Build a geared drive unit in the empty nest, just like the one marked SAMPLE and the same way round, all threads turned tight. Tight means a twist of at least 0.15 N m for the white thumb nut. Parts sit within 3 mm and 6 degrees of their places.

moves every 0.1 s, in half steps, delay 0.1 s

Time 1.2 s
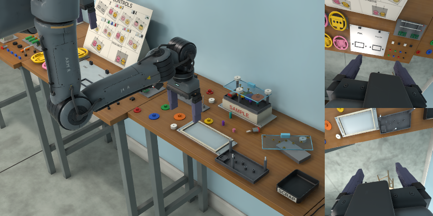C533 R503712558500600500566500425094e429665507 L406700720500600500566500425094e370656638

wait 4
Le491498505
hold
hold
R492502499 L489504486e485506494
R481502498 L477510468e473516477
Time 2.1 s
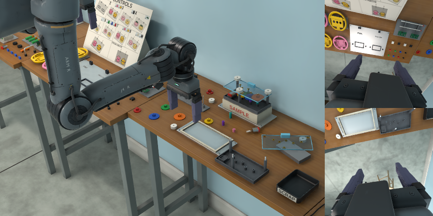C533 R503712558500600500566500425094e428665506 L406701720500600500566500425094e368656638

R464506493 L465516450
R449508491 L459520438
R440510491 L448524425
R437510490 L438528412
R435510489 L430530401
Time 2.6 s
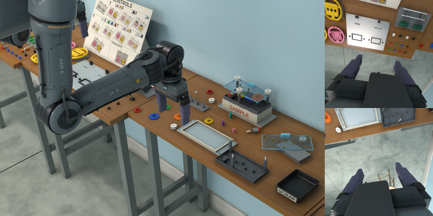C533 R490713557500600500566500425094e420663497 L395706704500600500566500425094e356663620

R437510490 L426532395
R436510491 L428532396
R436510491 L432530402
R439510490 L441526415
R442510492 L451522428
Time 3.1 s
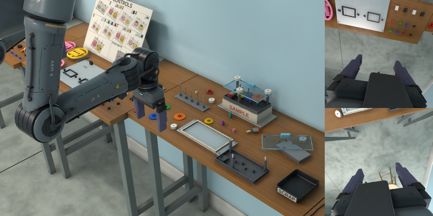C533 R473716554500600500566500425094e414658484 L375714676500600500566500425094e344664590

R454506495 L460518443
R469504497 L469514456
R484502497 L483508475
L493504490
R501500503
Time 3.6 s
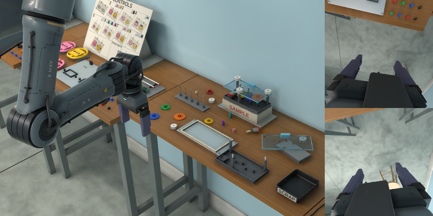C533 R463717552500600500566500425094e413656477 L367718664500600500566500425094e343661578

hold
hold
hold
B502500500
B509501500
B521502500
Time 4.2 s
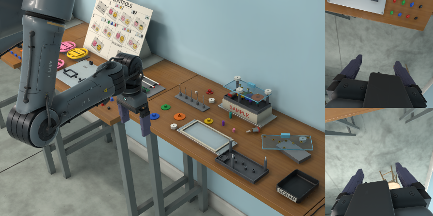C533 R464718553500600500566500425094e414656479 L367718664500600500566500425094e344661579

B534504500
L505498504 B546505500
B554506500
B559506499
B562506499
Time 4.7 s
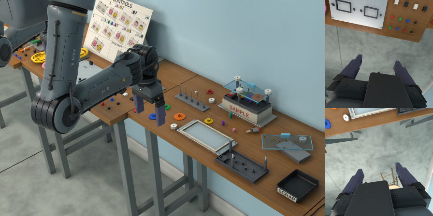C533 R480717570500600500566500425094e432656497 L383718681500600500566500425094e362661598

B562507500
B559507500
B554506500
B546505500
B537504500
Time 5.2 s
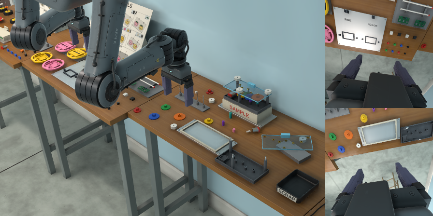C533 R502717594500600500566500424094e453656520 L405717705500600500566500425094e383661621

B525502500
B513501500
hold
hold
hold
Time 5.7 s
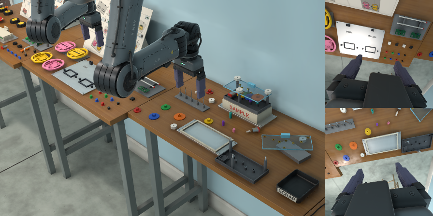C533 R508717600500600500566500424094e458656525 L412718712500600500566500425094e388661626

hold
hold
hold
hold
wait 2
R500504500 L500504500
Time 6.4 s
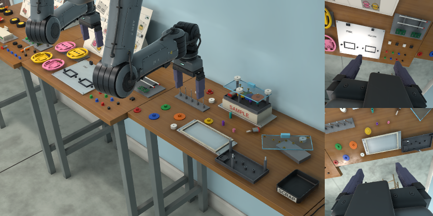C533 R508717600500600500566500424094e458656525 L412718712500600500566500425094e388661626

R500516500e500516500 L500516500e500516500
R500532500e500534500 L500532500e498534499
R500544500e500544500 L498544499e500544500
R500552500e500542500 L500552500e504542500
R500550500e500540500 L500550500e504540500
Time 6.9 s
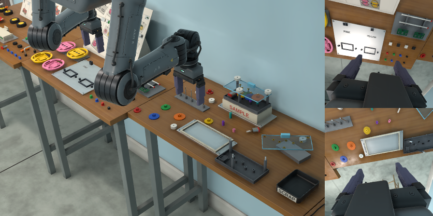C533 R508727600500600500566500424094e458664525 L411727712500600500566500425094e388669626

R500540500e500540500 L500540500e500540500
R500538500e500540500 L500538500e500540500
R500540500e500540500 L500540500e500540500
R500536500e500540500 L501538498e498540499
R500524500e498538499 L500524500e493538501
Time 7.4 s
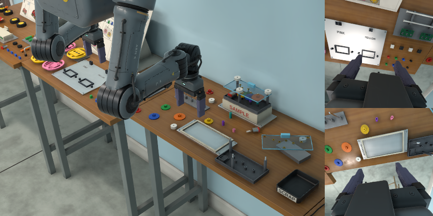C533 R508738600500600500566500424094e458675525 L412738712500600500566500425094e388680626

hold
hold
hold
hold
L500502500
hold
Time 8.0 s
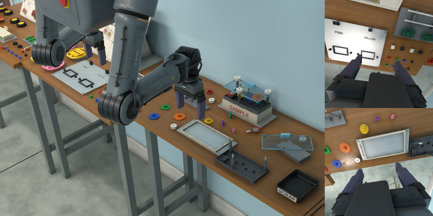C533 R508739600500600500566500424094e458678525 L412739712500600500566500425094e388683626

hold
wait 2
R517494505504500495500
R538486512509500491500
R571474523514500484500
R596464529518500479500
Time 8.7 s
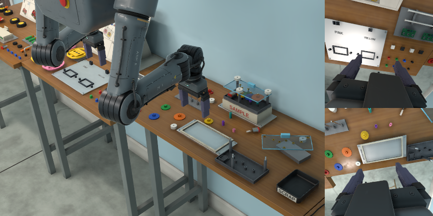C533 R517736603507600506566500424094e459679527 L411740712500600500566500425094e388683626

R605458533521500477500
R602460532522500475500
R579468524516500479500
R551480514510500487500
R525490507
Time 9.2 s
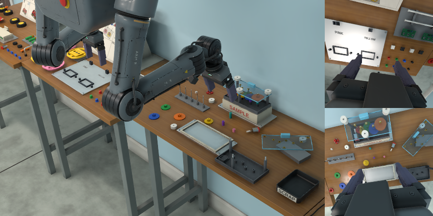C533 R540727610525594522566500425094e459682538 L412740712500600500566500425094e388683626

hold
hold
hold
R500500500
hold
hold
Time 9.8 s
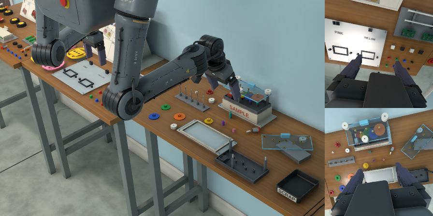C533 R541727610525594522566500425094e459682539 L412740712500600500566500425094e388683626

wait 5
R503506488499510502500
R505514469497524503500
R508526447495544507500
R511534426494560513500
R512540418495570515500
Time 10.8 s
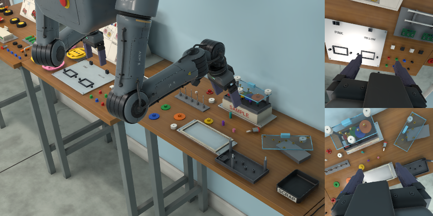C533 R542732599525596511539500408094e463681531 L412740712500600500566500425094e388683626

R511542415495574515500
R510542413497574516500
R512540413499574517500
R510540417502576516500
R512540418504574515500
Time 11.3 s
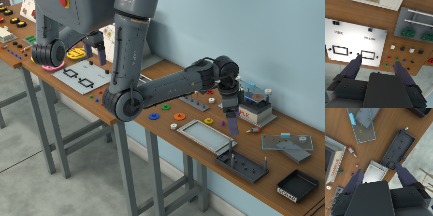C533 R545743576511599497469501405094e458682539 L411739712500600500566500425094e388683626

R511540422507570514500
R508540432508566512500
R507532449505550509500
R506520466503530503500
R504510482502514501500
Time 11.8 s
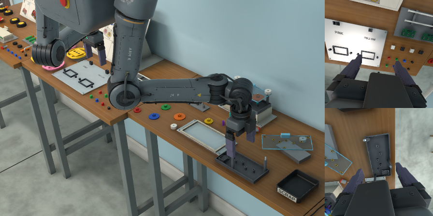C533 R547752560500600500426500433094e459684557 L412740712500600500566500425094e388683626

hold
hold
hold
hold
hold
hold
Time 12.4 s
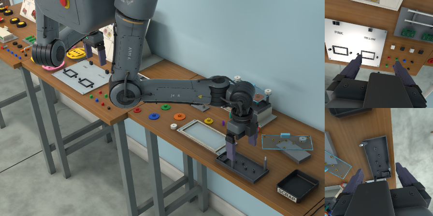C533 R547753559500600500425500434094e459684558 L412740712500600500566500425094e388683626

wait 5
Re494500493
hold
hold
R500498500500500500500
hold
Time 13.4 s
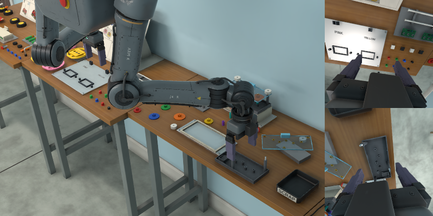C533 R547753559500600500425500434094e458684557 L411739712500600500566500425094e388683626

R500506500
R500516500e501498494
R500528500e503500488
R497542497
R499546497
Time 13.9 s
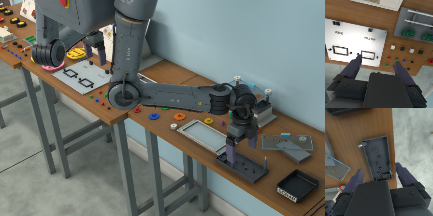C533 R547759559500600500425500434094e459685555 L412740712500600500566500425094e388683626

R499544502
R499536502500498500500
R501524498
R501514498
hold
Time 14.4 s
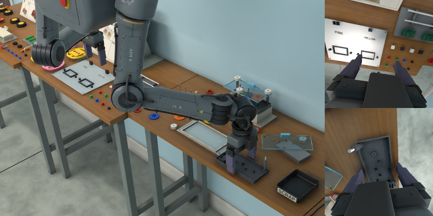C533 R547767559500600500425500434094e461685553 L412740712500600500566500425094e388683626

hold
R500500500500500500460
R500500500500500500460
R502500501500500500460
hold
R500500500
R498500499500500500460
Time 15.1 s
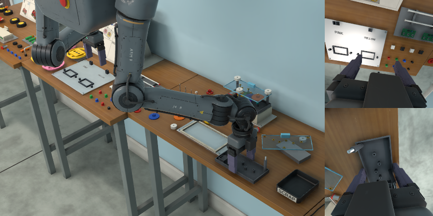C533 R547767559500600500425500434079e461685553 L412740712500600500566500425094e388683626

R498500499500500500490
R500500500500500500490
R500500500500500500490
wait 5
R498490504
R497482507
R488472523
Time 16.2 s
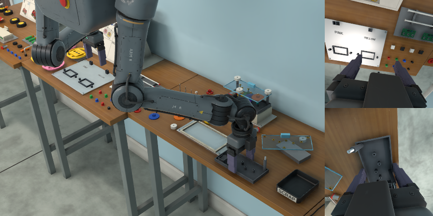C533 R547766559500600500425500434079e460685553 L412740712500600500566500425094e388683626

R473468541499500502500
R463474560
R455484572500500504500
R453492578500500504500
R451496581498500504500
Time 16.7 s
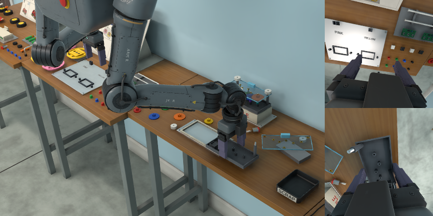C533 R538760574498600499425498434079e455683548 L411740712500600500566500425094e388683626

R449496580498500504500
R449496580500500504500
R452498579
R457500573500500504500
R468500554
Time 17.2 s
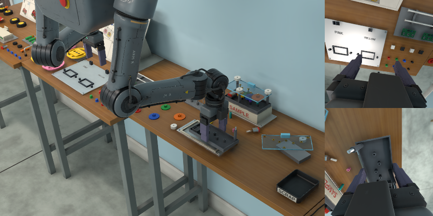C533 R525759596495600498425495434079e459683543 L411740712500600500566500425094e388683626

R480500535
R489500515
hold
hold
R502500501
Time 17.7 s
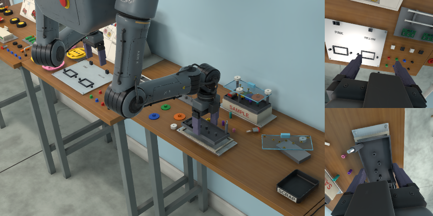C533 R521759602494600498425494434079e460684543 L411740712500600500566500425094e388683626

hold
hold
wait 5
R500504500
R500510500
R502516501
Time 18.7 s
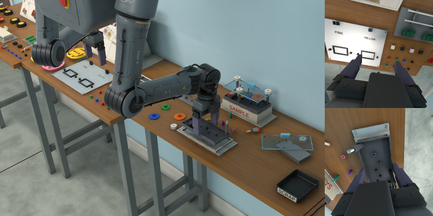C533 R521760602494600498425494434079e460684543 L412740712500600500566500425094e388683626

R503518499
R503512499
R504506500
R504504500
R504502500
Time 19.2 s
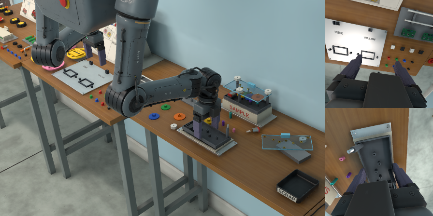C533 R521763602494600498425494434079e460684545 L411740712500600500566500425094e388683626

R504502502502500496500
R504504502501500494500
R504506502501500494500
R502504501502500495500
R502504501502500495500
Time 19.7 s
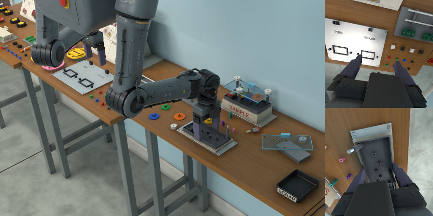C533 R521765602497600498425497434079e460684543 L411740712500600500566500425094e388683626

R502504501502500495500
hold
R501502503
hold
hold
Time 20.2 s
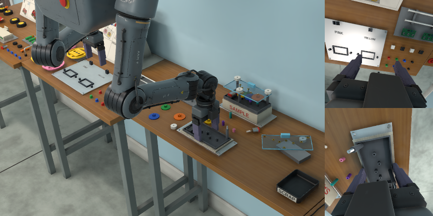C533 R521765602500600500425500434079e460683542 L411740712500600500566500425094e388683626

hold
R501502503500500500515
hold
hold
hold
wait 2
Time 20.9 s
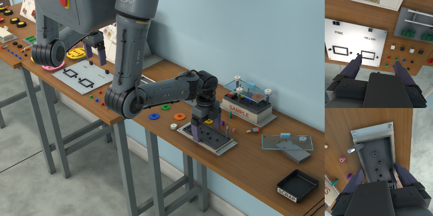C533 R522765602500600500425500434094e460683542 L412740712500600500566500425094e388683626

hold
hold
R501490498500498500500
R507476499498496499487
R523460502497484497500
R544446504497470497467
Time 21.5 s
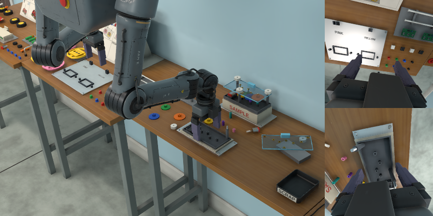C533 R523762602500600499427500432094e462683540 L411740712500600500566500425094e388683626

R565438507495454496500
R582438508494442493460
R594444509496436489463
R598452510496432489465
R601464514497430488500
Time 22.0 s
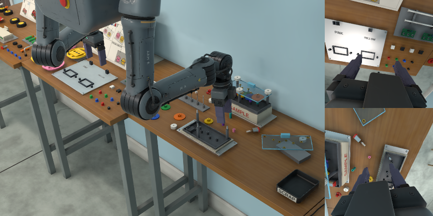C533 R544746604509600497469500405045e475686543 L412740712500600500566500425094e388683626

R601476514499432488490
R585498511500442491500
R561520510501456492500
R535542505501474494500e535496496
R515556500501488498500e531496485
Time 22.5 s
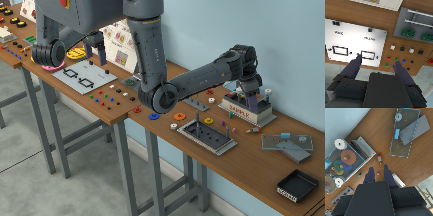C533 R566745607518598504521500402028e486686549 L412739712500600500566500425094e388683626

R504558500e522496486
R500554500e516498489
R498540499e510498493
R499526497
R500512500
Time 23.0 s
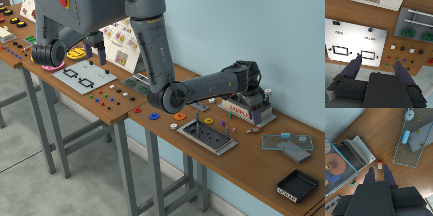C533 R567759607518598505524500403028e491686547 L412739712500600500566500425094e388683626

hold
hold
hold
hold
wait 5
R499510497500508500500
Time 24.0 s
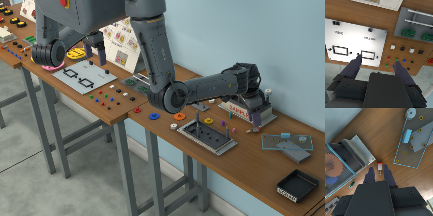C533 R567760607518598505524500403028e491686547 L412740712500600500566500425094e388683626

R495520496500516500500
R495528496500518500500
R495532496500516500500
R498528499
R500520500
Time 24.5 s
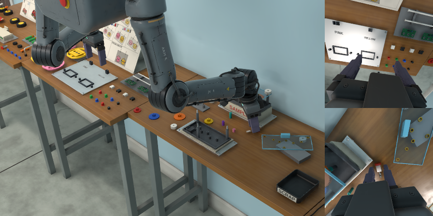C533 R566767606518598502511500401028e492686547 L412740712500600500566500425094e388683626

hold
hold
R498500499500500500472
hold
hold
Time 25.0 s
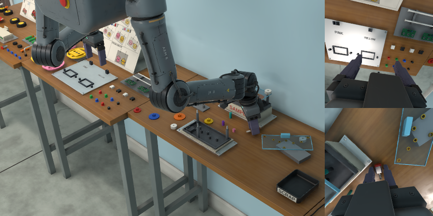C533 R566768606519598502512500401024e492686547 L411740712500600500566500425094e388683626

hold
hold
hold
hold
hold
R497492501500504500500
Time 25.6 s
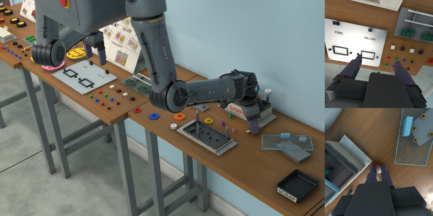C533 R566768606519598502512500401018e492686547 L412740712500600500566500425094e388683626

R493484501500510500500
R479478502500526500500
R466474503498546499500
R452478505498564499500
R441484505500576500500
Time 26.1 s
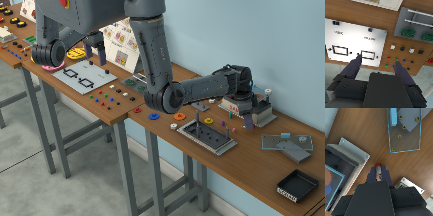C533 R559762607518598496478500402018e487686546 L412740712500600500566500425094e388683626

R437486505500582500500
R435486504500584500500
R437486505498584499500
R437486505497584501500
R436486507500582500500
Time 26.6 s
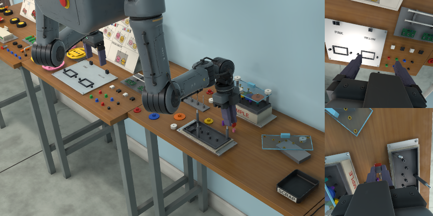C533 R541758608510598484415500448018e487686546 L411740712500600500566500425094e388683626

R435486509500582500500
R436486507500584500500
R436486507500584500500
R435490509499582502500
R434492510499582502500e489502504
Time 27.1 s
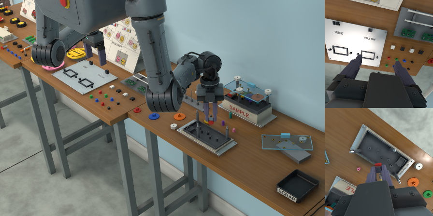C533 R523755610496598482403500524018e488686547 L412740712500600500566500425094e388683626

R438502512500580500500
R444512508500574500500
R456516507499556502500
R472516505498534499500
R488510501498516499500
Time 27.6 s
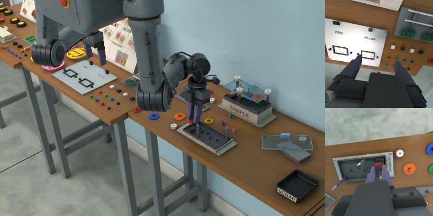C533 R509757612486598487433500574018e480687551 L411739712500600500566500425094e388683626

hold
hold
hold
hold
hold
R500500500
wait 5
R500504500
R498510499
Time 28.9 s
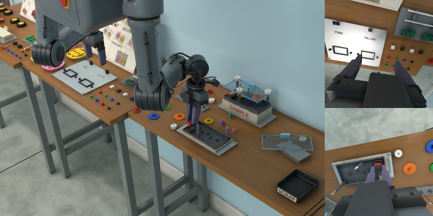C533 R509758612486598487434500575018e479687551 L412740712500600500566500425094e388683626

R497516501
R497520501
R498516499
R499510497
R499506497
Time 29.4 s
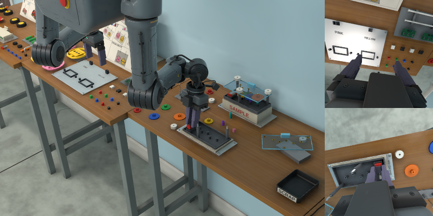C533 R508762612486598487434500575018e473687555 L411739712500600500566500425094e388683626

R499504497
R498504499
R498504499
R500502500
R500502500
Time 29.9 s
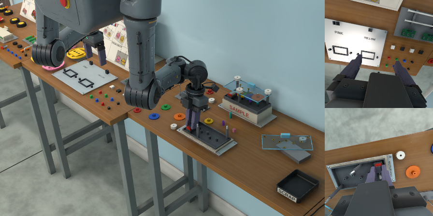C533 R508763612486598487434500575018e472687555 L412739712500600500566500425094e388683626

hold
hold
R500500500502500501510
R500500500502500501509
hold
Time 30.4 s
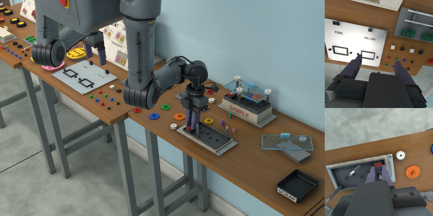C533 R508763612486598488434500575018e471687556 L412740712500600500566500425094e388683626

hold
hold
hold
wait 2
R502492501
R501478503
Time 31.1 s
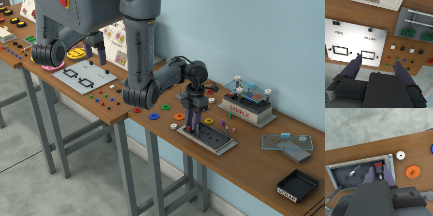C533 R508762612485598488434499575027e472687555 L411739712500600500566500425094e388683626

R504460506501496498500
R507446510501490498497e565498457
R511438525501480498500
R515438540503468497500
R522454560508454497500
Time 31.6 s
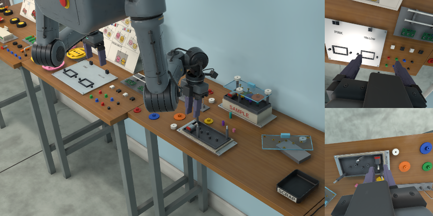C533 R511748618490599488423501564024e490686548 L412740712500600500566500425094e388683626

R527476573509442495500
R530496585511432496500
R534508591512428497496
R532512591514430498500
R529512583513436499500
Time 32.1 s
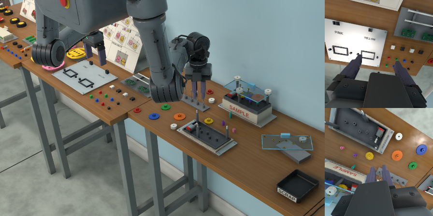C533 R519747640500600495400500507020e488686564 L411739712500600500566500425094e388683626

R523510562511452500500
R515506540506470501500
R508504517504484500500
hold
hold
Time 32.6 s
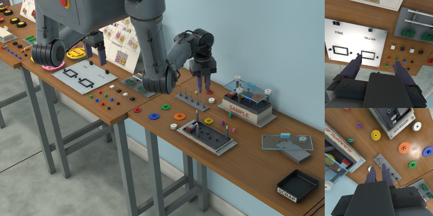C533 R523748650500600500402500480020e484685572 L412740712500600500566500425094e388683626

R500500500
hold
hold
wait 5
R498510499
R497520501
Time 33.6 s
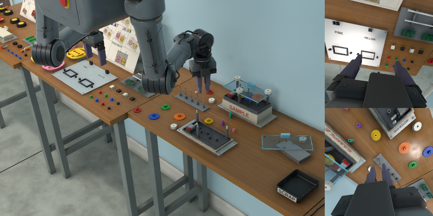C533 R523749650500600500402500481020e484685572 L412740712500600500566500425094e388683626

R496530500
R497534501
R498534499
R500530500
R500526500
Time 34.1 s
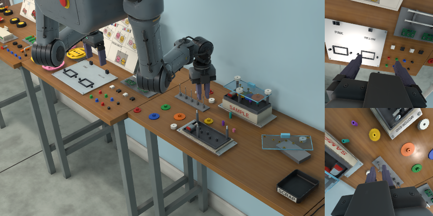C533 R522758650500600500402500481020e480685575 L411740712500600500566500425094e388683626

R500518500
R500508500
hold
hold
R500500500500500500480
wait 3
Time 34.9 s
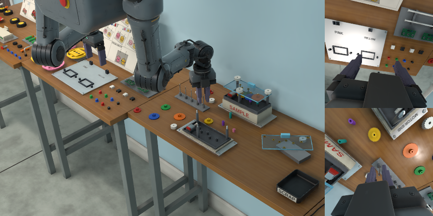C533 R522760650500600500402500481020e479685576 L411740712500600500566500425094e388683626

hold
hold
hold
hold
R500490500
R500476500
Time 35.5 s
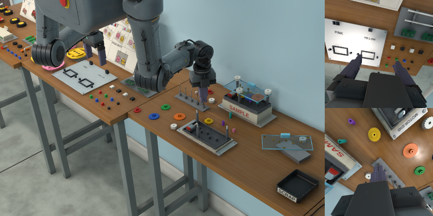C533 R522760650500600500402500481002e479685576 L412740712500600500566500425094e388683626

R502460496
R502448490
R506452467
R508464442
R511482415
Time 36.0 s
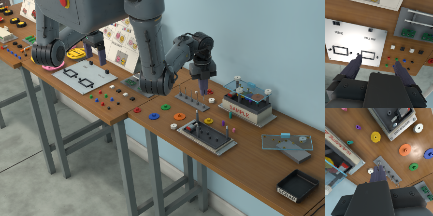C533 R523748645500600501402500481002e483686566 L412739712500600500566500425094e388683626

R513494396
R513500390
R516500389
R515500391
R515502391
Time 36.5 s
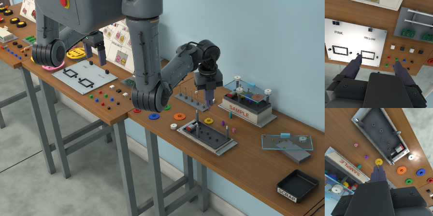C533 R527747617500600501402500481002e474686545 L411740712500600500566500425094e388683626

R514510399
R512520413
R507524440
R505522465
R502514486
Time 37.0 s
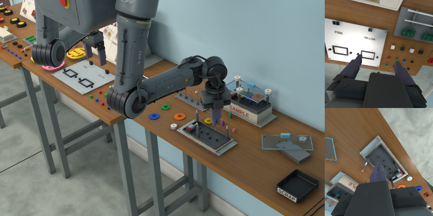C533 R530751594499600501402500481002e459683543 L411740712500600500566500425094e388683626

hold
hold
hold
hold
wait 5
R500504500
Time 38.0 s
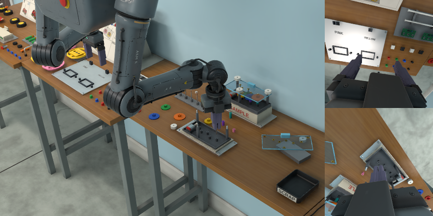C533 R530752593500600500402500481002e459683544 L411740712500600500566500425094e388683626

R500510500
R500514500
R501516498
R501516498
R500514500
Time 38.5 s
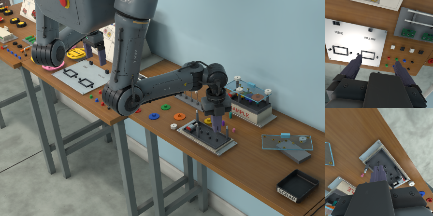C533 R530755593500600500402500481002e457683547 L412740712500600500566500425094e388683626

R500510500
R501506498
R500506500
hold
hold
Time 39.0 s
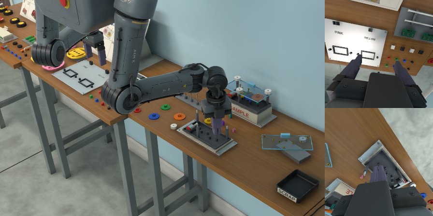C533 R530757593500600500402500481002e457683548 L412740712500600500566500425094e388683626

hold
R500504500
R500508500
R500510500
R500508500e496500498
R500504500
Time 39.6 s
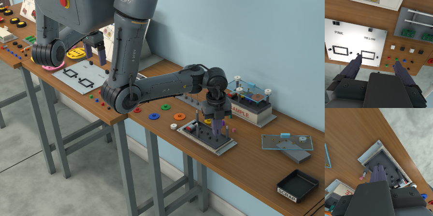C533 R530759593500600500402500481002e456683549 L412740712500600500566500425094e388683626

hold
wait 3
R500502500500500500510
R500502500500500500508
hold
hold
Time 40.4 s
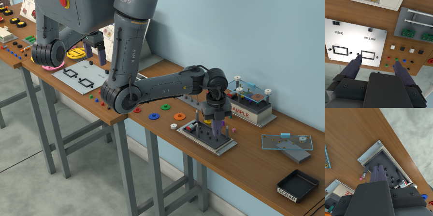C533 R530759593500600500402500481006e456683549 L412740712500600500566500425094e388683626

hold
hold
hold
hold
hold
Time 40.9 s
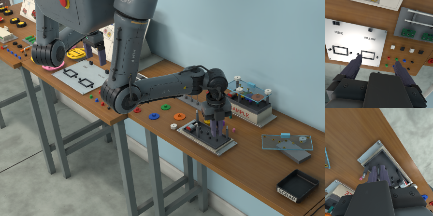C533 R530759593500600500402500481010e456683549 L412740712500600500566500425094e388683626

hold
hold
R500490500
R500478500
R500462500
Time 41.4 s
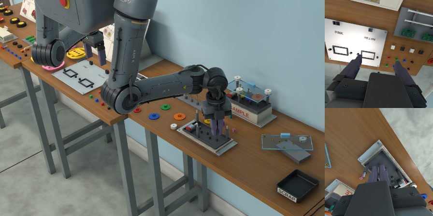C533 R530757593500600500402500481010e457683547 L411739712500600500566500425094e388683626

R497450507500498500500
R495456526500490500500
R492468549500480500503
R486484572500470500500
R480496590500462500505
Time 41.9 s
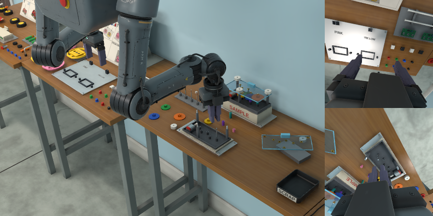C533 R528747603500600500406500467010e467684540 L412740712500600500566500425094e388683626

R479500598500460500500
R480500600500460500500
R480500600501458503500
R478502600501458503503
R478502600502460501500
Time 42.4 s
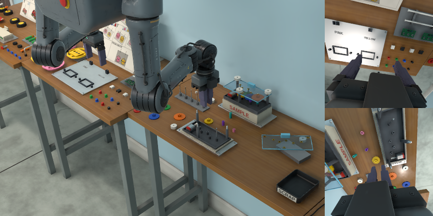C533 R522748630500600500426500433018e479687553 L412740712500600500566500425094e388683626

R481500599500460500500
R480500596500460500500
R481502588502464501500
R485502563502474501500
R491502540502482501500
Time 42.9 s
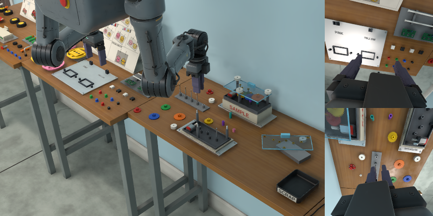C533 R517748654500600500452500412018e484686571 L411739712500600500566500425094e388683626

R496502518
R499500506
hold
hold
hold
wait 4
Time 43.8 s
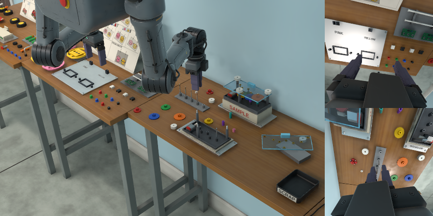C533 R517748656500600500455500411018e484685573 L412740712500600500566500425094e388683626

hold
R500510500
R500520500
R498530499
R499534502
R500534500
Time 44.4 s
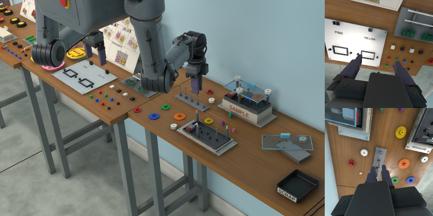C533 R516754656500600500455500411018e483685574 L412740712500600500566500425094e388683626

R502530501
R500526500
R500518500
R500508500
R500502500
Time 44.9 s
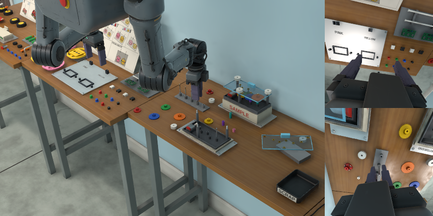C533 R517760657500600500455500411018e482685576 L411740712500600500566500425094e388683626

hold
R500500500500500500481
hold
hold
hold
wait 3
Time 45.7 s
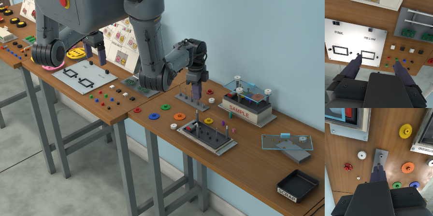C533 R517760657500600500455500411002e482685576 L412740712500600500566500425094e388683626

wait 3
R500490500
R500478500
R499462497
R500450496
R503450479
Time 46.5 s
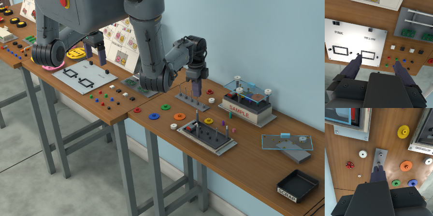C533 R516754656500600500455500411002e483685573 L411740712500600500566500425094e388683626

R506456457
R508468432
R510478413
R512482403
R514484399
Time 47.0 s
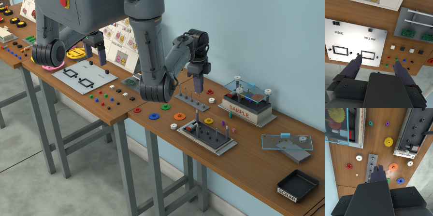C533 R519744640500600501455500411002e481687556 L412740712500600500566500425094e388683626

R513490401
R511500400
R510512402
R511522405
R512530413
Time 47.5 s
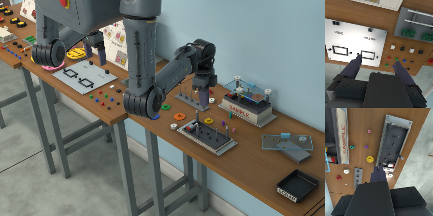C533 R522744612499600501455500411002e468684539 L412740712500600500566500425094e388683626

R510534423
R506530446
R505524469
R503514488
hold
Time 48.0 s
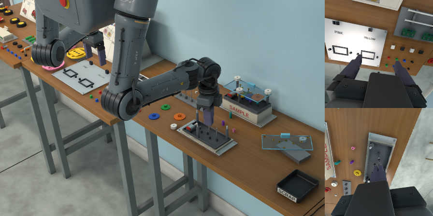C533 R524751597500600500455500411002e457682538 L411740712500600500566500425094e388683626

hold
hold
hold
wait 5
R500506500
R500510500
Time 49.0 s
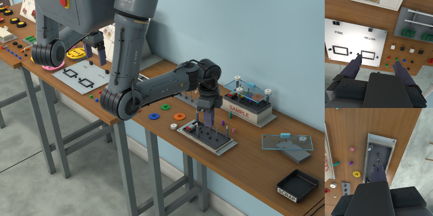C533 R524752597500600500455500411002e458682538 L412740712500600500566500425094e388683626

R502514501
R502516501
R500516500
R500512500
R500508500
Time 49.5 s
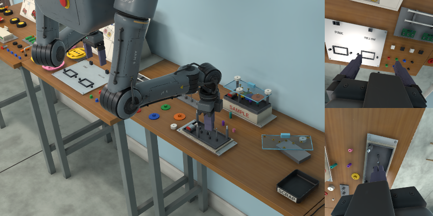C533 R524756597500600500455500411002e457682540 L411740712500600500566500425094e388683626

R500506500
R500506500
hold
hold
R500504500
R500510500
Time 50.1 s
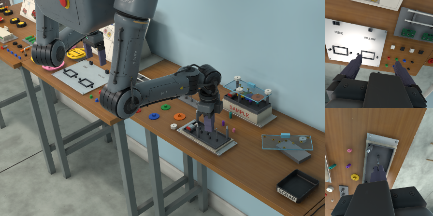C533 R524757597500600500455500411002e457682541 L412740712500600500566500425094e388683626

R500510500
R500506500
R500504500
hold
hold
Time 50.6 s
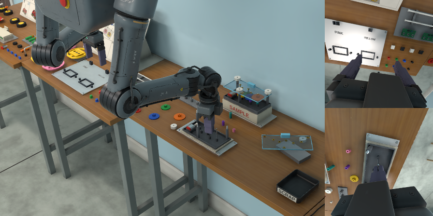C533 R524759597500600500455500411002e457682541 L412740712500600500566500425094e388683626

R500500500500500500510
R500500500500500500508
hold
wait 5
R500490500
R500478500
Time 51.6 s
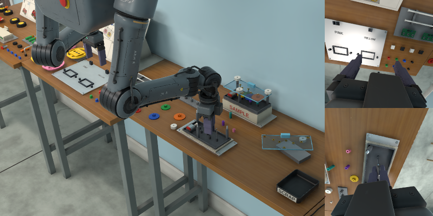C533 R524759597500600500455500411010e457682541 L411740712500600500566500425094e388683626

R501462503500498500500
R499450508500496500500
R494452528500490500500
R489462550500484500504
R486476577500474500500
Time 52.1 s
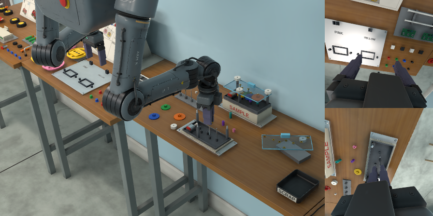C533 R523748601500600500460500408010e463683536 L411740712500600500566500425094e388683626

R482486595500468500506
R482492601500466500500
R479496602499464502505
R479502602499464502500
R479506602502466501500
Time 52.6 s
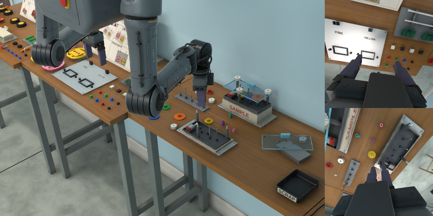C533 R518745627500600499490499400018e478687550 L412740712500600500566500425094e388683626

R479508602502466501500
R479510602502466501500
R481510599502466501500
R483508589500468500503
R486506566500478500500
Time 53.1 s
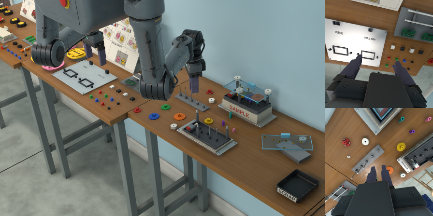C533 R513748655500600500523500403018e484686572 L412739712500600500566500425094e388683626

R492504542502486501500
R496502520
R499500506501498498503
hold
hold
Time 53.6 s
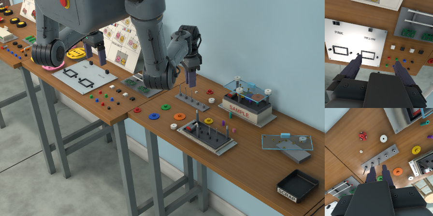C533 R511748663501600500532500405021e485685577 L412740712500600500566500425094e388683626

hold
hold
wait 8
R500510500
R500520500
R500528500
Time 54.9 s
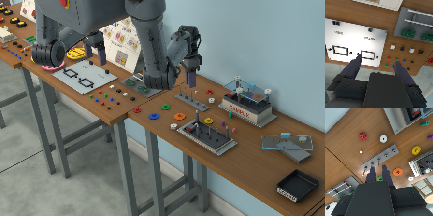C533 R511750663500600500532500405021e485685577 L412740712500600500566500425094e388683626

R500534500
R500536500
R500532500
R499524502e505498502
R499516502e506498501
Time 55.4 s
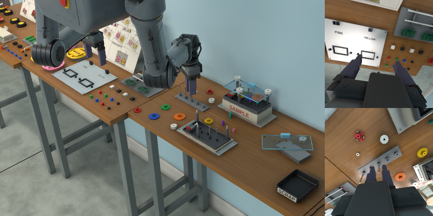C533 R511759663500600500532500405021e485684578 L411740712500600500566500425094e388683626

R500508500
R500502500
hold
R500500500500500500479
hold
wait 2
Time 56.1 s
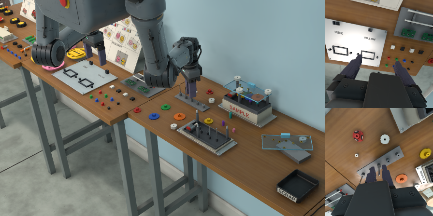C533 R511760663501600500532500405021e486684579 L412740712500600500566500425094e388683626

hold
hold
hold
hold
R500490500
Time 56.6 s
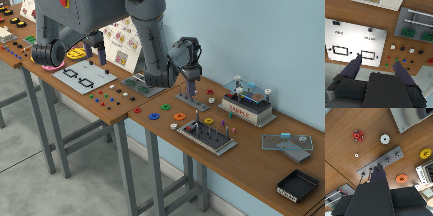C533 R511760663501600500532500405002e486684579 L412740712500600500566500425094e388683626

R500478500
R501462498
R501450494
R504448476
R509458454
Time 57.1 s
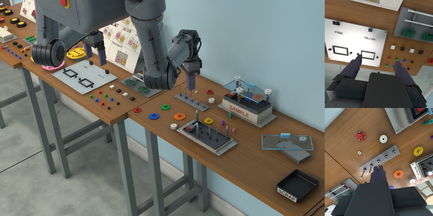C533 R511749661501600500532500405002e485685574 L412739712500600500566500425094e388683626

R515470430
R517478411
R519482401
R520486400
R520488400
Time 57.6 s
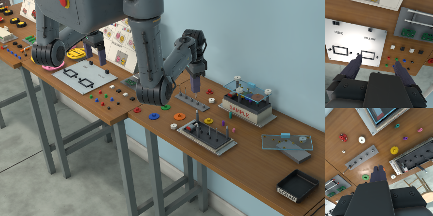C533 R516743637500600500532500405002e479687555 L412740712500600500566500425094e388683626

R520492400
R519502401
R518516405500500500500
R516532413
R514542428
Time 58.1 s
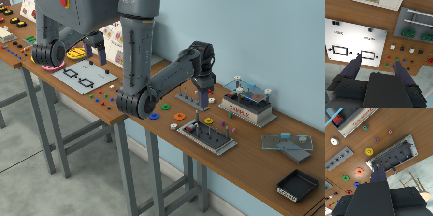C533 R521745611500600501532500405002e465684540 L411740712500600500566500425094e388683626

R511538450
R506528472
R503514488
hold
hold
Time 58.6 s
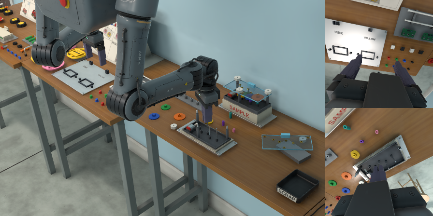C533 R523751604501600500532500405002e462683538 L412740712500600500566500425094e388683626

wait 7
R500506500
R500512500
R500516500
R500516500
R500514500
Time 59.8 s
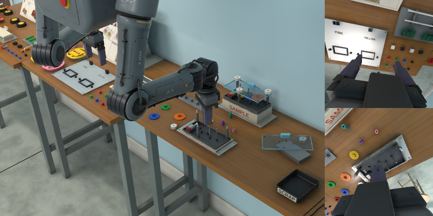C533 R523754604500600500532500405002e462683538 L412740712500600500566500425094e388683626

R500512500
R500510500
R500508500
hold
hold
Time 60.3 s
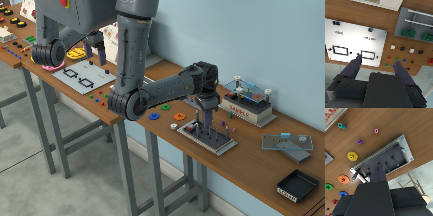C533 R523757604500600500532500405002e463683538 L412740712500600500566500425094e388683626

hold
R500504500
R500508500
R500510500
R500508500
hold
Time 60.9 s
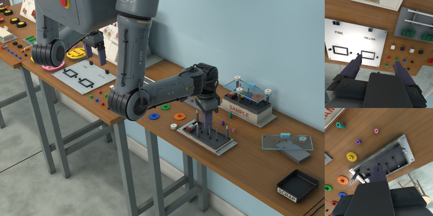C533 R523759604500600500532500405002e463683538 L412740712500600500566500425094e388683626

hold
R502500501500500500510
R500500500500500500508
R500500500
hold
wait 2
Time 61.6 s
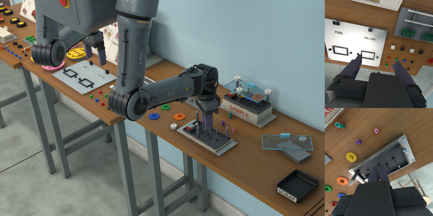C533 R523759604500600500532500405010e463683538 L412740712500600500566500425094e388683626

hold
hold
hold
hold
R500490500
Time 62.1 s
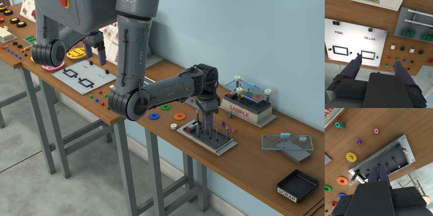C533 R523759604500600500532500405010e463683538 L412740712500600500566500425094e388683626

R500478500
R499462502
R498450510500496500500
R492450529500486500500
R486458551500476500504
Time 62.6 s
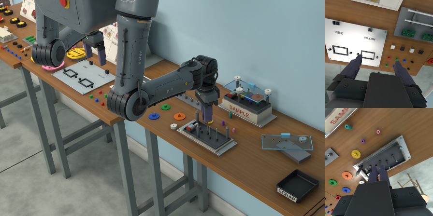C533 R522749607501600500536500407010e463683538 L411740712500600500566500425094e388683626

R482472575500466500500
R476486594499458502506
R473496602499454502500
R473502602500454500500
R473506602500454500500
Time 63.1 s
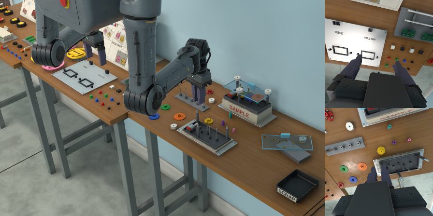C533 R515745631501600500569500427016e475687550 L411739712500600500566500425094e388683626

R473508602500454500500
R474508604502454501500
R473508600501454503503
R474508598499454502500
R476506590500458500500
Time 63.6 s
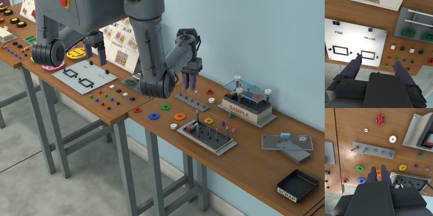C533 R508747659500600499593500464016e485685573 L411740712500600500566500425094e388683626

R484504567502470501500
R489504541502482501500
R495502517500490500500
hold
R500500500
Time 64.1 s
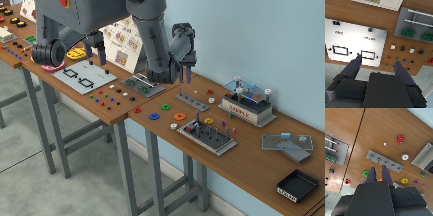C533 R506748669500600499598500481019e487683582 L412740712500600500566500425094e388683626

hold
hold
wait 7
R500510500
R499522502
R500530500
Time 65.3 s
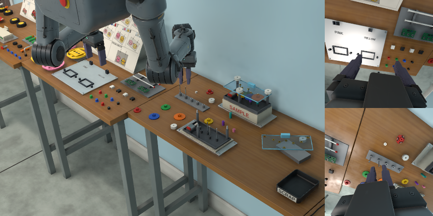C533 R505751669500600499598500480019e488683583 L412740712500600500566500425094e388683626

R500534500
R500534500
R500530500
R500524500
R500518500
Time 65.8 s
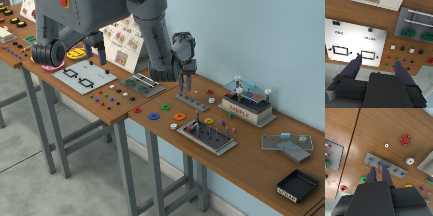C533 R505759669500600499598500480019e490682584 L412740712500600500566500425094e388683626

R500510500
hold
R500500500
R500500500500500500480
hold
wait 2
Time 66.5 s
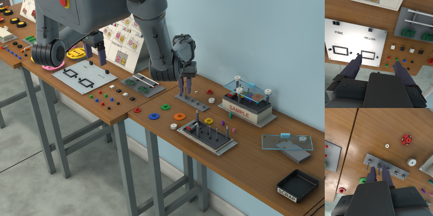C533 R505760669500600500598500480011e490682584 L411740712500600500566500425094e388683626

hold
hold
hold
hold
R500490500
R500476500
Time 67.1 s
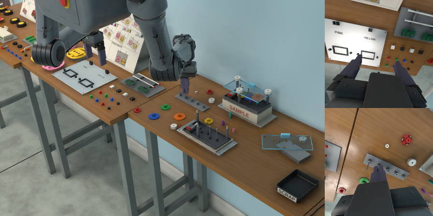C533 R505760669500600499598500480003e490682584 L412740712500600500566500425094e388683626

R500460500
R499448497
R497446488
R495450472
R493464442
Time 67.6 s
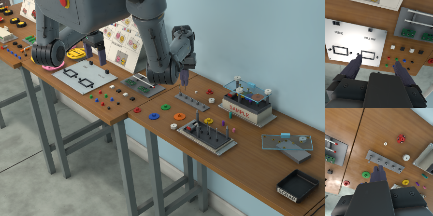C533 R505748668500600500598500480003e486684579 L412739712500600500566500425094e388683626

R490478419
R493486403
R497488398
R504490397
R512490398e452498424
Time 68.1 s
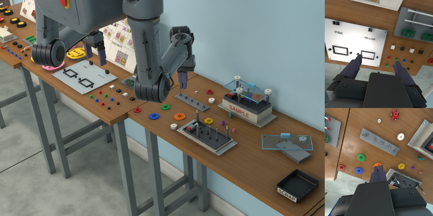C533 R504742644500600500598500480003e476687556 L412740712500600500566500425094e388683626

R522490400e449492436
R529492404
R538502410
R542516416
R538536429
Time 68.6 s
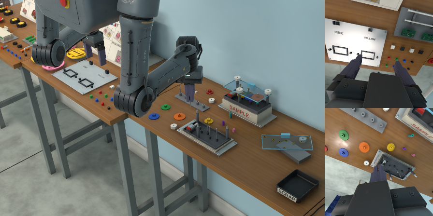C533 R511741618500600500598500480003e463684542 L411740712500600500566500425094e388683626

R531552446
R520548465
R510534483
R505518493
R503506499
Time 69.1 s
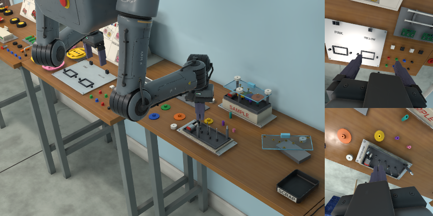C533 R517752607500600499598500480003e465683537 L412740712500600500566500425094e388683626

hold
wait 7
R500506500
R500510500
R500514500
R499516502
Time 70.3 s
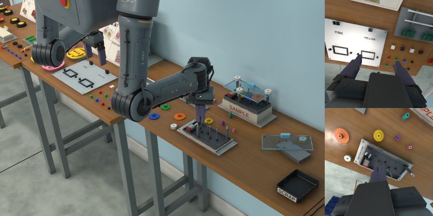C533 R517753607500600499598500480003e466683536 L412740712500600500566500425094e388683626

R499516502
R500514500
R501510498
R500506500
hold
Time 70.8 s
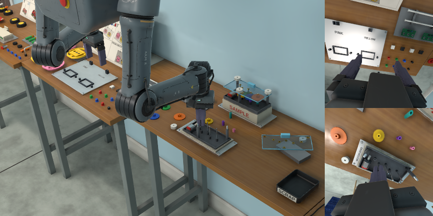C533 R517757607500600500598500480003e468683535 L411740712500600500566500425094e388683626

hold
R500500500
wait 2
R500504500
R500510500
R500510500
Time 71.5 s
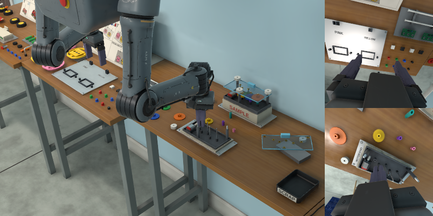C533 R517758607500600499598500480003e469683535 L411740712500600500566500425094e388683626

R500508500
hold
hold
R500500500500500500510
R500500500500500500508
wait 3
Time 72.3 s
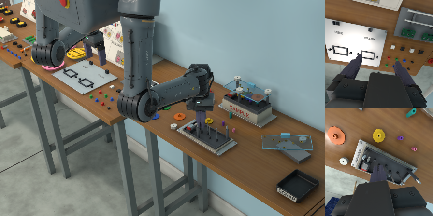C533 R517759607500600499598500480007e470683535 L412740712500600500566500425094e388683626

hold
hold
hold
hold
R500490500
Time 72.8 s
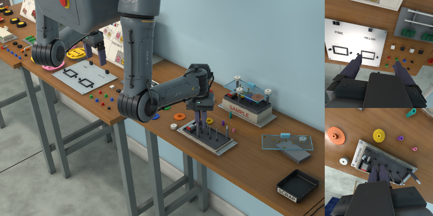C533 R517759607500600499598500480011e470683535 L412740712500600500566500425094e388683626

R500476500
R498460504
R495448511
R491448531500498500500
R486458557500494500503
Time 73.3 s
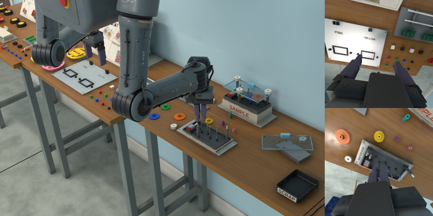C533 R517749609500600500598500480011e464684539 L411740712500600500566500425094e388683626

R481474583500490500500
R476490599500488500505
R474500604500488500500
R473504606500490500500
R473506606500490500500
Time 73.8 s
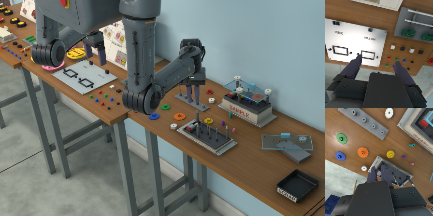C533 R511745633500600500600500490016e476687554 L412740712500600500566500425094e388683626

R473506606502488501503
R473506606502488501500
R473508606502488501500
R475508602502490501500
R476506594500490500500
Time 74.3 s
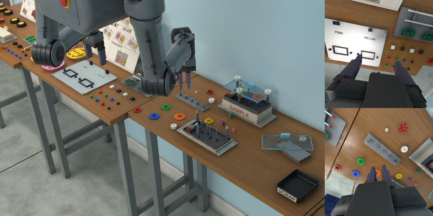C533 R503747662500600500600500501019e486684578 L411740712500600500566500425094e388683626

R482504571500492500500
R490502543502496501500
R495502517502498501500
R498500505
hold
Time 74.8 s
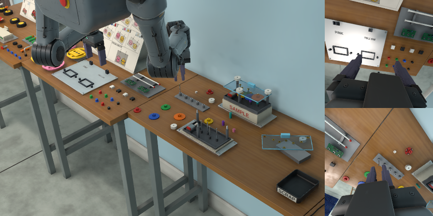C533 R500748676500600500600500506019e488681588 L412740712500600500566500425094e388683626

R500500500
hold
hold
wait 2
R499500497
hold
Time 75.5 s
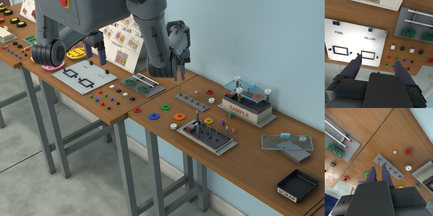C533 R500748676500600500600500506019e488681588 L412740712500600500566500425094e388683626

hold
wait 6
R499500502
hold
hold
hold
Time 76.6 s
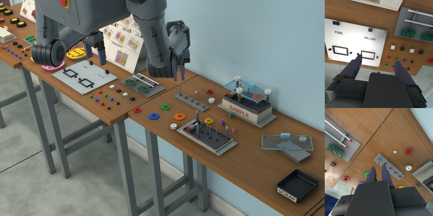C533 R500748676500600500600500506019e488681588 L412740712500600500566500425094e388683626

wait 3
R500510500
R502520501
R503528499
R500534500
R500536500
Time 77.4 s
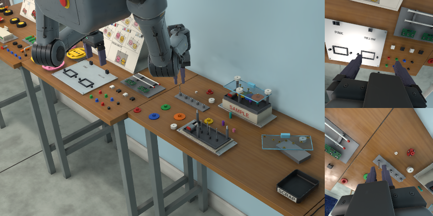C533 R500754676500600500600500506019e489680589 L412740712500600500566500425094e388683626

R500532500
R500524500
R500518500
R500508500
R500502500
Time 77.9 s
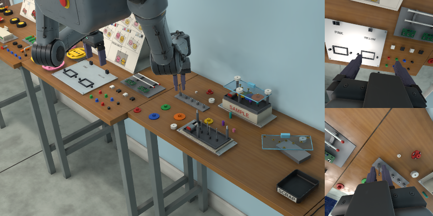C533 R500760676500600500600500506019e491679590 L411740712500600500566500425094e388683626

R500500500500500500481
hold
hold
hold
hold
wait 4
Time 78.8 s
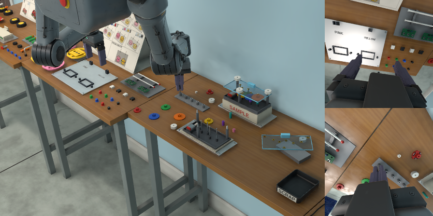C533 R500760676500600500600500506003e491679590 L412740712500600500566500425094e388683626

hold
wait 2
R500490500
R500476500
R501458498
R500444496
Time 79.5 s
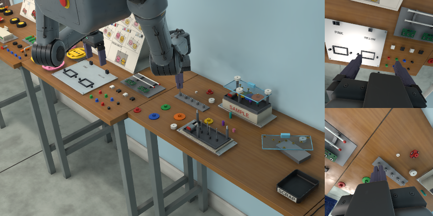C533 R500755676500600500600500506002e490680589 L412740712500600500566500425094e388683626

R497442481
R497450462
R496464430
R497474407
R501480393
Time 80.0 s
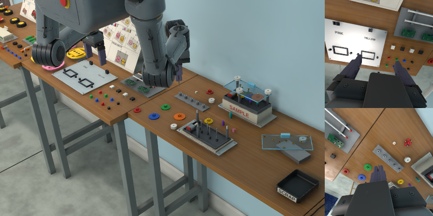C533 R499742662500600501600500506002e482685574 L412739712500600500566500425094e388683626

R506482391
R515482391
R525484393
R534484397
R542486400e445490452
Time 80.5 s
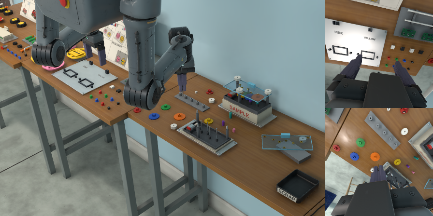C533 R504737633500600500600500506002e469686552 L411740712500600500566500425094e388683626

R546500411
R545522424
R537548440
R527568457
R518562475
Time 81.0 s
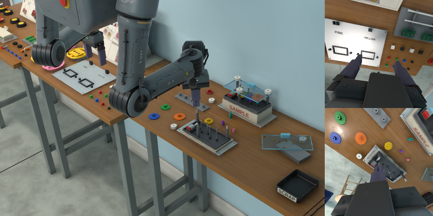C533 R515746614500600500600500506002e465684542 L411740712500600500566500425094e388683626

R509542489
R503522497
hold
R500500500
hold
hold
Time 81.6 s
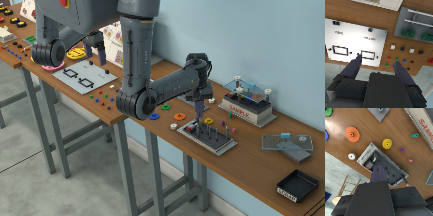C533 R516752612500600500600500506003e468684540 L412740712500600500566500425094e388683626

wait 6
R500504500
R500510500
R500516500
R500518500
R500516500
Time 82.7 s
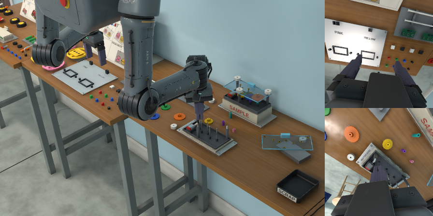C533 R516755613500600500600500506003e470684539 L412740712500600500566500425094e388683626

R500512500
R498510499
R498512499
hold
R499512497
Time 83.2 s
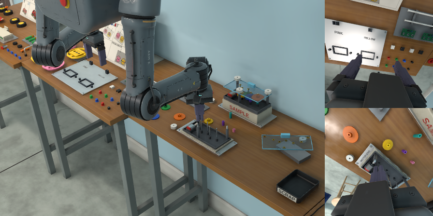C533 R516756613500600500600500506003e471684539 L412740712500600500566500425094e388683626

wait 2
R499502497
R499490497
R498480499
R500476500
hold
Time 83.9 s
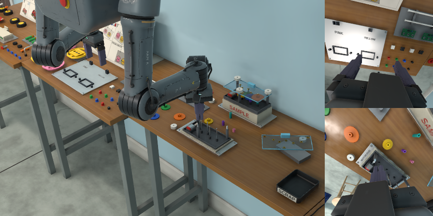C533 R516753613500600500600500506003e469684540 L412740712500600500566500425094e388683626

R500496500
hold
hold
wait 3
R500504500
R499510502
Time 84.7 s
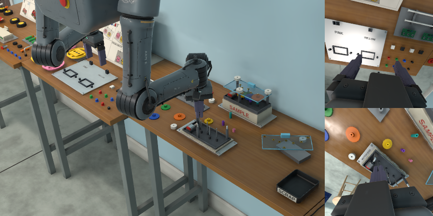C533 R516752613500600500600500506003e469684540 L411739712500600500566500425094e388683626

R499514502
R500516500
R498516499
R500514500
R500510500
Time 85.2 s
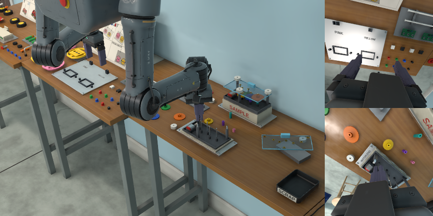C533 R516756613500600500600500506003e471684539 L412739712500600500566500425094e388683626

R500510500 L500500500
hold
R499510497
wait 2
R499506497
R499502497
R499500497
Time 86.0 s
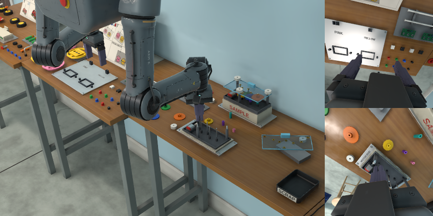C533 R516756613500600500600500506003e471685539 L412740712500600500566500425094e388683626

R499498497
R501500498
R500504500
R500508500
R500510500
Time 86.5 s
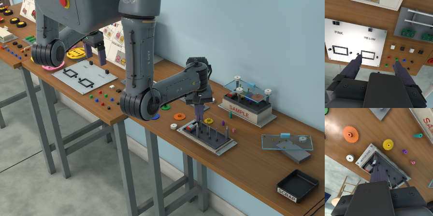C533 R516756613500600500600500506003e471684539 L412739712500600500566500425094e388683626

hold
hold
R498506499
R498502499
R500498500
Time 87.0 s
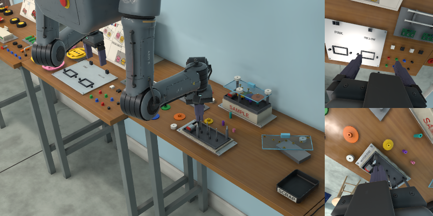C533 R516756613500600500600500506003e471685539 L412740712500600500566500425094e388683626

R499498502
R499500502
R501504503
R501508503
R499510502
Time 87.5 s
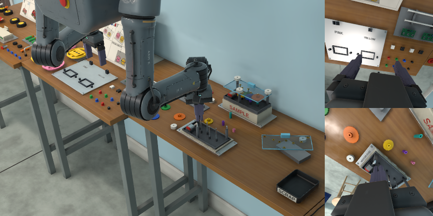C533 R516756613500600500600500506003e471685539 L412739712500600500566500425094e388683626

hold
R500510500
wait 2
R500506500
R500502500
R500498500
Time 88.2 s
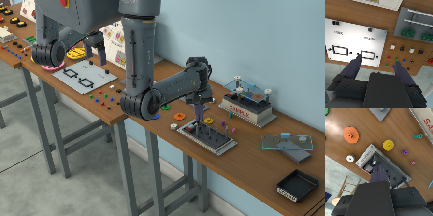C533 R516756613500600500600500506003e471685539 L412740712500600500566500425094e388683626

R498496499
R498500499
R498506499
R500508500
R500510500
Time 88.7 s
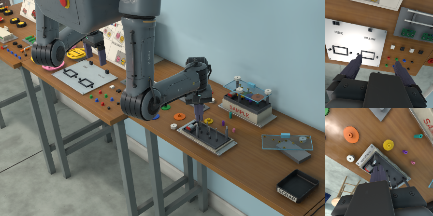C533 R516756613500600500600500506003e472684539 L412739712500600500566500425094e388683626

hold
hold
hold
hold
R498506499
R498502499
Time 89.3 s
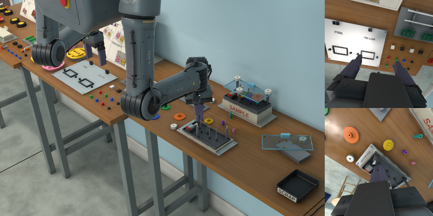C533 R516756613500600500600500506003e471685539 L412740712500600500566500425094e388683626

R500498500
R501496498
R503500499
R502506501
R502508501
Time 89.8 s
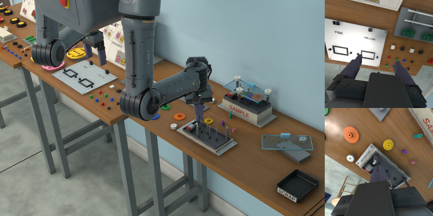C533 R516756613500600500600500506003e471685539 L411739712500600500566500425094e388683626

R500510500
hold
R500510500
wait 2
R500506500
R500502500
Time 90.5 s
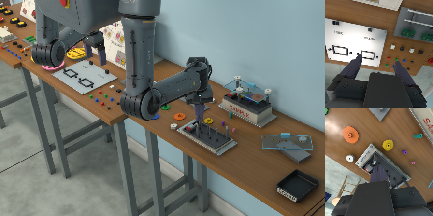C533 R516756613500600500600500506003e471685539 L412740712500600500566500425094e388683626

R500498500
R499496497
R499500497
R499506497
R501508498
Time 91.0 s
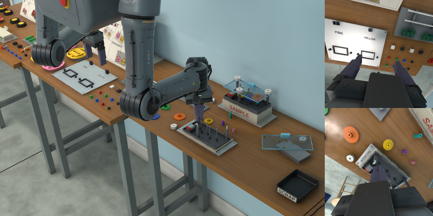C533 R516756613500600500600500506003e471684538 L412739712500600500566500425094e388683626

R501510498
hold
hold
hold
hold
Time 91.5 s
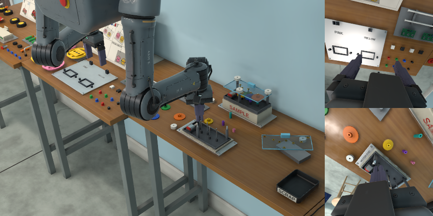C533 R516756613500600500600500506003e471684539 L412740712500600500566500425094e388683626

hold
R499506497
R499502497
R499498502
R498496504
R500500504
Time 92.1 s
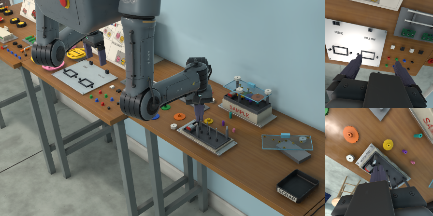C533 R516756613500600500600500506003e471685539 L412740712500600500566500425094e388683626

R500506504
R500508504
R498510504
hold
hold
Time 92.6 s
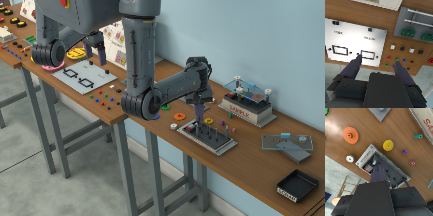C533 R516756613500600499600500506003e472685539 L412740712500600500566500425094e388683626

hold
R499506502
R500506500
R500504500
R501502498
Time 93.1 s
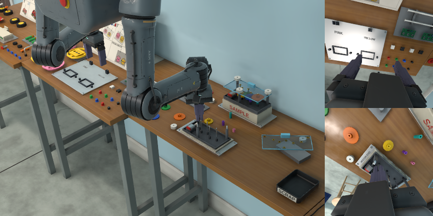C533 R516756613500600500600500506003e472685539 L412740712500600500566500425094e388683626

hold
hold
hold
R500502500500500500510
R500502500500500500508
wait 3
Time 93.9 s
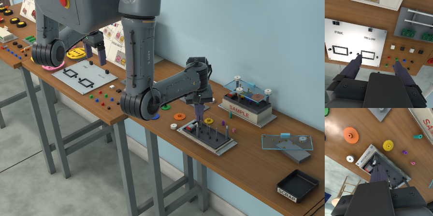C533 R516756613500600500600500506012e471685539 L412739712500600500566500425094e388683626

hold
hold
hold
hold
hold
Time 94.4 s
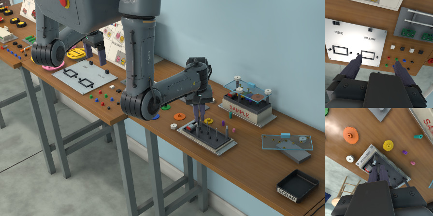C533 R516756613500600500600500506011e472685539 L412739712500600500566500425094e388683626

R500488500
R500476500
R504462502500504500500
R514452508503510499505
R536462522509522500500
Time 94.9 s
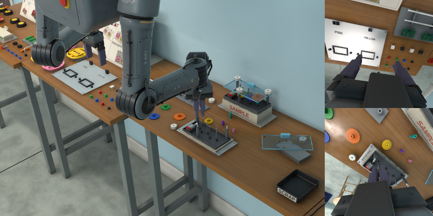C533 R517748614500600501600500502011e466685542 L411739712500600500566500425094e388683626

R557484534513534499510
R575514544519546497500
R584536548520552494504
R585546544518552493500
R580546542518548493500
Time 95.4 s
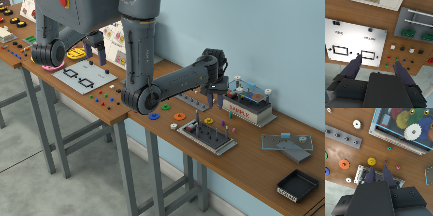C533 R537752625507598516592500461025e474687550 L412740712500600500566500425094e388683626

R561536531514536493500
R539524520510524493500
R518512508504512495500
R505504502
hold
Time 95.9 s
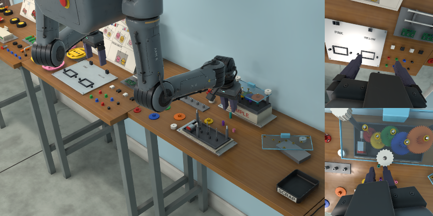C533 R547758630514597521583500444025e481687552 L412739712500600500566500425094e388683626

hold
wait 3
R498510499
R498522499
R499530502
R499532502
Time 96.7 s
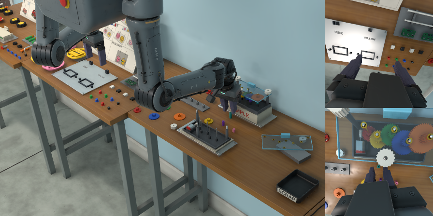C533 R546761630514597521583500444025e482687552 L412739712500600500566500425094e388683626

R500528500
R501518498
R500508500
hold
hold
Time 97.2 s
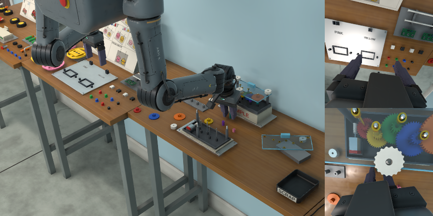C533 R546767630515597521583500444025e483687553 L412739712500600500566500425094e388683626

R501500498500500500475
hold
hold
hold
hold
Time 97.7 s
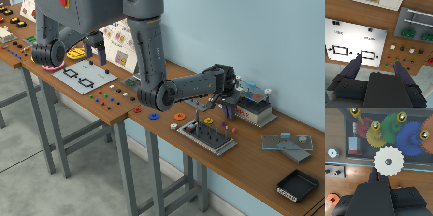C533 R546767630515597521583500444008e483687553 L412739712500600500566500425094e388683626

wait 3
R497492497500498500500
R495482491500496500500
R488472473500492500500
R479464454500486500500
R471460437500480500500
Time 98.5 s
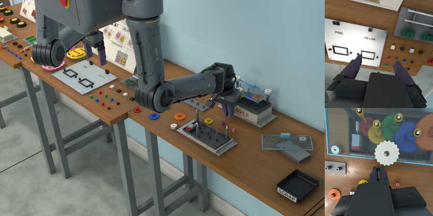C533 R544762626514597522586500448008e477686548 L412739712500600500566500425094e388683626

R466458428500476500500
R465458426499474502500
R465458426499474502500
R466460428500476500500
R468464433500478500500
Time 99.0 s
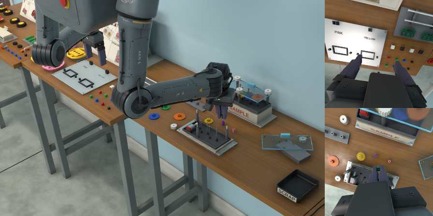C533 R535750607509597525595499469008e459683544 L412739712500600500566500425094e388683626

R474474449499482502500
R483484469499488502500
R493492486
hold
hold
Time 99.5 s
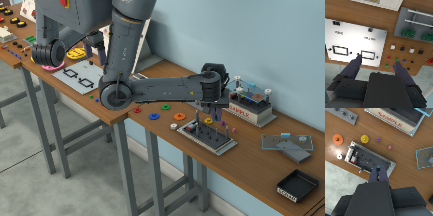C533 R531745596506597525598500480008e452682553 L412739712500600500566500425094e388683626

hold
R499500502
hold
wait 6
R499504493e503500488
R498510486
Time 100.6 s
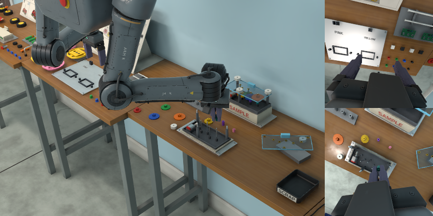C533 R530745597505597525598500480008e453682552 L412739712500600500566500425094e388683626

R496516479
R494518478
R498518486
R499516493
R500512500
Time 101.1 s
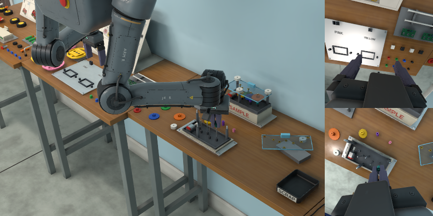C533 R530749592505597525598500480008e452682545 L411740712500600500566500425094e388683626

R500508500
hold
hold
hold
R500508500
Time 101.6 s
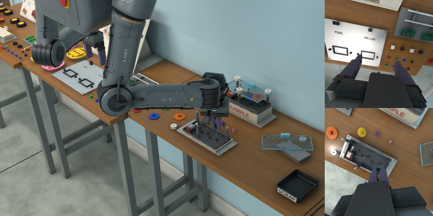C533 R530751592505597525598500480008e453681544 L412739712500600500566500425094e388683626

R500516500
R500526500
R500532500
R500534500
R501530498
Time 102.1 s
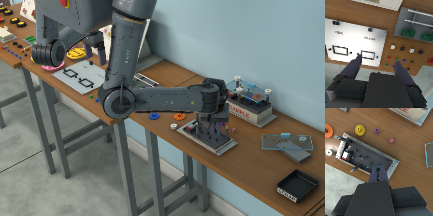C533 R530758592505597525598500480008e455681538 L412739712500600500566500425094e388683626

R500520500
R500510500
hold
R498502499
hold
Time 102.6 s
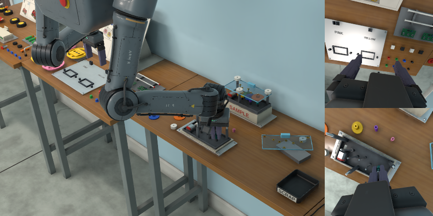C533 R530761592505597525598500480008e456681536 L412739712500600500566500425094e388683626

hold
R500500500500500500510
R500500500500500500508
hold
hold
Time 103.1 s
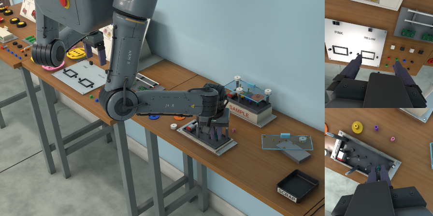C533 R529761592505597525598500480018e456681536 L412740712500600500566500425094e388683626

hold
hold
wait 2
R500490500
R500480500
R500464500
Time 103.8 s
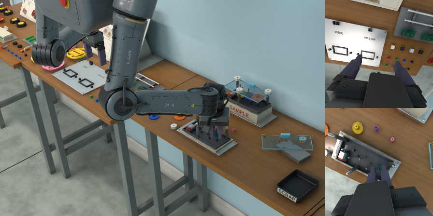C533 R530759592506597525598500480016e455681537 L412740712500600500566500425094e388683626

R501450503
R503444512497500501500
R508450526493500501504
R517472547488500503500
R523496562485500504507
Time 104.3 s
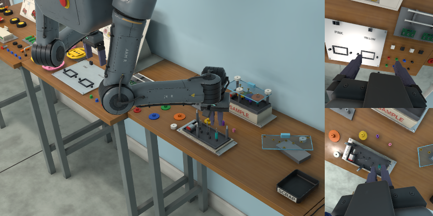C533 R531747597505598521598500480016e456683549 L411740712500600500566500425094e388683626

R523520571482498505500
R523540571481500505509
R522548569481500503500
R520546564483500504500
R514536548488500501500
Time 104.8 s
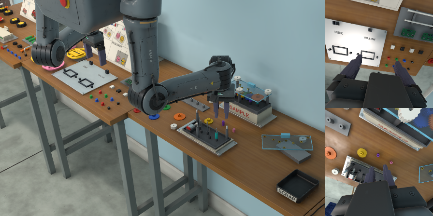C533 R538756616500600503598500480025e481687551 L412740712500600500566500425094e388683626

R509522530493500501500
R504510511
hold
hold
hold
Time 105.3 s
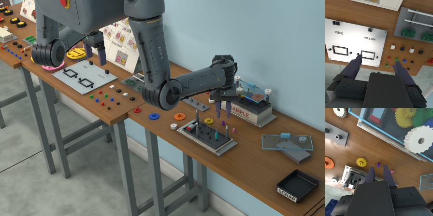C533 R539759620500600500598500480025e486687553 L411740712500600500566500425094e388683626

hold
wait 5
R499510502
R499520502
R500528500
R500530500
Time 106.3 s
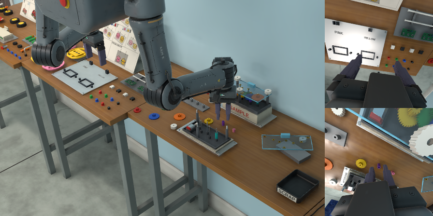C533 R539763620500600500598500480025e488686552 L412739712500600500566500425094e388683626

R500526500
R500518500
R500508500
R500502500
hold
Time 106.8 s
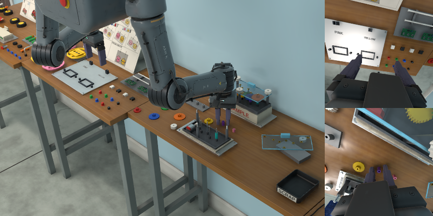C533 R539767620500600500598500480025e491686552 L412739712500600500566500425094e388683626

R500500500500500500474
hold
hold
hold
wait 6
R498490499500498500500
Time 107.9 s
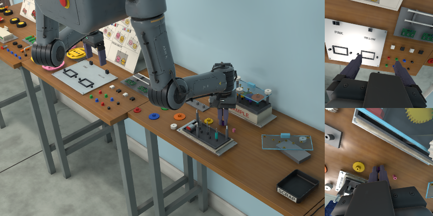C533 R539767620500600500598500480008e491686552 L412739712500600500566500425094e388683626

R493480495500492500500
R482464481500480500500
R471450466500468500500
R461442454500458500500
R455440449500450500500
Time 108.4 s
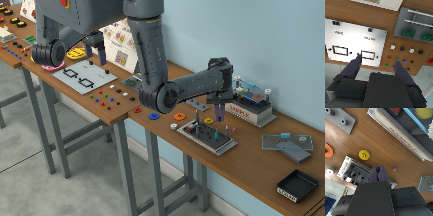C533 R533756614500600501600500503008e480686548 L412740712500600500566500425094e388683626

R453446444497448501500
R454456445497450501500
R464470458497460501500
R475484472497472501500
R489494486500486500500
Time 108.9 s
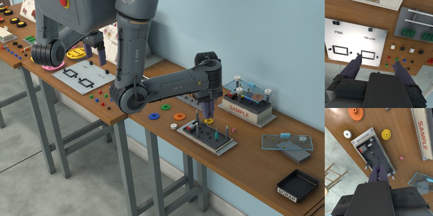C533 R522746602500600500591500542008e460685551 L411740712500600500566500425094e388683626

R498500495500496500500
R501500498
hold
hold
hold
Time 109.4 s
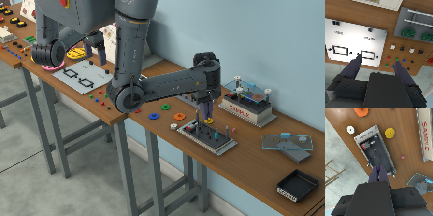C533 R522746601500600500590500543008e460684551 L412740712500600500566500425094e388683626

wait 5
R502504495
R505510489
R507516484
R508518482
R506518487
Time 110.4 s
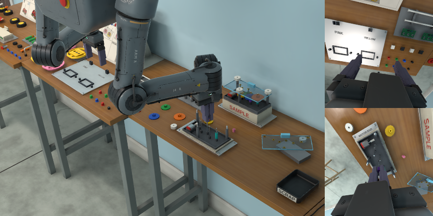C533 R523748598500600500590500544008e463685546 L412739712500600500566500425094e388683626

R502514495
R501512498
R500508500
R500504500
hold
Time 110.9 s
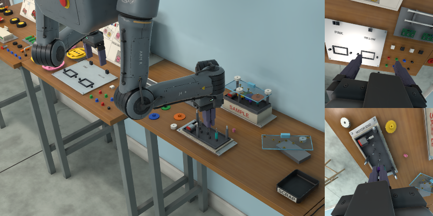C533 R524751597500600500590500544008e467684541 L412740712500600500566500425094e388683626

hold
R500508500
R500516500
R501526498
R500532500
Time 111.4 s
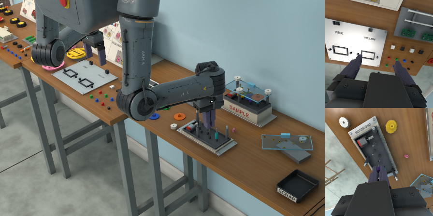C533 R524754597500600500590500543008e472684536 L412739712500600500566500425094e388683626

R500532500
R500530500
R500522500
R500510500
R500504500
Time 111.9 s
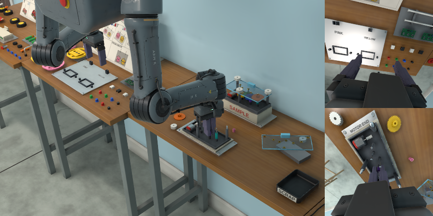C533 R524761597500600500590500543008e480682530 L412740712500600500566500425094e388683626

hold
hold
R500500500500500500510
R500500500500500500508
hold
hold
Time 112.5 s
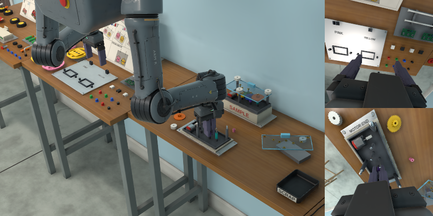C533 R524762597500600500590500543008e480682530 L412740712500600500566500425094e388683626

hold
hold
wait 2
R499492502
R499480502
R499464502
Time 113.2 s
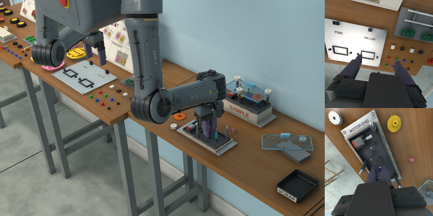C533 R524760597500600500590500544016e478683531 L412740712500600500566500425094e388683626

R502450501
R505446502500498500500
R512450507500496500504e431506596
R530468516498494499500e467504579
R549490524497492501507e519508552
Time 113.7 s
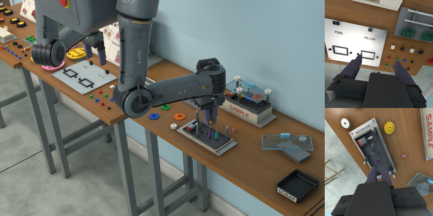C533 R526748598500600501589500545016e463685551 L411739712500600500566500425094e388683626

R565516531500492500500e568510515
R568538534501490498509
R563552530498490499500
R557552525500492500500
R542542519500494500500
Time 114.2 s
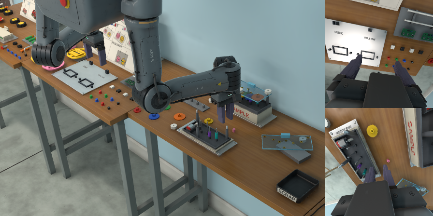C533 R542756607500600499585501553025e487686549 L412740712500600500566500425094e388683626

R526528511501496498500
R511514505
R504504502
hold
hold
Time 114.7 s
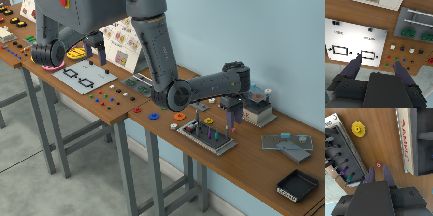C533 R547761609500600500584500555025e493685548 L412740712500600500566500425094e388683626

hold
hold
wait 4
R500508500
R499518502
R500528500
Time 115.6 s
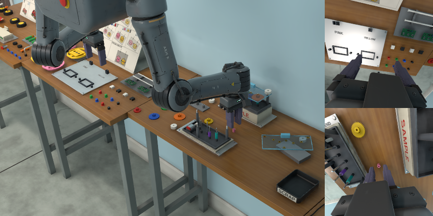C533 R547763609500600500584500555025e495685547 L412740712500600500566500425094e388683626

R500530500
R498526499
R500518500
hold
hold
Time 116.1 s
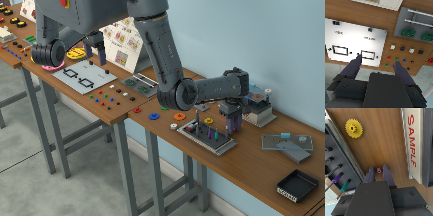C533 R547769609500600500584500555025e498684546 L412740712500600500566500425094e388683626

R500500500500498500474
hold
hold
hold
hold
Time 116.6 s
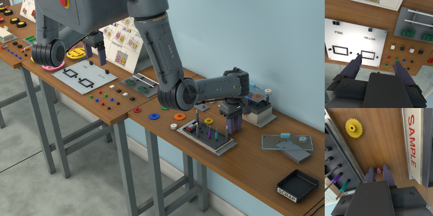C533 R547769609500600500583500556014e498684546 L412739712500600500566500425094e388683626

hold
hold
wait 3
R496490500
R487478501
R470464500
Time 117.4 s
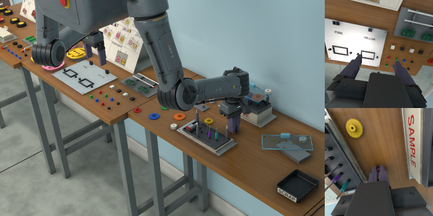C533 R547767609501600500583499556008e496684545 L412740712500600500566500425094e388683626

R451452498
R436442496
R428442495
R424448495
R426456494
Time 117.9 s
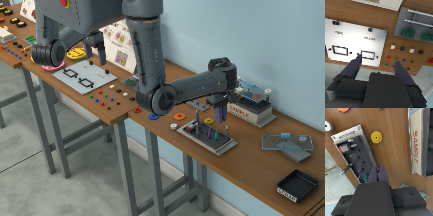C533 R531753608501600500583499556008e474686547 L412740712500600500566500425094e388683626

R443470495
R462482496
R483492499
hold
hold
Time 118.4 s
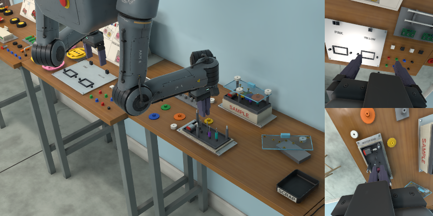C533 R520747607501600500583500556008e465685548 L411740712500600500566500425094e388683626

R500500500
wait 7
R504504495
R507510490
R511516485
R512518483
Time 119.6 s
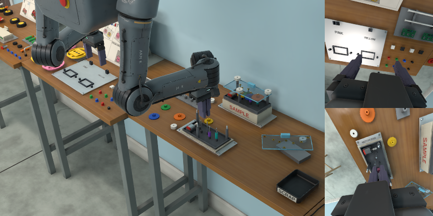C533 R521748606500600500583500555008e467685546 L412739712500600500566500425094e388683626

R507516488
R502516496
R500512500
R503508499
hold
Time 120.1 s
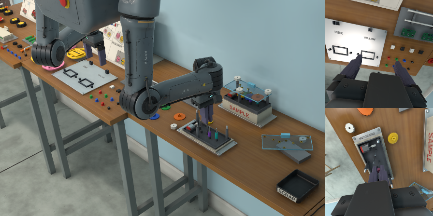C533 R523752604500600500583500555008e471685541 L412740712500600500566500425094e388683626

hold
hold
R500508500
R500516500
R500526500
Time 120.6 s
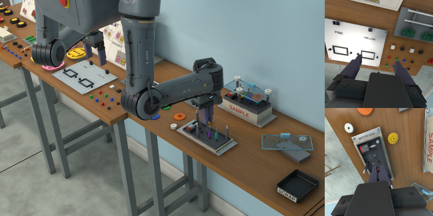C533 R523754604500600500583500555008e474685539 L411739712500600500566500425094e388683626

R500532500
R500534500
R500530500
R500520500
R498512499
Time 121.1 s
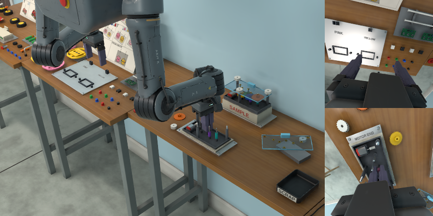C533 R523762604500600500583500555008e483683533 L412739712500600500566500425094e388683626

hold
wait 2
R500500500500500500510
R500500500500500500508
hold
hold
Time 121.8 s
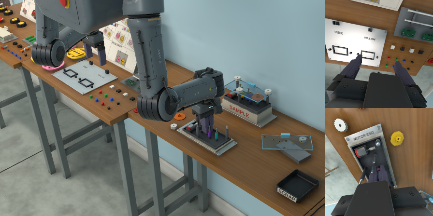C533 R522763604500600500583500555008e484683532 L412740712500600500566500425094e388683626

hold
hold
hold
hold
R500490500
R500478500
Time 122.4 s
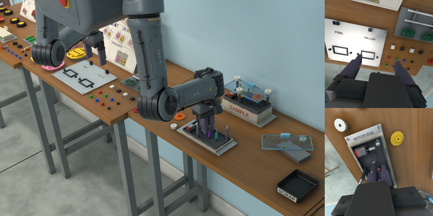C533 R523762604501600500583500555016e483683533 L412740712500600500566500425094e388683626

R499460502
R498446504
R499442508
R499444517499502502503
R497454542499506502500
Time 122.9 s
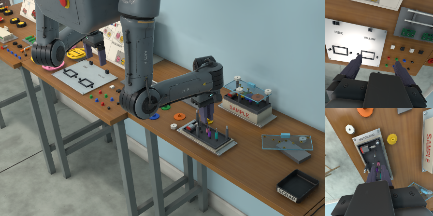C533 R522748606500600500584500555016e466685548 L411740712500600500566500425094e388683626

R494466569498508499504
R496480588498508499500
R494494598500508500505
R492508603500510500500
R492520602500510500507
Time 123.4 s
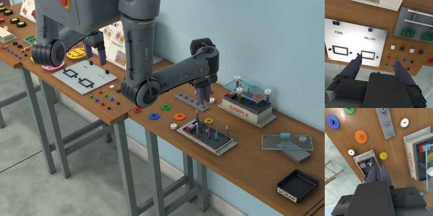C533 R520745629500600500588500548016e474687561 L411739712500600500566500425094e388683626

R493528600500510500500
R493530600502510501500
R493530600502508501500
R493530600502508501500
R493530600502510501500
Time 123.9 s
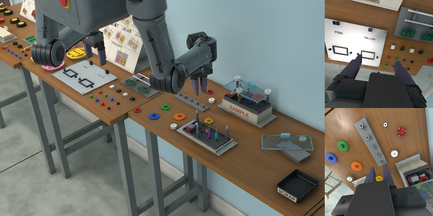C533 R519753657500600499592501540023e494683576 L412740712500600500566500425094e388683626

R491532599503510499503
R490534596503510499500
R493532586502508501500
R495524566502506501500
R497516542503504499503
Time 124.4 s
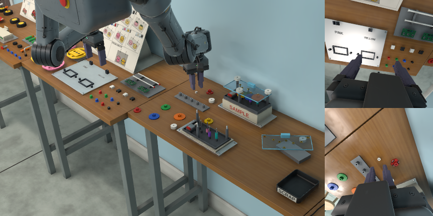C533 R517761680500600499595500532026e502672600 L412739712500600500566500425094e388683626

R498510519
hold
R499500502
hold
hold
hold
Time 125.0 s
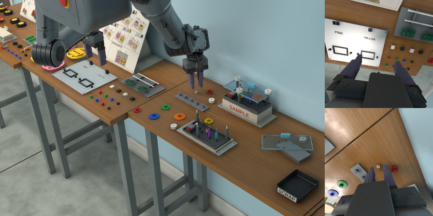C533 R517762682500600500595500532026e502670603 L412739712500600500566500425094e388683626

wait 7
R497508501
R497516501
R497522501
R497526501
R498522499
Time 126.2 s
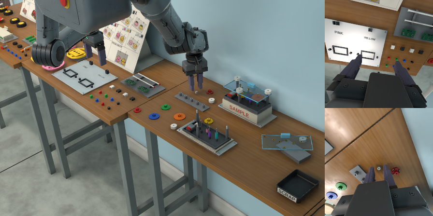C533 R516766683500600500595500532026e502667607 L412740712500600500566500425094e388683626

R500514500
R500508500
hold
hold
R501500498500500500473
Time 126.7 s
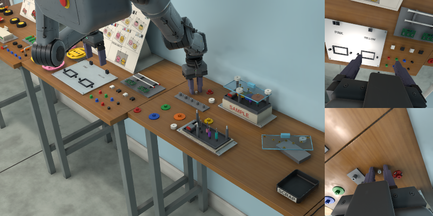C533 R516769683500600500595500532026e501666609 L411739712500600500566500425094e388683626

hold
hold
hold
hold
hold
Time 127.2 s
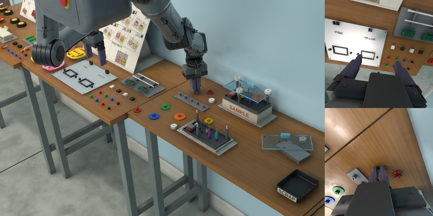C533 R516769682500600500595500532008e501666608 L412739712500600500566500425094e388683626

hold
hold
R500492496
R500482485
R498474460499500502500
R497468433e503556405
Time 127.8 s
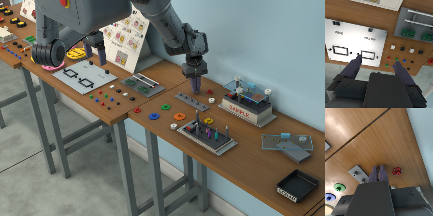C533 R516765679500600500595500532008e502672600 L412739712500600500566500425094e388683626

R498466410
R499466399
R498466394
R498466394
R500466395
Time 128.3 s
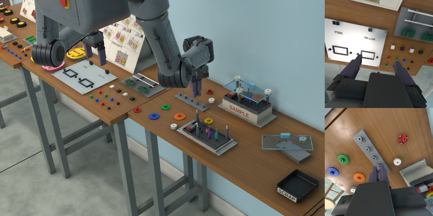C533 R516756652500600501595500532008e494685571 L412739712500600500566500425094e388683626

R500466395
R498470394
R497474394
R498484394
R500492402
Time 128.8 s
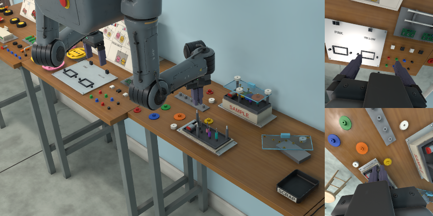C533 R515748623500600500595500532008e472687553 L411739712500600500566500425094e388683626

R500496426
R499498454
R500500480
hold
R500500500
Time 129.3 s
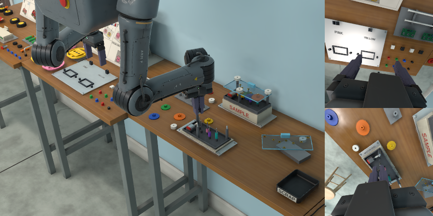C533 R515747612500600500595500532008e465685548 L412739712500600500566500425094e388683626

hold
hold
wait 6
R502506495
R504510486
R506516481
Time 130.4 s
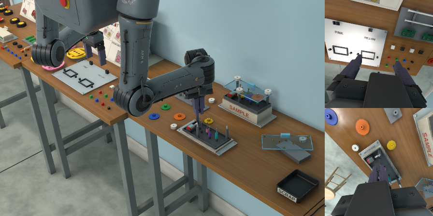C533 R516748611500600500595500532008e466685546 L412739712500600500566500425094e388683626

R506518481
R506518487
R502516495
R500512500
R500508500
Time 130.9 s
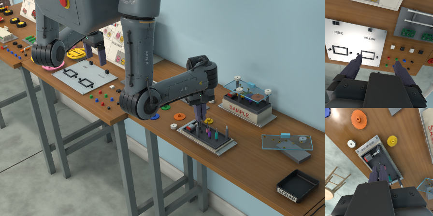C533 R517753608500600500595500532008e471685540 L412739712500600500566500425094e388683626

hold
hold
hold
R500508500
R500516500
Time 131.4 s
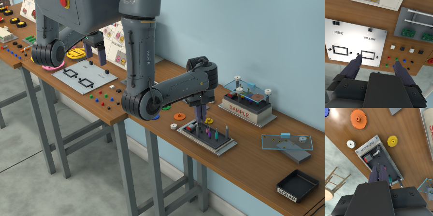C533 R517754608500600500595500532008e473685539 L411739712500600500566500425094e388683626

R500526500
R500532500
R500534500
R500530500
R500520500
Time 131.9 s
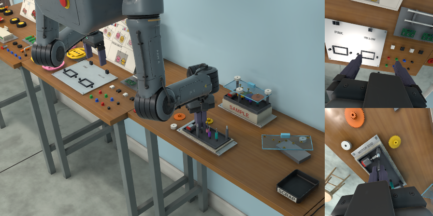C533 R517762608500600500595500532008e483684534 L412740712500600500566500425094e388683626

R500510500
R500504500
hold
hold
R500500500500500500510
R500500500500500500508
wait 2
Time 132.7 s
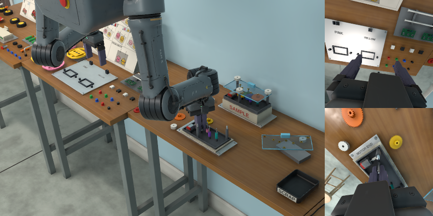C533 R517763608500600500595500532008e485684533 L412740712500600500566500425094e388683626

hold
hold
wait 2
R500490500
R500476500
R497456501
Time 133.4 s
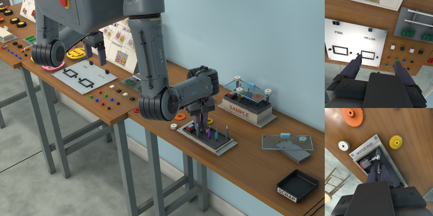C533 R517762608500600500595500532016e482684534 L412740712500600500566500425094e388683626

R497442503
R487440510500502500500
R472446518500506500503
R451462537498508499500
R433480553498512499505
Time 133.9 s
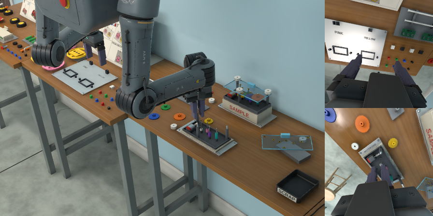C533 R512747611500600501596500529016e464685545 L411739712500600500566500425094e388683626

R422500564500516500500
R416516568500516500506
R414526567500516500500
R414528567500516500500
R412528566502516501500
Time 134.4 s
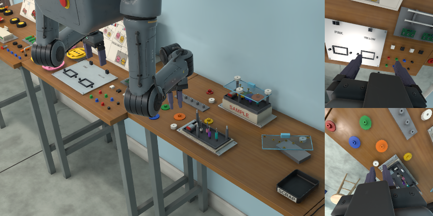C533 R490750629501600500599499515022e478686546 L412740712500600500566500425094e388683626

R414526567501516503504
R414526567501516503500
R413526569502516501500
R417526564502514501500
R423522560502512501500
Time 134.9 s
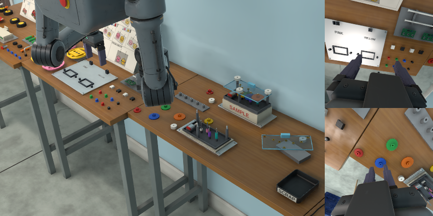C533 R466757647500600500600500500026e484687564 L412739712500600500566500425094e388683626

R442516547500510500500
R463510530500508500500
R484504512
hold
R500500500
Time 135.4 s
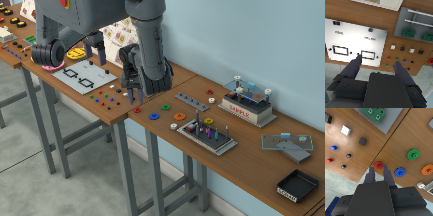C533 R455760656501600500600499493026e481686573 L412739712500600500566500425094e388683626

hold
hold
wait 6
R500508500
R500518500
R500526500
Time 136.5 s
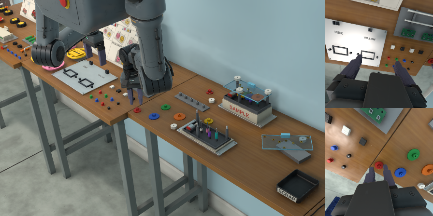C533 R455762656500600500600500493026e482686574 L412740712500600500566500425094e388683626

R502528501
R502524501e510496513
R500516500
hold
hold
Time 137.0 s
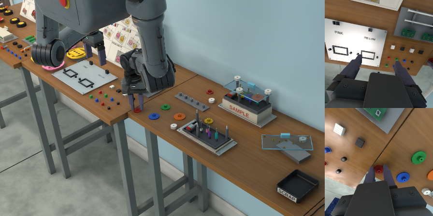C533 R455768656500600500600500493026e483685576 L412739712500600500566500425094e388683626

R499500502500500500474
hold
hold
hold
hold
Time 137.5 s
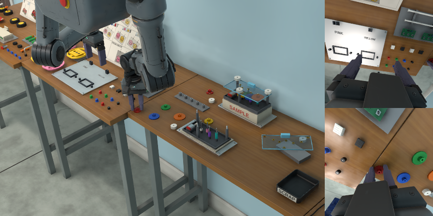C533 R455768656500600500600500493024e483685576 L412739712500600500566500425094e388683626

hold
hold
hold
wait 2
R503490497500502500500
R510480493500506500500
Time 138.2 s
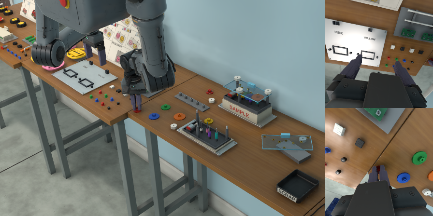C533 R455767656500600500600500492010e483685576 L412739712500600500566500425094e388683626

R529474480500516500500
R548468466500530500500
R568468456500542500500
R580470448500550500500
R585472446500554500500
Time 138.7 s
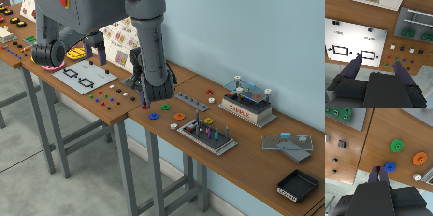C533 R470758646500600500593500462010e483687559 L412739712500600500566500425094e388683626

R586472444498554499500
R586472444498554499500
R586472444500554500500
R585472446501554498500
R585472446499554497500
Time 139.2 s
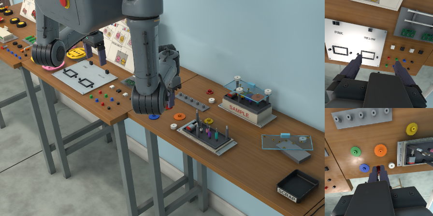C533 R493750631499600501562501421010e476686543 L412740712500600500566500425094e388683626

R585472446498554499500
R585476446500554500500
R582486447500552500500
R576496451498548499500
R557500464498536499500
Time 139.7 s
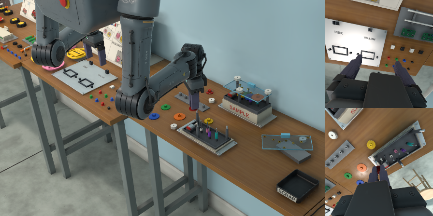C533 R516746616499600500517500401010e466684541 L412740712500600500566500425094e388683626

R538502478498524499500
R517502490
R505502498501502498500
hold
R500500500500500500500
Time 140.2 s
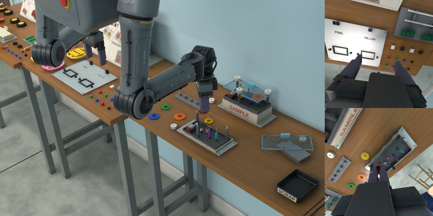C533 R521746613500600500506500400010e466684541 L412740712500600500566500425094e388683626

hold
hold
hold
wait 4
R494504499
R485510500
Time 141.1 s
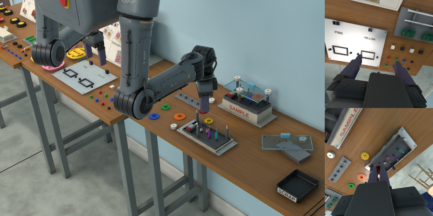C533 R521746613500600500506500400010e466684541 L412739712500600500566500425094e388683626

R481516498
R481518498
R487518499
R494516499
R499512502
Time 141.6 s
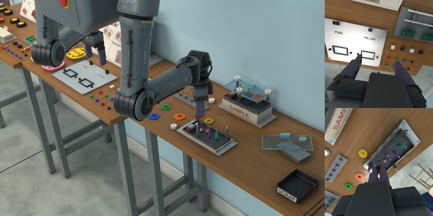C533 R517751613500600500506500400010e467684538 L412740712500600500566500425094e388683626

R500506500
R500504500
hold
hold
hold
R500506500
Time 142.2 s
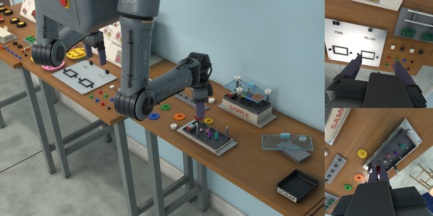C533 R517752613500600500506500400010e467684538 L412739712500600500566500425094e388683626

R500516500
R500526500
R500532500
R500534500
R500530500
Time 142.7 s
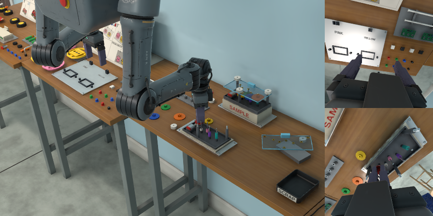C533 R517759613500600500506500400010e469684539 L412739712500600500566500425094e388683626

R500520500
R500510500
R500506500
R500502500
hold
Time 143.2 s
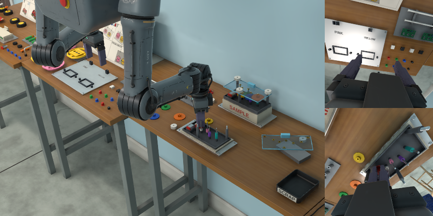C533 R517762613500600500506500400010e469684539 L412740712500600500566500425094e388683626

hold
hold
R500500500500500500510
R500500500500500500508
hold
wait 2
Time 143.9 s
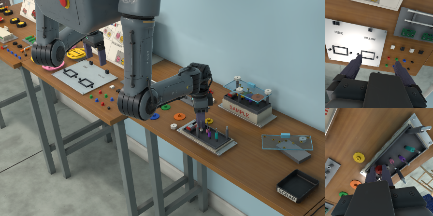C533 R517762613500600500506500400020e469684539 L412739712500600500566500425094e388683626

hold
hold
hold
hold
R500490500
R500478500
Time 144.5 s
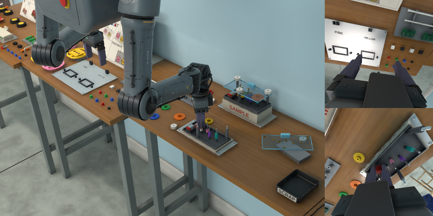C533 R517762613500600500506500400018e469684539 L412740712500600500566500425094e388683626

R500462500
R501450503500500500503
R507446510500502500500
R513452519500506500507
R524478535500510500500
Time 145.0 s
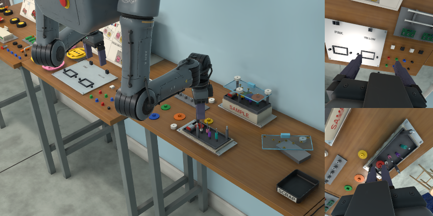C533 R518750614500600500505500400025e468684540 L411740712500600500566500425094e388683626

R534510548500512500500
R535540548500512500500
R529558543500510500503
R519552530500508500500
R514534517500506500500
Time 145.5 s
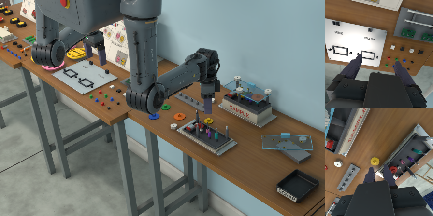C533 R526757625500600500495500400028e477687552 L412739712500600500566500425094e388683626

R508516508
hold
hold
R500500500
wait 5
R500508500
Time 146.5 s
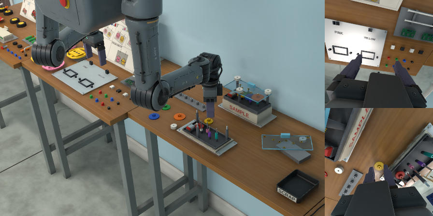C533 R527760627500600500493500400028e478687554 L412739712500600500566500425094e388683626

R500518500
R500526500e512500499
R500530500
R501524498
R500516500
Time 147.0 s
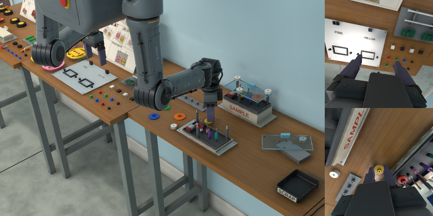C533 R527767627500600500493500400028e480687554 L412740712500600500566500425094e388683626

R499508502
hold
hold
R500500500500500500472
hold
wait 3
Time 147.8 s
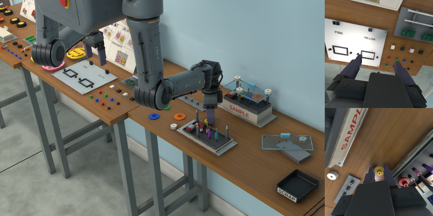C533 R527768627500600500493500400019e480687555 L412739712500600500566500425094e388683626

hold
hold
hold
R499490497500502500500
R499478493500504500500
R495460481500512500500
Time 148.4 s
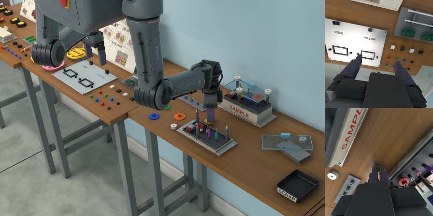C533 R527766627500600500492500400010e479687554 L412739712500600500566500425094e388683626

R491444466500522500500
R488434449500532500500
R485434439500538500500
R484446432500544500500
R484460432498544499500
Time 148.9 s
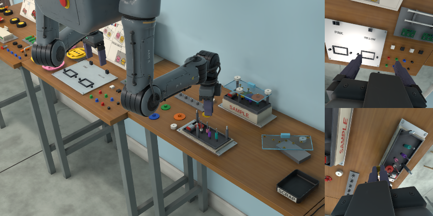C533 R524750615500600501466501406010e467685542 L412740712500600500566500425094e388683626

R487478444497536501500
R493492462499526502500
R497498481
hold
R501500498
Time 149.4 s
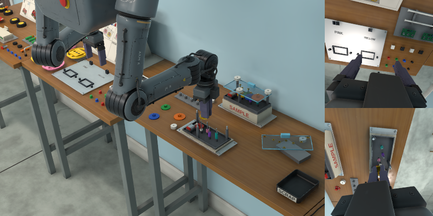C533 R522746604499600500444500417010e461683537 L411739712500600500566500425094e388683626

hold
hold
hold
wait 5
R494504504
R489510506
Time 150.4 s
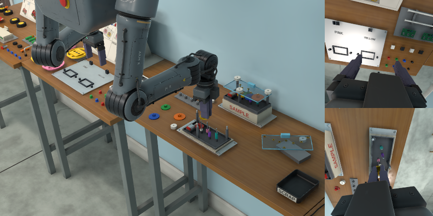C533 R521746604500600500444500417010e461683537 L412740712500600500566500425094e388683626

R485516509
R485518509500502500500
R490518507
R497514503
R499512502
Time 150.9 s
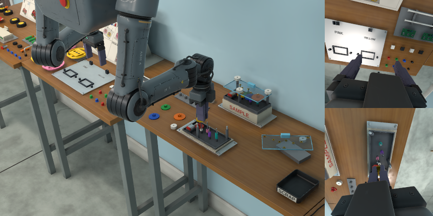C533 R519751606500600500444500417010e462683536 L412739712500600500566500425094e388683626

R500508500
hold
hold
hold
R498502499
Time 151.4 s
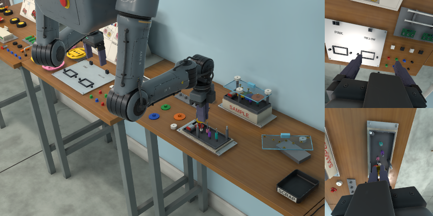C533 R519751606500600500444500417010e462683536 L412740712500600500566500425094e388683626

R499494497
R505484493
R514476489
R516478489
R514486493
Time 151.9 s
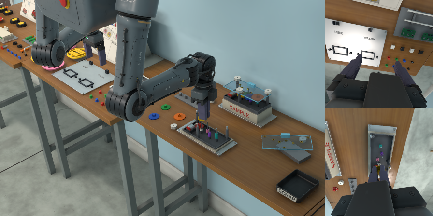C533 R521747604500600500444500417010e461682537 L412739712500600500566500425094e388683626

R509494495
hold
hold
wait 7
R494504504
R490510509
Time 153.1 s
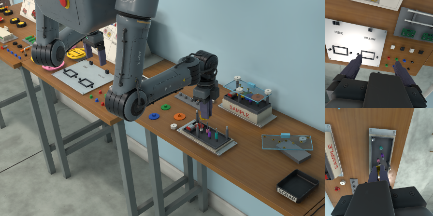C533 R522746603500600500444500417010e461683537 L412739712500600500566500425094e388683626

R484514511
R484518511
R489518506
R497514503
R499512502
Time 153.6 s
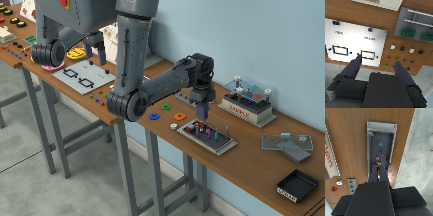C533 R519750605500600500444500417010e462683536 L411739712500600500566500425094e388683626

R499508502
R500504500
hold
hold
hold
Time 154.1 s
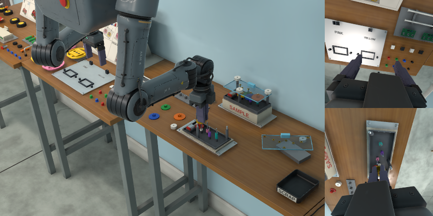C533 R519752606500600500444500417010e462683536 L412739712500600500566500425094e388683626

hold
R500506500
R500514500
R500522500
R500528500
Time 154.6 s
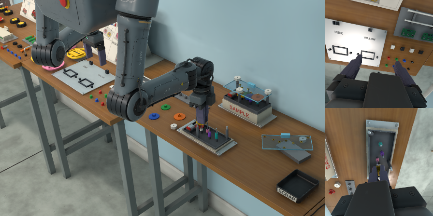C533 R519755606499600500444500417010e462683537 L412739712500600500566500425094e388683626

R500530500
R500526500
R500516500
R500508500
R500504500
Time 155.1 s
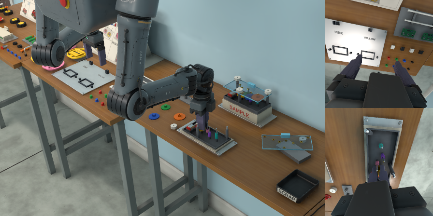C533 R519761606500600500444500417010e462683539 L412739712500600500566500425094e388683626

hold
hold
R500500500500500500510
R500500500500500500508
hold
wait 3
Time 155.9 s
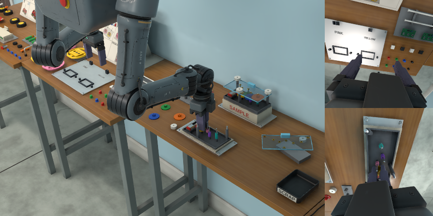C533 R519761606500600500444500417018e462683539 L412739712500600500566500425094e388683626

hold
hold
R500490500
R500478500
R499462502
R496450505
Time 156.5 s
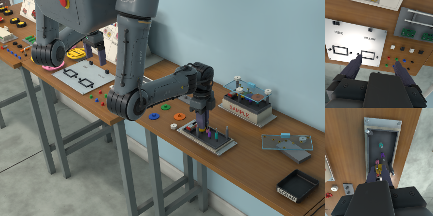C533 R518756606500600500444500417018e462683537 L412739712500600500566500425094e388683626

R487450520
R475456537500500500504
R463472560
R452488575500500500506
R447506581
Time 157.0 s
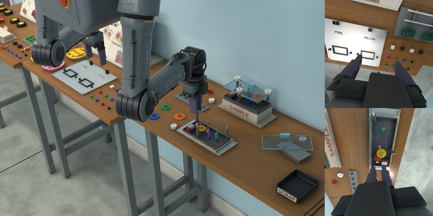C533 R510746618500600500444500417018e471684537 L412740712500600500566500425094e388683626

R446520579500500500507
R445526581
R445530581
R447532580
R447532580500500500503
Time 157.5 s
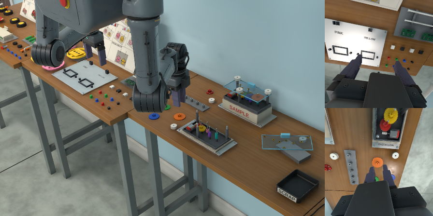C533 R496754640500600500444500417025e478687553 L412739712500600500566500425094e388683626

R449530576
R453526571
R464520552
R477514532
R489506515
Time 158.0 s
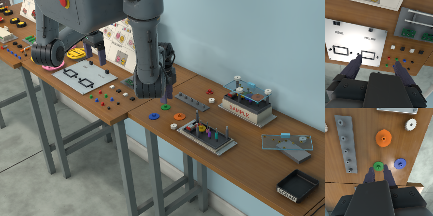C533 R485760656500600499444500417028e477686569 L411739712500600500566500425094e388683626

hold
hold
hold
hold
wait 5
R500510500e503500497
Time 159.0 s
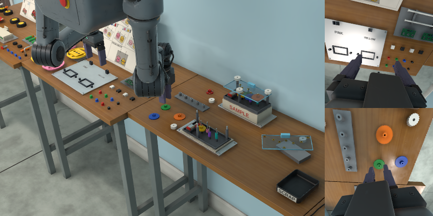C533 R484760657500600500444500417028e477686570 L412739712500600500566500425094e388683626

R498520499
R501526498
R500528500
R500524500
R500516500
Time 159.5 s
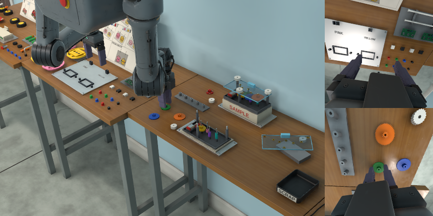C533 R484767657500600500444500417028e476686571 L411739712500600500566500425094e388683626

R500508500
hold
hold
R500500500500500500472
hold
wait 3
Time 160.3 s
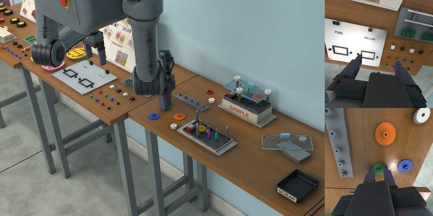C533 R484768657500600500444500417024e476686571 L412739712500600500566500425094e388683626

hold
hold
hold
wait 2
R503490497
R507478490
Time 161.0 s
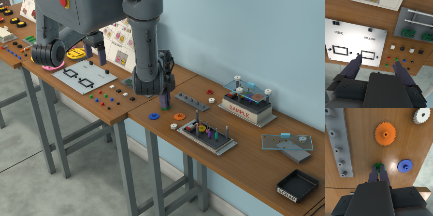C533 R484767657500600500444500417010e476686571 L411739712500600500566500425094e388683626

R521466472500504500500
R535458450500506500500
R550454432500508500500
R556454422500510500500
R560452417498512499500
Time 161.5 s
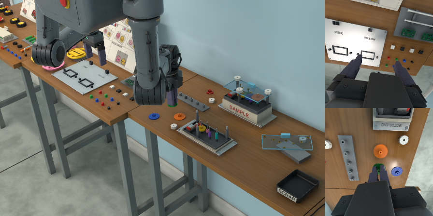C533 R495756642500600501439501421010e478687555 L412740712500600500566500425094e388683626

R561454416498512499500
R561460416500510500500
R562468414499510502500
R566480411498512499500
R565492413498512499500
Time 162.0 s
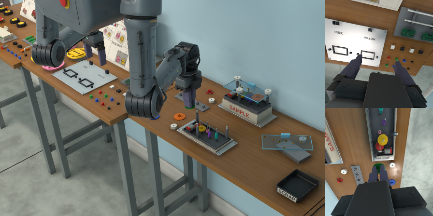C533 R512746619500600501431500428010e472685538 L412739712500600500566500425094e388683626

R564500415498512499500
R559502421498512499500
R544504439498508499500
R529504460500504500500
R514502482
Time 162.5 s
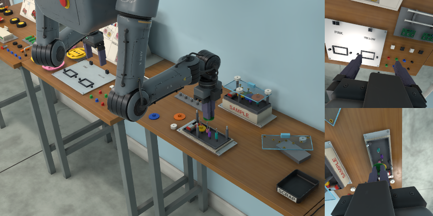C533 R525746600500600500425500434010e461683537 L412740712500600500566500425094e388683626

hold
hold
hold
hold
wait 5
R496504505
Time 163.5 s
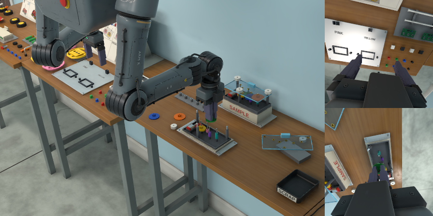C533 R526746600500600500425500434010e461683538 L412739712500600500566500425094e388683626

R491510511
R486516516
R486518516
R491516511
R496516505
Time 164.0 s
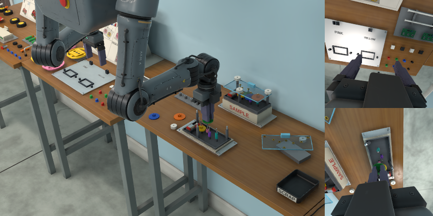C533 R523750603500600500425500434010e462683538 L412739712500600500566500425094e388683626

R499512502
R500508500
hold
hold
hold
R500508500
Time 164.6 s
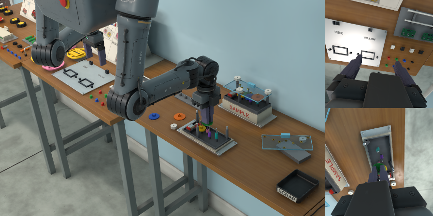C533 R523752603500600500425500434010e462683538 L412739712500600500566500425094e388683626

R500518500
R500528500
R500532500
R500524500
R500512500
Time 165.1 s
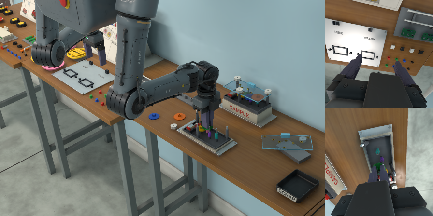C533 R523758603500600500425500434010e461683541 L412739712500600500566500425094e388683626

R500506500
R500502500
hold
hold
R500500500500502500510
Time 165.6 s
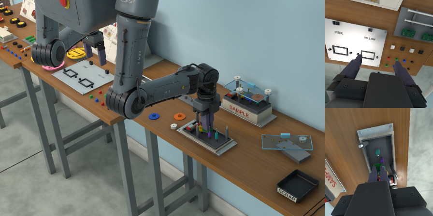C533 R523759603500600500425500434010e461683541 L412740712500600500566500425094e388683626

R500500500500502500507
hold
hold
hold
hold
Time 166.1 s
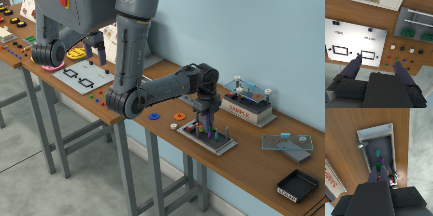C533 R523759603500600500424500435017e461683541 L412739712500600500566500425094e388683626

hold
hold
R500490500
R500478500
R497462501
R494450504500500500503
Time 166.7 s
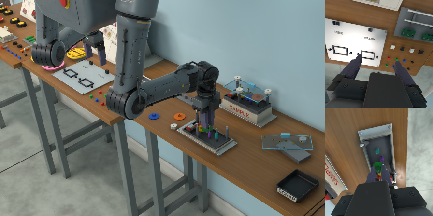C533 R522754604500600500424500435017e462683539 L412739712500600500566500425094e388683626

R479452517
R460460531500498500505
R440476546
R429492556500500500505e541502487
R424508558e539504502
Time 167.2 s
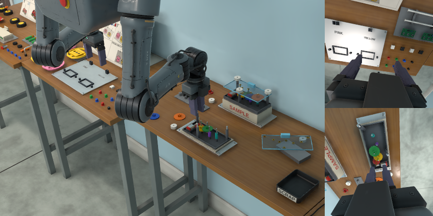C533 R510746613501600500425500434023e470683533 L412740712500600500566500425094e388683626

R421522559e532508516
R421530559e524510530
R423532560500500500503e518510539
R423532560
R424532558
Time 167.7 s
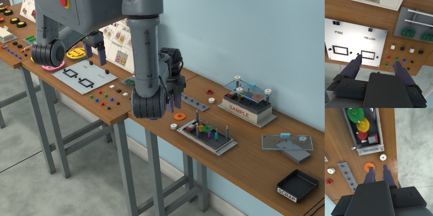C533 R489753629501600499425500434026e478685541 L412739712500600500566500425094e388683626

R425532556501500503500
R431530553
R447522540
R467512525502500501503
R484506511
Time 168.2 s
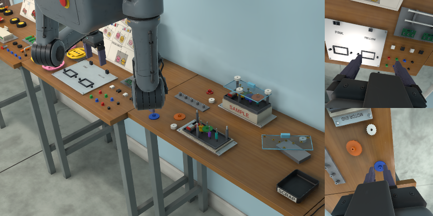C533 R473760641500600500425500434026e476687554 L411739712500600500566500425094e388683626

hold
hold
hold
hold
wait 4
R500508500
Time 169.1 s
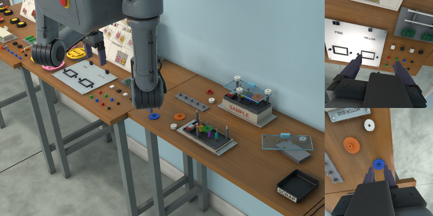C533 R473761642500600500425500434029e475687554 L412739712500600500566500425094e388683626

R500518500
R497526501
R497528501
R500524500
R501518498
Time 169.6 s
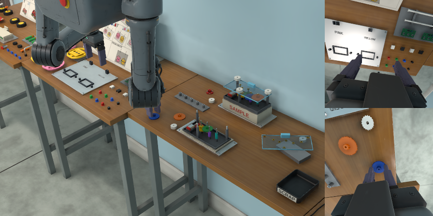C533 R472767642500600500425500434029e473687556 L411739712500600500566500425094e388683626

R500508500
hold
hold
R500500500500500500471
hold
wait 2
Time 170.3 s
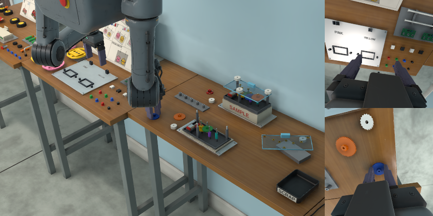C533 R472768642500600500425500434028e472687556 L412739712500600500566500425094e388683626

hold
hold
hold
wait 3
R506492496
R514482489
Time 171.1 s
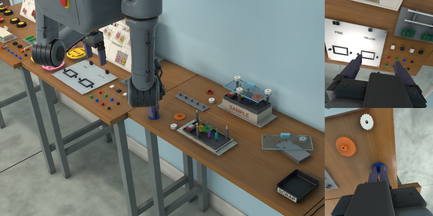C533 R473767642500600500425500434010e473687556 L411739712500600500566500425094e388683626

R533470471
R551464453
R567462438
R575464430498502499500
R578464427498506499500
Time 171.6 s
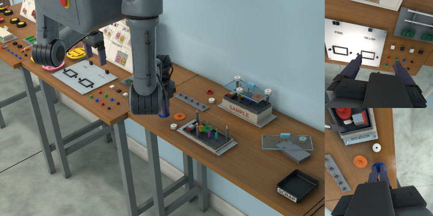C533 R487758628500600500424500435010e475685541 L412740712500600500566500425094e388683626

R580462428500510500500
R578462427500512500500
R577466429498516499500
R579470430498518499500
R582476429501518498500
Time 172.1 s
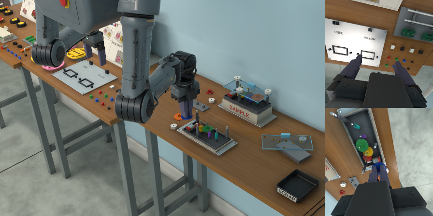C533 R509748608500600500416500445010e465681531 L412740712500600500566500425094e388683626

R580488428500516500500
R573496434498516499500
R555500450498512499500
R536500468500508500500
R515500485
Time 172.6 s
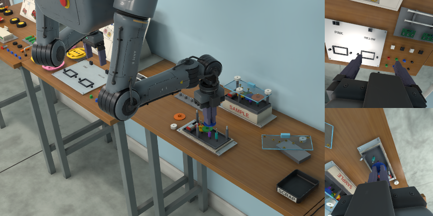C533 R526746592499600501410500456010e455681537 L412740712500600500566500425094e388683626

hold
hold
hold
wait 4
R502500501
hold
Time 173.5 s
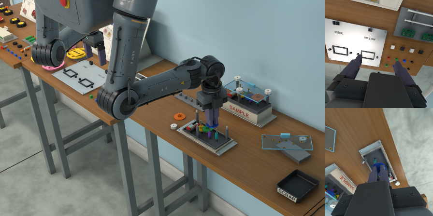C533 R526746592499600501410500456010e455681538 L412740712500600500566500425094e388683626

hold
hold
R497506507
R494510515
R491514520
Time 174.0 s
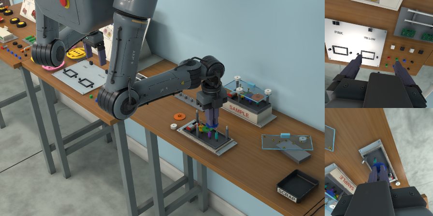C533 R526747594499600500410500456010e456681538 L412739712500600500566500425094e388683626

R490516522
R493516516
R497516507
R497514501
R497510501
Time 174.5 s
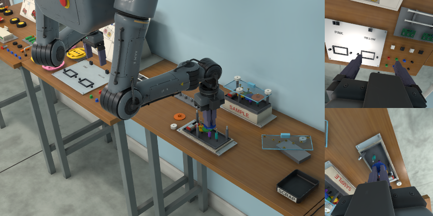C533 R524751597500600501410500456010e457682539 L412739712500600500566500425094e388683626

R498508499
hold
hold
hold
R497500497
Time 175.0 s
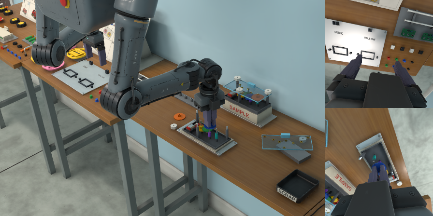C533 R525751597500600501410500456010e457682539 L412740712500600500566500425094e388683626

R498494495
R504484486
R509474480
R512478479
R508488482
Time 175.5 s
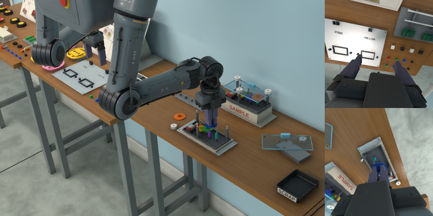C533 R526747593500600501410500456010e456681538 L412739712500600500566500425094e388683626

R505494489
hold
hold
hold
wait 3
R497504507
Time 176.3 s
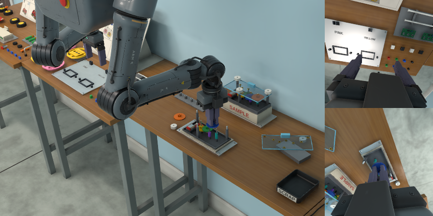C533 R526746592499600501410500456010e455681538 L412739712500600500566500425094e388683626

R494510515
R489514519
R488516521
R493518516
R496516509
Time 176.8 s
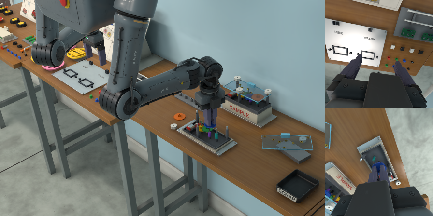C533 R524749596500600500410500456010e457682538 L412739712500600500566500425094e388683626

R498512504
R498510499
hold
hold
hold
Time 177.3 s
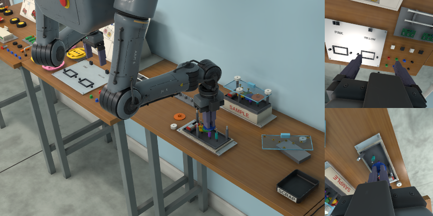C533 R524752597499600501410500456010e457682539 L412739712500600500566500425094e388683626

R502506501
R500514500
R500522500
R500526500
R500520500
R500510500
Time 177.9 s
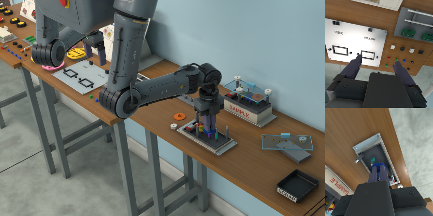C533 R524757597499600500410500456010e456682541 L412739712500600500566500425094e388683626

hold
hold
R500500500501500498510
R500500500500500500508
hold
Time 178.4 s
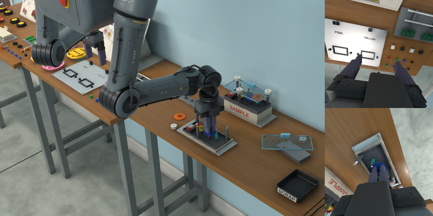C533 R524758597500600501410500456010e456682541 L412739712500600500566500425094e388683626

hold
hold
hold
hold
hold
R500492500
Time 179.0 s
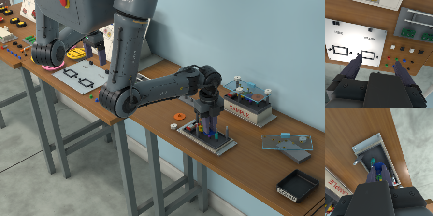C533 R524758597499600501410500456018e456682542 L412739712500600500566500425094e388683626

R499478502
R498462504
R494452508498500499503
R482454527498496499500
R470462548500494500506
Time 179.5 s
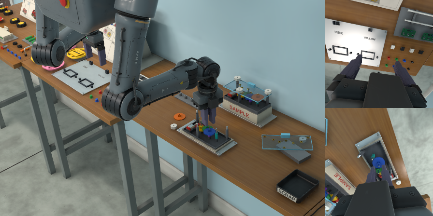C533 R522748600500600500411500455018e461682535 L412740712500600500566500425094e388683626

R458478567502494501500e541506492
R450490579500494500503e545510507
R448500582500494500500e548512521
R451510581500492500500
R451528577499492502500
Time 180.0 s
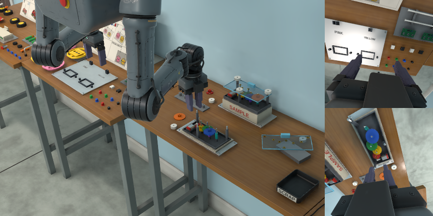C533 R509746620501600500414501450027e474685538 L412739712500600500566500425094e388683626

R453542571502494501500
R458554565502494501500
R464556556
R475544542502496501500
R484528526
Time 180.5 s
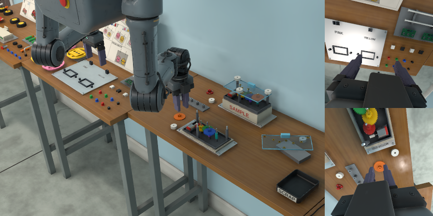C533 R499759637500600500416500445027e475687552 L411739712500600500566500425094e388683626

R491514509500498500500
hold
hold
hold
hold
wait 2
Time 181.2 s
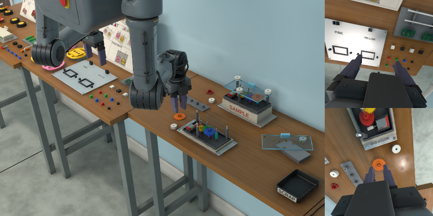C533 R498760638500600500417500445027e475687553 L412739712500600500566500425094e388683626

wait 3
R499508502
R499518502
R500526500
R500530500
R498524499
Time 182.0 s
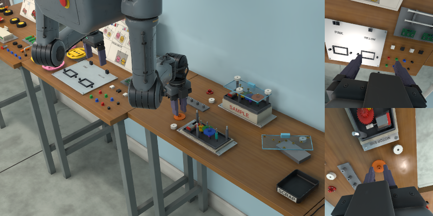C533 R498766638500600500417500445027e474687555 L412740712500600500566500425094e388683626

R500516500
R500508500
hold
hold
R500500500500500500473
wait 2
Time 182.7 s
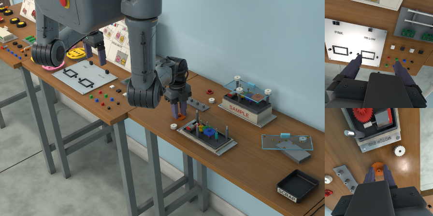C533 R498768638500600500417500445027e473687556 L412740712500600500566500425094e388683626

hold
hold
hold
hold
hold
R503490499
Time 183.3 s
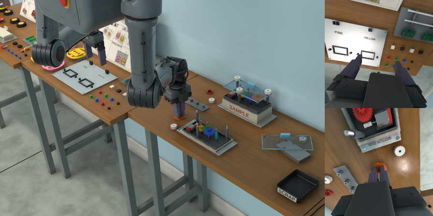C533 R498768638500600500417500445010e473687556 L412739712500600500566500425094e388683626

R504476495
R512456483
R520438469
R531428455
R540426443
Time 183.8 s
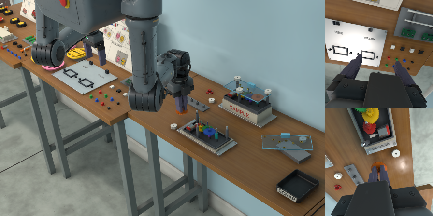C533 R502755632500600500417500445010e475686547 L412739712500600500566500425094e388683626

R547440433
R552456427
R555478419
R559494415
R563502412
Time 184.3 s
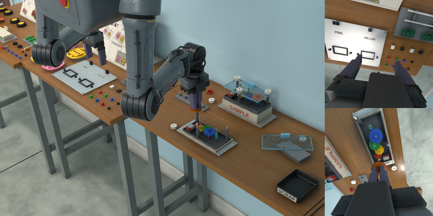C533 R517744611500600500417500445010e468683536 L412740712500600500566500425094e388683626

R565506413
R561508416
R556506422
R542504440
R526504461
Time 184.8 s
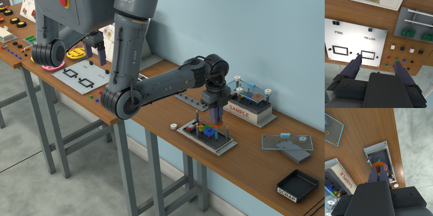C533 R532746590500600500417500445010e457682541 L412740712500600500566500425094e388683626

R513504481
hold
hold
hold
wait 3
R497504507
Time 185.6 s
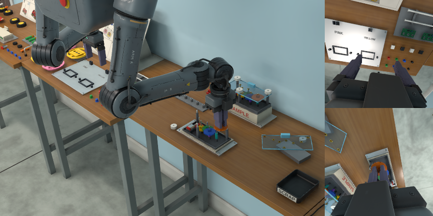C533 R533746588500600500417500445010e456682541 L412740712500600500566500425094e388683626

R491508516
R487512520
R486516522
R490518517
R496516509
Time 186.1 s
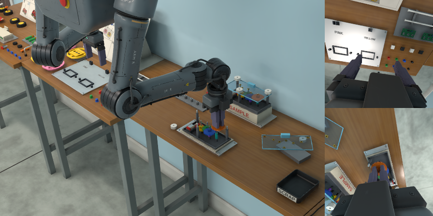C533 R530749592500600500417500445010e458682540 L412740712500600500566500425094e388683626

R498512504
R499510502
hold
hold
hold
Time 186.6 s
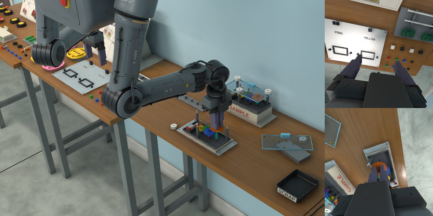C533 R531751593500600500417500445010e458683541 L412740712500600500566500425094e388683626

R497500497
R499492493
R506482485
R513476480
R514480478
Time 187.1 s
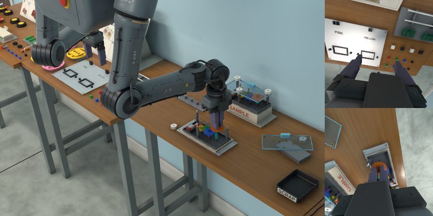C533 R531749591500600500417500445010e457682541 L412739712500600500566500425094e388683626

R512486483
R507494490
hold
R501500498
hold
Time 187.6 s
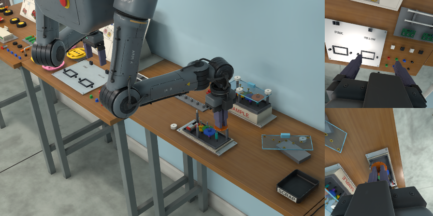C533 R533746588500600500417500445010e456682541 L412739712500600500566500425094e388683626

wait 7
R497504507
R492508514
R487514520
R483518523
R488518517
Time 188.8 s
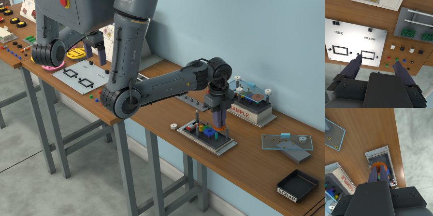C533 R531748591500600500417500445010e458682540 L412739712500600500566500425094e388683626

R494516508
R498512504
R499508502
R500504500
R500502500
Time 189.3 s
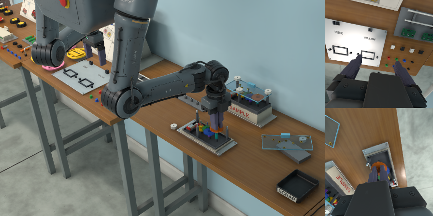C533 R530752593500600500417500445010e458683541 L412739712500600500566500425094e388683626

hold
hold
R500506500
R500512500
R500516500
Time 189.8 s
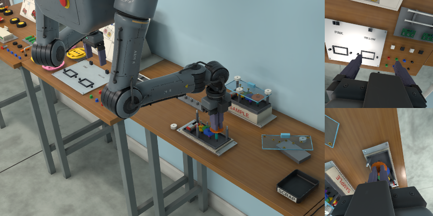C533 R530753593500600500417500445010e458683542 L412740712500600500566500425094e388683626

R500518500
R500514500
R501508498
hold
R500500500
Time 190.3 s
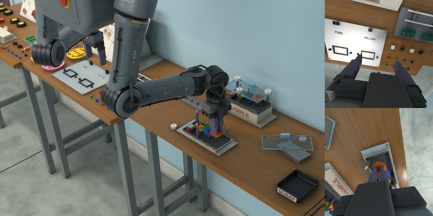C533 R530756593500600500417500445010e457683543 L412739712500600500566500425094e388683626

hold
hold
R500500500500500500510
R500500500500500500507
hold
hold
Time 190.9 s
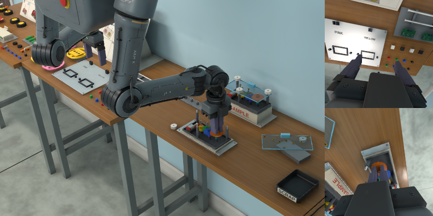C533 R530756593500600500417500445010e457683543 L412740712500600500566500425094e388683626

hold
hold
hold
hold
R500490500
R503478499
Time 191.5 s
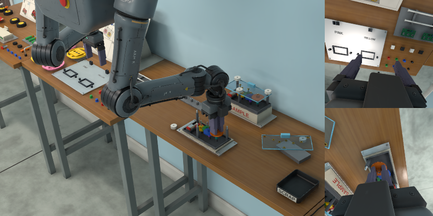C533 R530755593500600500417500445017e457683543 L412739712500600500566500425094e388683626

R513466499500496500500
R527458499500488500504
R555462498500478500500
R580474496500470500506
R595488498499464502500
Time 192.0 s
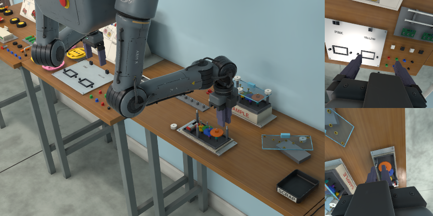C533 R542746592501600500426500433023e464685546 L411740712500600500566500425094e388683626

R600498496499460502500
R603502495500460500500
R605504496500460500503
R605506496500460500500
R603506495500460500500
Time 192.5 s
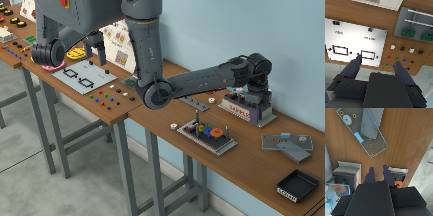C533 R570747591499600500457499410026e486687559 L412739712500600500566500425094e388683626

R599504493501460498500
R592504495501464498500
R569504498498474499500
R543502497498484499500
R518500499500492500500
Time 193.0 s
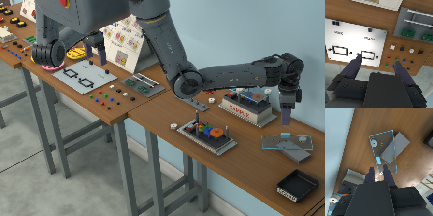C533 R591748590499600499484499401026e505683563 L412739712500600500566500425094e388683626

R504500500
R500500500501500498500
R500500500
hold
hold
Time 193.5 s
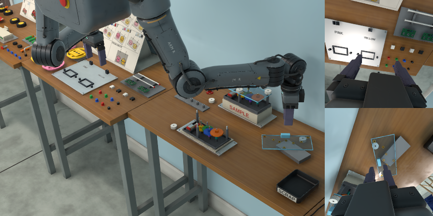C533 R591748590500600499485499401026e506683563 L412739712500600500566500425094e388683626

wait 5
R500512500e507498494
R500524500e510498493
R499536497502500501500e509498495
R498548499
R500550500
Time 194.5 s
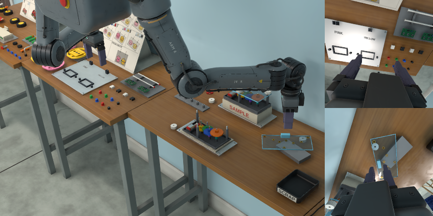C533 R591755590500600500485500401026e508682562 L412740712500600500566500425094e388683626

R500542500
R500532500
R500522500
R500510500
hold
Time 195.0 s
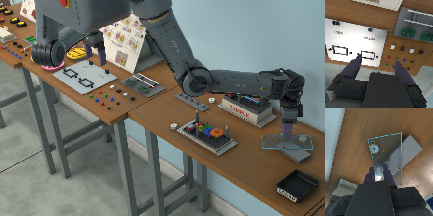C533 R591764590500600500485500401026e511681562 L411739712500600500566500425094e388683626

hold
R500500500500500500474
hold
R500500500
hold
hold
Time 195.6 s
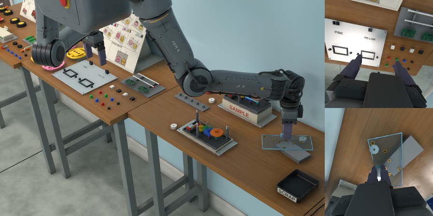C533 R591764590500600500485500401011e510681562 L412739712500600500566500425094e388683626

hold
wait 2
R496490500
R490478502500504500500
R470464509500510500500
R448454514500516500500
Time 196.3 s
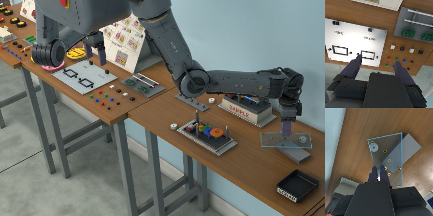C533 R588759591500600500482500402011e506683562 L412740712500600500566500425094e388683626

R428448519500522500500
R417448520500526500500
R407456522499528502500
R404466523499530502500
R401478526500532500500
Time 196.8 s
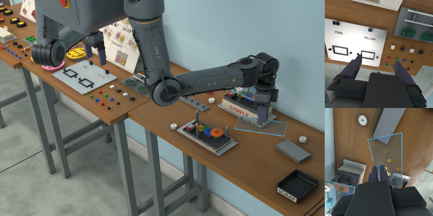C533 R566747596500600500459500409011e483687559 L412739712500600500566500425094e388683626

R397490527500532500500
R395498526499532502500
R397498525499532502500
R402498524500532500500
R409500523500528500500
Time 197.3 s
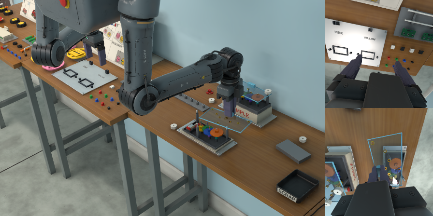C533 R538745603501600500433500426011e468685546 L412739712500600500566500425094e388683626

R431500518500520500500
R456500511500514500500
R480500506
hold
hold
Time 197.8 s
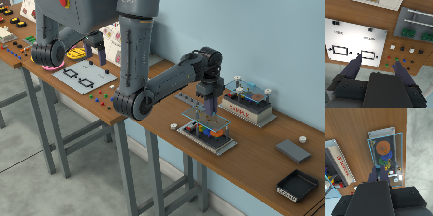C533 R526745606501600500425500434011e466684539 L411739712500600500566500425094e388683626

hold
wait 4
R500506500
R500512500
R500514500501500503500
R500514500
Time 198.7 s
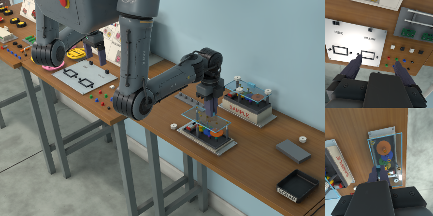C533 R527747606500600500425500434011e465684541 L412740712500600500566500425094e388683626

R500514500
R501512498
R501508498
R500504500
R500502500
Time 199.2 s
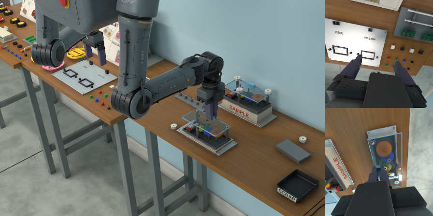C533 R527750606499600500425500434011e465684542 L411739712500600500566500425094e388683626

hold
hold
R500502500
R500504500
R500508500
R500510500
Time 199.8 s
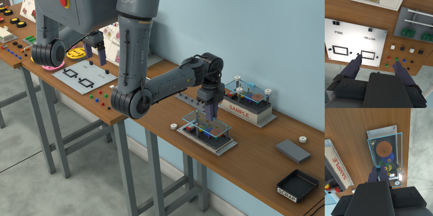C533 R527751606500600500425500434011e464684542 L412739712500600500566500425094e388683626

R500510500
R500506500
hold
hold
hold
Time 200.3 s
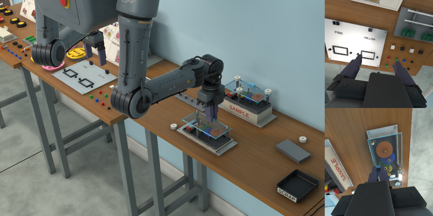C533 R527752606500600500425500434011e464684542 L412740712500600500566500425094e388683626

R498504499500500500510
R498504499500500500508
hold
hold
hold
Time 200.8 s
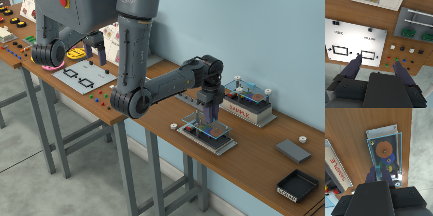C533 R526753606499600500425500434021e464684542 L412740712500600500566500425094e388683626

hold
hold
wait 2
R500490500
R500480500500496500500
R495472502500482500500
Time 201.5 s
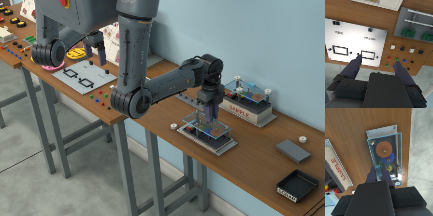C533 R527750606500600500426500433019e464684542 L412739712500600500566500425094e388683626

R487472505500466500504
R478480510500446500500
R472490514500428500508
R468498512500418500500
R468502514500416500511
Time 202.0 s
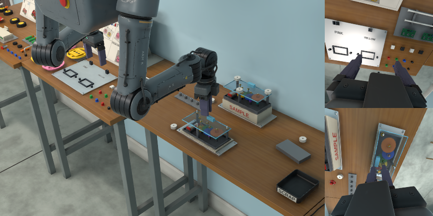C533 R520746609500600500472500404027e464683538 L412739712500600500566500425094e388683626

R468502514500416500500
R468502514500416500500
R468504514500416500500
R468506514499416502504
R468504514499416502500
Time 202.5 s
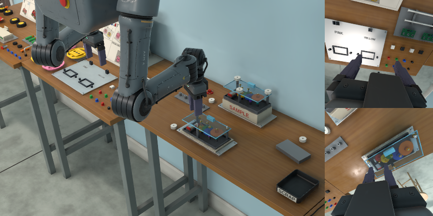C533 R511747613500600500551499414034e466683536 L412740712500600500566500425094e388683626

R468504514500416500500
R468506514500416500500
R468506514499416502504
R468506514501416503500e507506514
R468506514502416501500
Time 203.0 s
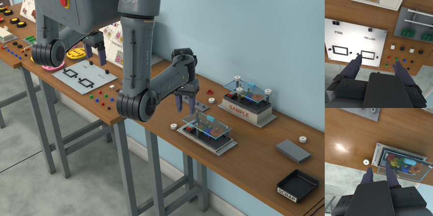C533 R502748617500600500597500478038e469684536 L411739712500600500566500425094e388683626

R469514515500416500500
R468526514499416502500
R469538515499420502500
R470548513500426500500
R481544509500444500500
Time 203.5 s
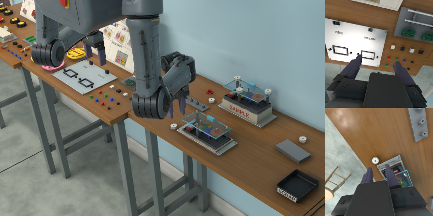C533 R493757621501600500585500553038e485685538 L411739712500600500566500425094e388683626

R489530504499466502500
R492514503501484503500
hold
hold
R500500500
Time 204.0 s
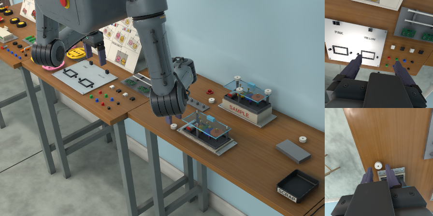C533 R492761621500600500575500566038e491684539 L412740712500600500566500425094e388683626

hold
hold
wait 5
R500508500
R498518499
R499526497
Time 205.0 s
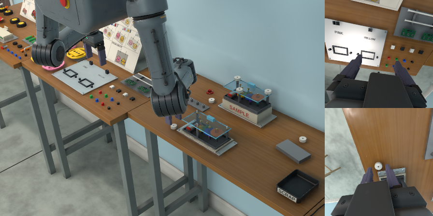C533 R492763621500600500575500566038e493684539 L412740712500600500566500425094e388683626

R499530497
R501526498
R500518500
hold
hold
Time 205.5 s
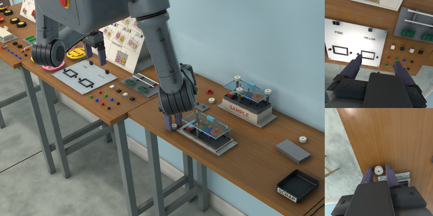C533 R492768621500600500575500566038e498683540 L412739712500600500566500425094e388683626

hold
R500500500500500500462
hold
hold
hold
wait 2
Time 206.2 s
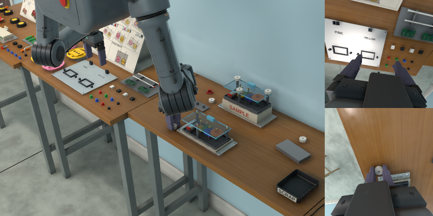C533 R492768621500600500575500566022e498683540 L412739712500600500566500425094e388683626

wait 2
R503490499500496500500
R507476499500488500500
R513452499500470500500
R524434500500454500500
R533434499500442500500
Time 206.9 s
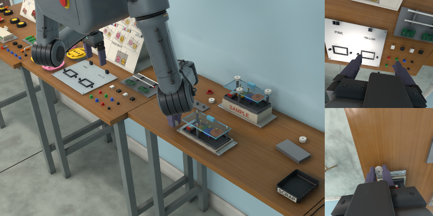C533 R494760621500600501564500577022e493684540 L412740712500600500566500425094e388683626

R537442501498434499500e397518551
R538454499498428499500e372512562
R534470493498426499500e393502555
R538476493499426497500e432498544
R540480494498426499500e454496539
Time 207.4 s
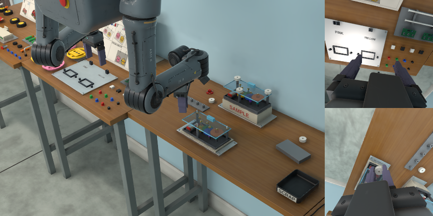C533 R504748620500600501505499600022e468686554 L411740712500600500566500425094e388683626

R532484497498438499500e473494527
R522488499500458500500e487498514
R513494499500478500500
R505498498500492500500
hold
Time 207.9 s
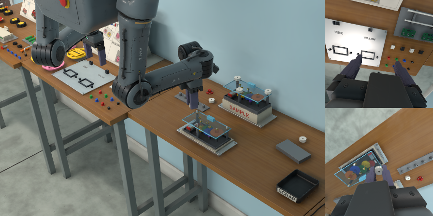C533 R511745619499600500464500593022e464685558 L412740712500600500566500425094e388683626

hold
hold
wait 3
R505504502
R513510506
R518514508e538506479
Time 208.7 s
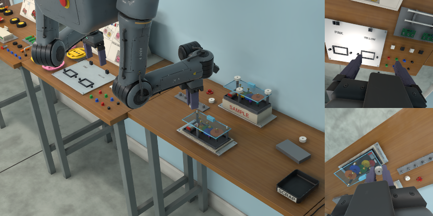C533 R511745619500600500464500593022e466686558 L411739712500600500566500425094e388683626

R518518508e542506470
R512518503e535504474
R505514502e528502477
R502510501e520502485
R500508500e514502489
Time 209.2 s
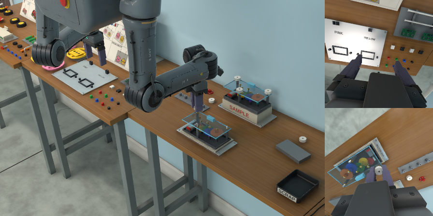C533 R515749621500600500464500593022e474687552 L412739712500600500566500425094e388682626

Re510502491
hold
hold
hold
hold
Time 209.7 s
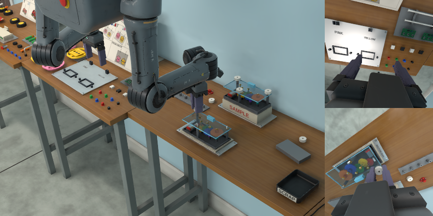C533 R515750621500600500464500593022e476687551 L412740712500600500566500425094e388683626

R500502500
R500504500
R500504500
R501506498
hold
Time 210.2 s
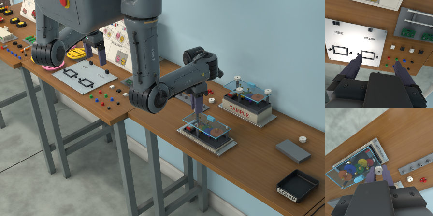C533 R514751621499600500464500593022e477687550 L411739712500600500566500425094e388683626

hold
hold
R501502498500548500500
R501502498500596500500
R501502498498612499500
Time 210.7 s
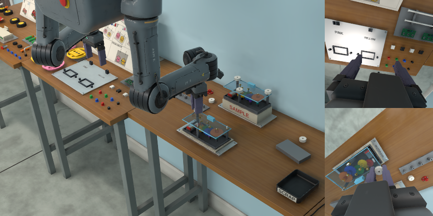C533 R514751621499600500487500599022e475686548 L412739712500600500566500425094e388683626

R501502498498614499500
R501502498500614500500
R501502498500614500500
R501502498498614499500
R501502498500614500500
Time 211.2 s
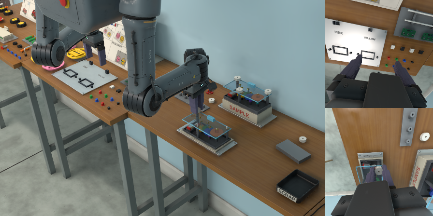C533 R515751621500600500581500559022e472686544 L411739712500600500566500425094e388683626

R502502496500614500500
R501502498500614500500
R499502497500614500500
R499502497500614500500
R499502497500614500500
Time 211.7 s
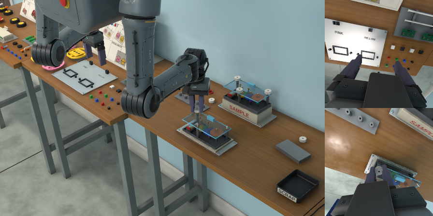C533 R515751621500600501590500456022e471685542 L412739712500600500566500425094e388683626

R499502497500612500500
R499502497500612500500
R501502498500614500500
R501502498500614500500
R501502498500612500500
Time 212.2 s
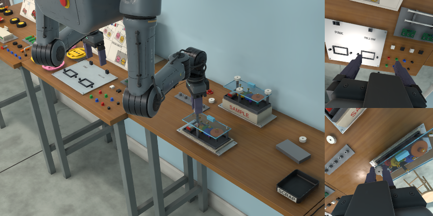C533 R515751621501600500503500400022e473685543 L411739712500600500566500425094e388683626

R501502498500612500500
R500502500500612500500
R500502500500612500500
R500502500500612500500
R500502500500614500500
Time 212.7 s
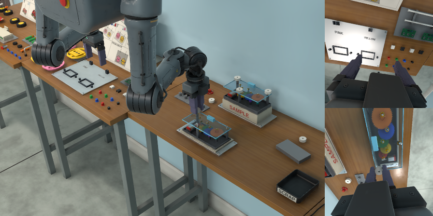C533 R515751621500600500414500449022e474686549 L412739712500600500566500425094e388683626

R500502500500614500500e498502523
R500502500500612500500e496502509
R500502500500604500510e496502505
R500502500500564500509
R502502501500522500500
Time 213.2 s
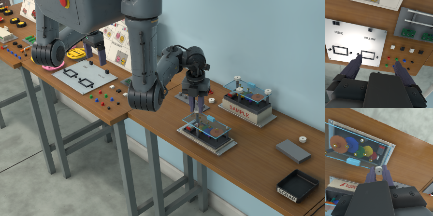C533 R514752621500600500411500546022e475687552 L412739712500600500566500425094e388683626

hold
hold
hold
hold
hold
R500500500500452500500
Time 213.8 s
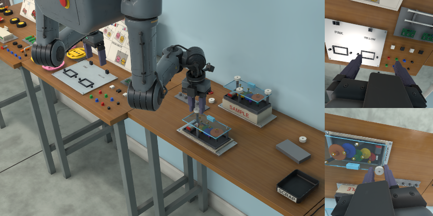C533 R515752621500600500413500549031e474687553 L412739712500600500566500425094e388683626

R500500500500404500500
R501500498500388500500
R500500500500388500500
R500500500502388501500
R500498500502388501500
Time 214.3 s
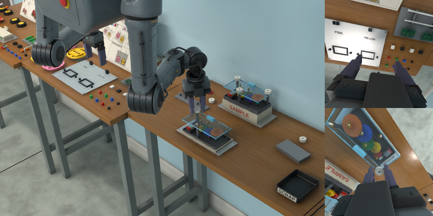C533 R515752621500600499407500463031e474686546 L412739712500600500566500425094e388683626

R498500499502388501500
R500500500500388500500
R499500502500386500500
R502500501502386501500
R500500500502388501500
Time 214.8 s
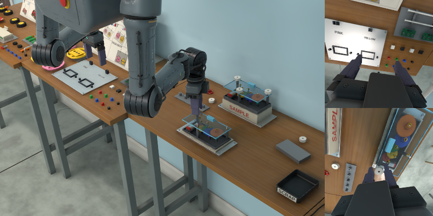C533 R515752621501600500489500401031e472685542 L412739712500600500566500425094e388683626

R498500499500388500500
R500500500500388500500
R502500501500388500500
R500500500499388502500
R500500500499388502500
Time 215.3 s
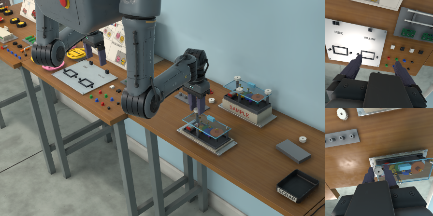C533 R515752621500600500582500443031e471685542 L412739712500600500566500425094e388683626

R500500500500388500500
R500502500500388500500
R500502500500388500500
R499500502500388500500
R499500502500388500500e518504523
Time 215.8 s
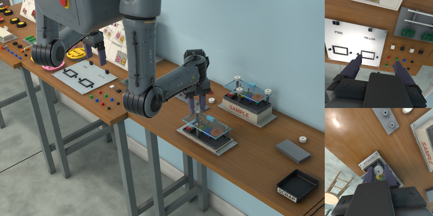C533 R515752621500600500589500545031e474686545 L412739712500600500566500425094e388683626

R500500500499388502500
R502500501499388502500
R500500500500388500500
R501500498500386500500e514500504
R501500498500396500469e498498499
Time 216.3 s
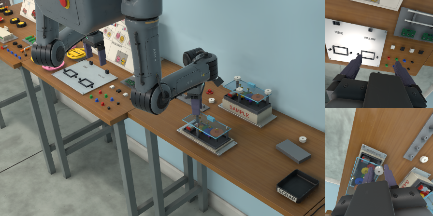C533 R515752621501600500502500600031e480687549 L411739712500600500566500425094e388683626

R496502500499436502500
R497502501500476500500
R502500501
hold
hold
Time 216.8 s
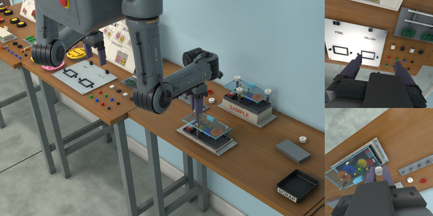C533 R514752621500600500463500593022e480687549 L411739712500600500566500425094e388683626

hold
hold
R503500499500548500500
R503500499500596500500
R501500498500614500500
R501500498500614500500
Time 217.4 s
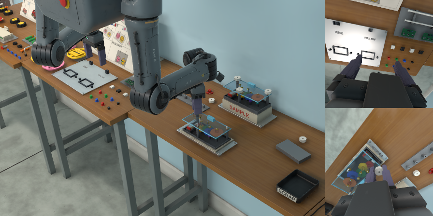C533 R514752621500600500508500600022e476686547 L411739712500600500566500425094e388683626

R501500498498614499500
R501500498498614499500
R501500498500614500500
R501500498500612500500
R501500498500612500500
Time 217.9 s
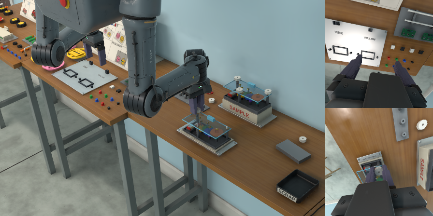C533 R514752621500600500592500539022e472686543 L411739712500600500566500425094e388683626

R501500498500612500500
R501500498500612500500
R501500498500614500500
R501500498500614500500
R501500498500612500500
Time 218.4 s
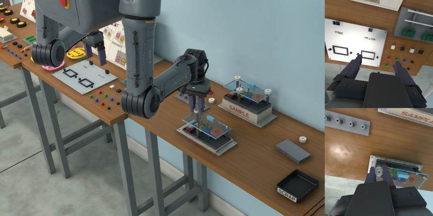C533 R515752621500600500578500437022e471685542 L411739712500600500566500425094e388683626

R501500498500612500500
R501500498500612500500
R501500498500612500500
R500500500500612500500
R500500500500612500500
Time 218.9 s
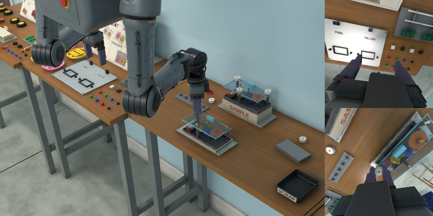C533 R515752621500600500482500402022e472686544 L411739712500600500566500425094e388683626

R500500500500612500500
R500500500500614500500
R500500500500614500500
R500500500500612500500
R500500500500612500500
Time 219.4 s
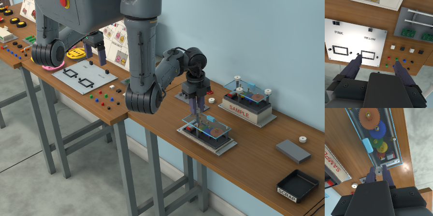C533 R514752621500600500405500469022e473687551 L412739712500600500566500425094e388683626

R500500500500612500500e498500514
R502500501500604500510e500500500
R501500498500566500509
hold
hold
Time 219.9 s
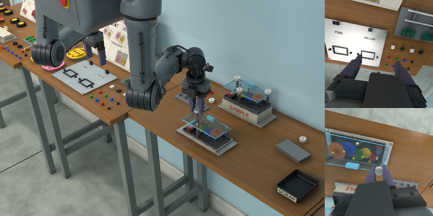C533 R514752621500600500413500549022e473687553 L411739712500600500566500425094e388683626

hold
hold
R500500500500500500500
hold
hold
R500500500500452500500
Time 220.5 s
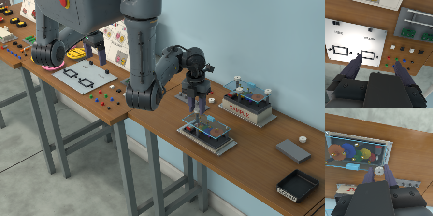C533 R515752621500600500413500549031e473687553 L412740712500600500566500425094e388683626

R499500502500404500500
R501500498500388500500
R500498500500388500500
R500500500502388501500
R500500500502388501500
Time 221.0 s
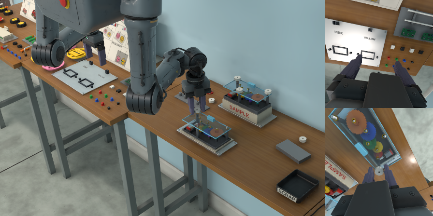C533 R515752621500600500412500453031e473686546 L412739712500600500566500425094e388683626

R498500499500388500500
R500500500500388500500
R500500500500388500500
R500500500500388500500
R500500500499388502500
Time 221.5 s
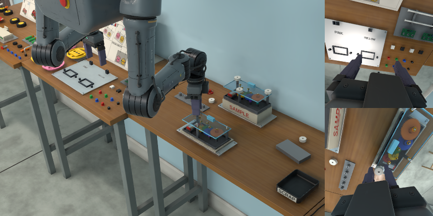C533 R515752621501600500499500400031e472685542 L411739712500600500566500425094e388683626

R500500500501388503500
R500500500502388501500
R500500500500386500500
R500500500500386500500
R501500503500388500500
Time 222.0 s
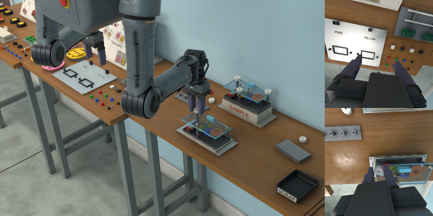C533 R515752621500600500588500453031e472685542 L412740712500600500566500425094e388683626

R500500500500388500500
R500500500500388500500
R500500500499388502500
R500500500499388502500
R499500502500388500500
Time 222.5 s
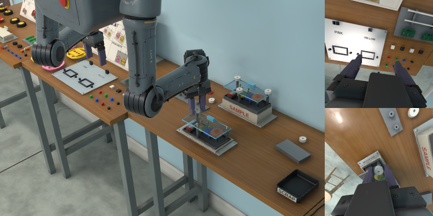C533 R515752621500600500584500555031e474686545 L412739712500600500566500425094e388683626

R500500500500388500500e528504521
R500500500500388500500
R502500501500388500500e521502518
R500500500499388502500e504502511
R498500499499396502469e496500505
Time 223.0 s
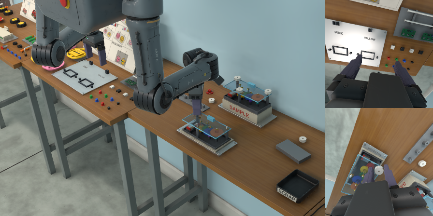C533 R515752621500600500492500600031e480687549 L412739712500600500566500425094e388683626

R497500501500436500500
R500500500500478500500
R503500499500496500500
R500500500
hold
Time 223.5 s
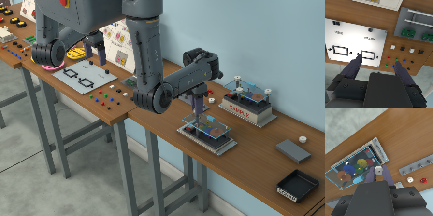C533 R515752621500600500463500593022e480686549 L411739712500600500566500425094e388683626

hold
hold
R501500498500548500500
R501500498500596500500
R499500497498612499500
R501500498498614499500
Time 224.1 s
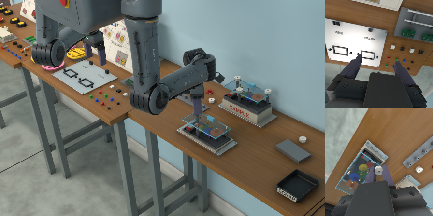C533 R515752621500600500519500598022e476686547 L411739712500600500566500425094e388683626

R500500500500614500500
R500500500500614500500
R500500500500614500500
R500500500500612500500
R501500498500612500500
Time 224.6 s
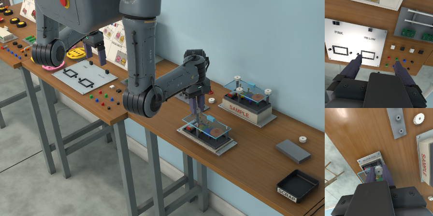C533 R515752621500600500596500529022e472685543 L412739712500600500566500425094e388683626

R500500500500612500500
R500500500500612500500
R501500498500614500500
R501500498500614500500
R501500498500612500500
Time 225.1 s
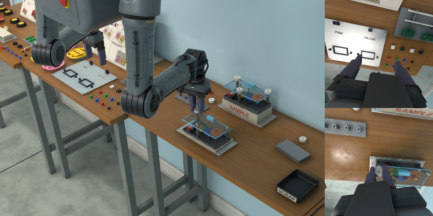C533 R514752621500600500571500429022e471685542 L411739712500600500566500425094e388683626

R501500498500612500500
R501500498500612500500
R501500498500612500500
R503500499500612500500
R503500499500614500500
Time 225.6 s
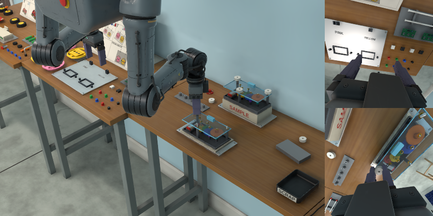C533 R514752621500600500472500404022e472686544 L411739712500600500566500425094e388683626

R503500499500614500500
R501500498500612500500
R501500498500612500500
R501500498500612500500
R501500498500612500500e501504527
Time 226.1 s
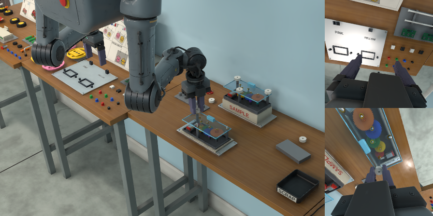C533 R514752621500600500402500479022e472686551 L412739712500600500566500425094e388683626

R501500498500614500500e501502513
R501502498500606500510e501500503
R501500498500564500509
R501500498500522500500
hold
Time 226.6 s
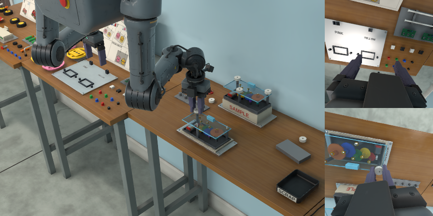C533 R514752621500600500413500550023e472687553 L411739712500600500566500425094e388683626

hold
hold
hold
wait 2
R500500500500452500500
R500500500500404500500
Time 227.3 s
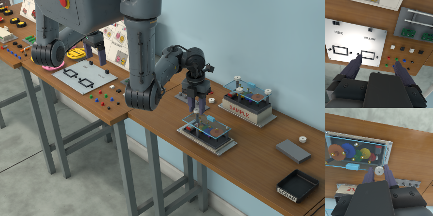C533 R515752621500600500411500545031e473687552 L412739712500600500566500425094e388683626

R501500498500388500500
R500500500500386500500
R499500502500386500500
R500500500500388500500
R500500500502388501500
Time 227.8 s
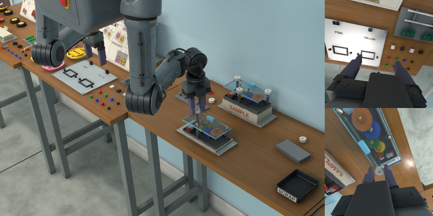C533 R515752621500600500417500444031e473686545 L412739712500600500566500425094e388683626

R500500500502388501500
R498500499500388500500
R500500500500388500500
R502500501500388500500
R499500502500388500500
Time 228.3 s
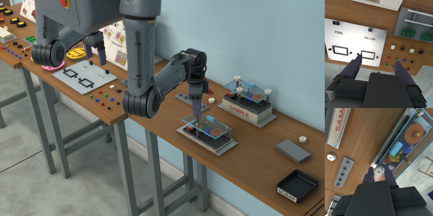C533 R515752621500600500510500401031e472685542 L412740712500600500566500425094e388683626

R498500499499388502500
R501500498499388502500
R500500500500388500500
R500500500500388500500
R500500500500388500500
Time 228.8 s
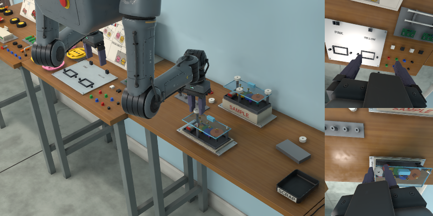C533 R515752621501600500592499462031e472686542 L412739712500600500566500425094e388683626

R499500502499388502500
R500500500499388502500
R500500500500388500500e516502518
R500500500500386500500
R502500501500386500500
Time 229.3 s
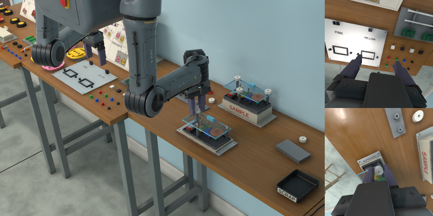C533 R514752621501600500577500563031e476686546 L411739712500600500566500425094e388683626

R499500502499388502500
R500500500499388502500
R500500500500388500500e510498507
R500500500500396500469e498498499
R498500499499436502500
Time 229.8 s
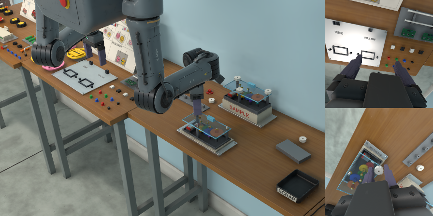C533 R515752621500600500482500598031e480687549 L412739712500600500566500425094e388683626

R500500500500478500500
hold
hold
hold
hold
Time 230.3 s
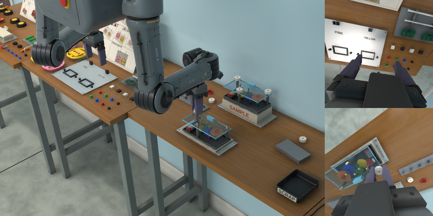C533 R515752621500600500463500593022e481687549 L412739712500600500566500425094e388683626

hold
R501500498500548500500
R500500500500596500500
R499500497500612500500
R501500498500614500500
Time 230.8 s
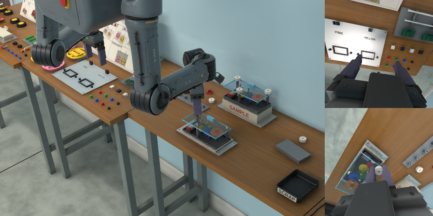C533 R515752621500600500519500598022e476686547 L411740712500600500566500425094e388683626

R500500500500614500500
R500500500500614500500
R500500500500612500500
R500500500500612500500
R498500499500612500500
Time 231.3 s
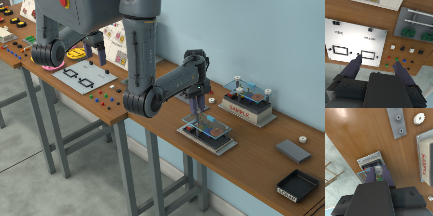C533 R515752621500600500596500529022e472686543 L412739712500600500566500425094e388683626

R500500500500612500500
R500500500500612500500
R500500500500614500500
R501500498500612500500
R501500498500612500500
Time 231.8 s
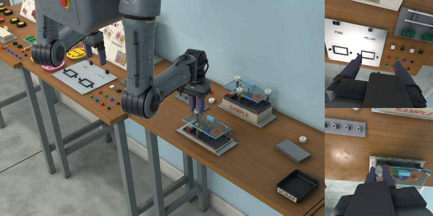C533 R514752621500600500571500430022e471685542 L411739712500600500566500425094e388683626

R501500498500612500500
R501500498500614500500
R501500498500614500500
R503500499500612500500
R503500499500612500500
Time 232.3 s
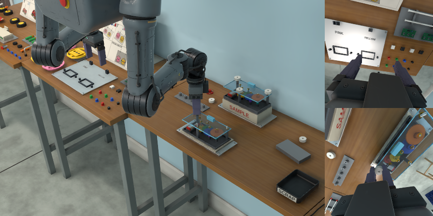C533 R514752621500600500472500404022e472686544 L411739712500600500566500425094e388683626

R503500499500612500500
R503500499500614500500
R503500499500614500500
R501500498500612500500
R501500498500612500500
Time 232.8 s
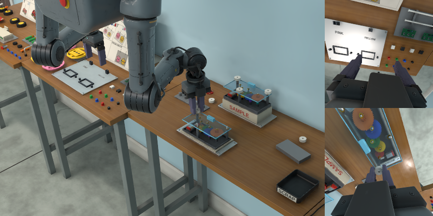C533 R514752621500600500402500480022e472687551 L411739712500600500566500425094e388683626

R501500498500612500500e500500515
R501500498498604499510e504500500
R501500498500564500509
R501500498500524500500
hold
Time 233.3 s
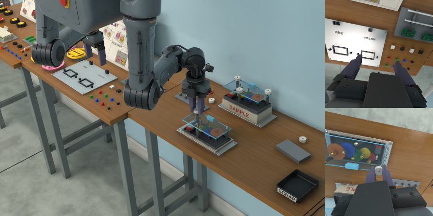C533 R514752621500600500413500550028e472686554 L411739712500600500566500425094e388682626

hold
hold
hold
hold
hold
R500500500500452500500
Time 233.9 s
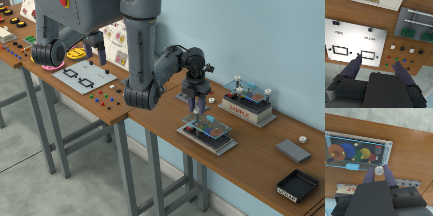C533 R515752621500600500413500550031e472686554 L412739712500600500566500425094e388682626

R500500500500404500500
R501500498500388500500
R500500500500386500500
R499500502500388500500
R498500499500388500500
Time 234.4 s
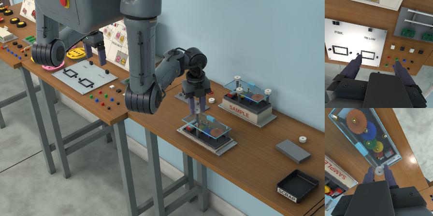C533 R515753621501600500412500453031e473686546 L412739712500600500566500425094e388682626

R501500498502388501500
R500500500501388503500
R499500502499388502500
R500500500500388500500
R500500500500388500500
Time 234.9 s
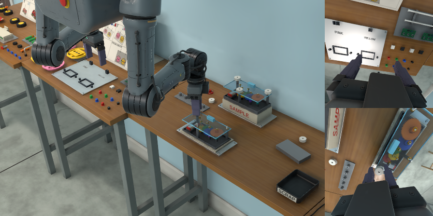C533 R515753621500600500500500400031e472685543 L412739712500600500566500425094e388682626

R500500500502388501500
R500500500502388501500
R500500500500388500500
R500500500500388500500
R500500500500388500500
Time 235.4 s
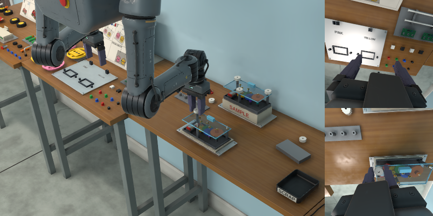C533 R515752621500600500588500452031e472685542 L412740712500600500566500425094e388682626

R500500500500388500500
R500500500499388502500
R500500500499388502500
R499500502500388500500
R500500500500388500500
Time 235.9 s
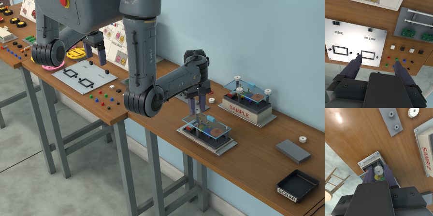C533 R514753621500600500584500555031e474686545 L412739712500600500566500425094e388682626

R502500501500388500500e527506523
R499500502500388500500
R502500501500386500500e522502519
R501500498499388502500e506500511
R498502499497396501469e498500505
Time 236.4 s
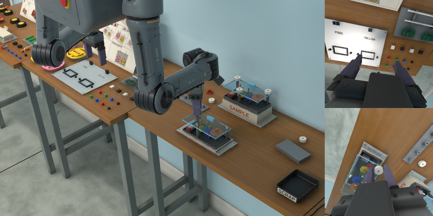C533 R515752621500600500492500600031e480687549 L412739712500600500566500425094e388683626

R497500501500434500500
R500500500
R503500499500498500500
hold
hold
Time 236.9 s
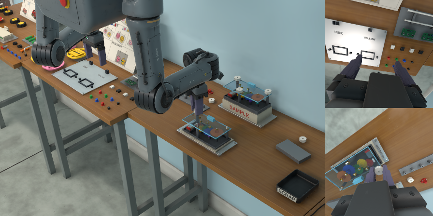C533 R515753621500600500463500593022e481687549 L411739712500600500566500425094e388683626

hold
hold
R501500498500548500500
R501500498500596500500
R499500497498612499500
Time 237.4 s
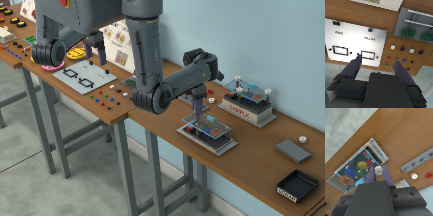C533 R515753621500600500498500600022e478686548 L411739712500600500566500425094e388683626

R498500499500614500500
R500500500500614500500
R500500500500612500500
R500500500500612500500
R500500500500612500500
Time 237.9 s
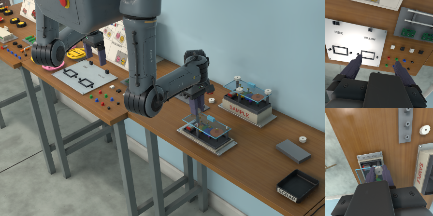C533 R515753621500600500587500549022e473686544 L411739712500600500566500425094e388683626

R500500500500612500500
R500500500500614500500
R500498500500614500500
R500498500500612500500
R500500500500612500500
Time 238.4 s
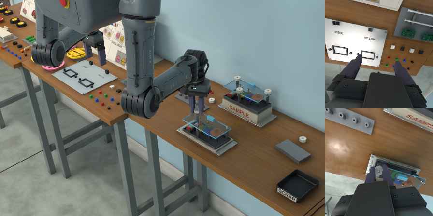C533 R515753621500600500584500446022e471685542 L411739712500600500566500425094e388683626

R501500498500612500500
R501500498500612500500
R501500498500614500500
R501500498500614500500
R501500498500616500500
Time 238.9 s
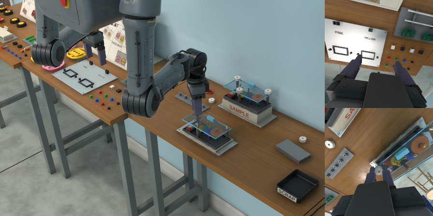C533 R514753621500600500494500400023e471685544 L411739712500600500566500425094e388683626

R501500498500614500500
R501500498500614500500
R501500498498614499500
R501500498498614499500
R501500498500614500500
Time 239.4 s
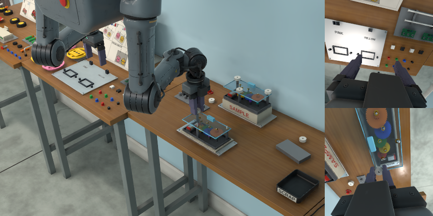C533 R515753621500600500409500458022e472686550 L412739712500600500566500425094e388683626

R497500501500616500500e499502528
R499500502500614500500e506502511
R500500500500606500500e505502502
R501500498500568500500
hold
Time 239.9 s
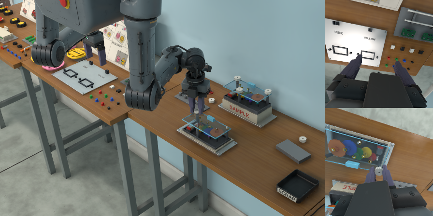C533 R514753621500600500412500547022e472687554 L411740712500600500566500425094e388683626

hold
hold
R502500501500500500510
R502500501500500500508
hold
hold
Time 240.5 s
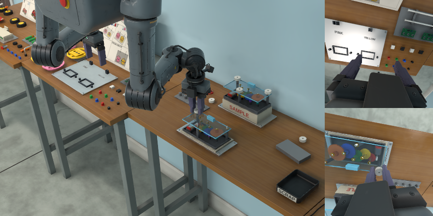C533 R514753621500600500413500549022e473687554 L411740712500600500566500425094e388683626

hold
hold
hold
hold
R500488500
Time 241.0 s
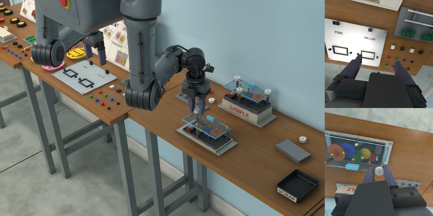C533 R515753621500600500413500549030e472687554 L412739712500600500566500425094e388683626

R501478503500498500500e537500475
R505472509500486500500
R508470517500470500503
R512478532500448500500
R517490540500430500504
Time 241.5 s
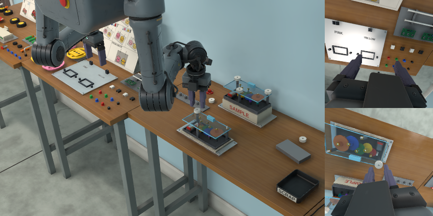C533 R516746625501600500404501528030e484687550 L412740712500600500566500425094e388683626

R518504547499422502500
R520512548499418502500
R521518551502418501500
R520522548502418501500
R520522548502418501500
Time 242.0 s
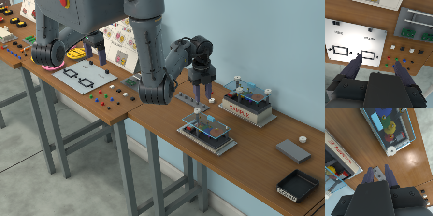C533 R522750638500600499412499452034e482687562 L411739712500600500566500425094e388683626

R520522548501418498503
R520522548501418498500
R520522548502418501504
R522522549502418501500
R522522549500418500500
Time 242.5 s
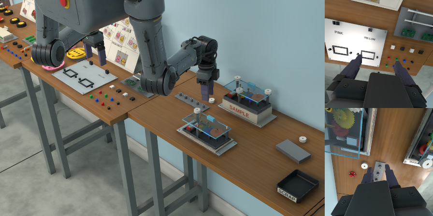C533 R528756651500600500472500404038e485685574 L411739712500600500566500425094e388683626

R521522546500422500500
R518520543502428501500
R512514532502446501500
R508508521500464500500
R505504509500484500500
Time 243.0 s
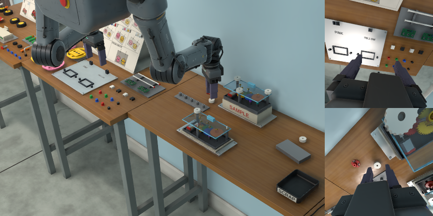C533 R532761661500600499530499405038e492682583 L412739712500600500566500425094e388683626

R501500503502496501500
hold
hold
hold
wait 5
R500510500
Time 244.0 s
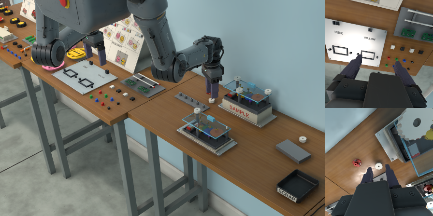C533 R532761662500600500532500405038e492682584 L412739712500600500566500425094e388683626

R498520499
R497526501
R497528501
R497524501
R498518499
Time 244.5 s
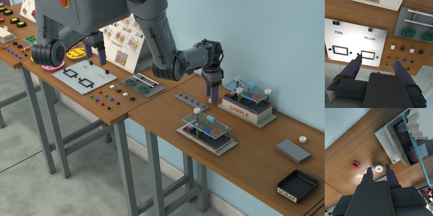C533 R532767662500600500532500405038e493681586 L412739712500600500566500425094e388683626

hold
R502502501
R502500501500500500462
R500500500
hold
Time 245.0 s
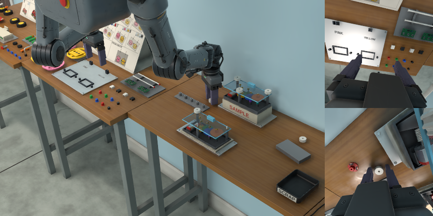C533 R531768662500600500532500405038e493681586 L412739712500600500566500425094e388683626

hold
hold
hold
hold
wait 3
R499492497500496500500
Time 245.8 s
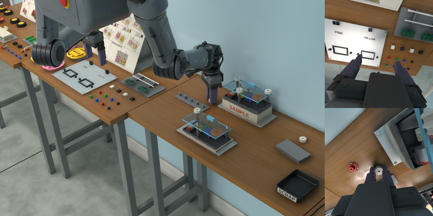C533 R531768662500600500532500405022e493681586 L412739712500600500566500425094e388683626

R498482490500488500500
R493470477500468500500
R488464462500448500500
R482464451500432500500
R480466445498422499500
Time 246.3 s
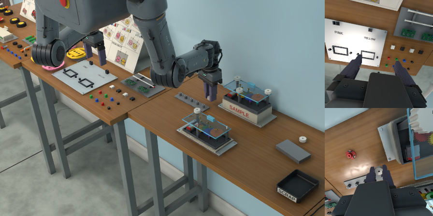C533 R529760654500600501564500423022e491684574 L412739712500600500566500425094e388683626

R480468441498418499500
R480470441499416502500
R480472441499416502500
R480472441497418501500
R482472442497418501500
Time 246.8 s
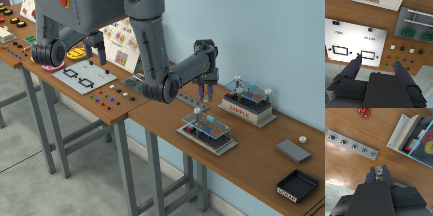C533 R523752638501600500600499491022e484687560 L412740712500600500566500425094e388683626

R482472442499416502500
R480476441500416500500
R480482441500418500500e453498492
R479490443497418501500e455496498
R481496444497418501500e455496489
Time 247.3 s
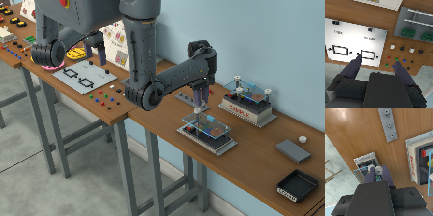C533 R518746622501600500576499565022e471686555 L412739712500600500566500425094e388683626

R479498443499418502500e456494472
R480498441500418500500e460492463
R480496441500418500500e464490458
R482498442498418499500e464488458
R480498445500420500500e468486459
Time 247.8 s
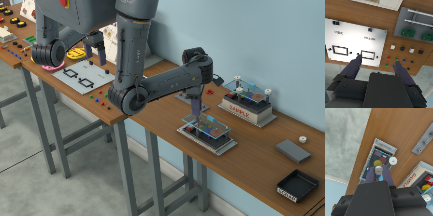C533 R513745606500600500508500600022e460684546 L412740712500600500566500425094e388683626

R483498449500426500500e470486458
R488498462500446500500e478486466
R493500477500466500500e488492482
R496498489500482500500e494496493
hold
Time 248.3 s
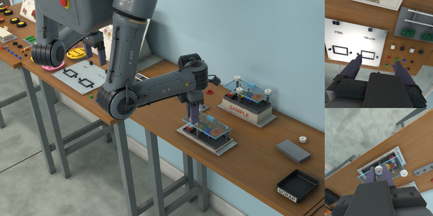C533 R510744597501600500464500593022e455681538 L412739712500600500566500425094e388683626

hold
hold
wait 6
R506506501
R514510504
R519514506
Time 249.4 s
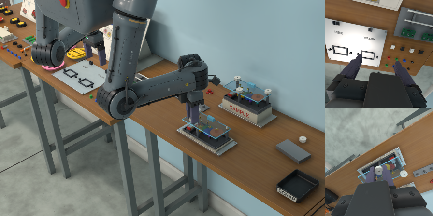C533 R510745597500600500464500593022e456682538 L411740712500600500566500425094e388683626

R518518508
R513518506
R505514502
R500512500
R499508497
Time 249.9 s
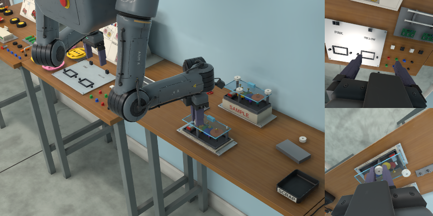C533 R514749599501600500464500593022e464683535 L412739712500600500566500425094e388683626

R499508497
hold
hold
R498502499
R496496498
R489484495
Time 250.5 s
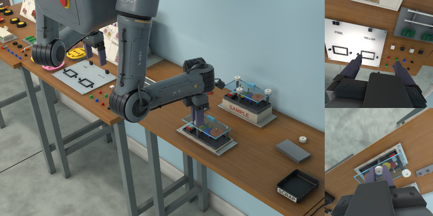C533 R514749599500600500464500593022e463683536 L412740712500600500566500425094e388683626

R484474493
R484478493
R485486494
hold
hold
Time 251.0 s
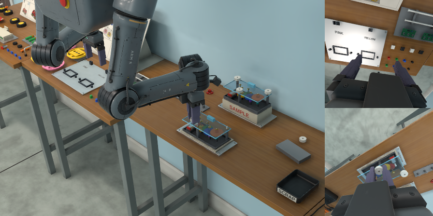C533 R510744597501600500464500593022e455681539 L412739712500600500566500425094e388683626

hold
hold
R498500499
hold
hold
hold
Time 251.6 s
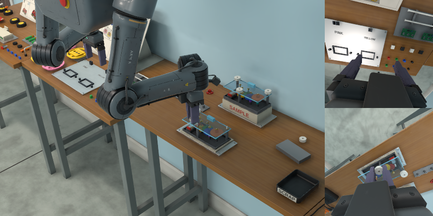C533 R510745597500600500464500593022e455681539 L412739712500600500566500425094e388683626

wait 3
R505504502
R513510506
R518516508
R520518509
R514516504
R505514502
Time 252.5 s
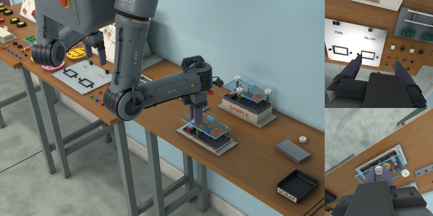C533 R514748599500600500464500593022e462683537 L412739712500600500566500425094e388683626

R500512500
R501508498
R499508497
hold
hold
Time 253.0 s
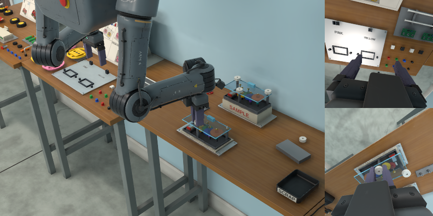C533 R514749599500600501464500593022e464683535 L412740712500600500566500425094e388683626

R499504497
R499500497
R501498498
R500496500
R501498503
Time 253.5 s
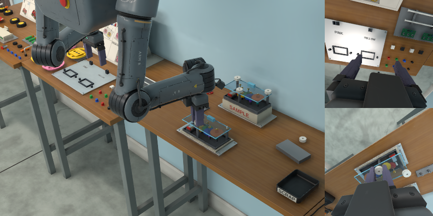C533 R514749598500600500464500593022e463683536 L412740712500600500566500425094e388683626

R500506500
R501508498
R501508498
hold
hold
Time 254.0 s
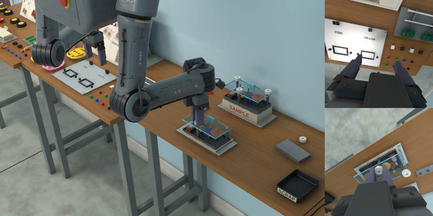C533 R514749599500600500464500593022e464683536 L412739712500600500566500425094e388683626

R501504498
R499500497
R498496499
R498496499
R498500499
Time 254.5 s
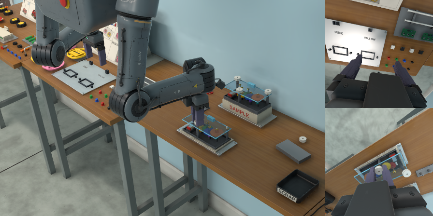C533 R514749599500600500464500593022e463683536 L412740712500600500566500425094e388683626

R498506499
R498508499
R500508500
hold
hold
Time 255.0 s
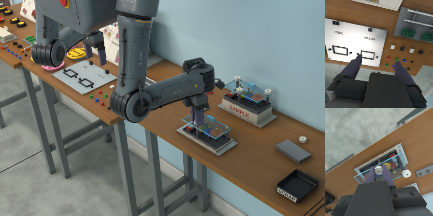C533 R514749598501600500464500593022e464683535 L412740712500600500566500425094e388683626

R498504499
R498500499
R500496500
R501496498
R502500501
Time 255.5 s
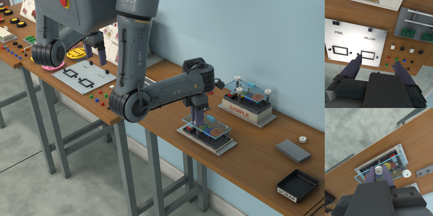C533 R514749598500600500464500593022e463683536 L411740712500600500566500425094e388683626

R503506499
R501508498
R500508500
hold
hold
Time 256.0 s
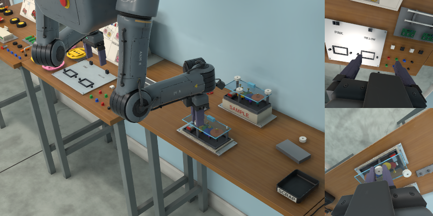C533 R514749598500600500464500593022e464683535 L412740712500600500566500425094e388683626

R498504499
R498500499
R497496501
hold
R498500504
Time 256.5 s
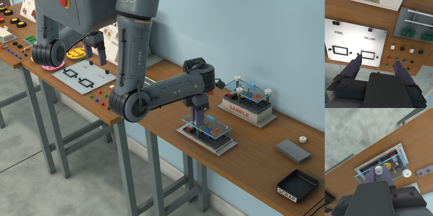C533 R514749598500600500464500593022e463683536 L412740712500600500566500425094e388683626

R502506501
R502508501
R500506500
R500506500
hold
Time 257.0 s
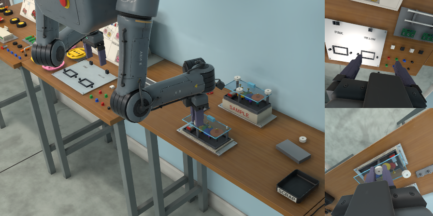C533 R514750599500600500464500593022e466683534 L411739712500600500566500425094e388683626

hold
hold
R500502500
R500504500
R500506500
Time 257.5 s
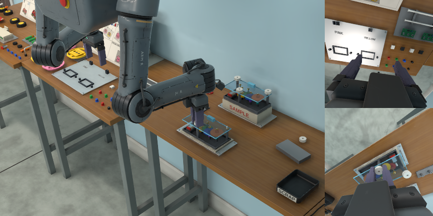C533 R514751599500600500464500593022e467683533 L412739712500600500566500425094e388683626

R500506500
hold
hold
R502502501500548500500
R502502501500596500500
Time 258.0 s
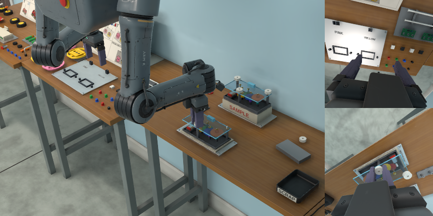C533 R514751599500600500468500595022e467682533 L412739712500600500566500425094e388683626

R500502500500612500500
R501502498500614500500
R501502498500614500500
R501502498500614500500
R501502498500616500500
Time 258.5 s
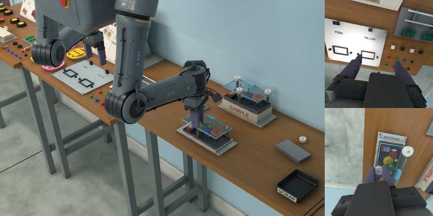C533 R514751599500600500566500575022e460680531 L411739712500600500566500425094e388683626

R501502498500616500500
R501502498500614500500
R501502498500614500500
R500502500500616500500
R500502500500614500500
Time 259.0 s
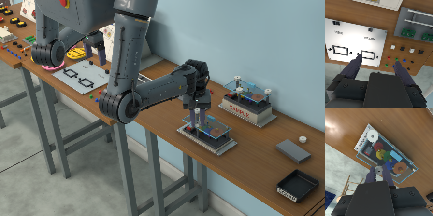C533 R514751599500600500597500477022e457680530 L411739712500600500566500425094e388683626

R498502499500614500500
R498502499500616500500
R500502500500614500500
R500502500500614500500
R500502500500614500500
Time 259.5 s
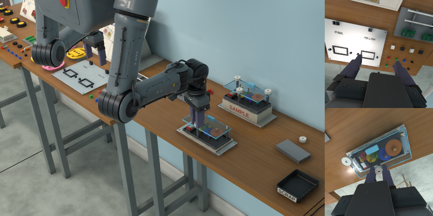C533 R514751599500600500525500403022e457680532 L411739712500600500566500425094e388683626

R500502500500614500500
R500502500500612500500
R500502500500612500500
R500502500500614500500
R500502500500614500500
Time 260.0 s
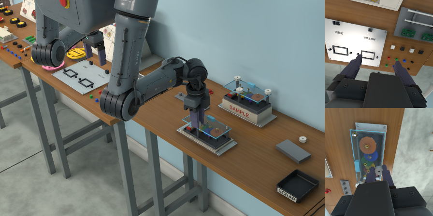C533 R514751599500600501427500432022e457682538 L412739712500600500566500425094e388683626

R500502500500612500500
R500502500500612500500e497504527
R500502500500614500500e500502509
R500502500500606500510e498500504
R500502500500566500509
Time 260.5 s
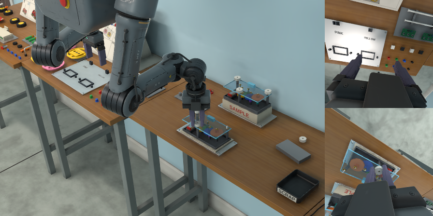C533 R514752599500600501405500532022e457683543 L412740712500600500566500425094e388683626

hold
hold
hold
hold
hold
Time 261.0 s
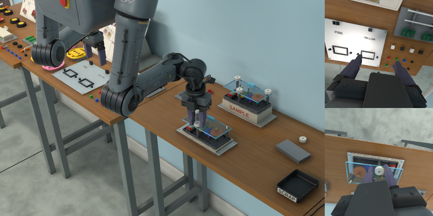C533 R514752599500600500413500549031e457683544 L412740712500600500566500425094e388683626

R500500500500500500500
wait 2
R502500501500452500500
R502500501500404500500
R500500496500388500500
R498500499500386500500
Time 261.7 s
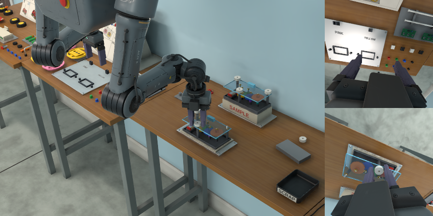C533 R514752599500600500400500506031e458682538 L412739712500600500566500425094e388683626

R499500502500386500500
R500500500500388500500
R501500498502388501500
R500500500501388503500
R499500502500388500500
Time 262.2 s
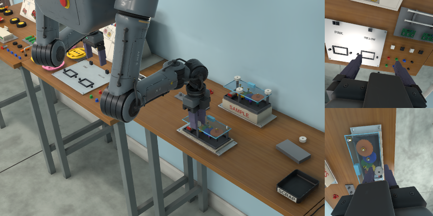C533 R514752599500600500448500414031e457680532 L412740712500600500566500425094e388683626

R500498500500388500500
R499500497500388500500
R500500500500388500500
R499500502500388500500
R502500501502388501500
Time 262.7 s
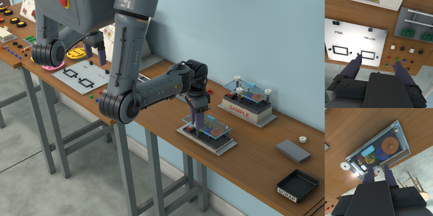C533 R514752599500600499551499414031e458679529 L411739712500600500566500425094e388683626

R500500500501388503500
R499500502499388502500
R501500503500388500500
R501500498500388500500
R498500499500388500500
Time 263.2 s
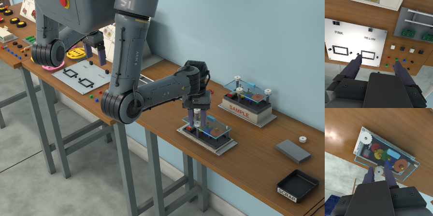C533 R514752599500600500600500504031e460680530 L412739712500600500566500425094e388683626

R500502500500388500500
R502502501500386500500
R500500500499388502500e533510515
R500500500499388502500
R502500501500388500500e527506508
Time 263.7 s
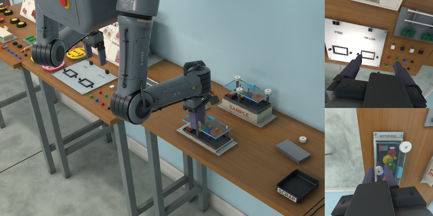C533 R514752599500600500544500590031e469682532 L411739712500600500566500425094e388682626

R500500500500388500500e511504505
R496502500499396502469e501502507
R497502501499436502500
R500500500500478500500
hold
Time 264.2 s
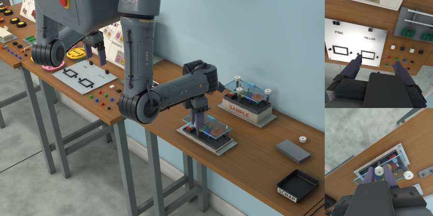C533 R513752599500600500464500593031e472683532 L411739712500600500566500425094e388683626

hold
hold
hold
hold
R502500501500548500500
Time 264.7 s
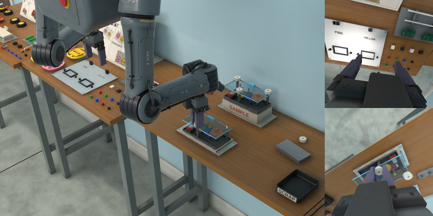C533 R513752599500600500464500593022e472683532 L412739712500600500566500425094e388683626

R502500501500596500500
R500500500500612500500
R500500500500612500500
R500500500500612500500
R500500500500612500500
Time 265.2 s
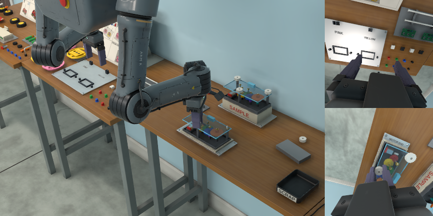C533 R514752599500600500550500587022e462681531 L411740712500600500566500425094e388683626

R500500500500612500500
R500500500500614500500
R500500500500612500500
R501500498501612498500
R501500498500612500500
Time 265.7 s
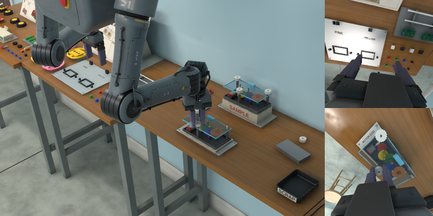C533 R514752599500600500600500498022e458680530 L411740712500600500566500425094e388683626

R500500500500614500500
R500500500500612500500
R500500500500612500500
R500500500500612500500
R500500500500612500500
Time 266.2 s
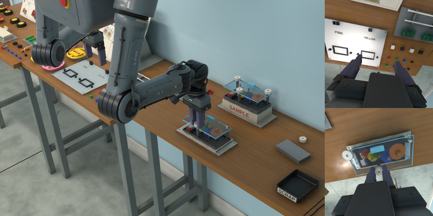C533 R514752599500600500545500411022e457680531 L412739712500600500566500425094e388683626

R500500500500614500500
R500500500500612500500
R500500500500612500500
R502500501500612500500
R502500501500612500500
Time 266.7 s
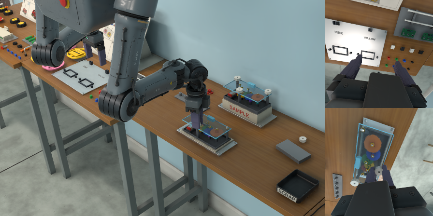C533 R513752599500600500443500418022e457681536 L412739712500600500566500425094e388683626

R502500501500612500500
R502500501500612500500e502510545
R500500500500612500500e502506536
R500500500500612500500e503502512
R501500498500604500510e503500499
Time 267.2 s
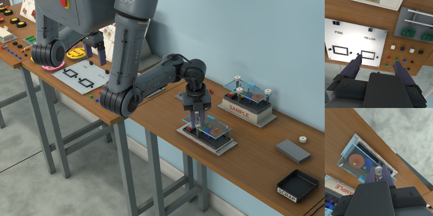C533 R513752599500600500401500511022e457683544 L412739712500600500566500425094e388683626

R501500498500566500509
hold
hold
R500500500500500500500
hold
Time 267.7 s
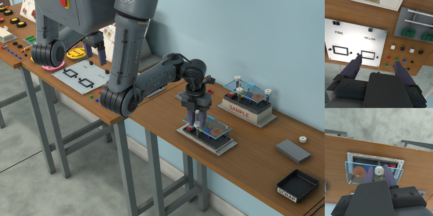C533 R514752599500600500413500549031e456683544 L412739712500600500566500425094e388683626

hold
hold
hold
R500500500500452500500
R500500500500404500500
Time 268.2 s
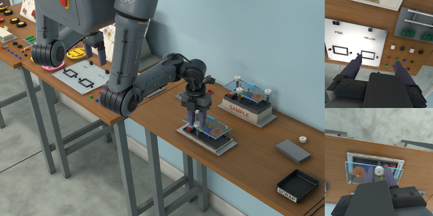C533 R513752599500600500407500536031e457683543 L412739712500600500566500425094e388683626

R502500496500388500500
R500500500500386500500
R499500502500388500500
R500500500500388500500
R500498500500388500500
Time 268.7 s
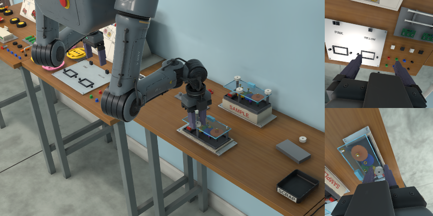C533 R514752599500600500424500435031e458681533 L412739712500600500566500425094e388683626

R500498500500388500500
R500500500502388501500
R500500500501388503500
R499500502499388502500
R502500501500388500500
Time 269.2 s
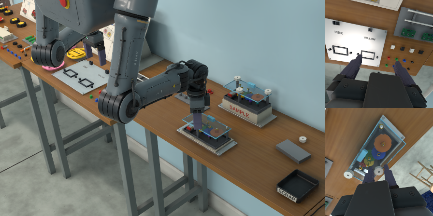C533 R514752599500600500521500402031e458680530 L411739712500600500566500425094e388683626

R500500500500388500500
R498500499500388500500
R500500500500388500500
R502500501502388501500
R500500500499388502500
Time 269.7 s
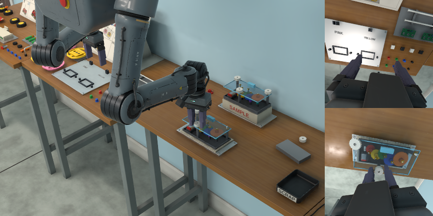C533 R514752599501600500596499472031e459680529 L412740712500600500566500425094e388683626

R497500501499386502500
R500500500500386500500e525508509
R502500501500388500500
R503500499500388500500
R499500502499388502500
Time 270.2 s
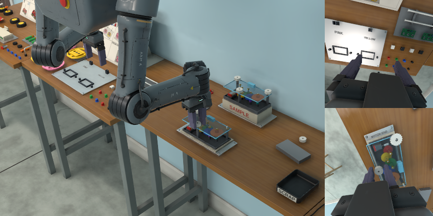C533 R514752599501600500570499572031e466682531 L412739712500600500566500425094e388683626

R498502499499388502500
R500500500500388500500e527502503
R501500498500388500500e513500501
R497502501499396502469e500500504
R499502502499436502500
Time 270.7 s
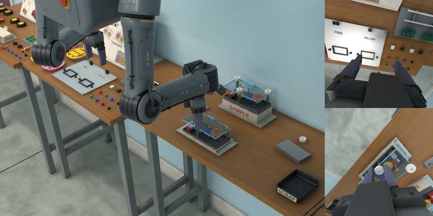C533 R514752599500600500473500596031e471683532 L411740712500600500566500425094e388683626

R500500500500478500500
hold
hold
hold
hold
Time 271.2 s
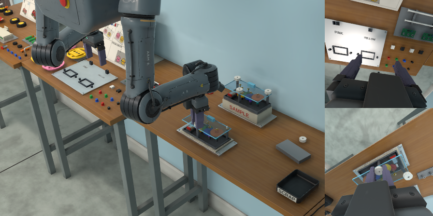C533 R514752599500600500463500593022e472683532 L412739712500600500566500425094e388683626

hold
R500500500500548500500
R500500500500596500500
R500500500500612500500
R500500500500614500500
R500500500500614500500
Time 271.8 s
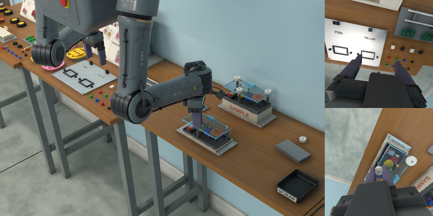C533 R514752599500600500540500592022e464682532 L411739712500600500566500425094e388683626

R500500500500612500500
R500500500500612500500
R500500500500612500500
R500500500500612500500
R500500500500612500500
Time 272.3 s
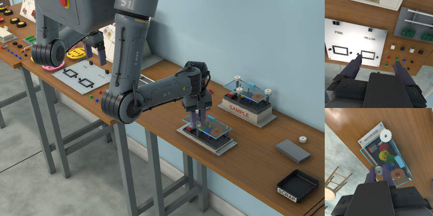C533 R514752599500600500600500508022e458680530 L411740712500600500566500425094e388683626

R500500500500612500500
R500500500500612500500
R500500500500614500500
R500500500500614500500
R500500500500612500500
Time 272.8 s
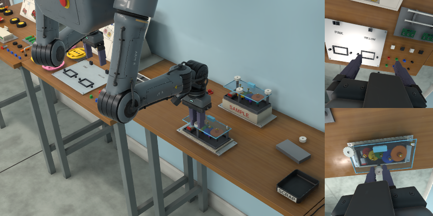C533 R514752599500600500554500416022e457679531 L412739712500600500566500425094e388683626

R500500500500612500500
R500500500500612500500
R500500500500612500500
R503500499500612500500
R503500499500612500500
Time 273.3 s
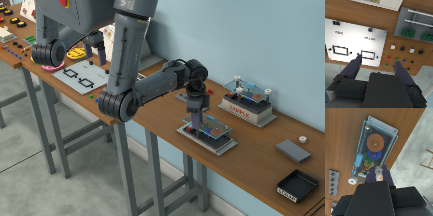C533 R513752599500600500452500412022e457681535 L411739712500600500566500425094e388683626

R503500499500614500500
R501500498500614500500
R501500498500612500500
R501500498500612500500e499508537
R501500498500612500500e504504517
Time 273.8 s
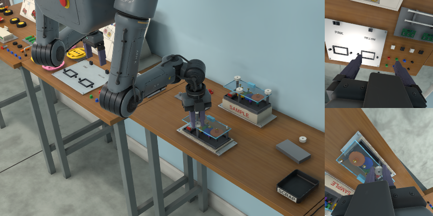C533 R513752599500600500400500501022e456683544 L411739712500600500566500425094e388683626

R501500498500604500510e504500500
R500500500500564500509
R500500500500522500500
hold
hold
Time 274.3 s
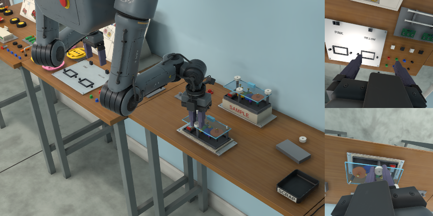C533 R514752599500600500413500549031e456683545 L412739712500600500566500425094e388683626

hold
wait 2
R500500500500452500500
R500500500500404500500
R501500498500388500500
R500500500500388500500
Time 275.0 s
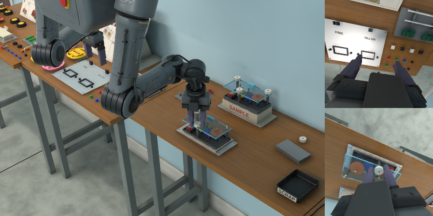C533 R514753599500600500400500505031e458682538 L412740712500600500566500425094e388683626

R500498500500388500500
R500498500500388500500
R500500500502388501500
R500500500502388501500
R500500500500388500500
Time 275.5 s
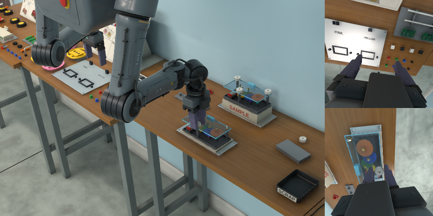C533 R514752599500600500448500414031e457680532 L412740712500600500566500425094e388683626

R500500500500388500500
R500500500499388502500
R499500502499388502500
R500500500500388500500
R500500500502388501500
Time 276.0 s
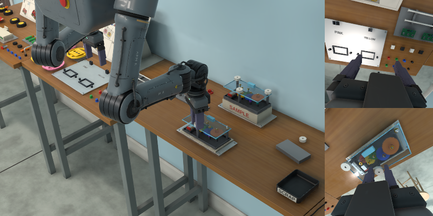C533 R514752599500600499551499414031e458680529 L412739712500600500566500425094e388683626

R500500500502388501500
R499500502500388500500
R500500500500386500500
R501500498499388502500
R500500500499388502500e524508510
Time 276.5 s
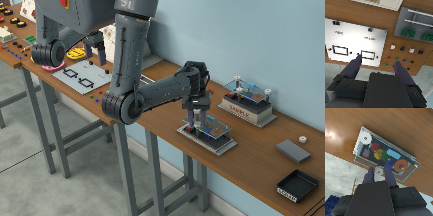C533 R514752599500600500600500504031e460681530 L412740712500600500566500425094e388683626

R499500502500388500500
R502500501500388500500
R500500500500388500500
R500500500499388502500
R500502500499388502500e524508510
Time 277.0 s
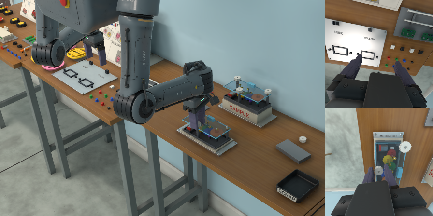C533 R514752599501600500544500590031e471682531 L411739712500600500566500425094e388682626

R499502502499388502500e508504506
R498500499500396500469e497502503
R500500500500436500500
R500500500500478500500
hold
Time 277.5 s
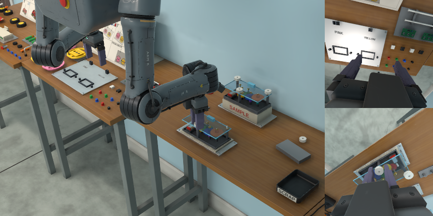C533 R514752599500600500464500593024e472683532 L411740712500600500566500425094e388683626

hold
hold
hold
hold
R500500500500548500500
R500500500500596500500
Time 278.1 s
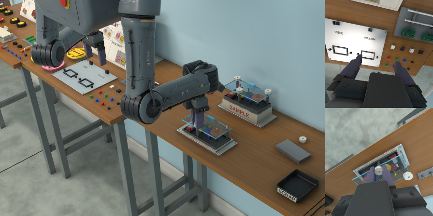C533 R514752599500600500468500595022e471683532 L412739712500600500566500425094e388683626

R498500499500612500500
R500500500500612500500
R500500500500614500500
R500500500500614500500
R500500500501612498500
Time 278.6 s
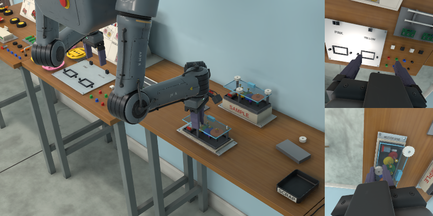C533 R514753599500600500568500574022e461681531 L412740712500600500566500425094e388683626

R500500500501612498500
R500500500500612500500
R500500500500612500500
R500500500500612500500
R500500500500612500500
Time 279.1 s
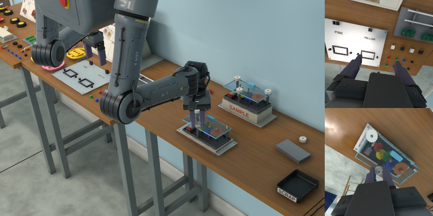C533 R514753599500600500597500476022e458680530 L411740712500600500566500425094e388683626

R500500500501612498500
R500500500500612500500
R500500500500614500500
R502500501500612500500
R500500500500612500500
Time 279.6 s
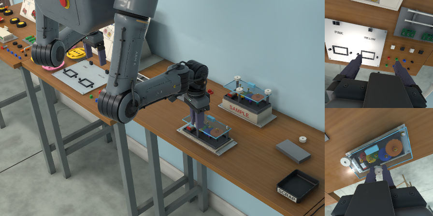C533 R513753599500600500525500403022e457680532 L411739712500600500566500425094e388683626

R501500498500612500500
R501500498500612500500
R503500499500614500500e504508530
R503500499500612500500
R501500498500612500500
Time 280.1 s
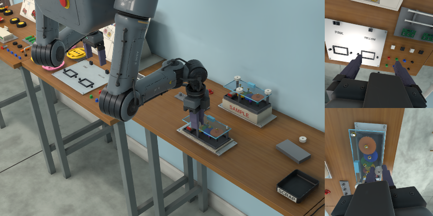C533 R513753599500600500426500432022e457682538 L411739712500600500566500425094e388683626

R501500498500612500500
R501500498500612500500e498504534
R501500498500612500500e501500513
R501500498500604500510e503500499
R501500498500566500509
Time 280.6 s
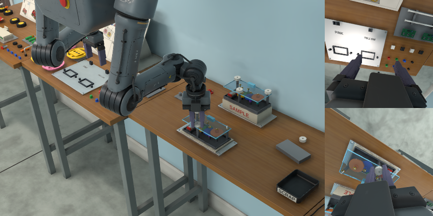C533 R514753599500600500405500532022e456683545 L412739712500600500566500425094e388683626

hold
hold
hold
R499500502500500500500
hold
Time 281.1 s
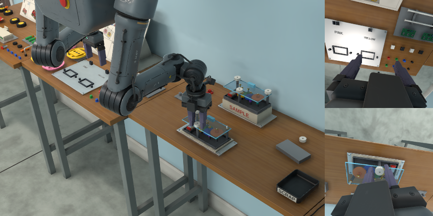C533 R514753599500600500413500549031e456683545 L412740712500600500566500425094e388683626

hold
hold
R500500500500452500500
R500500500500404500500
R501500498500388500500
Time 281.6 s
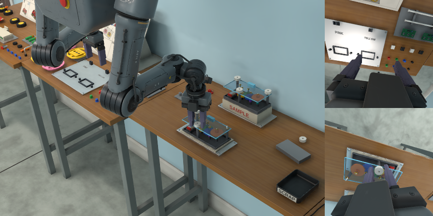C533 R514753599500600500401500516031e457683541 L412739712500600500566500425094e388683626

R500498500500386500500
R500498500500388500500
R500500500500388500500
R500500500502388501500
R500500500501388503500
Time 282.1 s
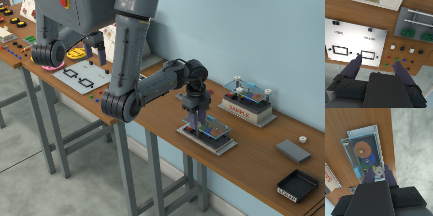C533 R514753599500600500439500420031e458681533 L412740712500600500566500425094e388683626

R499500502500388500500
R500500500500388500500
R500500500500388500500
R500500500502388501500
R500500500502388501500
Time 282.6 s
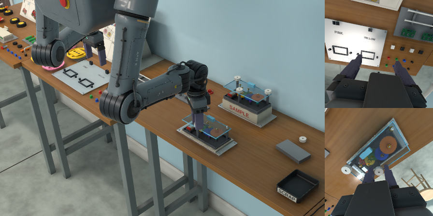C533 R514753599500600500541500409031e458680530 L412740712500600500566500425094e388683626

R499500502500388500500
R500500500500386500500
R500500500500386500500
R500500500499388502500
R500500500499388502500e520508509
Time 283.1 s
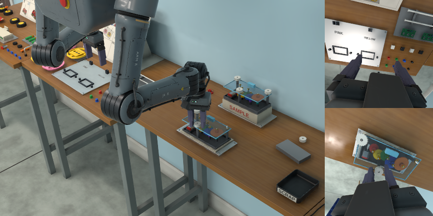C533 R514753599500600500600500494031e460680530 L411740712500600500566500425094e388683626

R499500502500388500500
R502500501500388500500
R500500500499388502500
R500500500499388502500
R500500500500388500500
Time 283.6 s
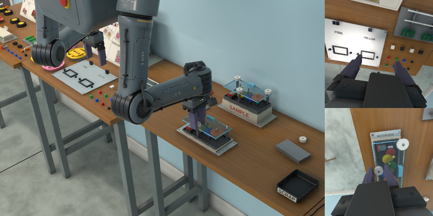C533 R514753599500600500553500585031e468682532 L411739712500600500566500425094e388683626

R501500498500388500500e536504498
R501500498499388502500e511502505
R497502501499396502469e495502507
R497500503500436500500
R500500500500478500500
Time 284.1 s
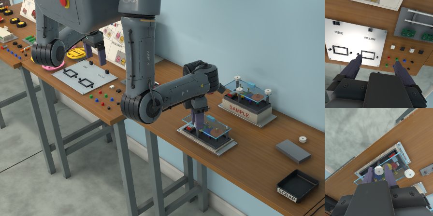C533 R513753599500600500465500594031e473683531 L411740712500600500566500425094e388683626

hold
hold
R500500500500500500500
hold
hold
R500500500500548500500
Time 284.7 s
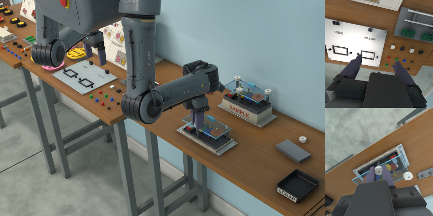C533 R514753599500600500463500593022e473683532 L412740712500600500566500425094e388683626

R500500500500596500500
R498500499500612500500
R500500500500614500500
R500500500500614500500
R500500500501612498500
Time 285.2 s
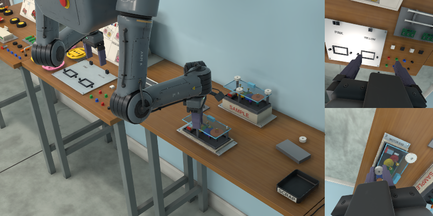C533 R514753599500600500550500587022e463681532 L411740712500600500566500425094e388683626

R500500500500612500500
R500500500500614500500
R500500500500614500500
R500500500500612500500
R500500500500612500500
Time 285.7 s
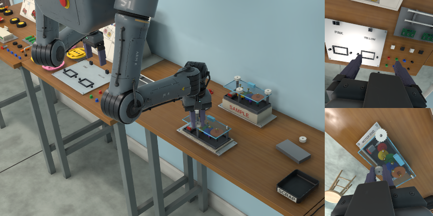C533 R514753599500600500600500497022e458680530 L411740712500600500566500425094e388683626

R500500500500612500500
R500500500500612500500
R500500500500612500500
R500500500500612500500
R500500500500614500500
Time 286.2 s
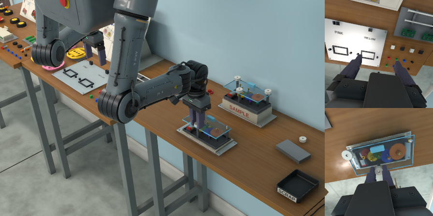C533 R513753599500600500546500411022e457680531 L411739712500600500566500425094e388683626

R503500499500614500500
R503500499500614500500
R501500498500616500500
R500500500500616500500
R500500500500614500500
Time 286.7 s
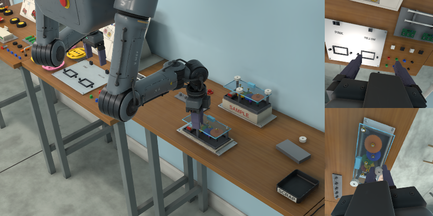C533 R514753599500600501443500418022e456681536 L412740712500600500566500425094e388683626

R500500500498614499500e505510537
R500500500498614499500
R499500502500612500500e501506533
R500500500500614500500e501504512
R501500498500606500500e503500499
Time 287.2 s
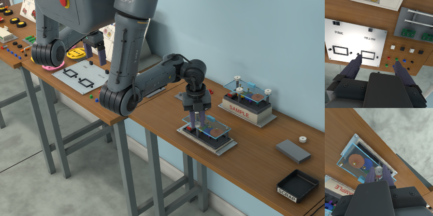C533 R513753599500600500401500511022e456683545 L412740712500600500566500425094e388683626

R501500498500566500500
R502500501500524500500
hold
R502500501
R502500501500502500500
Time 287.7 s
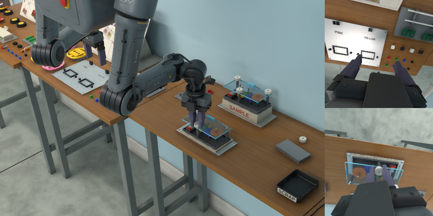C533 R513753599500600500413500549022e456683545 L411740712500600500566500425094e388683626

R502500501500518500500e501500498
R502500501500532500500
R502500501500524500500e498498499
hold
hold
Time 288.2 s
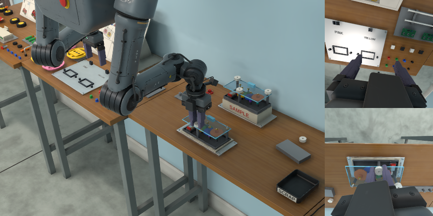C533 R513753599500600500421500562022e456683544 L411739712500600500566500425094e388683626

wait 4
R500500500500500500510
R500500500500500500509
hold
hold
hold
R500500500
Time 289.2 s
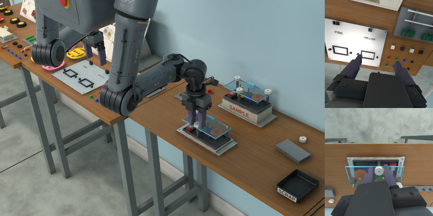C533 R513753599500600500422500562031e456683544 L412739712500600500566500425094e388683626

hold
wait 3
R500500500501452498500
R502500501501402498500
R501500498500384500500
R501500498500384500500
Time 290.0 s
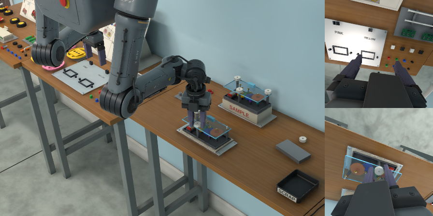C533 R514753599500600500400500508031e457682538 L411740712500600500566500425094e388683626

R498500499500384500500
R497500501500384500500
R500500500500386500500
R502498501502386501500
R502498501502384501500
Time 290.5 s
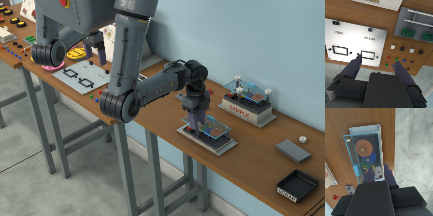C533 R514753599500600500448500415031e457680532 L412740712500600500566500425094e388683626

R500500500500384500500
R500502500500384500500
R500500500499386502500
R497500501499386502500
R500500500500384500500
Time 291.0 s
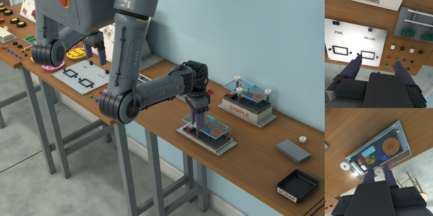C533 R514753599500600500553500415031e458679530 L412739712500600500566500425094e388683626

R500500500500384500500
R500500500500384500500
R500500500499384502500
R500500500499384502500
R501500503502386501500
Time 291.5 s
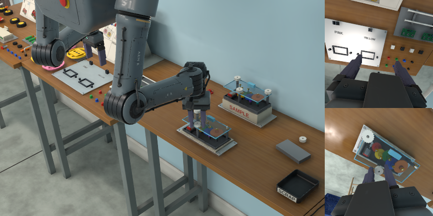C533 R513753599500600500600500510031e462681530 L412739712500600500566500425094e388683626

R500500500500386500500
R500500500499384502500
R500500500499384502500
R499500502500386500500
R501502498500384500500e532504501
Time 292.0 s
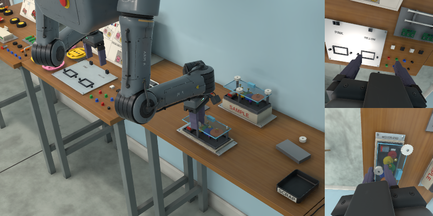C533 R513752599501600500536500593031e472682531 L411739712500600500566500425094e388683626

R501500498499384502500e504504506
R497500501499394502469e492502508
R497500501500434500500e497500503
R502500501500476500500
hold
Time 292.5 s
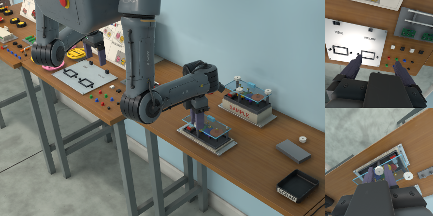C533 R514753599500600500463500593031e472683532 L412740712500600500566500425094e388683626

hold
hold
hold
hold
R500500500500548500500
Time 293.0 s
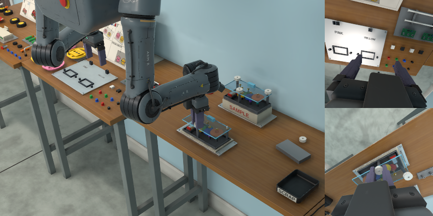C533 R514752599500600500463500593022e472683532 L412739712500600500566500425094e388683626

R500500500500596500500
R498500499500614500500
R498500499501616498500
R500500500499616497500
R501500498498614499500
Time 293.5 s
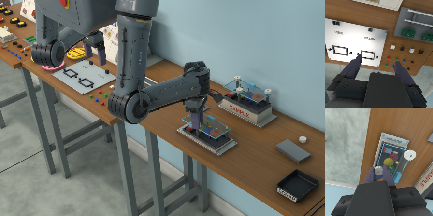C533 R513753599500600500559500581022e463681531 L412740712500600500566500425094e388683626

R500500500500614500500
R500500500500614500500
R500500500500614500500
R500500500500614500500
R502500501500614500500
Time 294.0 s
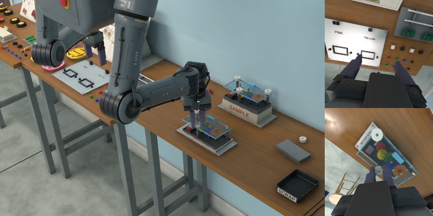C533 R513753599500600500599500487022e458680530 L411740712500600500566500425094e388683626

R502500501498614499500
R502500501498614499500
R503500499500614500500
R501500498500616500500
R501500498500614500500
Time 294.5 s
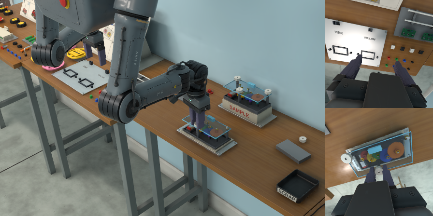C533 R513753599500600500535500406022e457680531 L411739712500600500566500425094e388683626

R503500499500614500500
R501500498500614500500
R500500500500614500500
R500500500500614500500
R500498500498614499500
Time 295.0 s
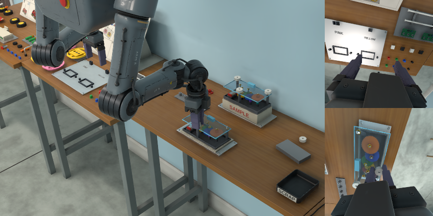C533 R514753599500600500435500424023e456681536 L412740712500600500566500425094e388683626

R500500500498614499500e504508537
R500500500500614500500
R499500502500614500500e492506538
R500500500498616499500e504504511
R501500498498606499500e503502497
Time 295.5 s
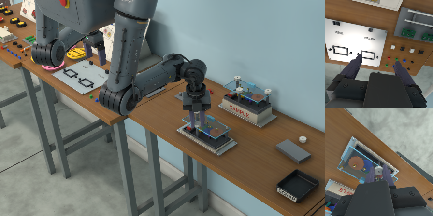C533 R513753599500600500402500522022e456683545 L411739712500600500566500425094e388683626

R503500499500566500500e502500496
R502500501
hold
hold
hold
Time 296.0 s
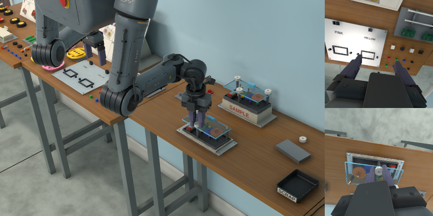C533 R513753599500600500413500549022e456683544 L411739712500600500566500425094e388683626

hold
R502500501501518498500
R502500501501534498500e498500505
R502500501500526500500
R501500498
hold
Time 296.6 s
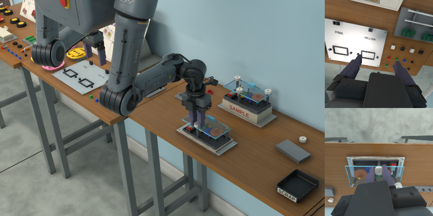C533 R514753599500600500422500562022e456683545 L412740712500600500566500425094e388683626

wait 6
R501500498500500500510
R501500498500500500508
hold
hold
hold
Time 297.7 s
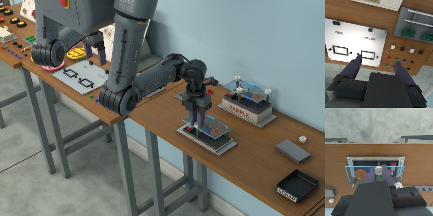C533 R514753599500600500422500562028e456683545 L411739712500600500566500425094e388683626

hold
hold
hold
R502488501
R504478502500498500500
R516472498500484500500e564498443
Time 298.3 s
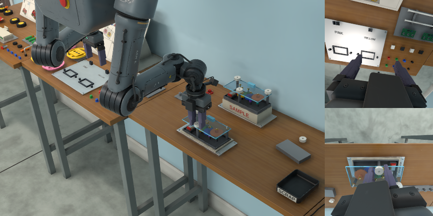C533 R514751599500600500422500562030e461684541 L411739712500600500566500425094e388683626

R528470495500466500503e558494447
R545476492500444500500e531498479
R562486494500424500500e504502511
R568496495499416502500e493506530
R571500492500414500504e495508537
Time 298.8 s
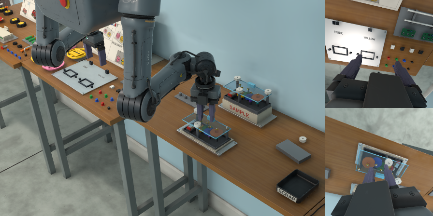C533 R525745597500600500402500518031e469684537 L411739712500600500566500425094e388682626

R571502492500414500500e499510541
R571502492500412500500
R571502492500412500500
R573504493500414500500
R573510493500414500503
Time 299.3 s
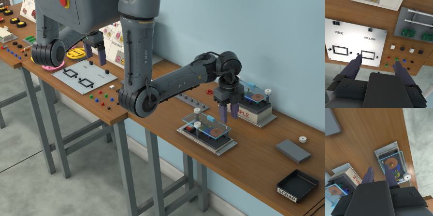C533 R545746595500600500421499439034e472686549 L412739712500600500566500425094e388683626

R571514492501414498500
R571516492503412499500
R572516490500412500500
R573516493500414500500
R572518490500414500500
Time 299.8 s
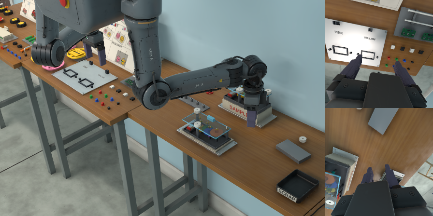C533 R565750593500600500492500400037e484687559 L411739712500600500566500425094e388683626

R571518492501414498500
R571518492501414498500
R572516490500414500500
R574516491500414500500
R573516493500412500500
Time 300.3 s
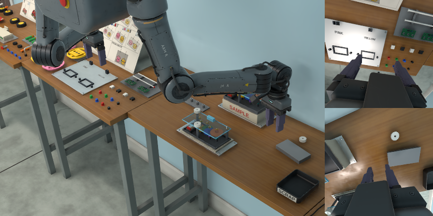C533 R585755591500600500568500426037e504683561 L411739712500600500566500425094e388683626

R571518492500414500503
R568516490501418498500
R562514493501424498500
R546512494500442500500
R530506496502464501503
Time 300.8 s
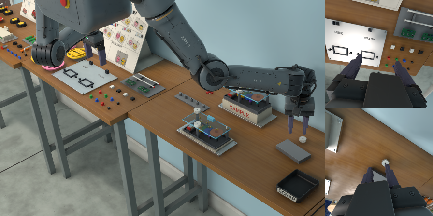C533 R603760589500600499600500494039e528671559 L412740712500600500566500425094e388683626

R514504498502482501500
hold
hold
hold
hold
hold
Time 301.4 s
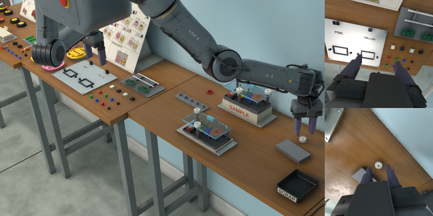C533 R606761588500600500600500506040e531669559 L412739712500600500566500425094e388683626

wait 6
R499510502
R499518502
R500526500
R500530500
R500524500
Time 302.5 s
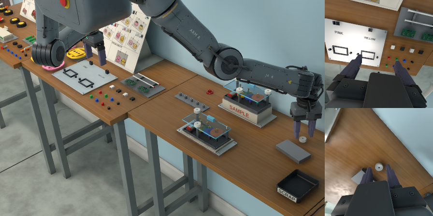C533 R606765588500600500600500506040e534667561 L412740712500600500566500425094e388683626

R500516500
R500508500
hold
hold
R500500500498500499460
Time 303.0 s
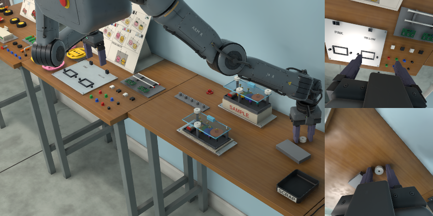C533 R606768588500600500600500506040e535666562 L412739712500600500566500425094e388683626

hold
R500500500500500500500
hold
hold
hold
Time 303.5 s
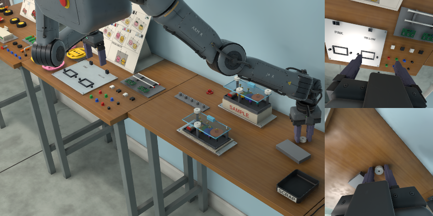C533 R606768588500600500600500506022e535666562 L412740712500600500566500425094e388683626

hold
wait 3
Re493506501
Re483514508
R499502502e476518514
Re476518516
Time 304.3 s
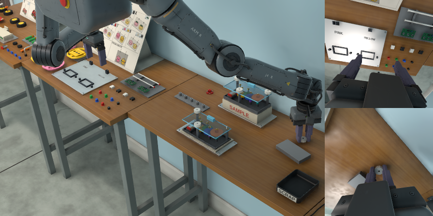C533 R606768588500600500600500506022e532668564 L412739712500600500566500425094e388683626

Re479516519
Re481510522
Re488504523
R497498501e487504519
R495490502500496500500e481512509
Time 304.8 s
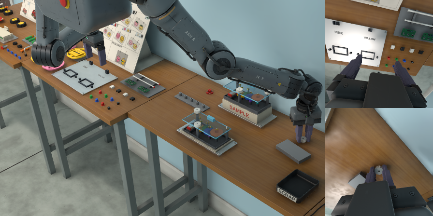C533 R606768588500600500600500506022e527671569 L412739712500600500566500425094e388683626

R483478499500486500500e461526494
R456470500500466500500
R429466502500448500500
R407468503500432500500
R398468503499420502500
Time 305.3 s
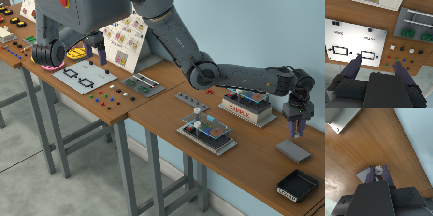C533 R594761589501600500593499536022e507682563 L412740712500600500566500425094e388683626

R394468503499416502500
R393468505500418500500
R391470504499418502500
R391470504501416503500
R394468503501416503500
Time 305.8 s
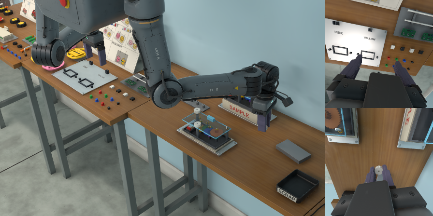C533 R565752590501600500542500591022e481687556 L411740712500600500566500425094e388683626

R394470503499418502500
R398476503499422502500
R409482504499430502500
R435488504500448500500
R459494504502468501500
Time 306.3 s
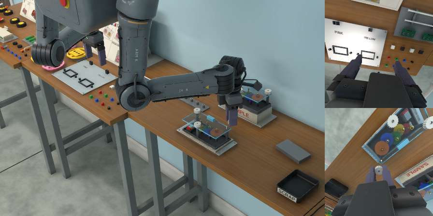C533 R539745591501600500473501596022e461685554 L411739712500600500566500425094e388683626

R484498502501486503500
R495500502
hold
hold
hold
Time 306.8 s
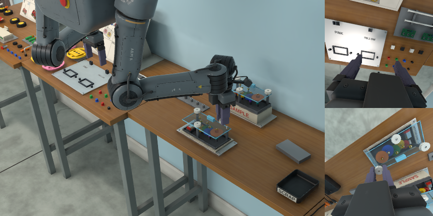C533 R535744591500600500464500593022e459684555 L412739712500600500566500425094e388683626

hold
hold
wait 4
R507506503
R514510504
R519514506
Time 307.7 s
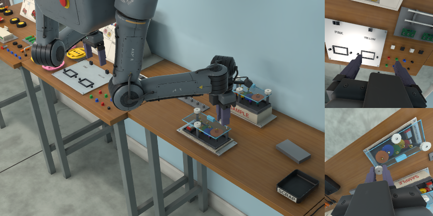C533 R537746591500600500464500593022e461685555 L412740712500600500566500425094e388683626

R518518508
R511518505
R504516502
R500512500
R500508500
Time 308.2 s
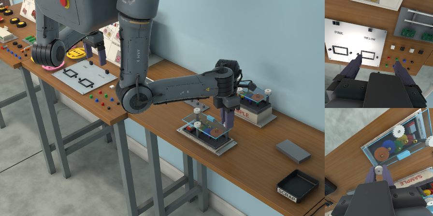C533 R539750592500600500464500593022e466686551 L411740712500600500566500425094e388683626

hold
hold
hold
R500502500
R500504500
R500506500
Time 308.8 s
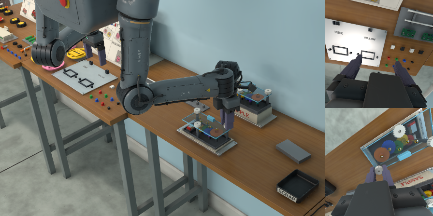C533 R539751592500600500464500593022e467686550 L412739712500600500566500425094e388683626

hold
R501504498
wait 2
R501504498500546500500
R501504498500594500500
R501504498501614498500
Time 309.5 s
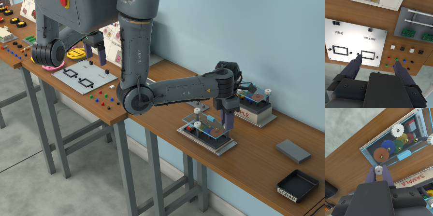C533 R539751593500600500487500599022e465685549 L411740712500600500566500425094e388683626

R501504498500616500500
R501504498500614500500
R501504498498614499500
R501504498498616499500
R501504498500616500500
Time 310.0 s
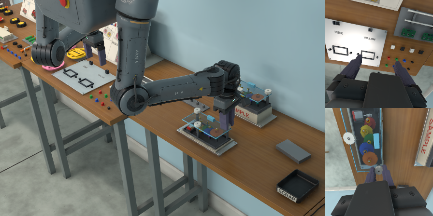C533 R539751593500600500581500559022e462685547 L411740712500600500566500425094e388683626

R499504497500614500500
R499504497500614500500
R499504497500616500500
R499504497500616500500
R499504497500614500500
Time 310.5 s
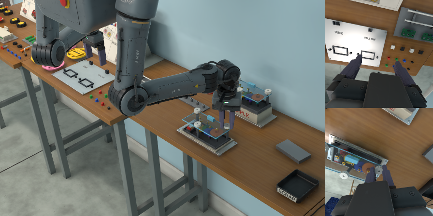C533 R539751593500600500590500457022e462684547 L412739712500600500566500425094e388683626

R499504497500614500500
R498504499499616502500e518506514
R498504499499616502500
R498504499500616500500
R500504500500614500500
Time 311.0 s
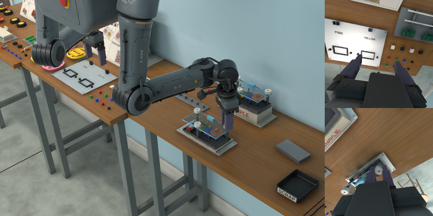C533 R539751593500600500505500400022e466686549 L412739712500600500566500425094e388683626

R500504500500614500500
R500504500500614500500
R500504500500616500500e507502525
R500504500500616500500e500500515
R500504500500616500500e495500511
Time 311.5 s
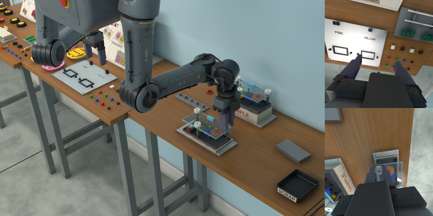C533 R539751593500600500414500448022e470686553 L412739712500600500566500425094e388683626

R500504500500616500500e494500508
R500504500501614498500e494500508
R500504500501606498510e492500508
R500504500500568500509
hold
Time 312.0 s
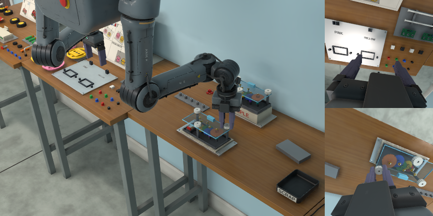C533 R539751593500600500411500545022e470686554 L412740712500600500566500425094e388683626

hold
hold
R500498500
hold
hold
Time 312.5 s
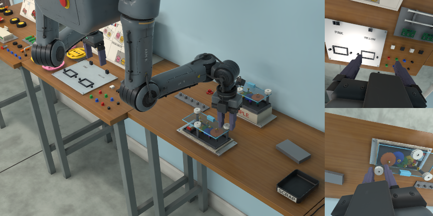C533 R539752593500600500413500549031e470686554 L412739712500600500566500425094e388683626

hold
R500500500500454500500
R500500500500406500500
R501500498500388500500
R500500500500386500500
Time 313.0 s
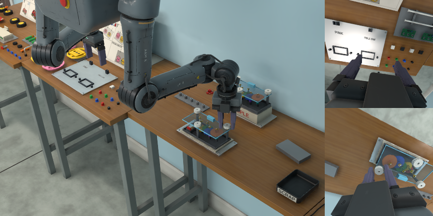C533 R539752592500600500400500506031e468686551 L412739712500600500566500425094e388683626

R500500500502386501500
R500500500502388501500
R498502499500388500500
R500500500500388500500
R500500500502388501500
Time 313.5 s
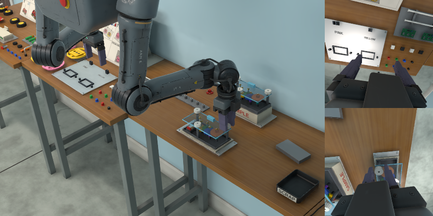C533 R539752592500600499448500414031e464685547 L411739712500600500566500425094e388683626

R499500502502388501500
R499500502500388500500
R500500500500388500500
R501500498500388500500
R500500500502386501500
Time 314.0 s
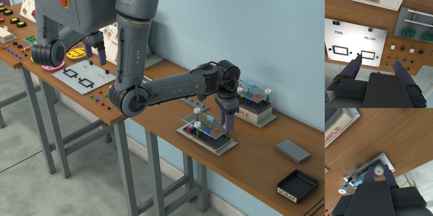C533 R539752592500600500551500414031e462685546 L412739712500600500566500425094e388683626

R500500500502388501500
R500500500500388500500
R500502500500388500500
R500502500500388500500
R500500500500388500500
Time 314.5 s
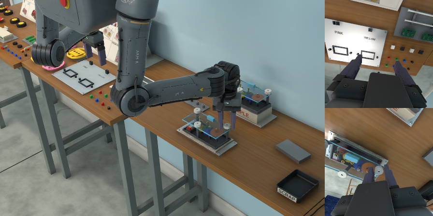C533 R539752592500600500600500504031e464685547 L412740712500600500566500425094e388683626

R500500500500388500500
R502500501500388500500
R502500501499388502500
R500500500499388502500
R499500502502388501500
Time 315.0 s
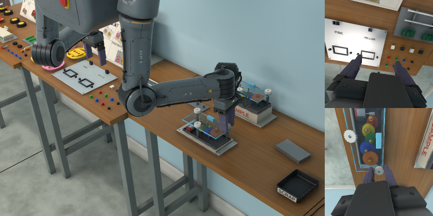C533 R539752592500600500544500590031e471686548 L412740712500600500566500425094e388683626

R500500500500388500500e516502503
R501500498499396502469e503500503
R497502501499434502500
Re498500499
R501500498
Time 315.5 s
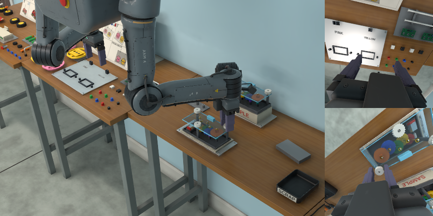C533 R539752593500600500463500593031e473686548 L411739712500600500566500425094e388683626

R498500499
R501500498500500500500
hold
hold
R500500500500548500500
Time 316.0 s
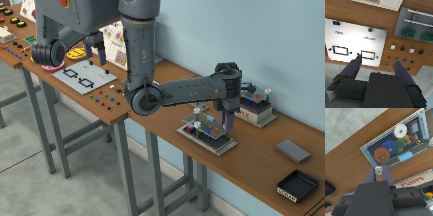C533 R539752593500600500463500593022e472686549 L411739712500600500566500425094e388683626

R500500500500596500500
R500500500501612498500
R500500500501612498500
R500500500500612500500
R500500500500612500500
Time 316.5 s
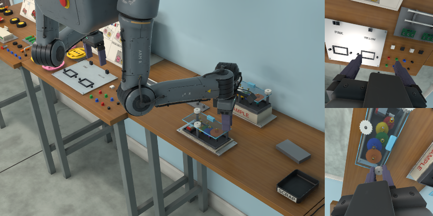C533 R539752592500600500550500587022e466685548 L412740712500600500566500425094e388683626

R500500500500614500500
R500500500500614500500
R500500500500612500500
R500500500500612500500
R500500500500612500500
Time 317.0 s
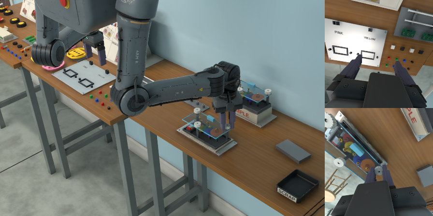C533 R539752592500600500600500497022e462685547 L411739712500600500566500425094e388683626

R500500500500612500500
R500500500500612500500
R500500500500612500500
R500500500500612500500
R501500498500614500500
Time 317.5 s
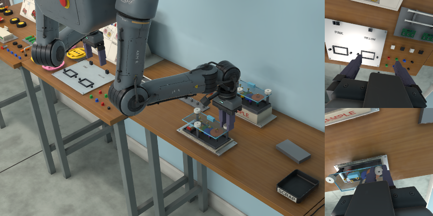C533 R539752592500600500545500411022e462685547 L412739712500600500566500425094e388683626

R503500499500612500500
R503500499500612500500
R501500498500612500500
R501500498498614499500
R501500498500614500500
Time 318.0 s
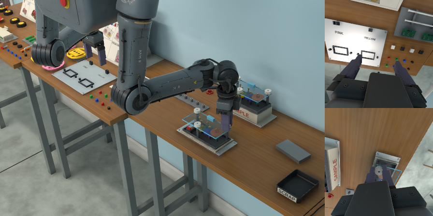C533 R539752593500600500443500418022e465685550 L411739712500600500566500425094e388683626

R503500499500612500500
R501500498500612500500
R501500498500612500500
R501500498500612500500e512502512
R501500498500604500510e505500498
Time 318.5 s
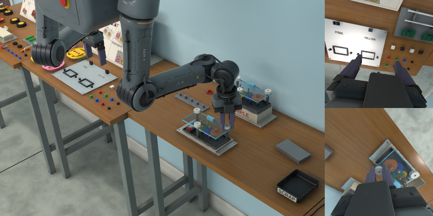C533 R539752593500600500401500512022e469686556 L412739712500600500566500425094e388683626

R501500498500564500509
R501500498500522500500
hold
hold
hold
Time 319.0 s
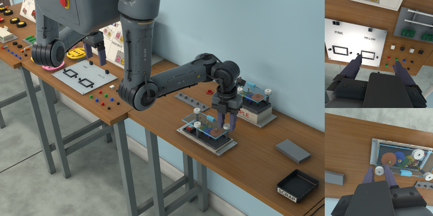C533 R539752592500600500413500549031e469686556 L412740712500600500566500425094e388683626

hold
hold
R500500500500452500500
R500500500500404500500
R498500499498388499500
R500500500500388500500
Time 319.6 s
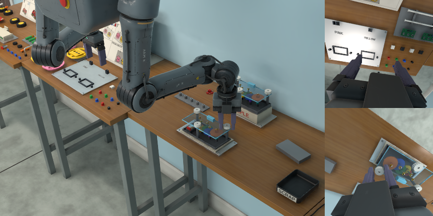C533 R539752592500600500400500494031e467686551 L412740712500600500566500425094e388683626

R500500500500388500500
R499500502502388501500
R500500500500388500500
R500500500500388500500
R501498498502388501500
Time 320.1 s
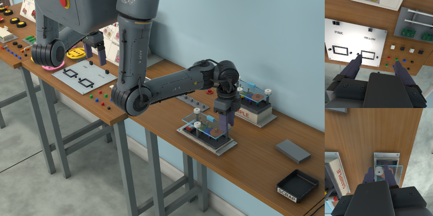C533 R539752592500600499458499409031e464685547 L412739712500600500566500425094e388683626

R500500500502388501500
R499500502500388500500
R500500500500388500500
R500500500500388500500
R500500500500388500500
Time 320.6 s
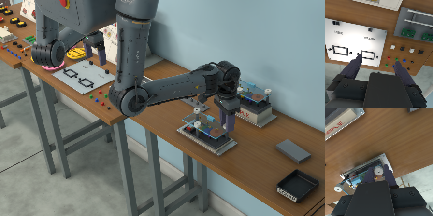C533 R539752592500600500560500420031e462685546 L412740712500600500566500425094e388683626

R500500500500388500500
R502500501502388501500
R502500501502386501500
R499500502500386500500
R498500499500388500500
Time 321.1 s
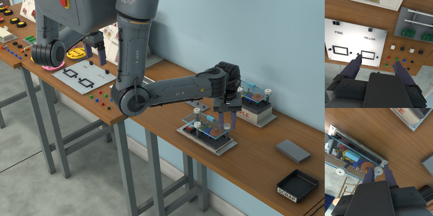C533 R539752592500600500599500515031e464685547 L412739712500600500566500425094e388683626

R500500500500388500500
R502500501500388500500
R500500500499388502500
R500500500499388502500e537504505
R500500500500388500500e531502498
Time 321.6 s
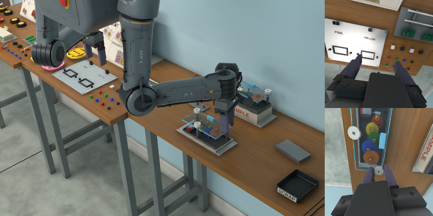C533 R539752593500600500534500594031e471686548 L411739712500600500566500425094e388683626

R501500498500388500500e513502499
R498502499499396502469e500502504
R497500501500436500500
R500500500500478500500
R501500498
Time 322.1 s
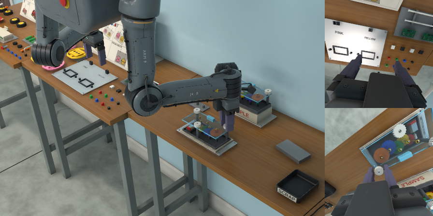C533 R539752592500600500463500593031e473686548 L412739712500600500566500425094e388683626

hold
hold
hold
hold
R500500500500548500500
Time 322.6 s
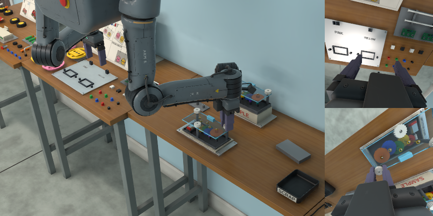C533 R539752592500600500464500593022e473686548 L412739712500600500566500425094e388683626

R500500500500596500500
R500500500500612500500
R500500500500612500500
R500500500500612500500
R500500500500612500500
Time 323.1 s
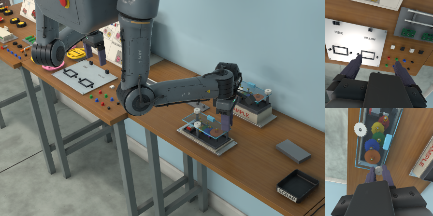C533 R539752592500600500559500581022e466685548 L412739712500600500566500425094e388683626

R500500500500612500500
R500500500500614500500
R500500500500612500500
R500500500500612500500
R500500500500612500500
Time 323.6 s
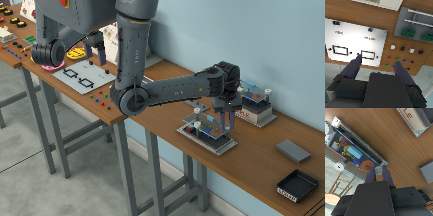C533 R539752592500600500599500487022e462685547 L411739712500600500566500425094e388683626

R500500500500612500500
R500500500500612500500
R500500500500614500500
R500500500500614500500
R502500501500612500500
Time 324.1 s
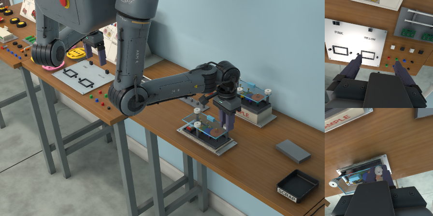C533 R539752592500600500535500406022e462684547 L412739712500600500566500425094e388683626

R503500499500612500500
R501500498500612500500
R501500498500612500500
R501500498500614500500
R501500498500612500500
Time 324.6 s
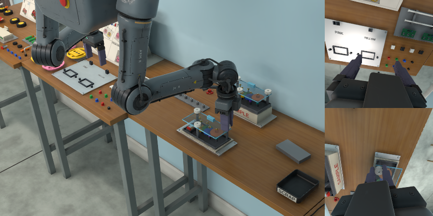C533 R539752592500600500434500425022e465685550 L411739712500600500566500425094e388683626

R501500498500612500500
R501500498500612500500e521506531
R501500498500614500500e517504527
R500500500500614500500e508502512
R501500498500604500510e503500503
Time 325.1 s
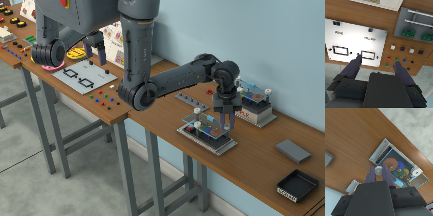C533 R539752593500600500403500523022e468686556 L412739712500600500566500425094e388683626

R501500498500564500509
R501500498500522500500
hold
hold
hold
hold
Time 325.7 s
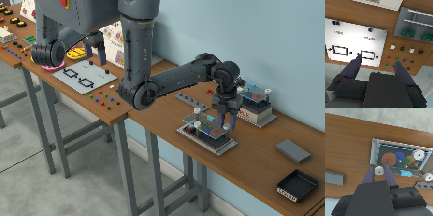C533 R539752592500600500413500549031e469686556 L412739712500600500566500425094e388683626

hold
R500500500500452500500
R500500500500404500500
R498500499500388500500
R500500500500388500500
R500500500500388500500
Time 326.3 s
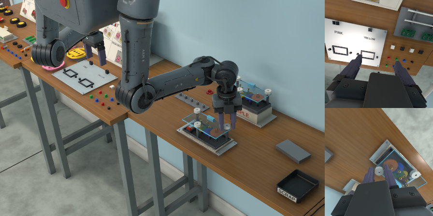C533 R539753592500600500404500473031e466686551 L412740712500600500566500425094e388683626

R500500500500388500500
R500500500502388501500
R500500500502388501500
R499500502500388500500
R500500500500388500500
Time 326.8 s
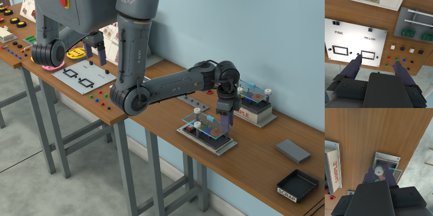C533 R539753592500600500478500402031e463685547 L412739712500600500566500425094e388683626

R500500500500388500500
R500500500502388501500
R500500500502388501500
R500500500500388500500
R502500501500388500500
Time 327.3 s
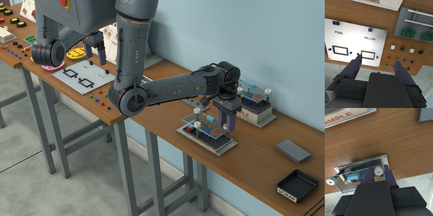C533 R539753592500600500576500435031e462685546 L411739712500600500566500425094e388683626

R502500501500388500500
R499500502500388500500
R500500500500388500500
R500500500500388500500
R500498500499388502500
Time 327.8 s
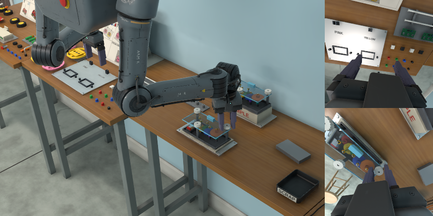C533 R539753592501600500594499535031e465685547 L412739712500600500566500425094e388683626

R500500500499388502500
R500500500502386501500
R501500498500388500500
R500500500500388500500
R500500500499388502500e517502505
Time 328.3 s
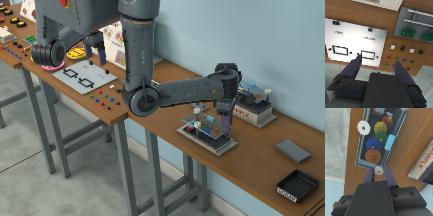C533 R539752592501600500513500599031e473686547 L412740712500600500566500425094e388683626

R500500500499396502469e500500509
R497502501499436502500
R500500500500478500500
hold
R500500500500500500500
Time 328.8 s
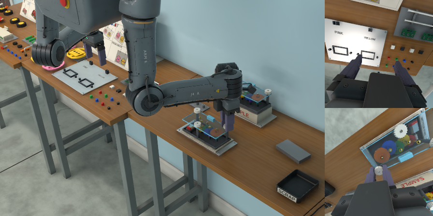C533 R539752592500600500464500593022e474686548 L412739712500600500566500425094e388683626

hold
hold
hold
R500500500502548501500
R500500500502596501500
R500500500500612500500
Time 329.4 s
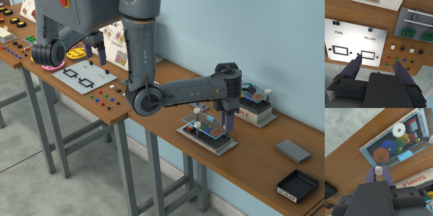C533 R539752592500600500488500599022e471686549 L412739712500600500566500425094e388683626

R500500500500614500500
R500500500500614500500
R500500500500612500500
R500500500500612500500
R500500500500612500500
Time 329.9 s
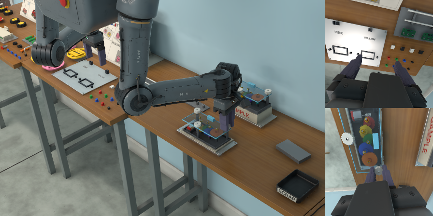C533 R539752592500600500581500558022e464685548 L411739712500600500566500425094e388683626

R500500500500612500500
R500500500498612499500
R500500500498612499500
R500500500500612500500
R500500500500614500500
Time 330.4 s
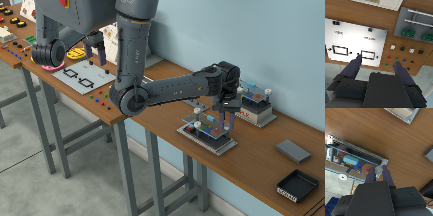C533 R539752592500600500590500456022e462684547 L412740712500600500566500425094e388683626

R500500500500612500500
R501500498500612500500
R501500498500612500500
R501500498500614500500
R501500498500614500500
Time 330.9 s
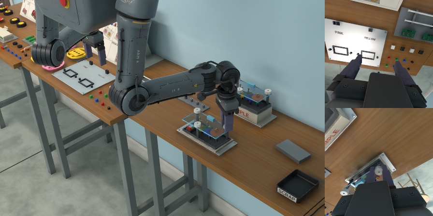C533 R539753593500600500504500400022e463685548 L411739712500600500566500425094e388683626

R501500498500612500500
R501500498500612500500
R501500498498612499500e522506520
R501500498500612500500
R501500498500614500500
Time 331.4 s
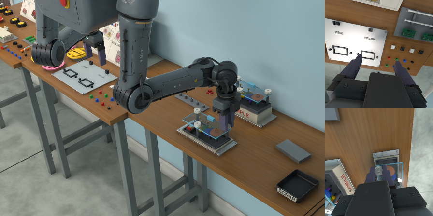C533 R539753593500600500414500449022e467686553 L411739712500600500566500425094e388683626

R501500498500614500500e514504517
R501500498500612500500e508502508
R501500498500604500510e504500502
R501500498500566500509
hold
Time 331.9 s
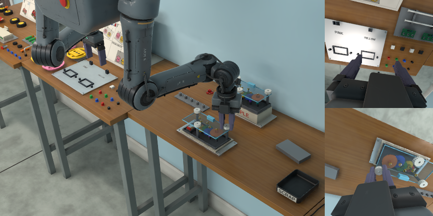C533 R539753593500600500411500546022e468686557 L412739712500600500566500425094e388683626

hold
hold
hold
hold
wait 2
R500500500500452500500
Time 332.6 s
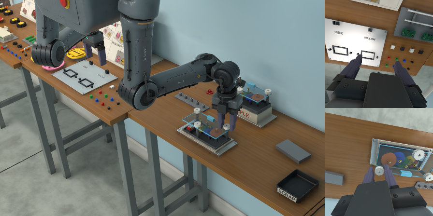C533 R539753592500600500413500549031e468686557 L412740712500600500566500425094e388683626

R500500500500404500500
R498500499500388500500
R499500502500388500500
R500500500500388500500
R501500498500388500500
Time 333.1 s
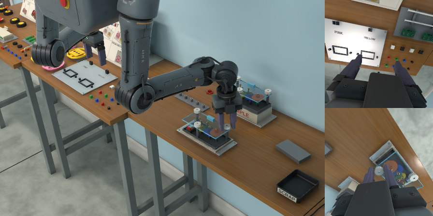C533 R539753593500600500407500462031e465686549 L412739712500600500566500425094e388683626

R500500500500388500500
R499500502502388501500
R500498500502388501500
R500500500500388500500
R500500500500388500500
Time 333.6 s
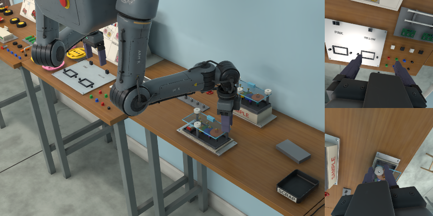C533 R539753592500600500489500401031e463685546 L412739712500600500566500425094e388683626

R502500501502388501500
R499500502502388501500
R500500500500388500500
R500500500500388500500
R500500500500388500500
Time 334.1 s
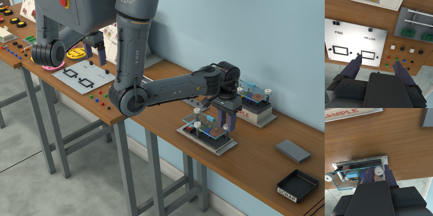C533 R539753592500600500582500443031e463685546 L411739712500600500566500425094e388683626

R499500502500388500500
R500500500500388500500
R503500499500388500500
R501500498500388500500
R500500500499386502500
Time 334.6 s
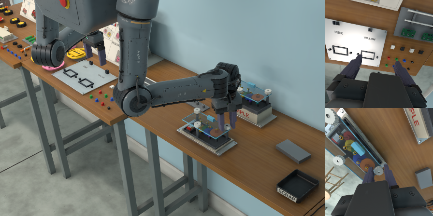C533 R539753592501600500589499545031e466686547 L412739712500600500566500425094e388683626

R499500502499388502500
R499500502500388500500e538502504
R500500500500388500500e530502502
R501500498499388502500e514500504
R498502499499396502469e501500507
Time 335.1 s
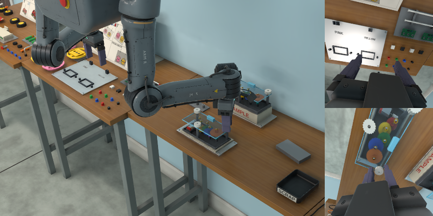C533 R539752592501600500502500600031e473686547 L412740712500600500566500425094e388683626

R499502502500436500500
R500500500500476500500
hold
hold
hold
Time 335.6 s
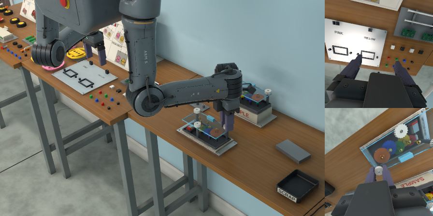C533 R539753592500600500463500593022e474686548 L412739712500600500566500425094e388683626

hold
hold
R500500500500548500500
R500500500500596500500
R500500500500614500500
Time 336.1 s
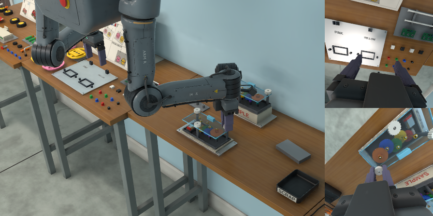C533 R539753592500600500498500600022e471686548 L411739712500600500566500425094e388683626

R500500500500614500500
R500500500500612500500
R500500500501612498500
R500500500501612498500
R500500500500612500500
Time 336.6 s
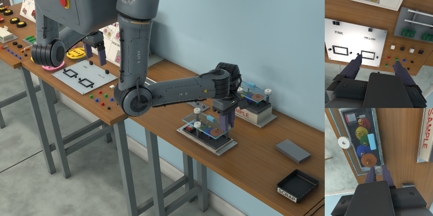C533 R539753592500600500587500549022e464685547 L412740712500600500566500425094e388683626

R500500500500612500500
R500500500500612500500
R500500500500612500500
R500500500501612498500
R500500500500614500500
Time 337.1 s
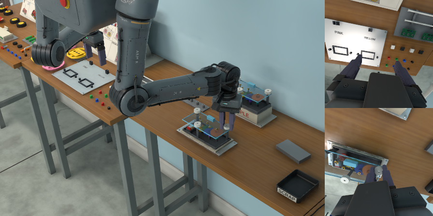C533 R539753592500600500585500447022e462685547 L412739712500600500566500425094e388683626

R500500500500614500500
R501498498500612500500
R501498498500612500500
R502500501500614500500
R503500499500614500500
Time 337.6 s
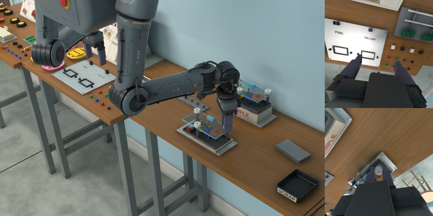C533 R539753592500600500494500400022e463685548 L411739712500600500566500425094e388683626

R503500499500614500500
R500500500500616500500e518504519
R500500500500614500500
R499500502500614500500
R500500500500614500500
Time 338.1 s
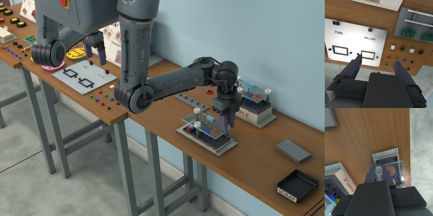C533 R539753592500600500409500459023e466686553 L412740712500600500566500425094e388683626

R499500502500614500500e515500520
R500500500500614500500e509498510
R500500500500606500500e504498502
R501500498498566499500
R501500498500526500500
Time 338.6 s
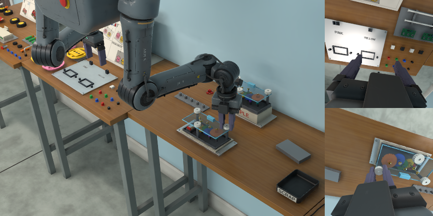C533 R539753592500600500412500547023e469686556 L412739712500600500566500425094e388683626

hold
hold
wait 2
R500500500500500500510
R500500500500500500508
hold
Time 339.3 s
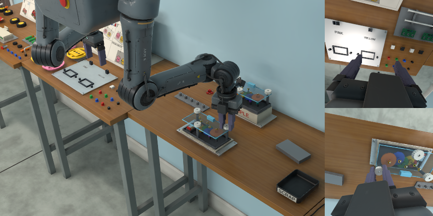C533 R539753592500600500413500549022e468686556 L412740712500600500566500425094e388683626

hold
hold
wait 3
R503488499
R501474498500500500508e525500448
R499454488e536494413
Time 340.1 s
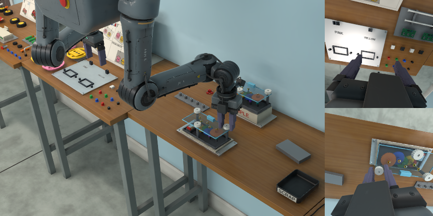C533 R539751593500600500413500549030e471686551 L411739712500600500566500425094e388683626

R494438478500500500521e545486398
R492430468e535480400
R489430467499500502526e523476414
R488446473e517480437
R493466482e512486464
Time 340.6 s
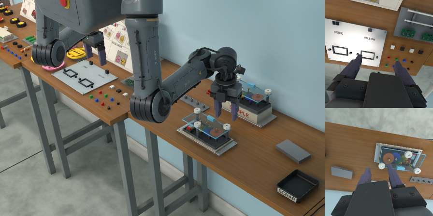C533 R537734585500600499413501549056e480681527 L412739712500600500566500425094e388683626

R497484492502500501500e507494484
R499494497e502498496
hold
hold
hold
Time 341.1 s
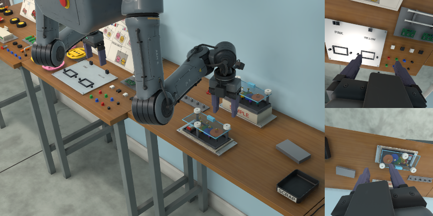C533 R537731584500600500413500549056e481681525 L412739712500600500566500425094e388683626

hold
hold
hold
hold
hold
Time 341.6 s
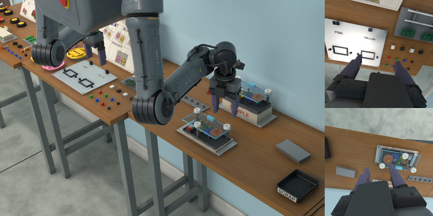C533 R537731584500600500413500549056e481681525 L412740712500600500566500425094e388683626

done
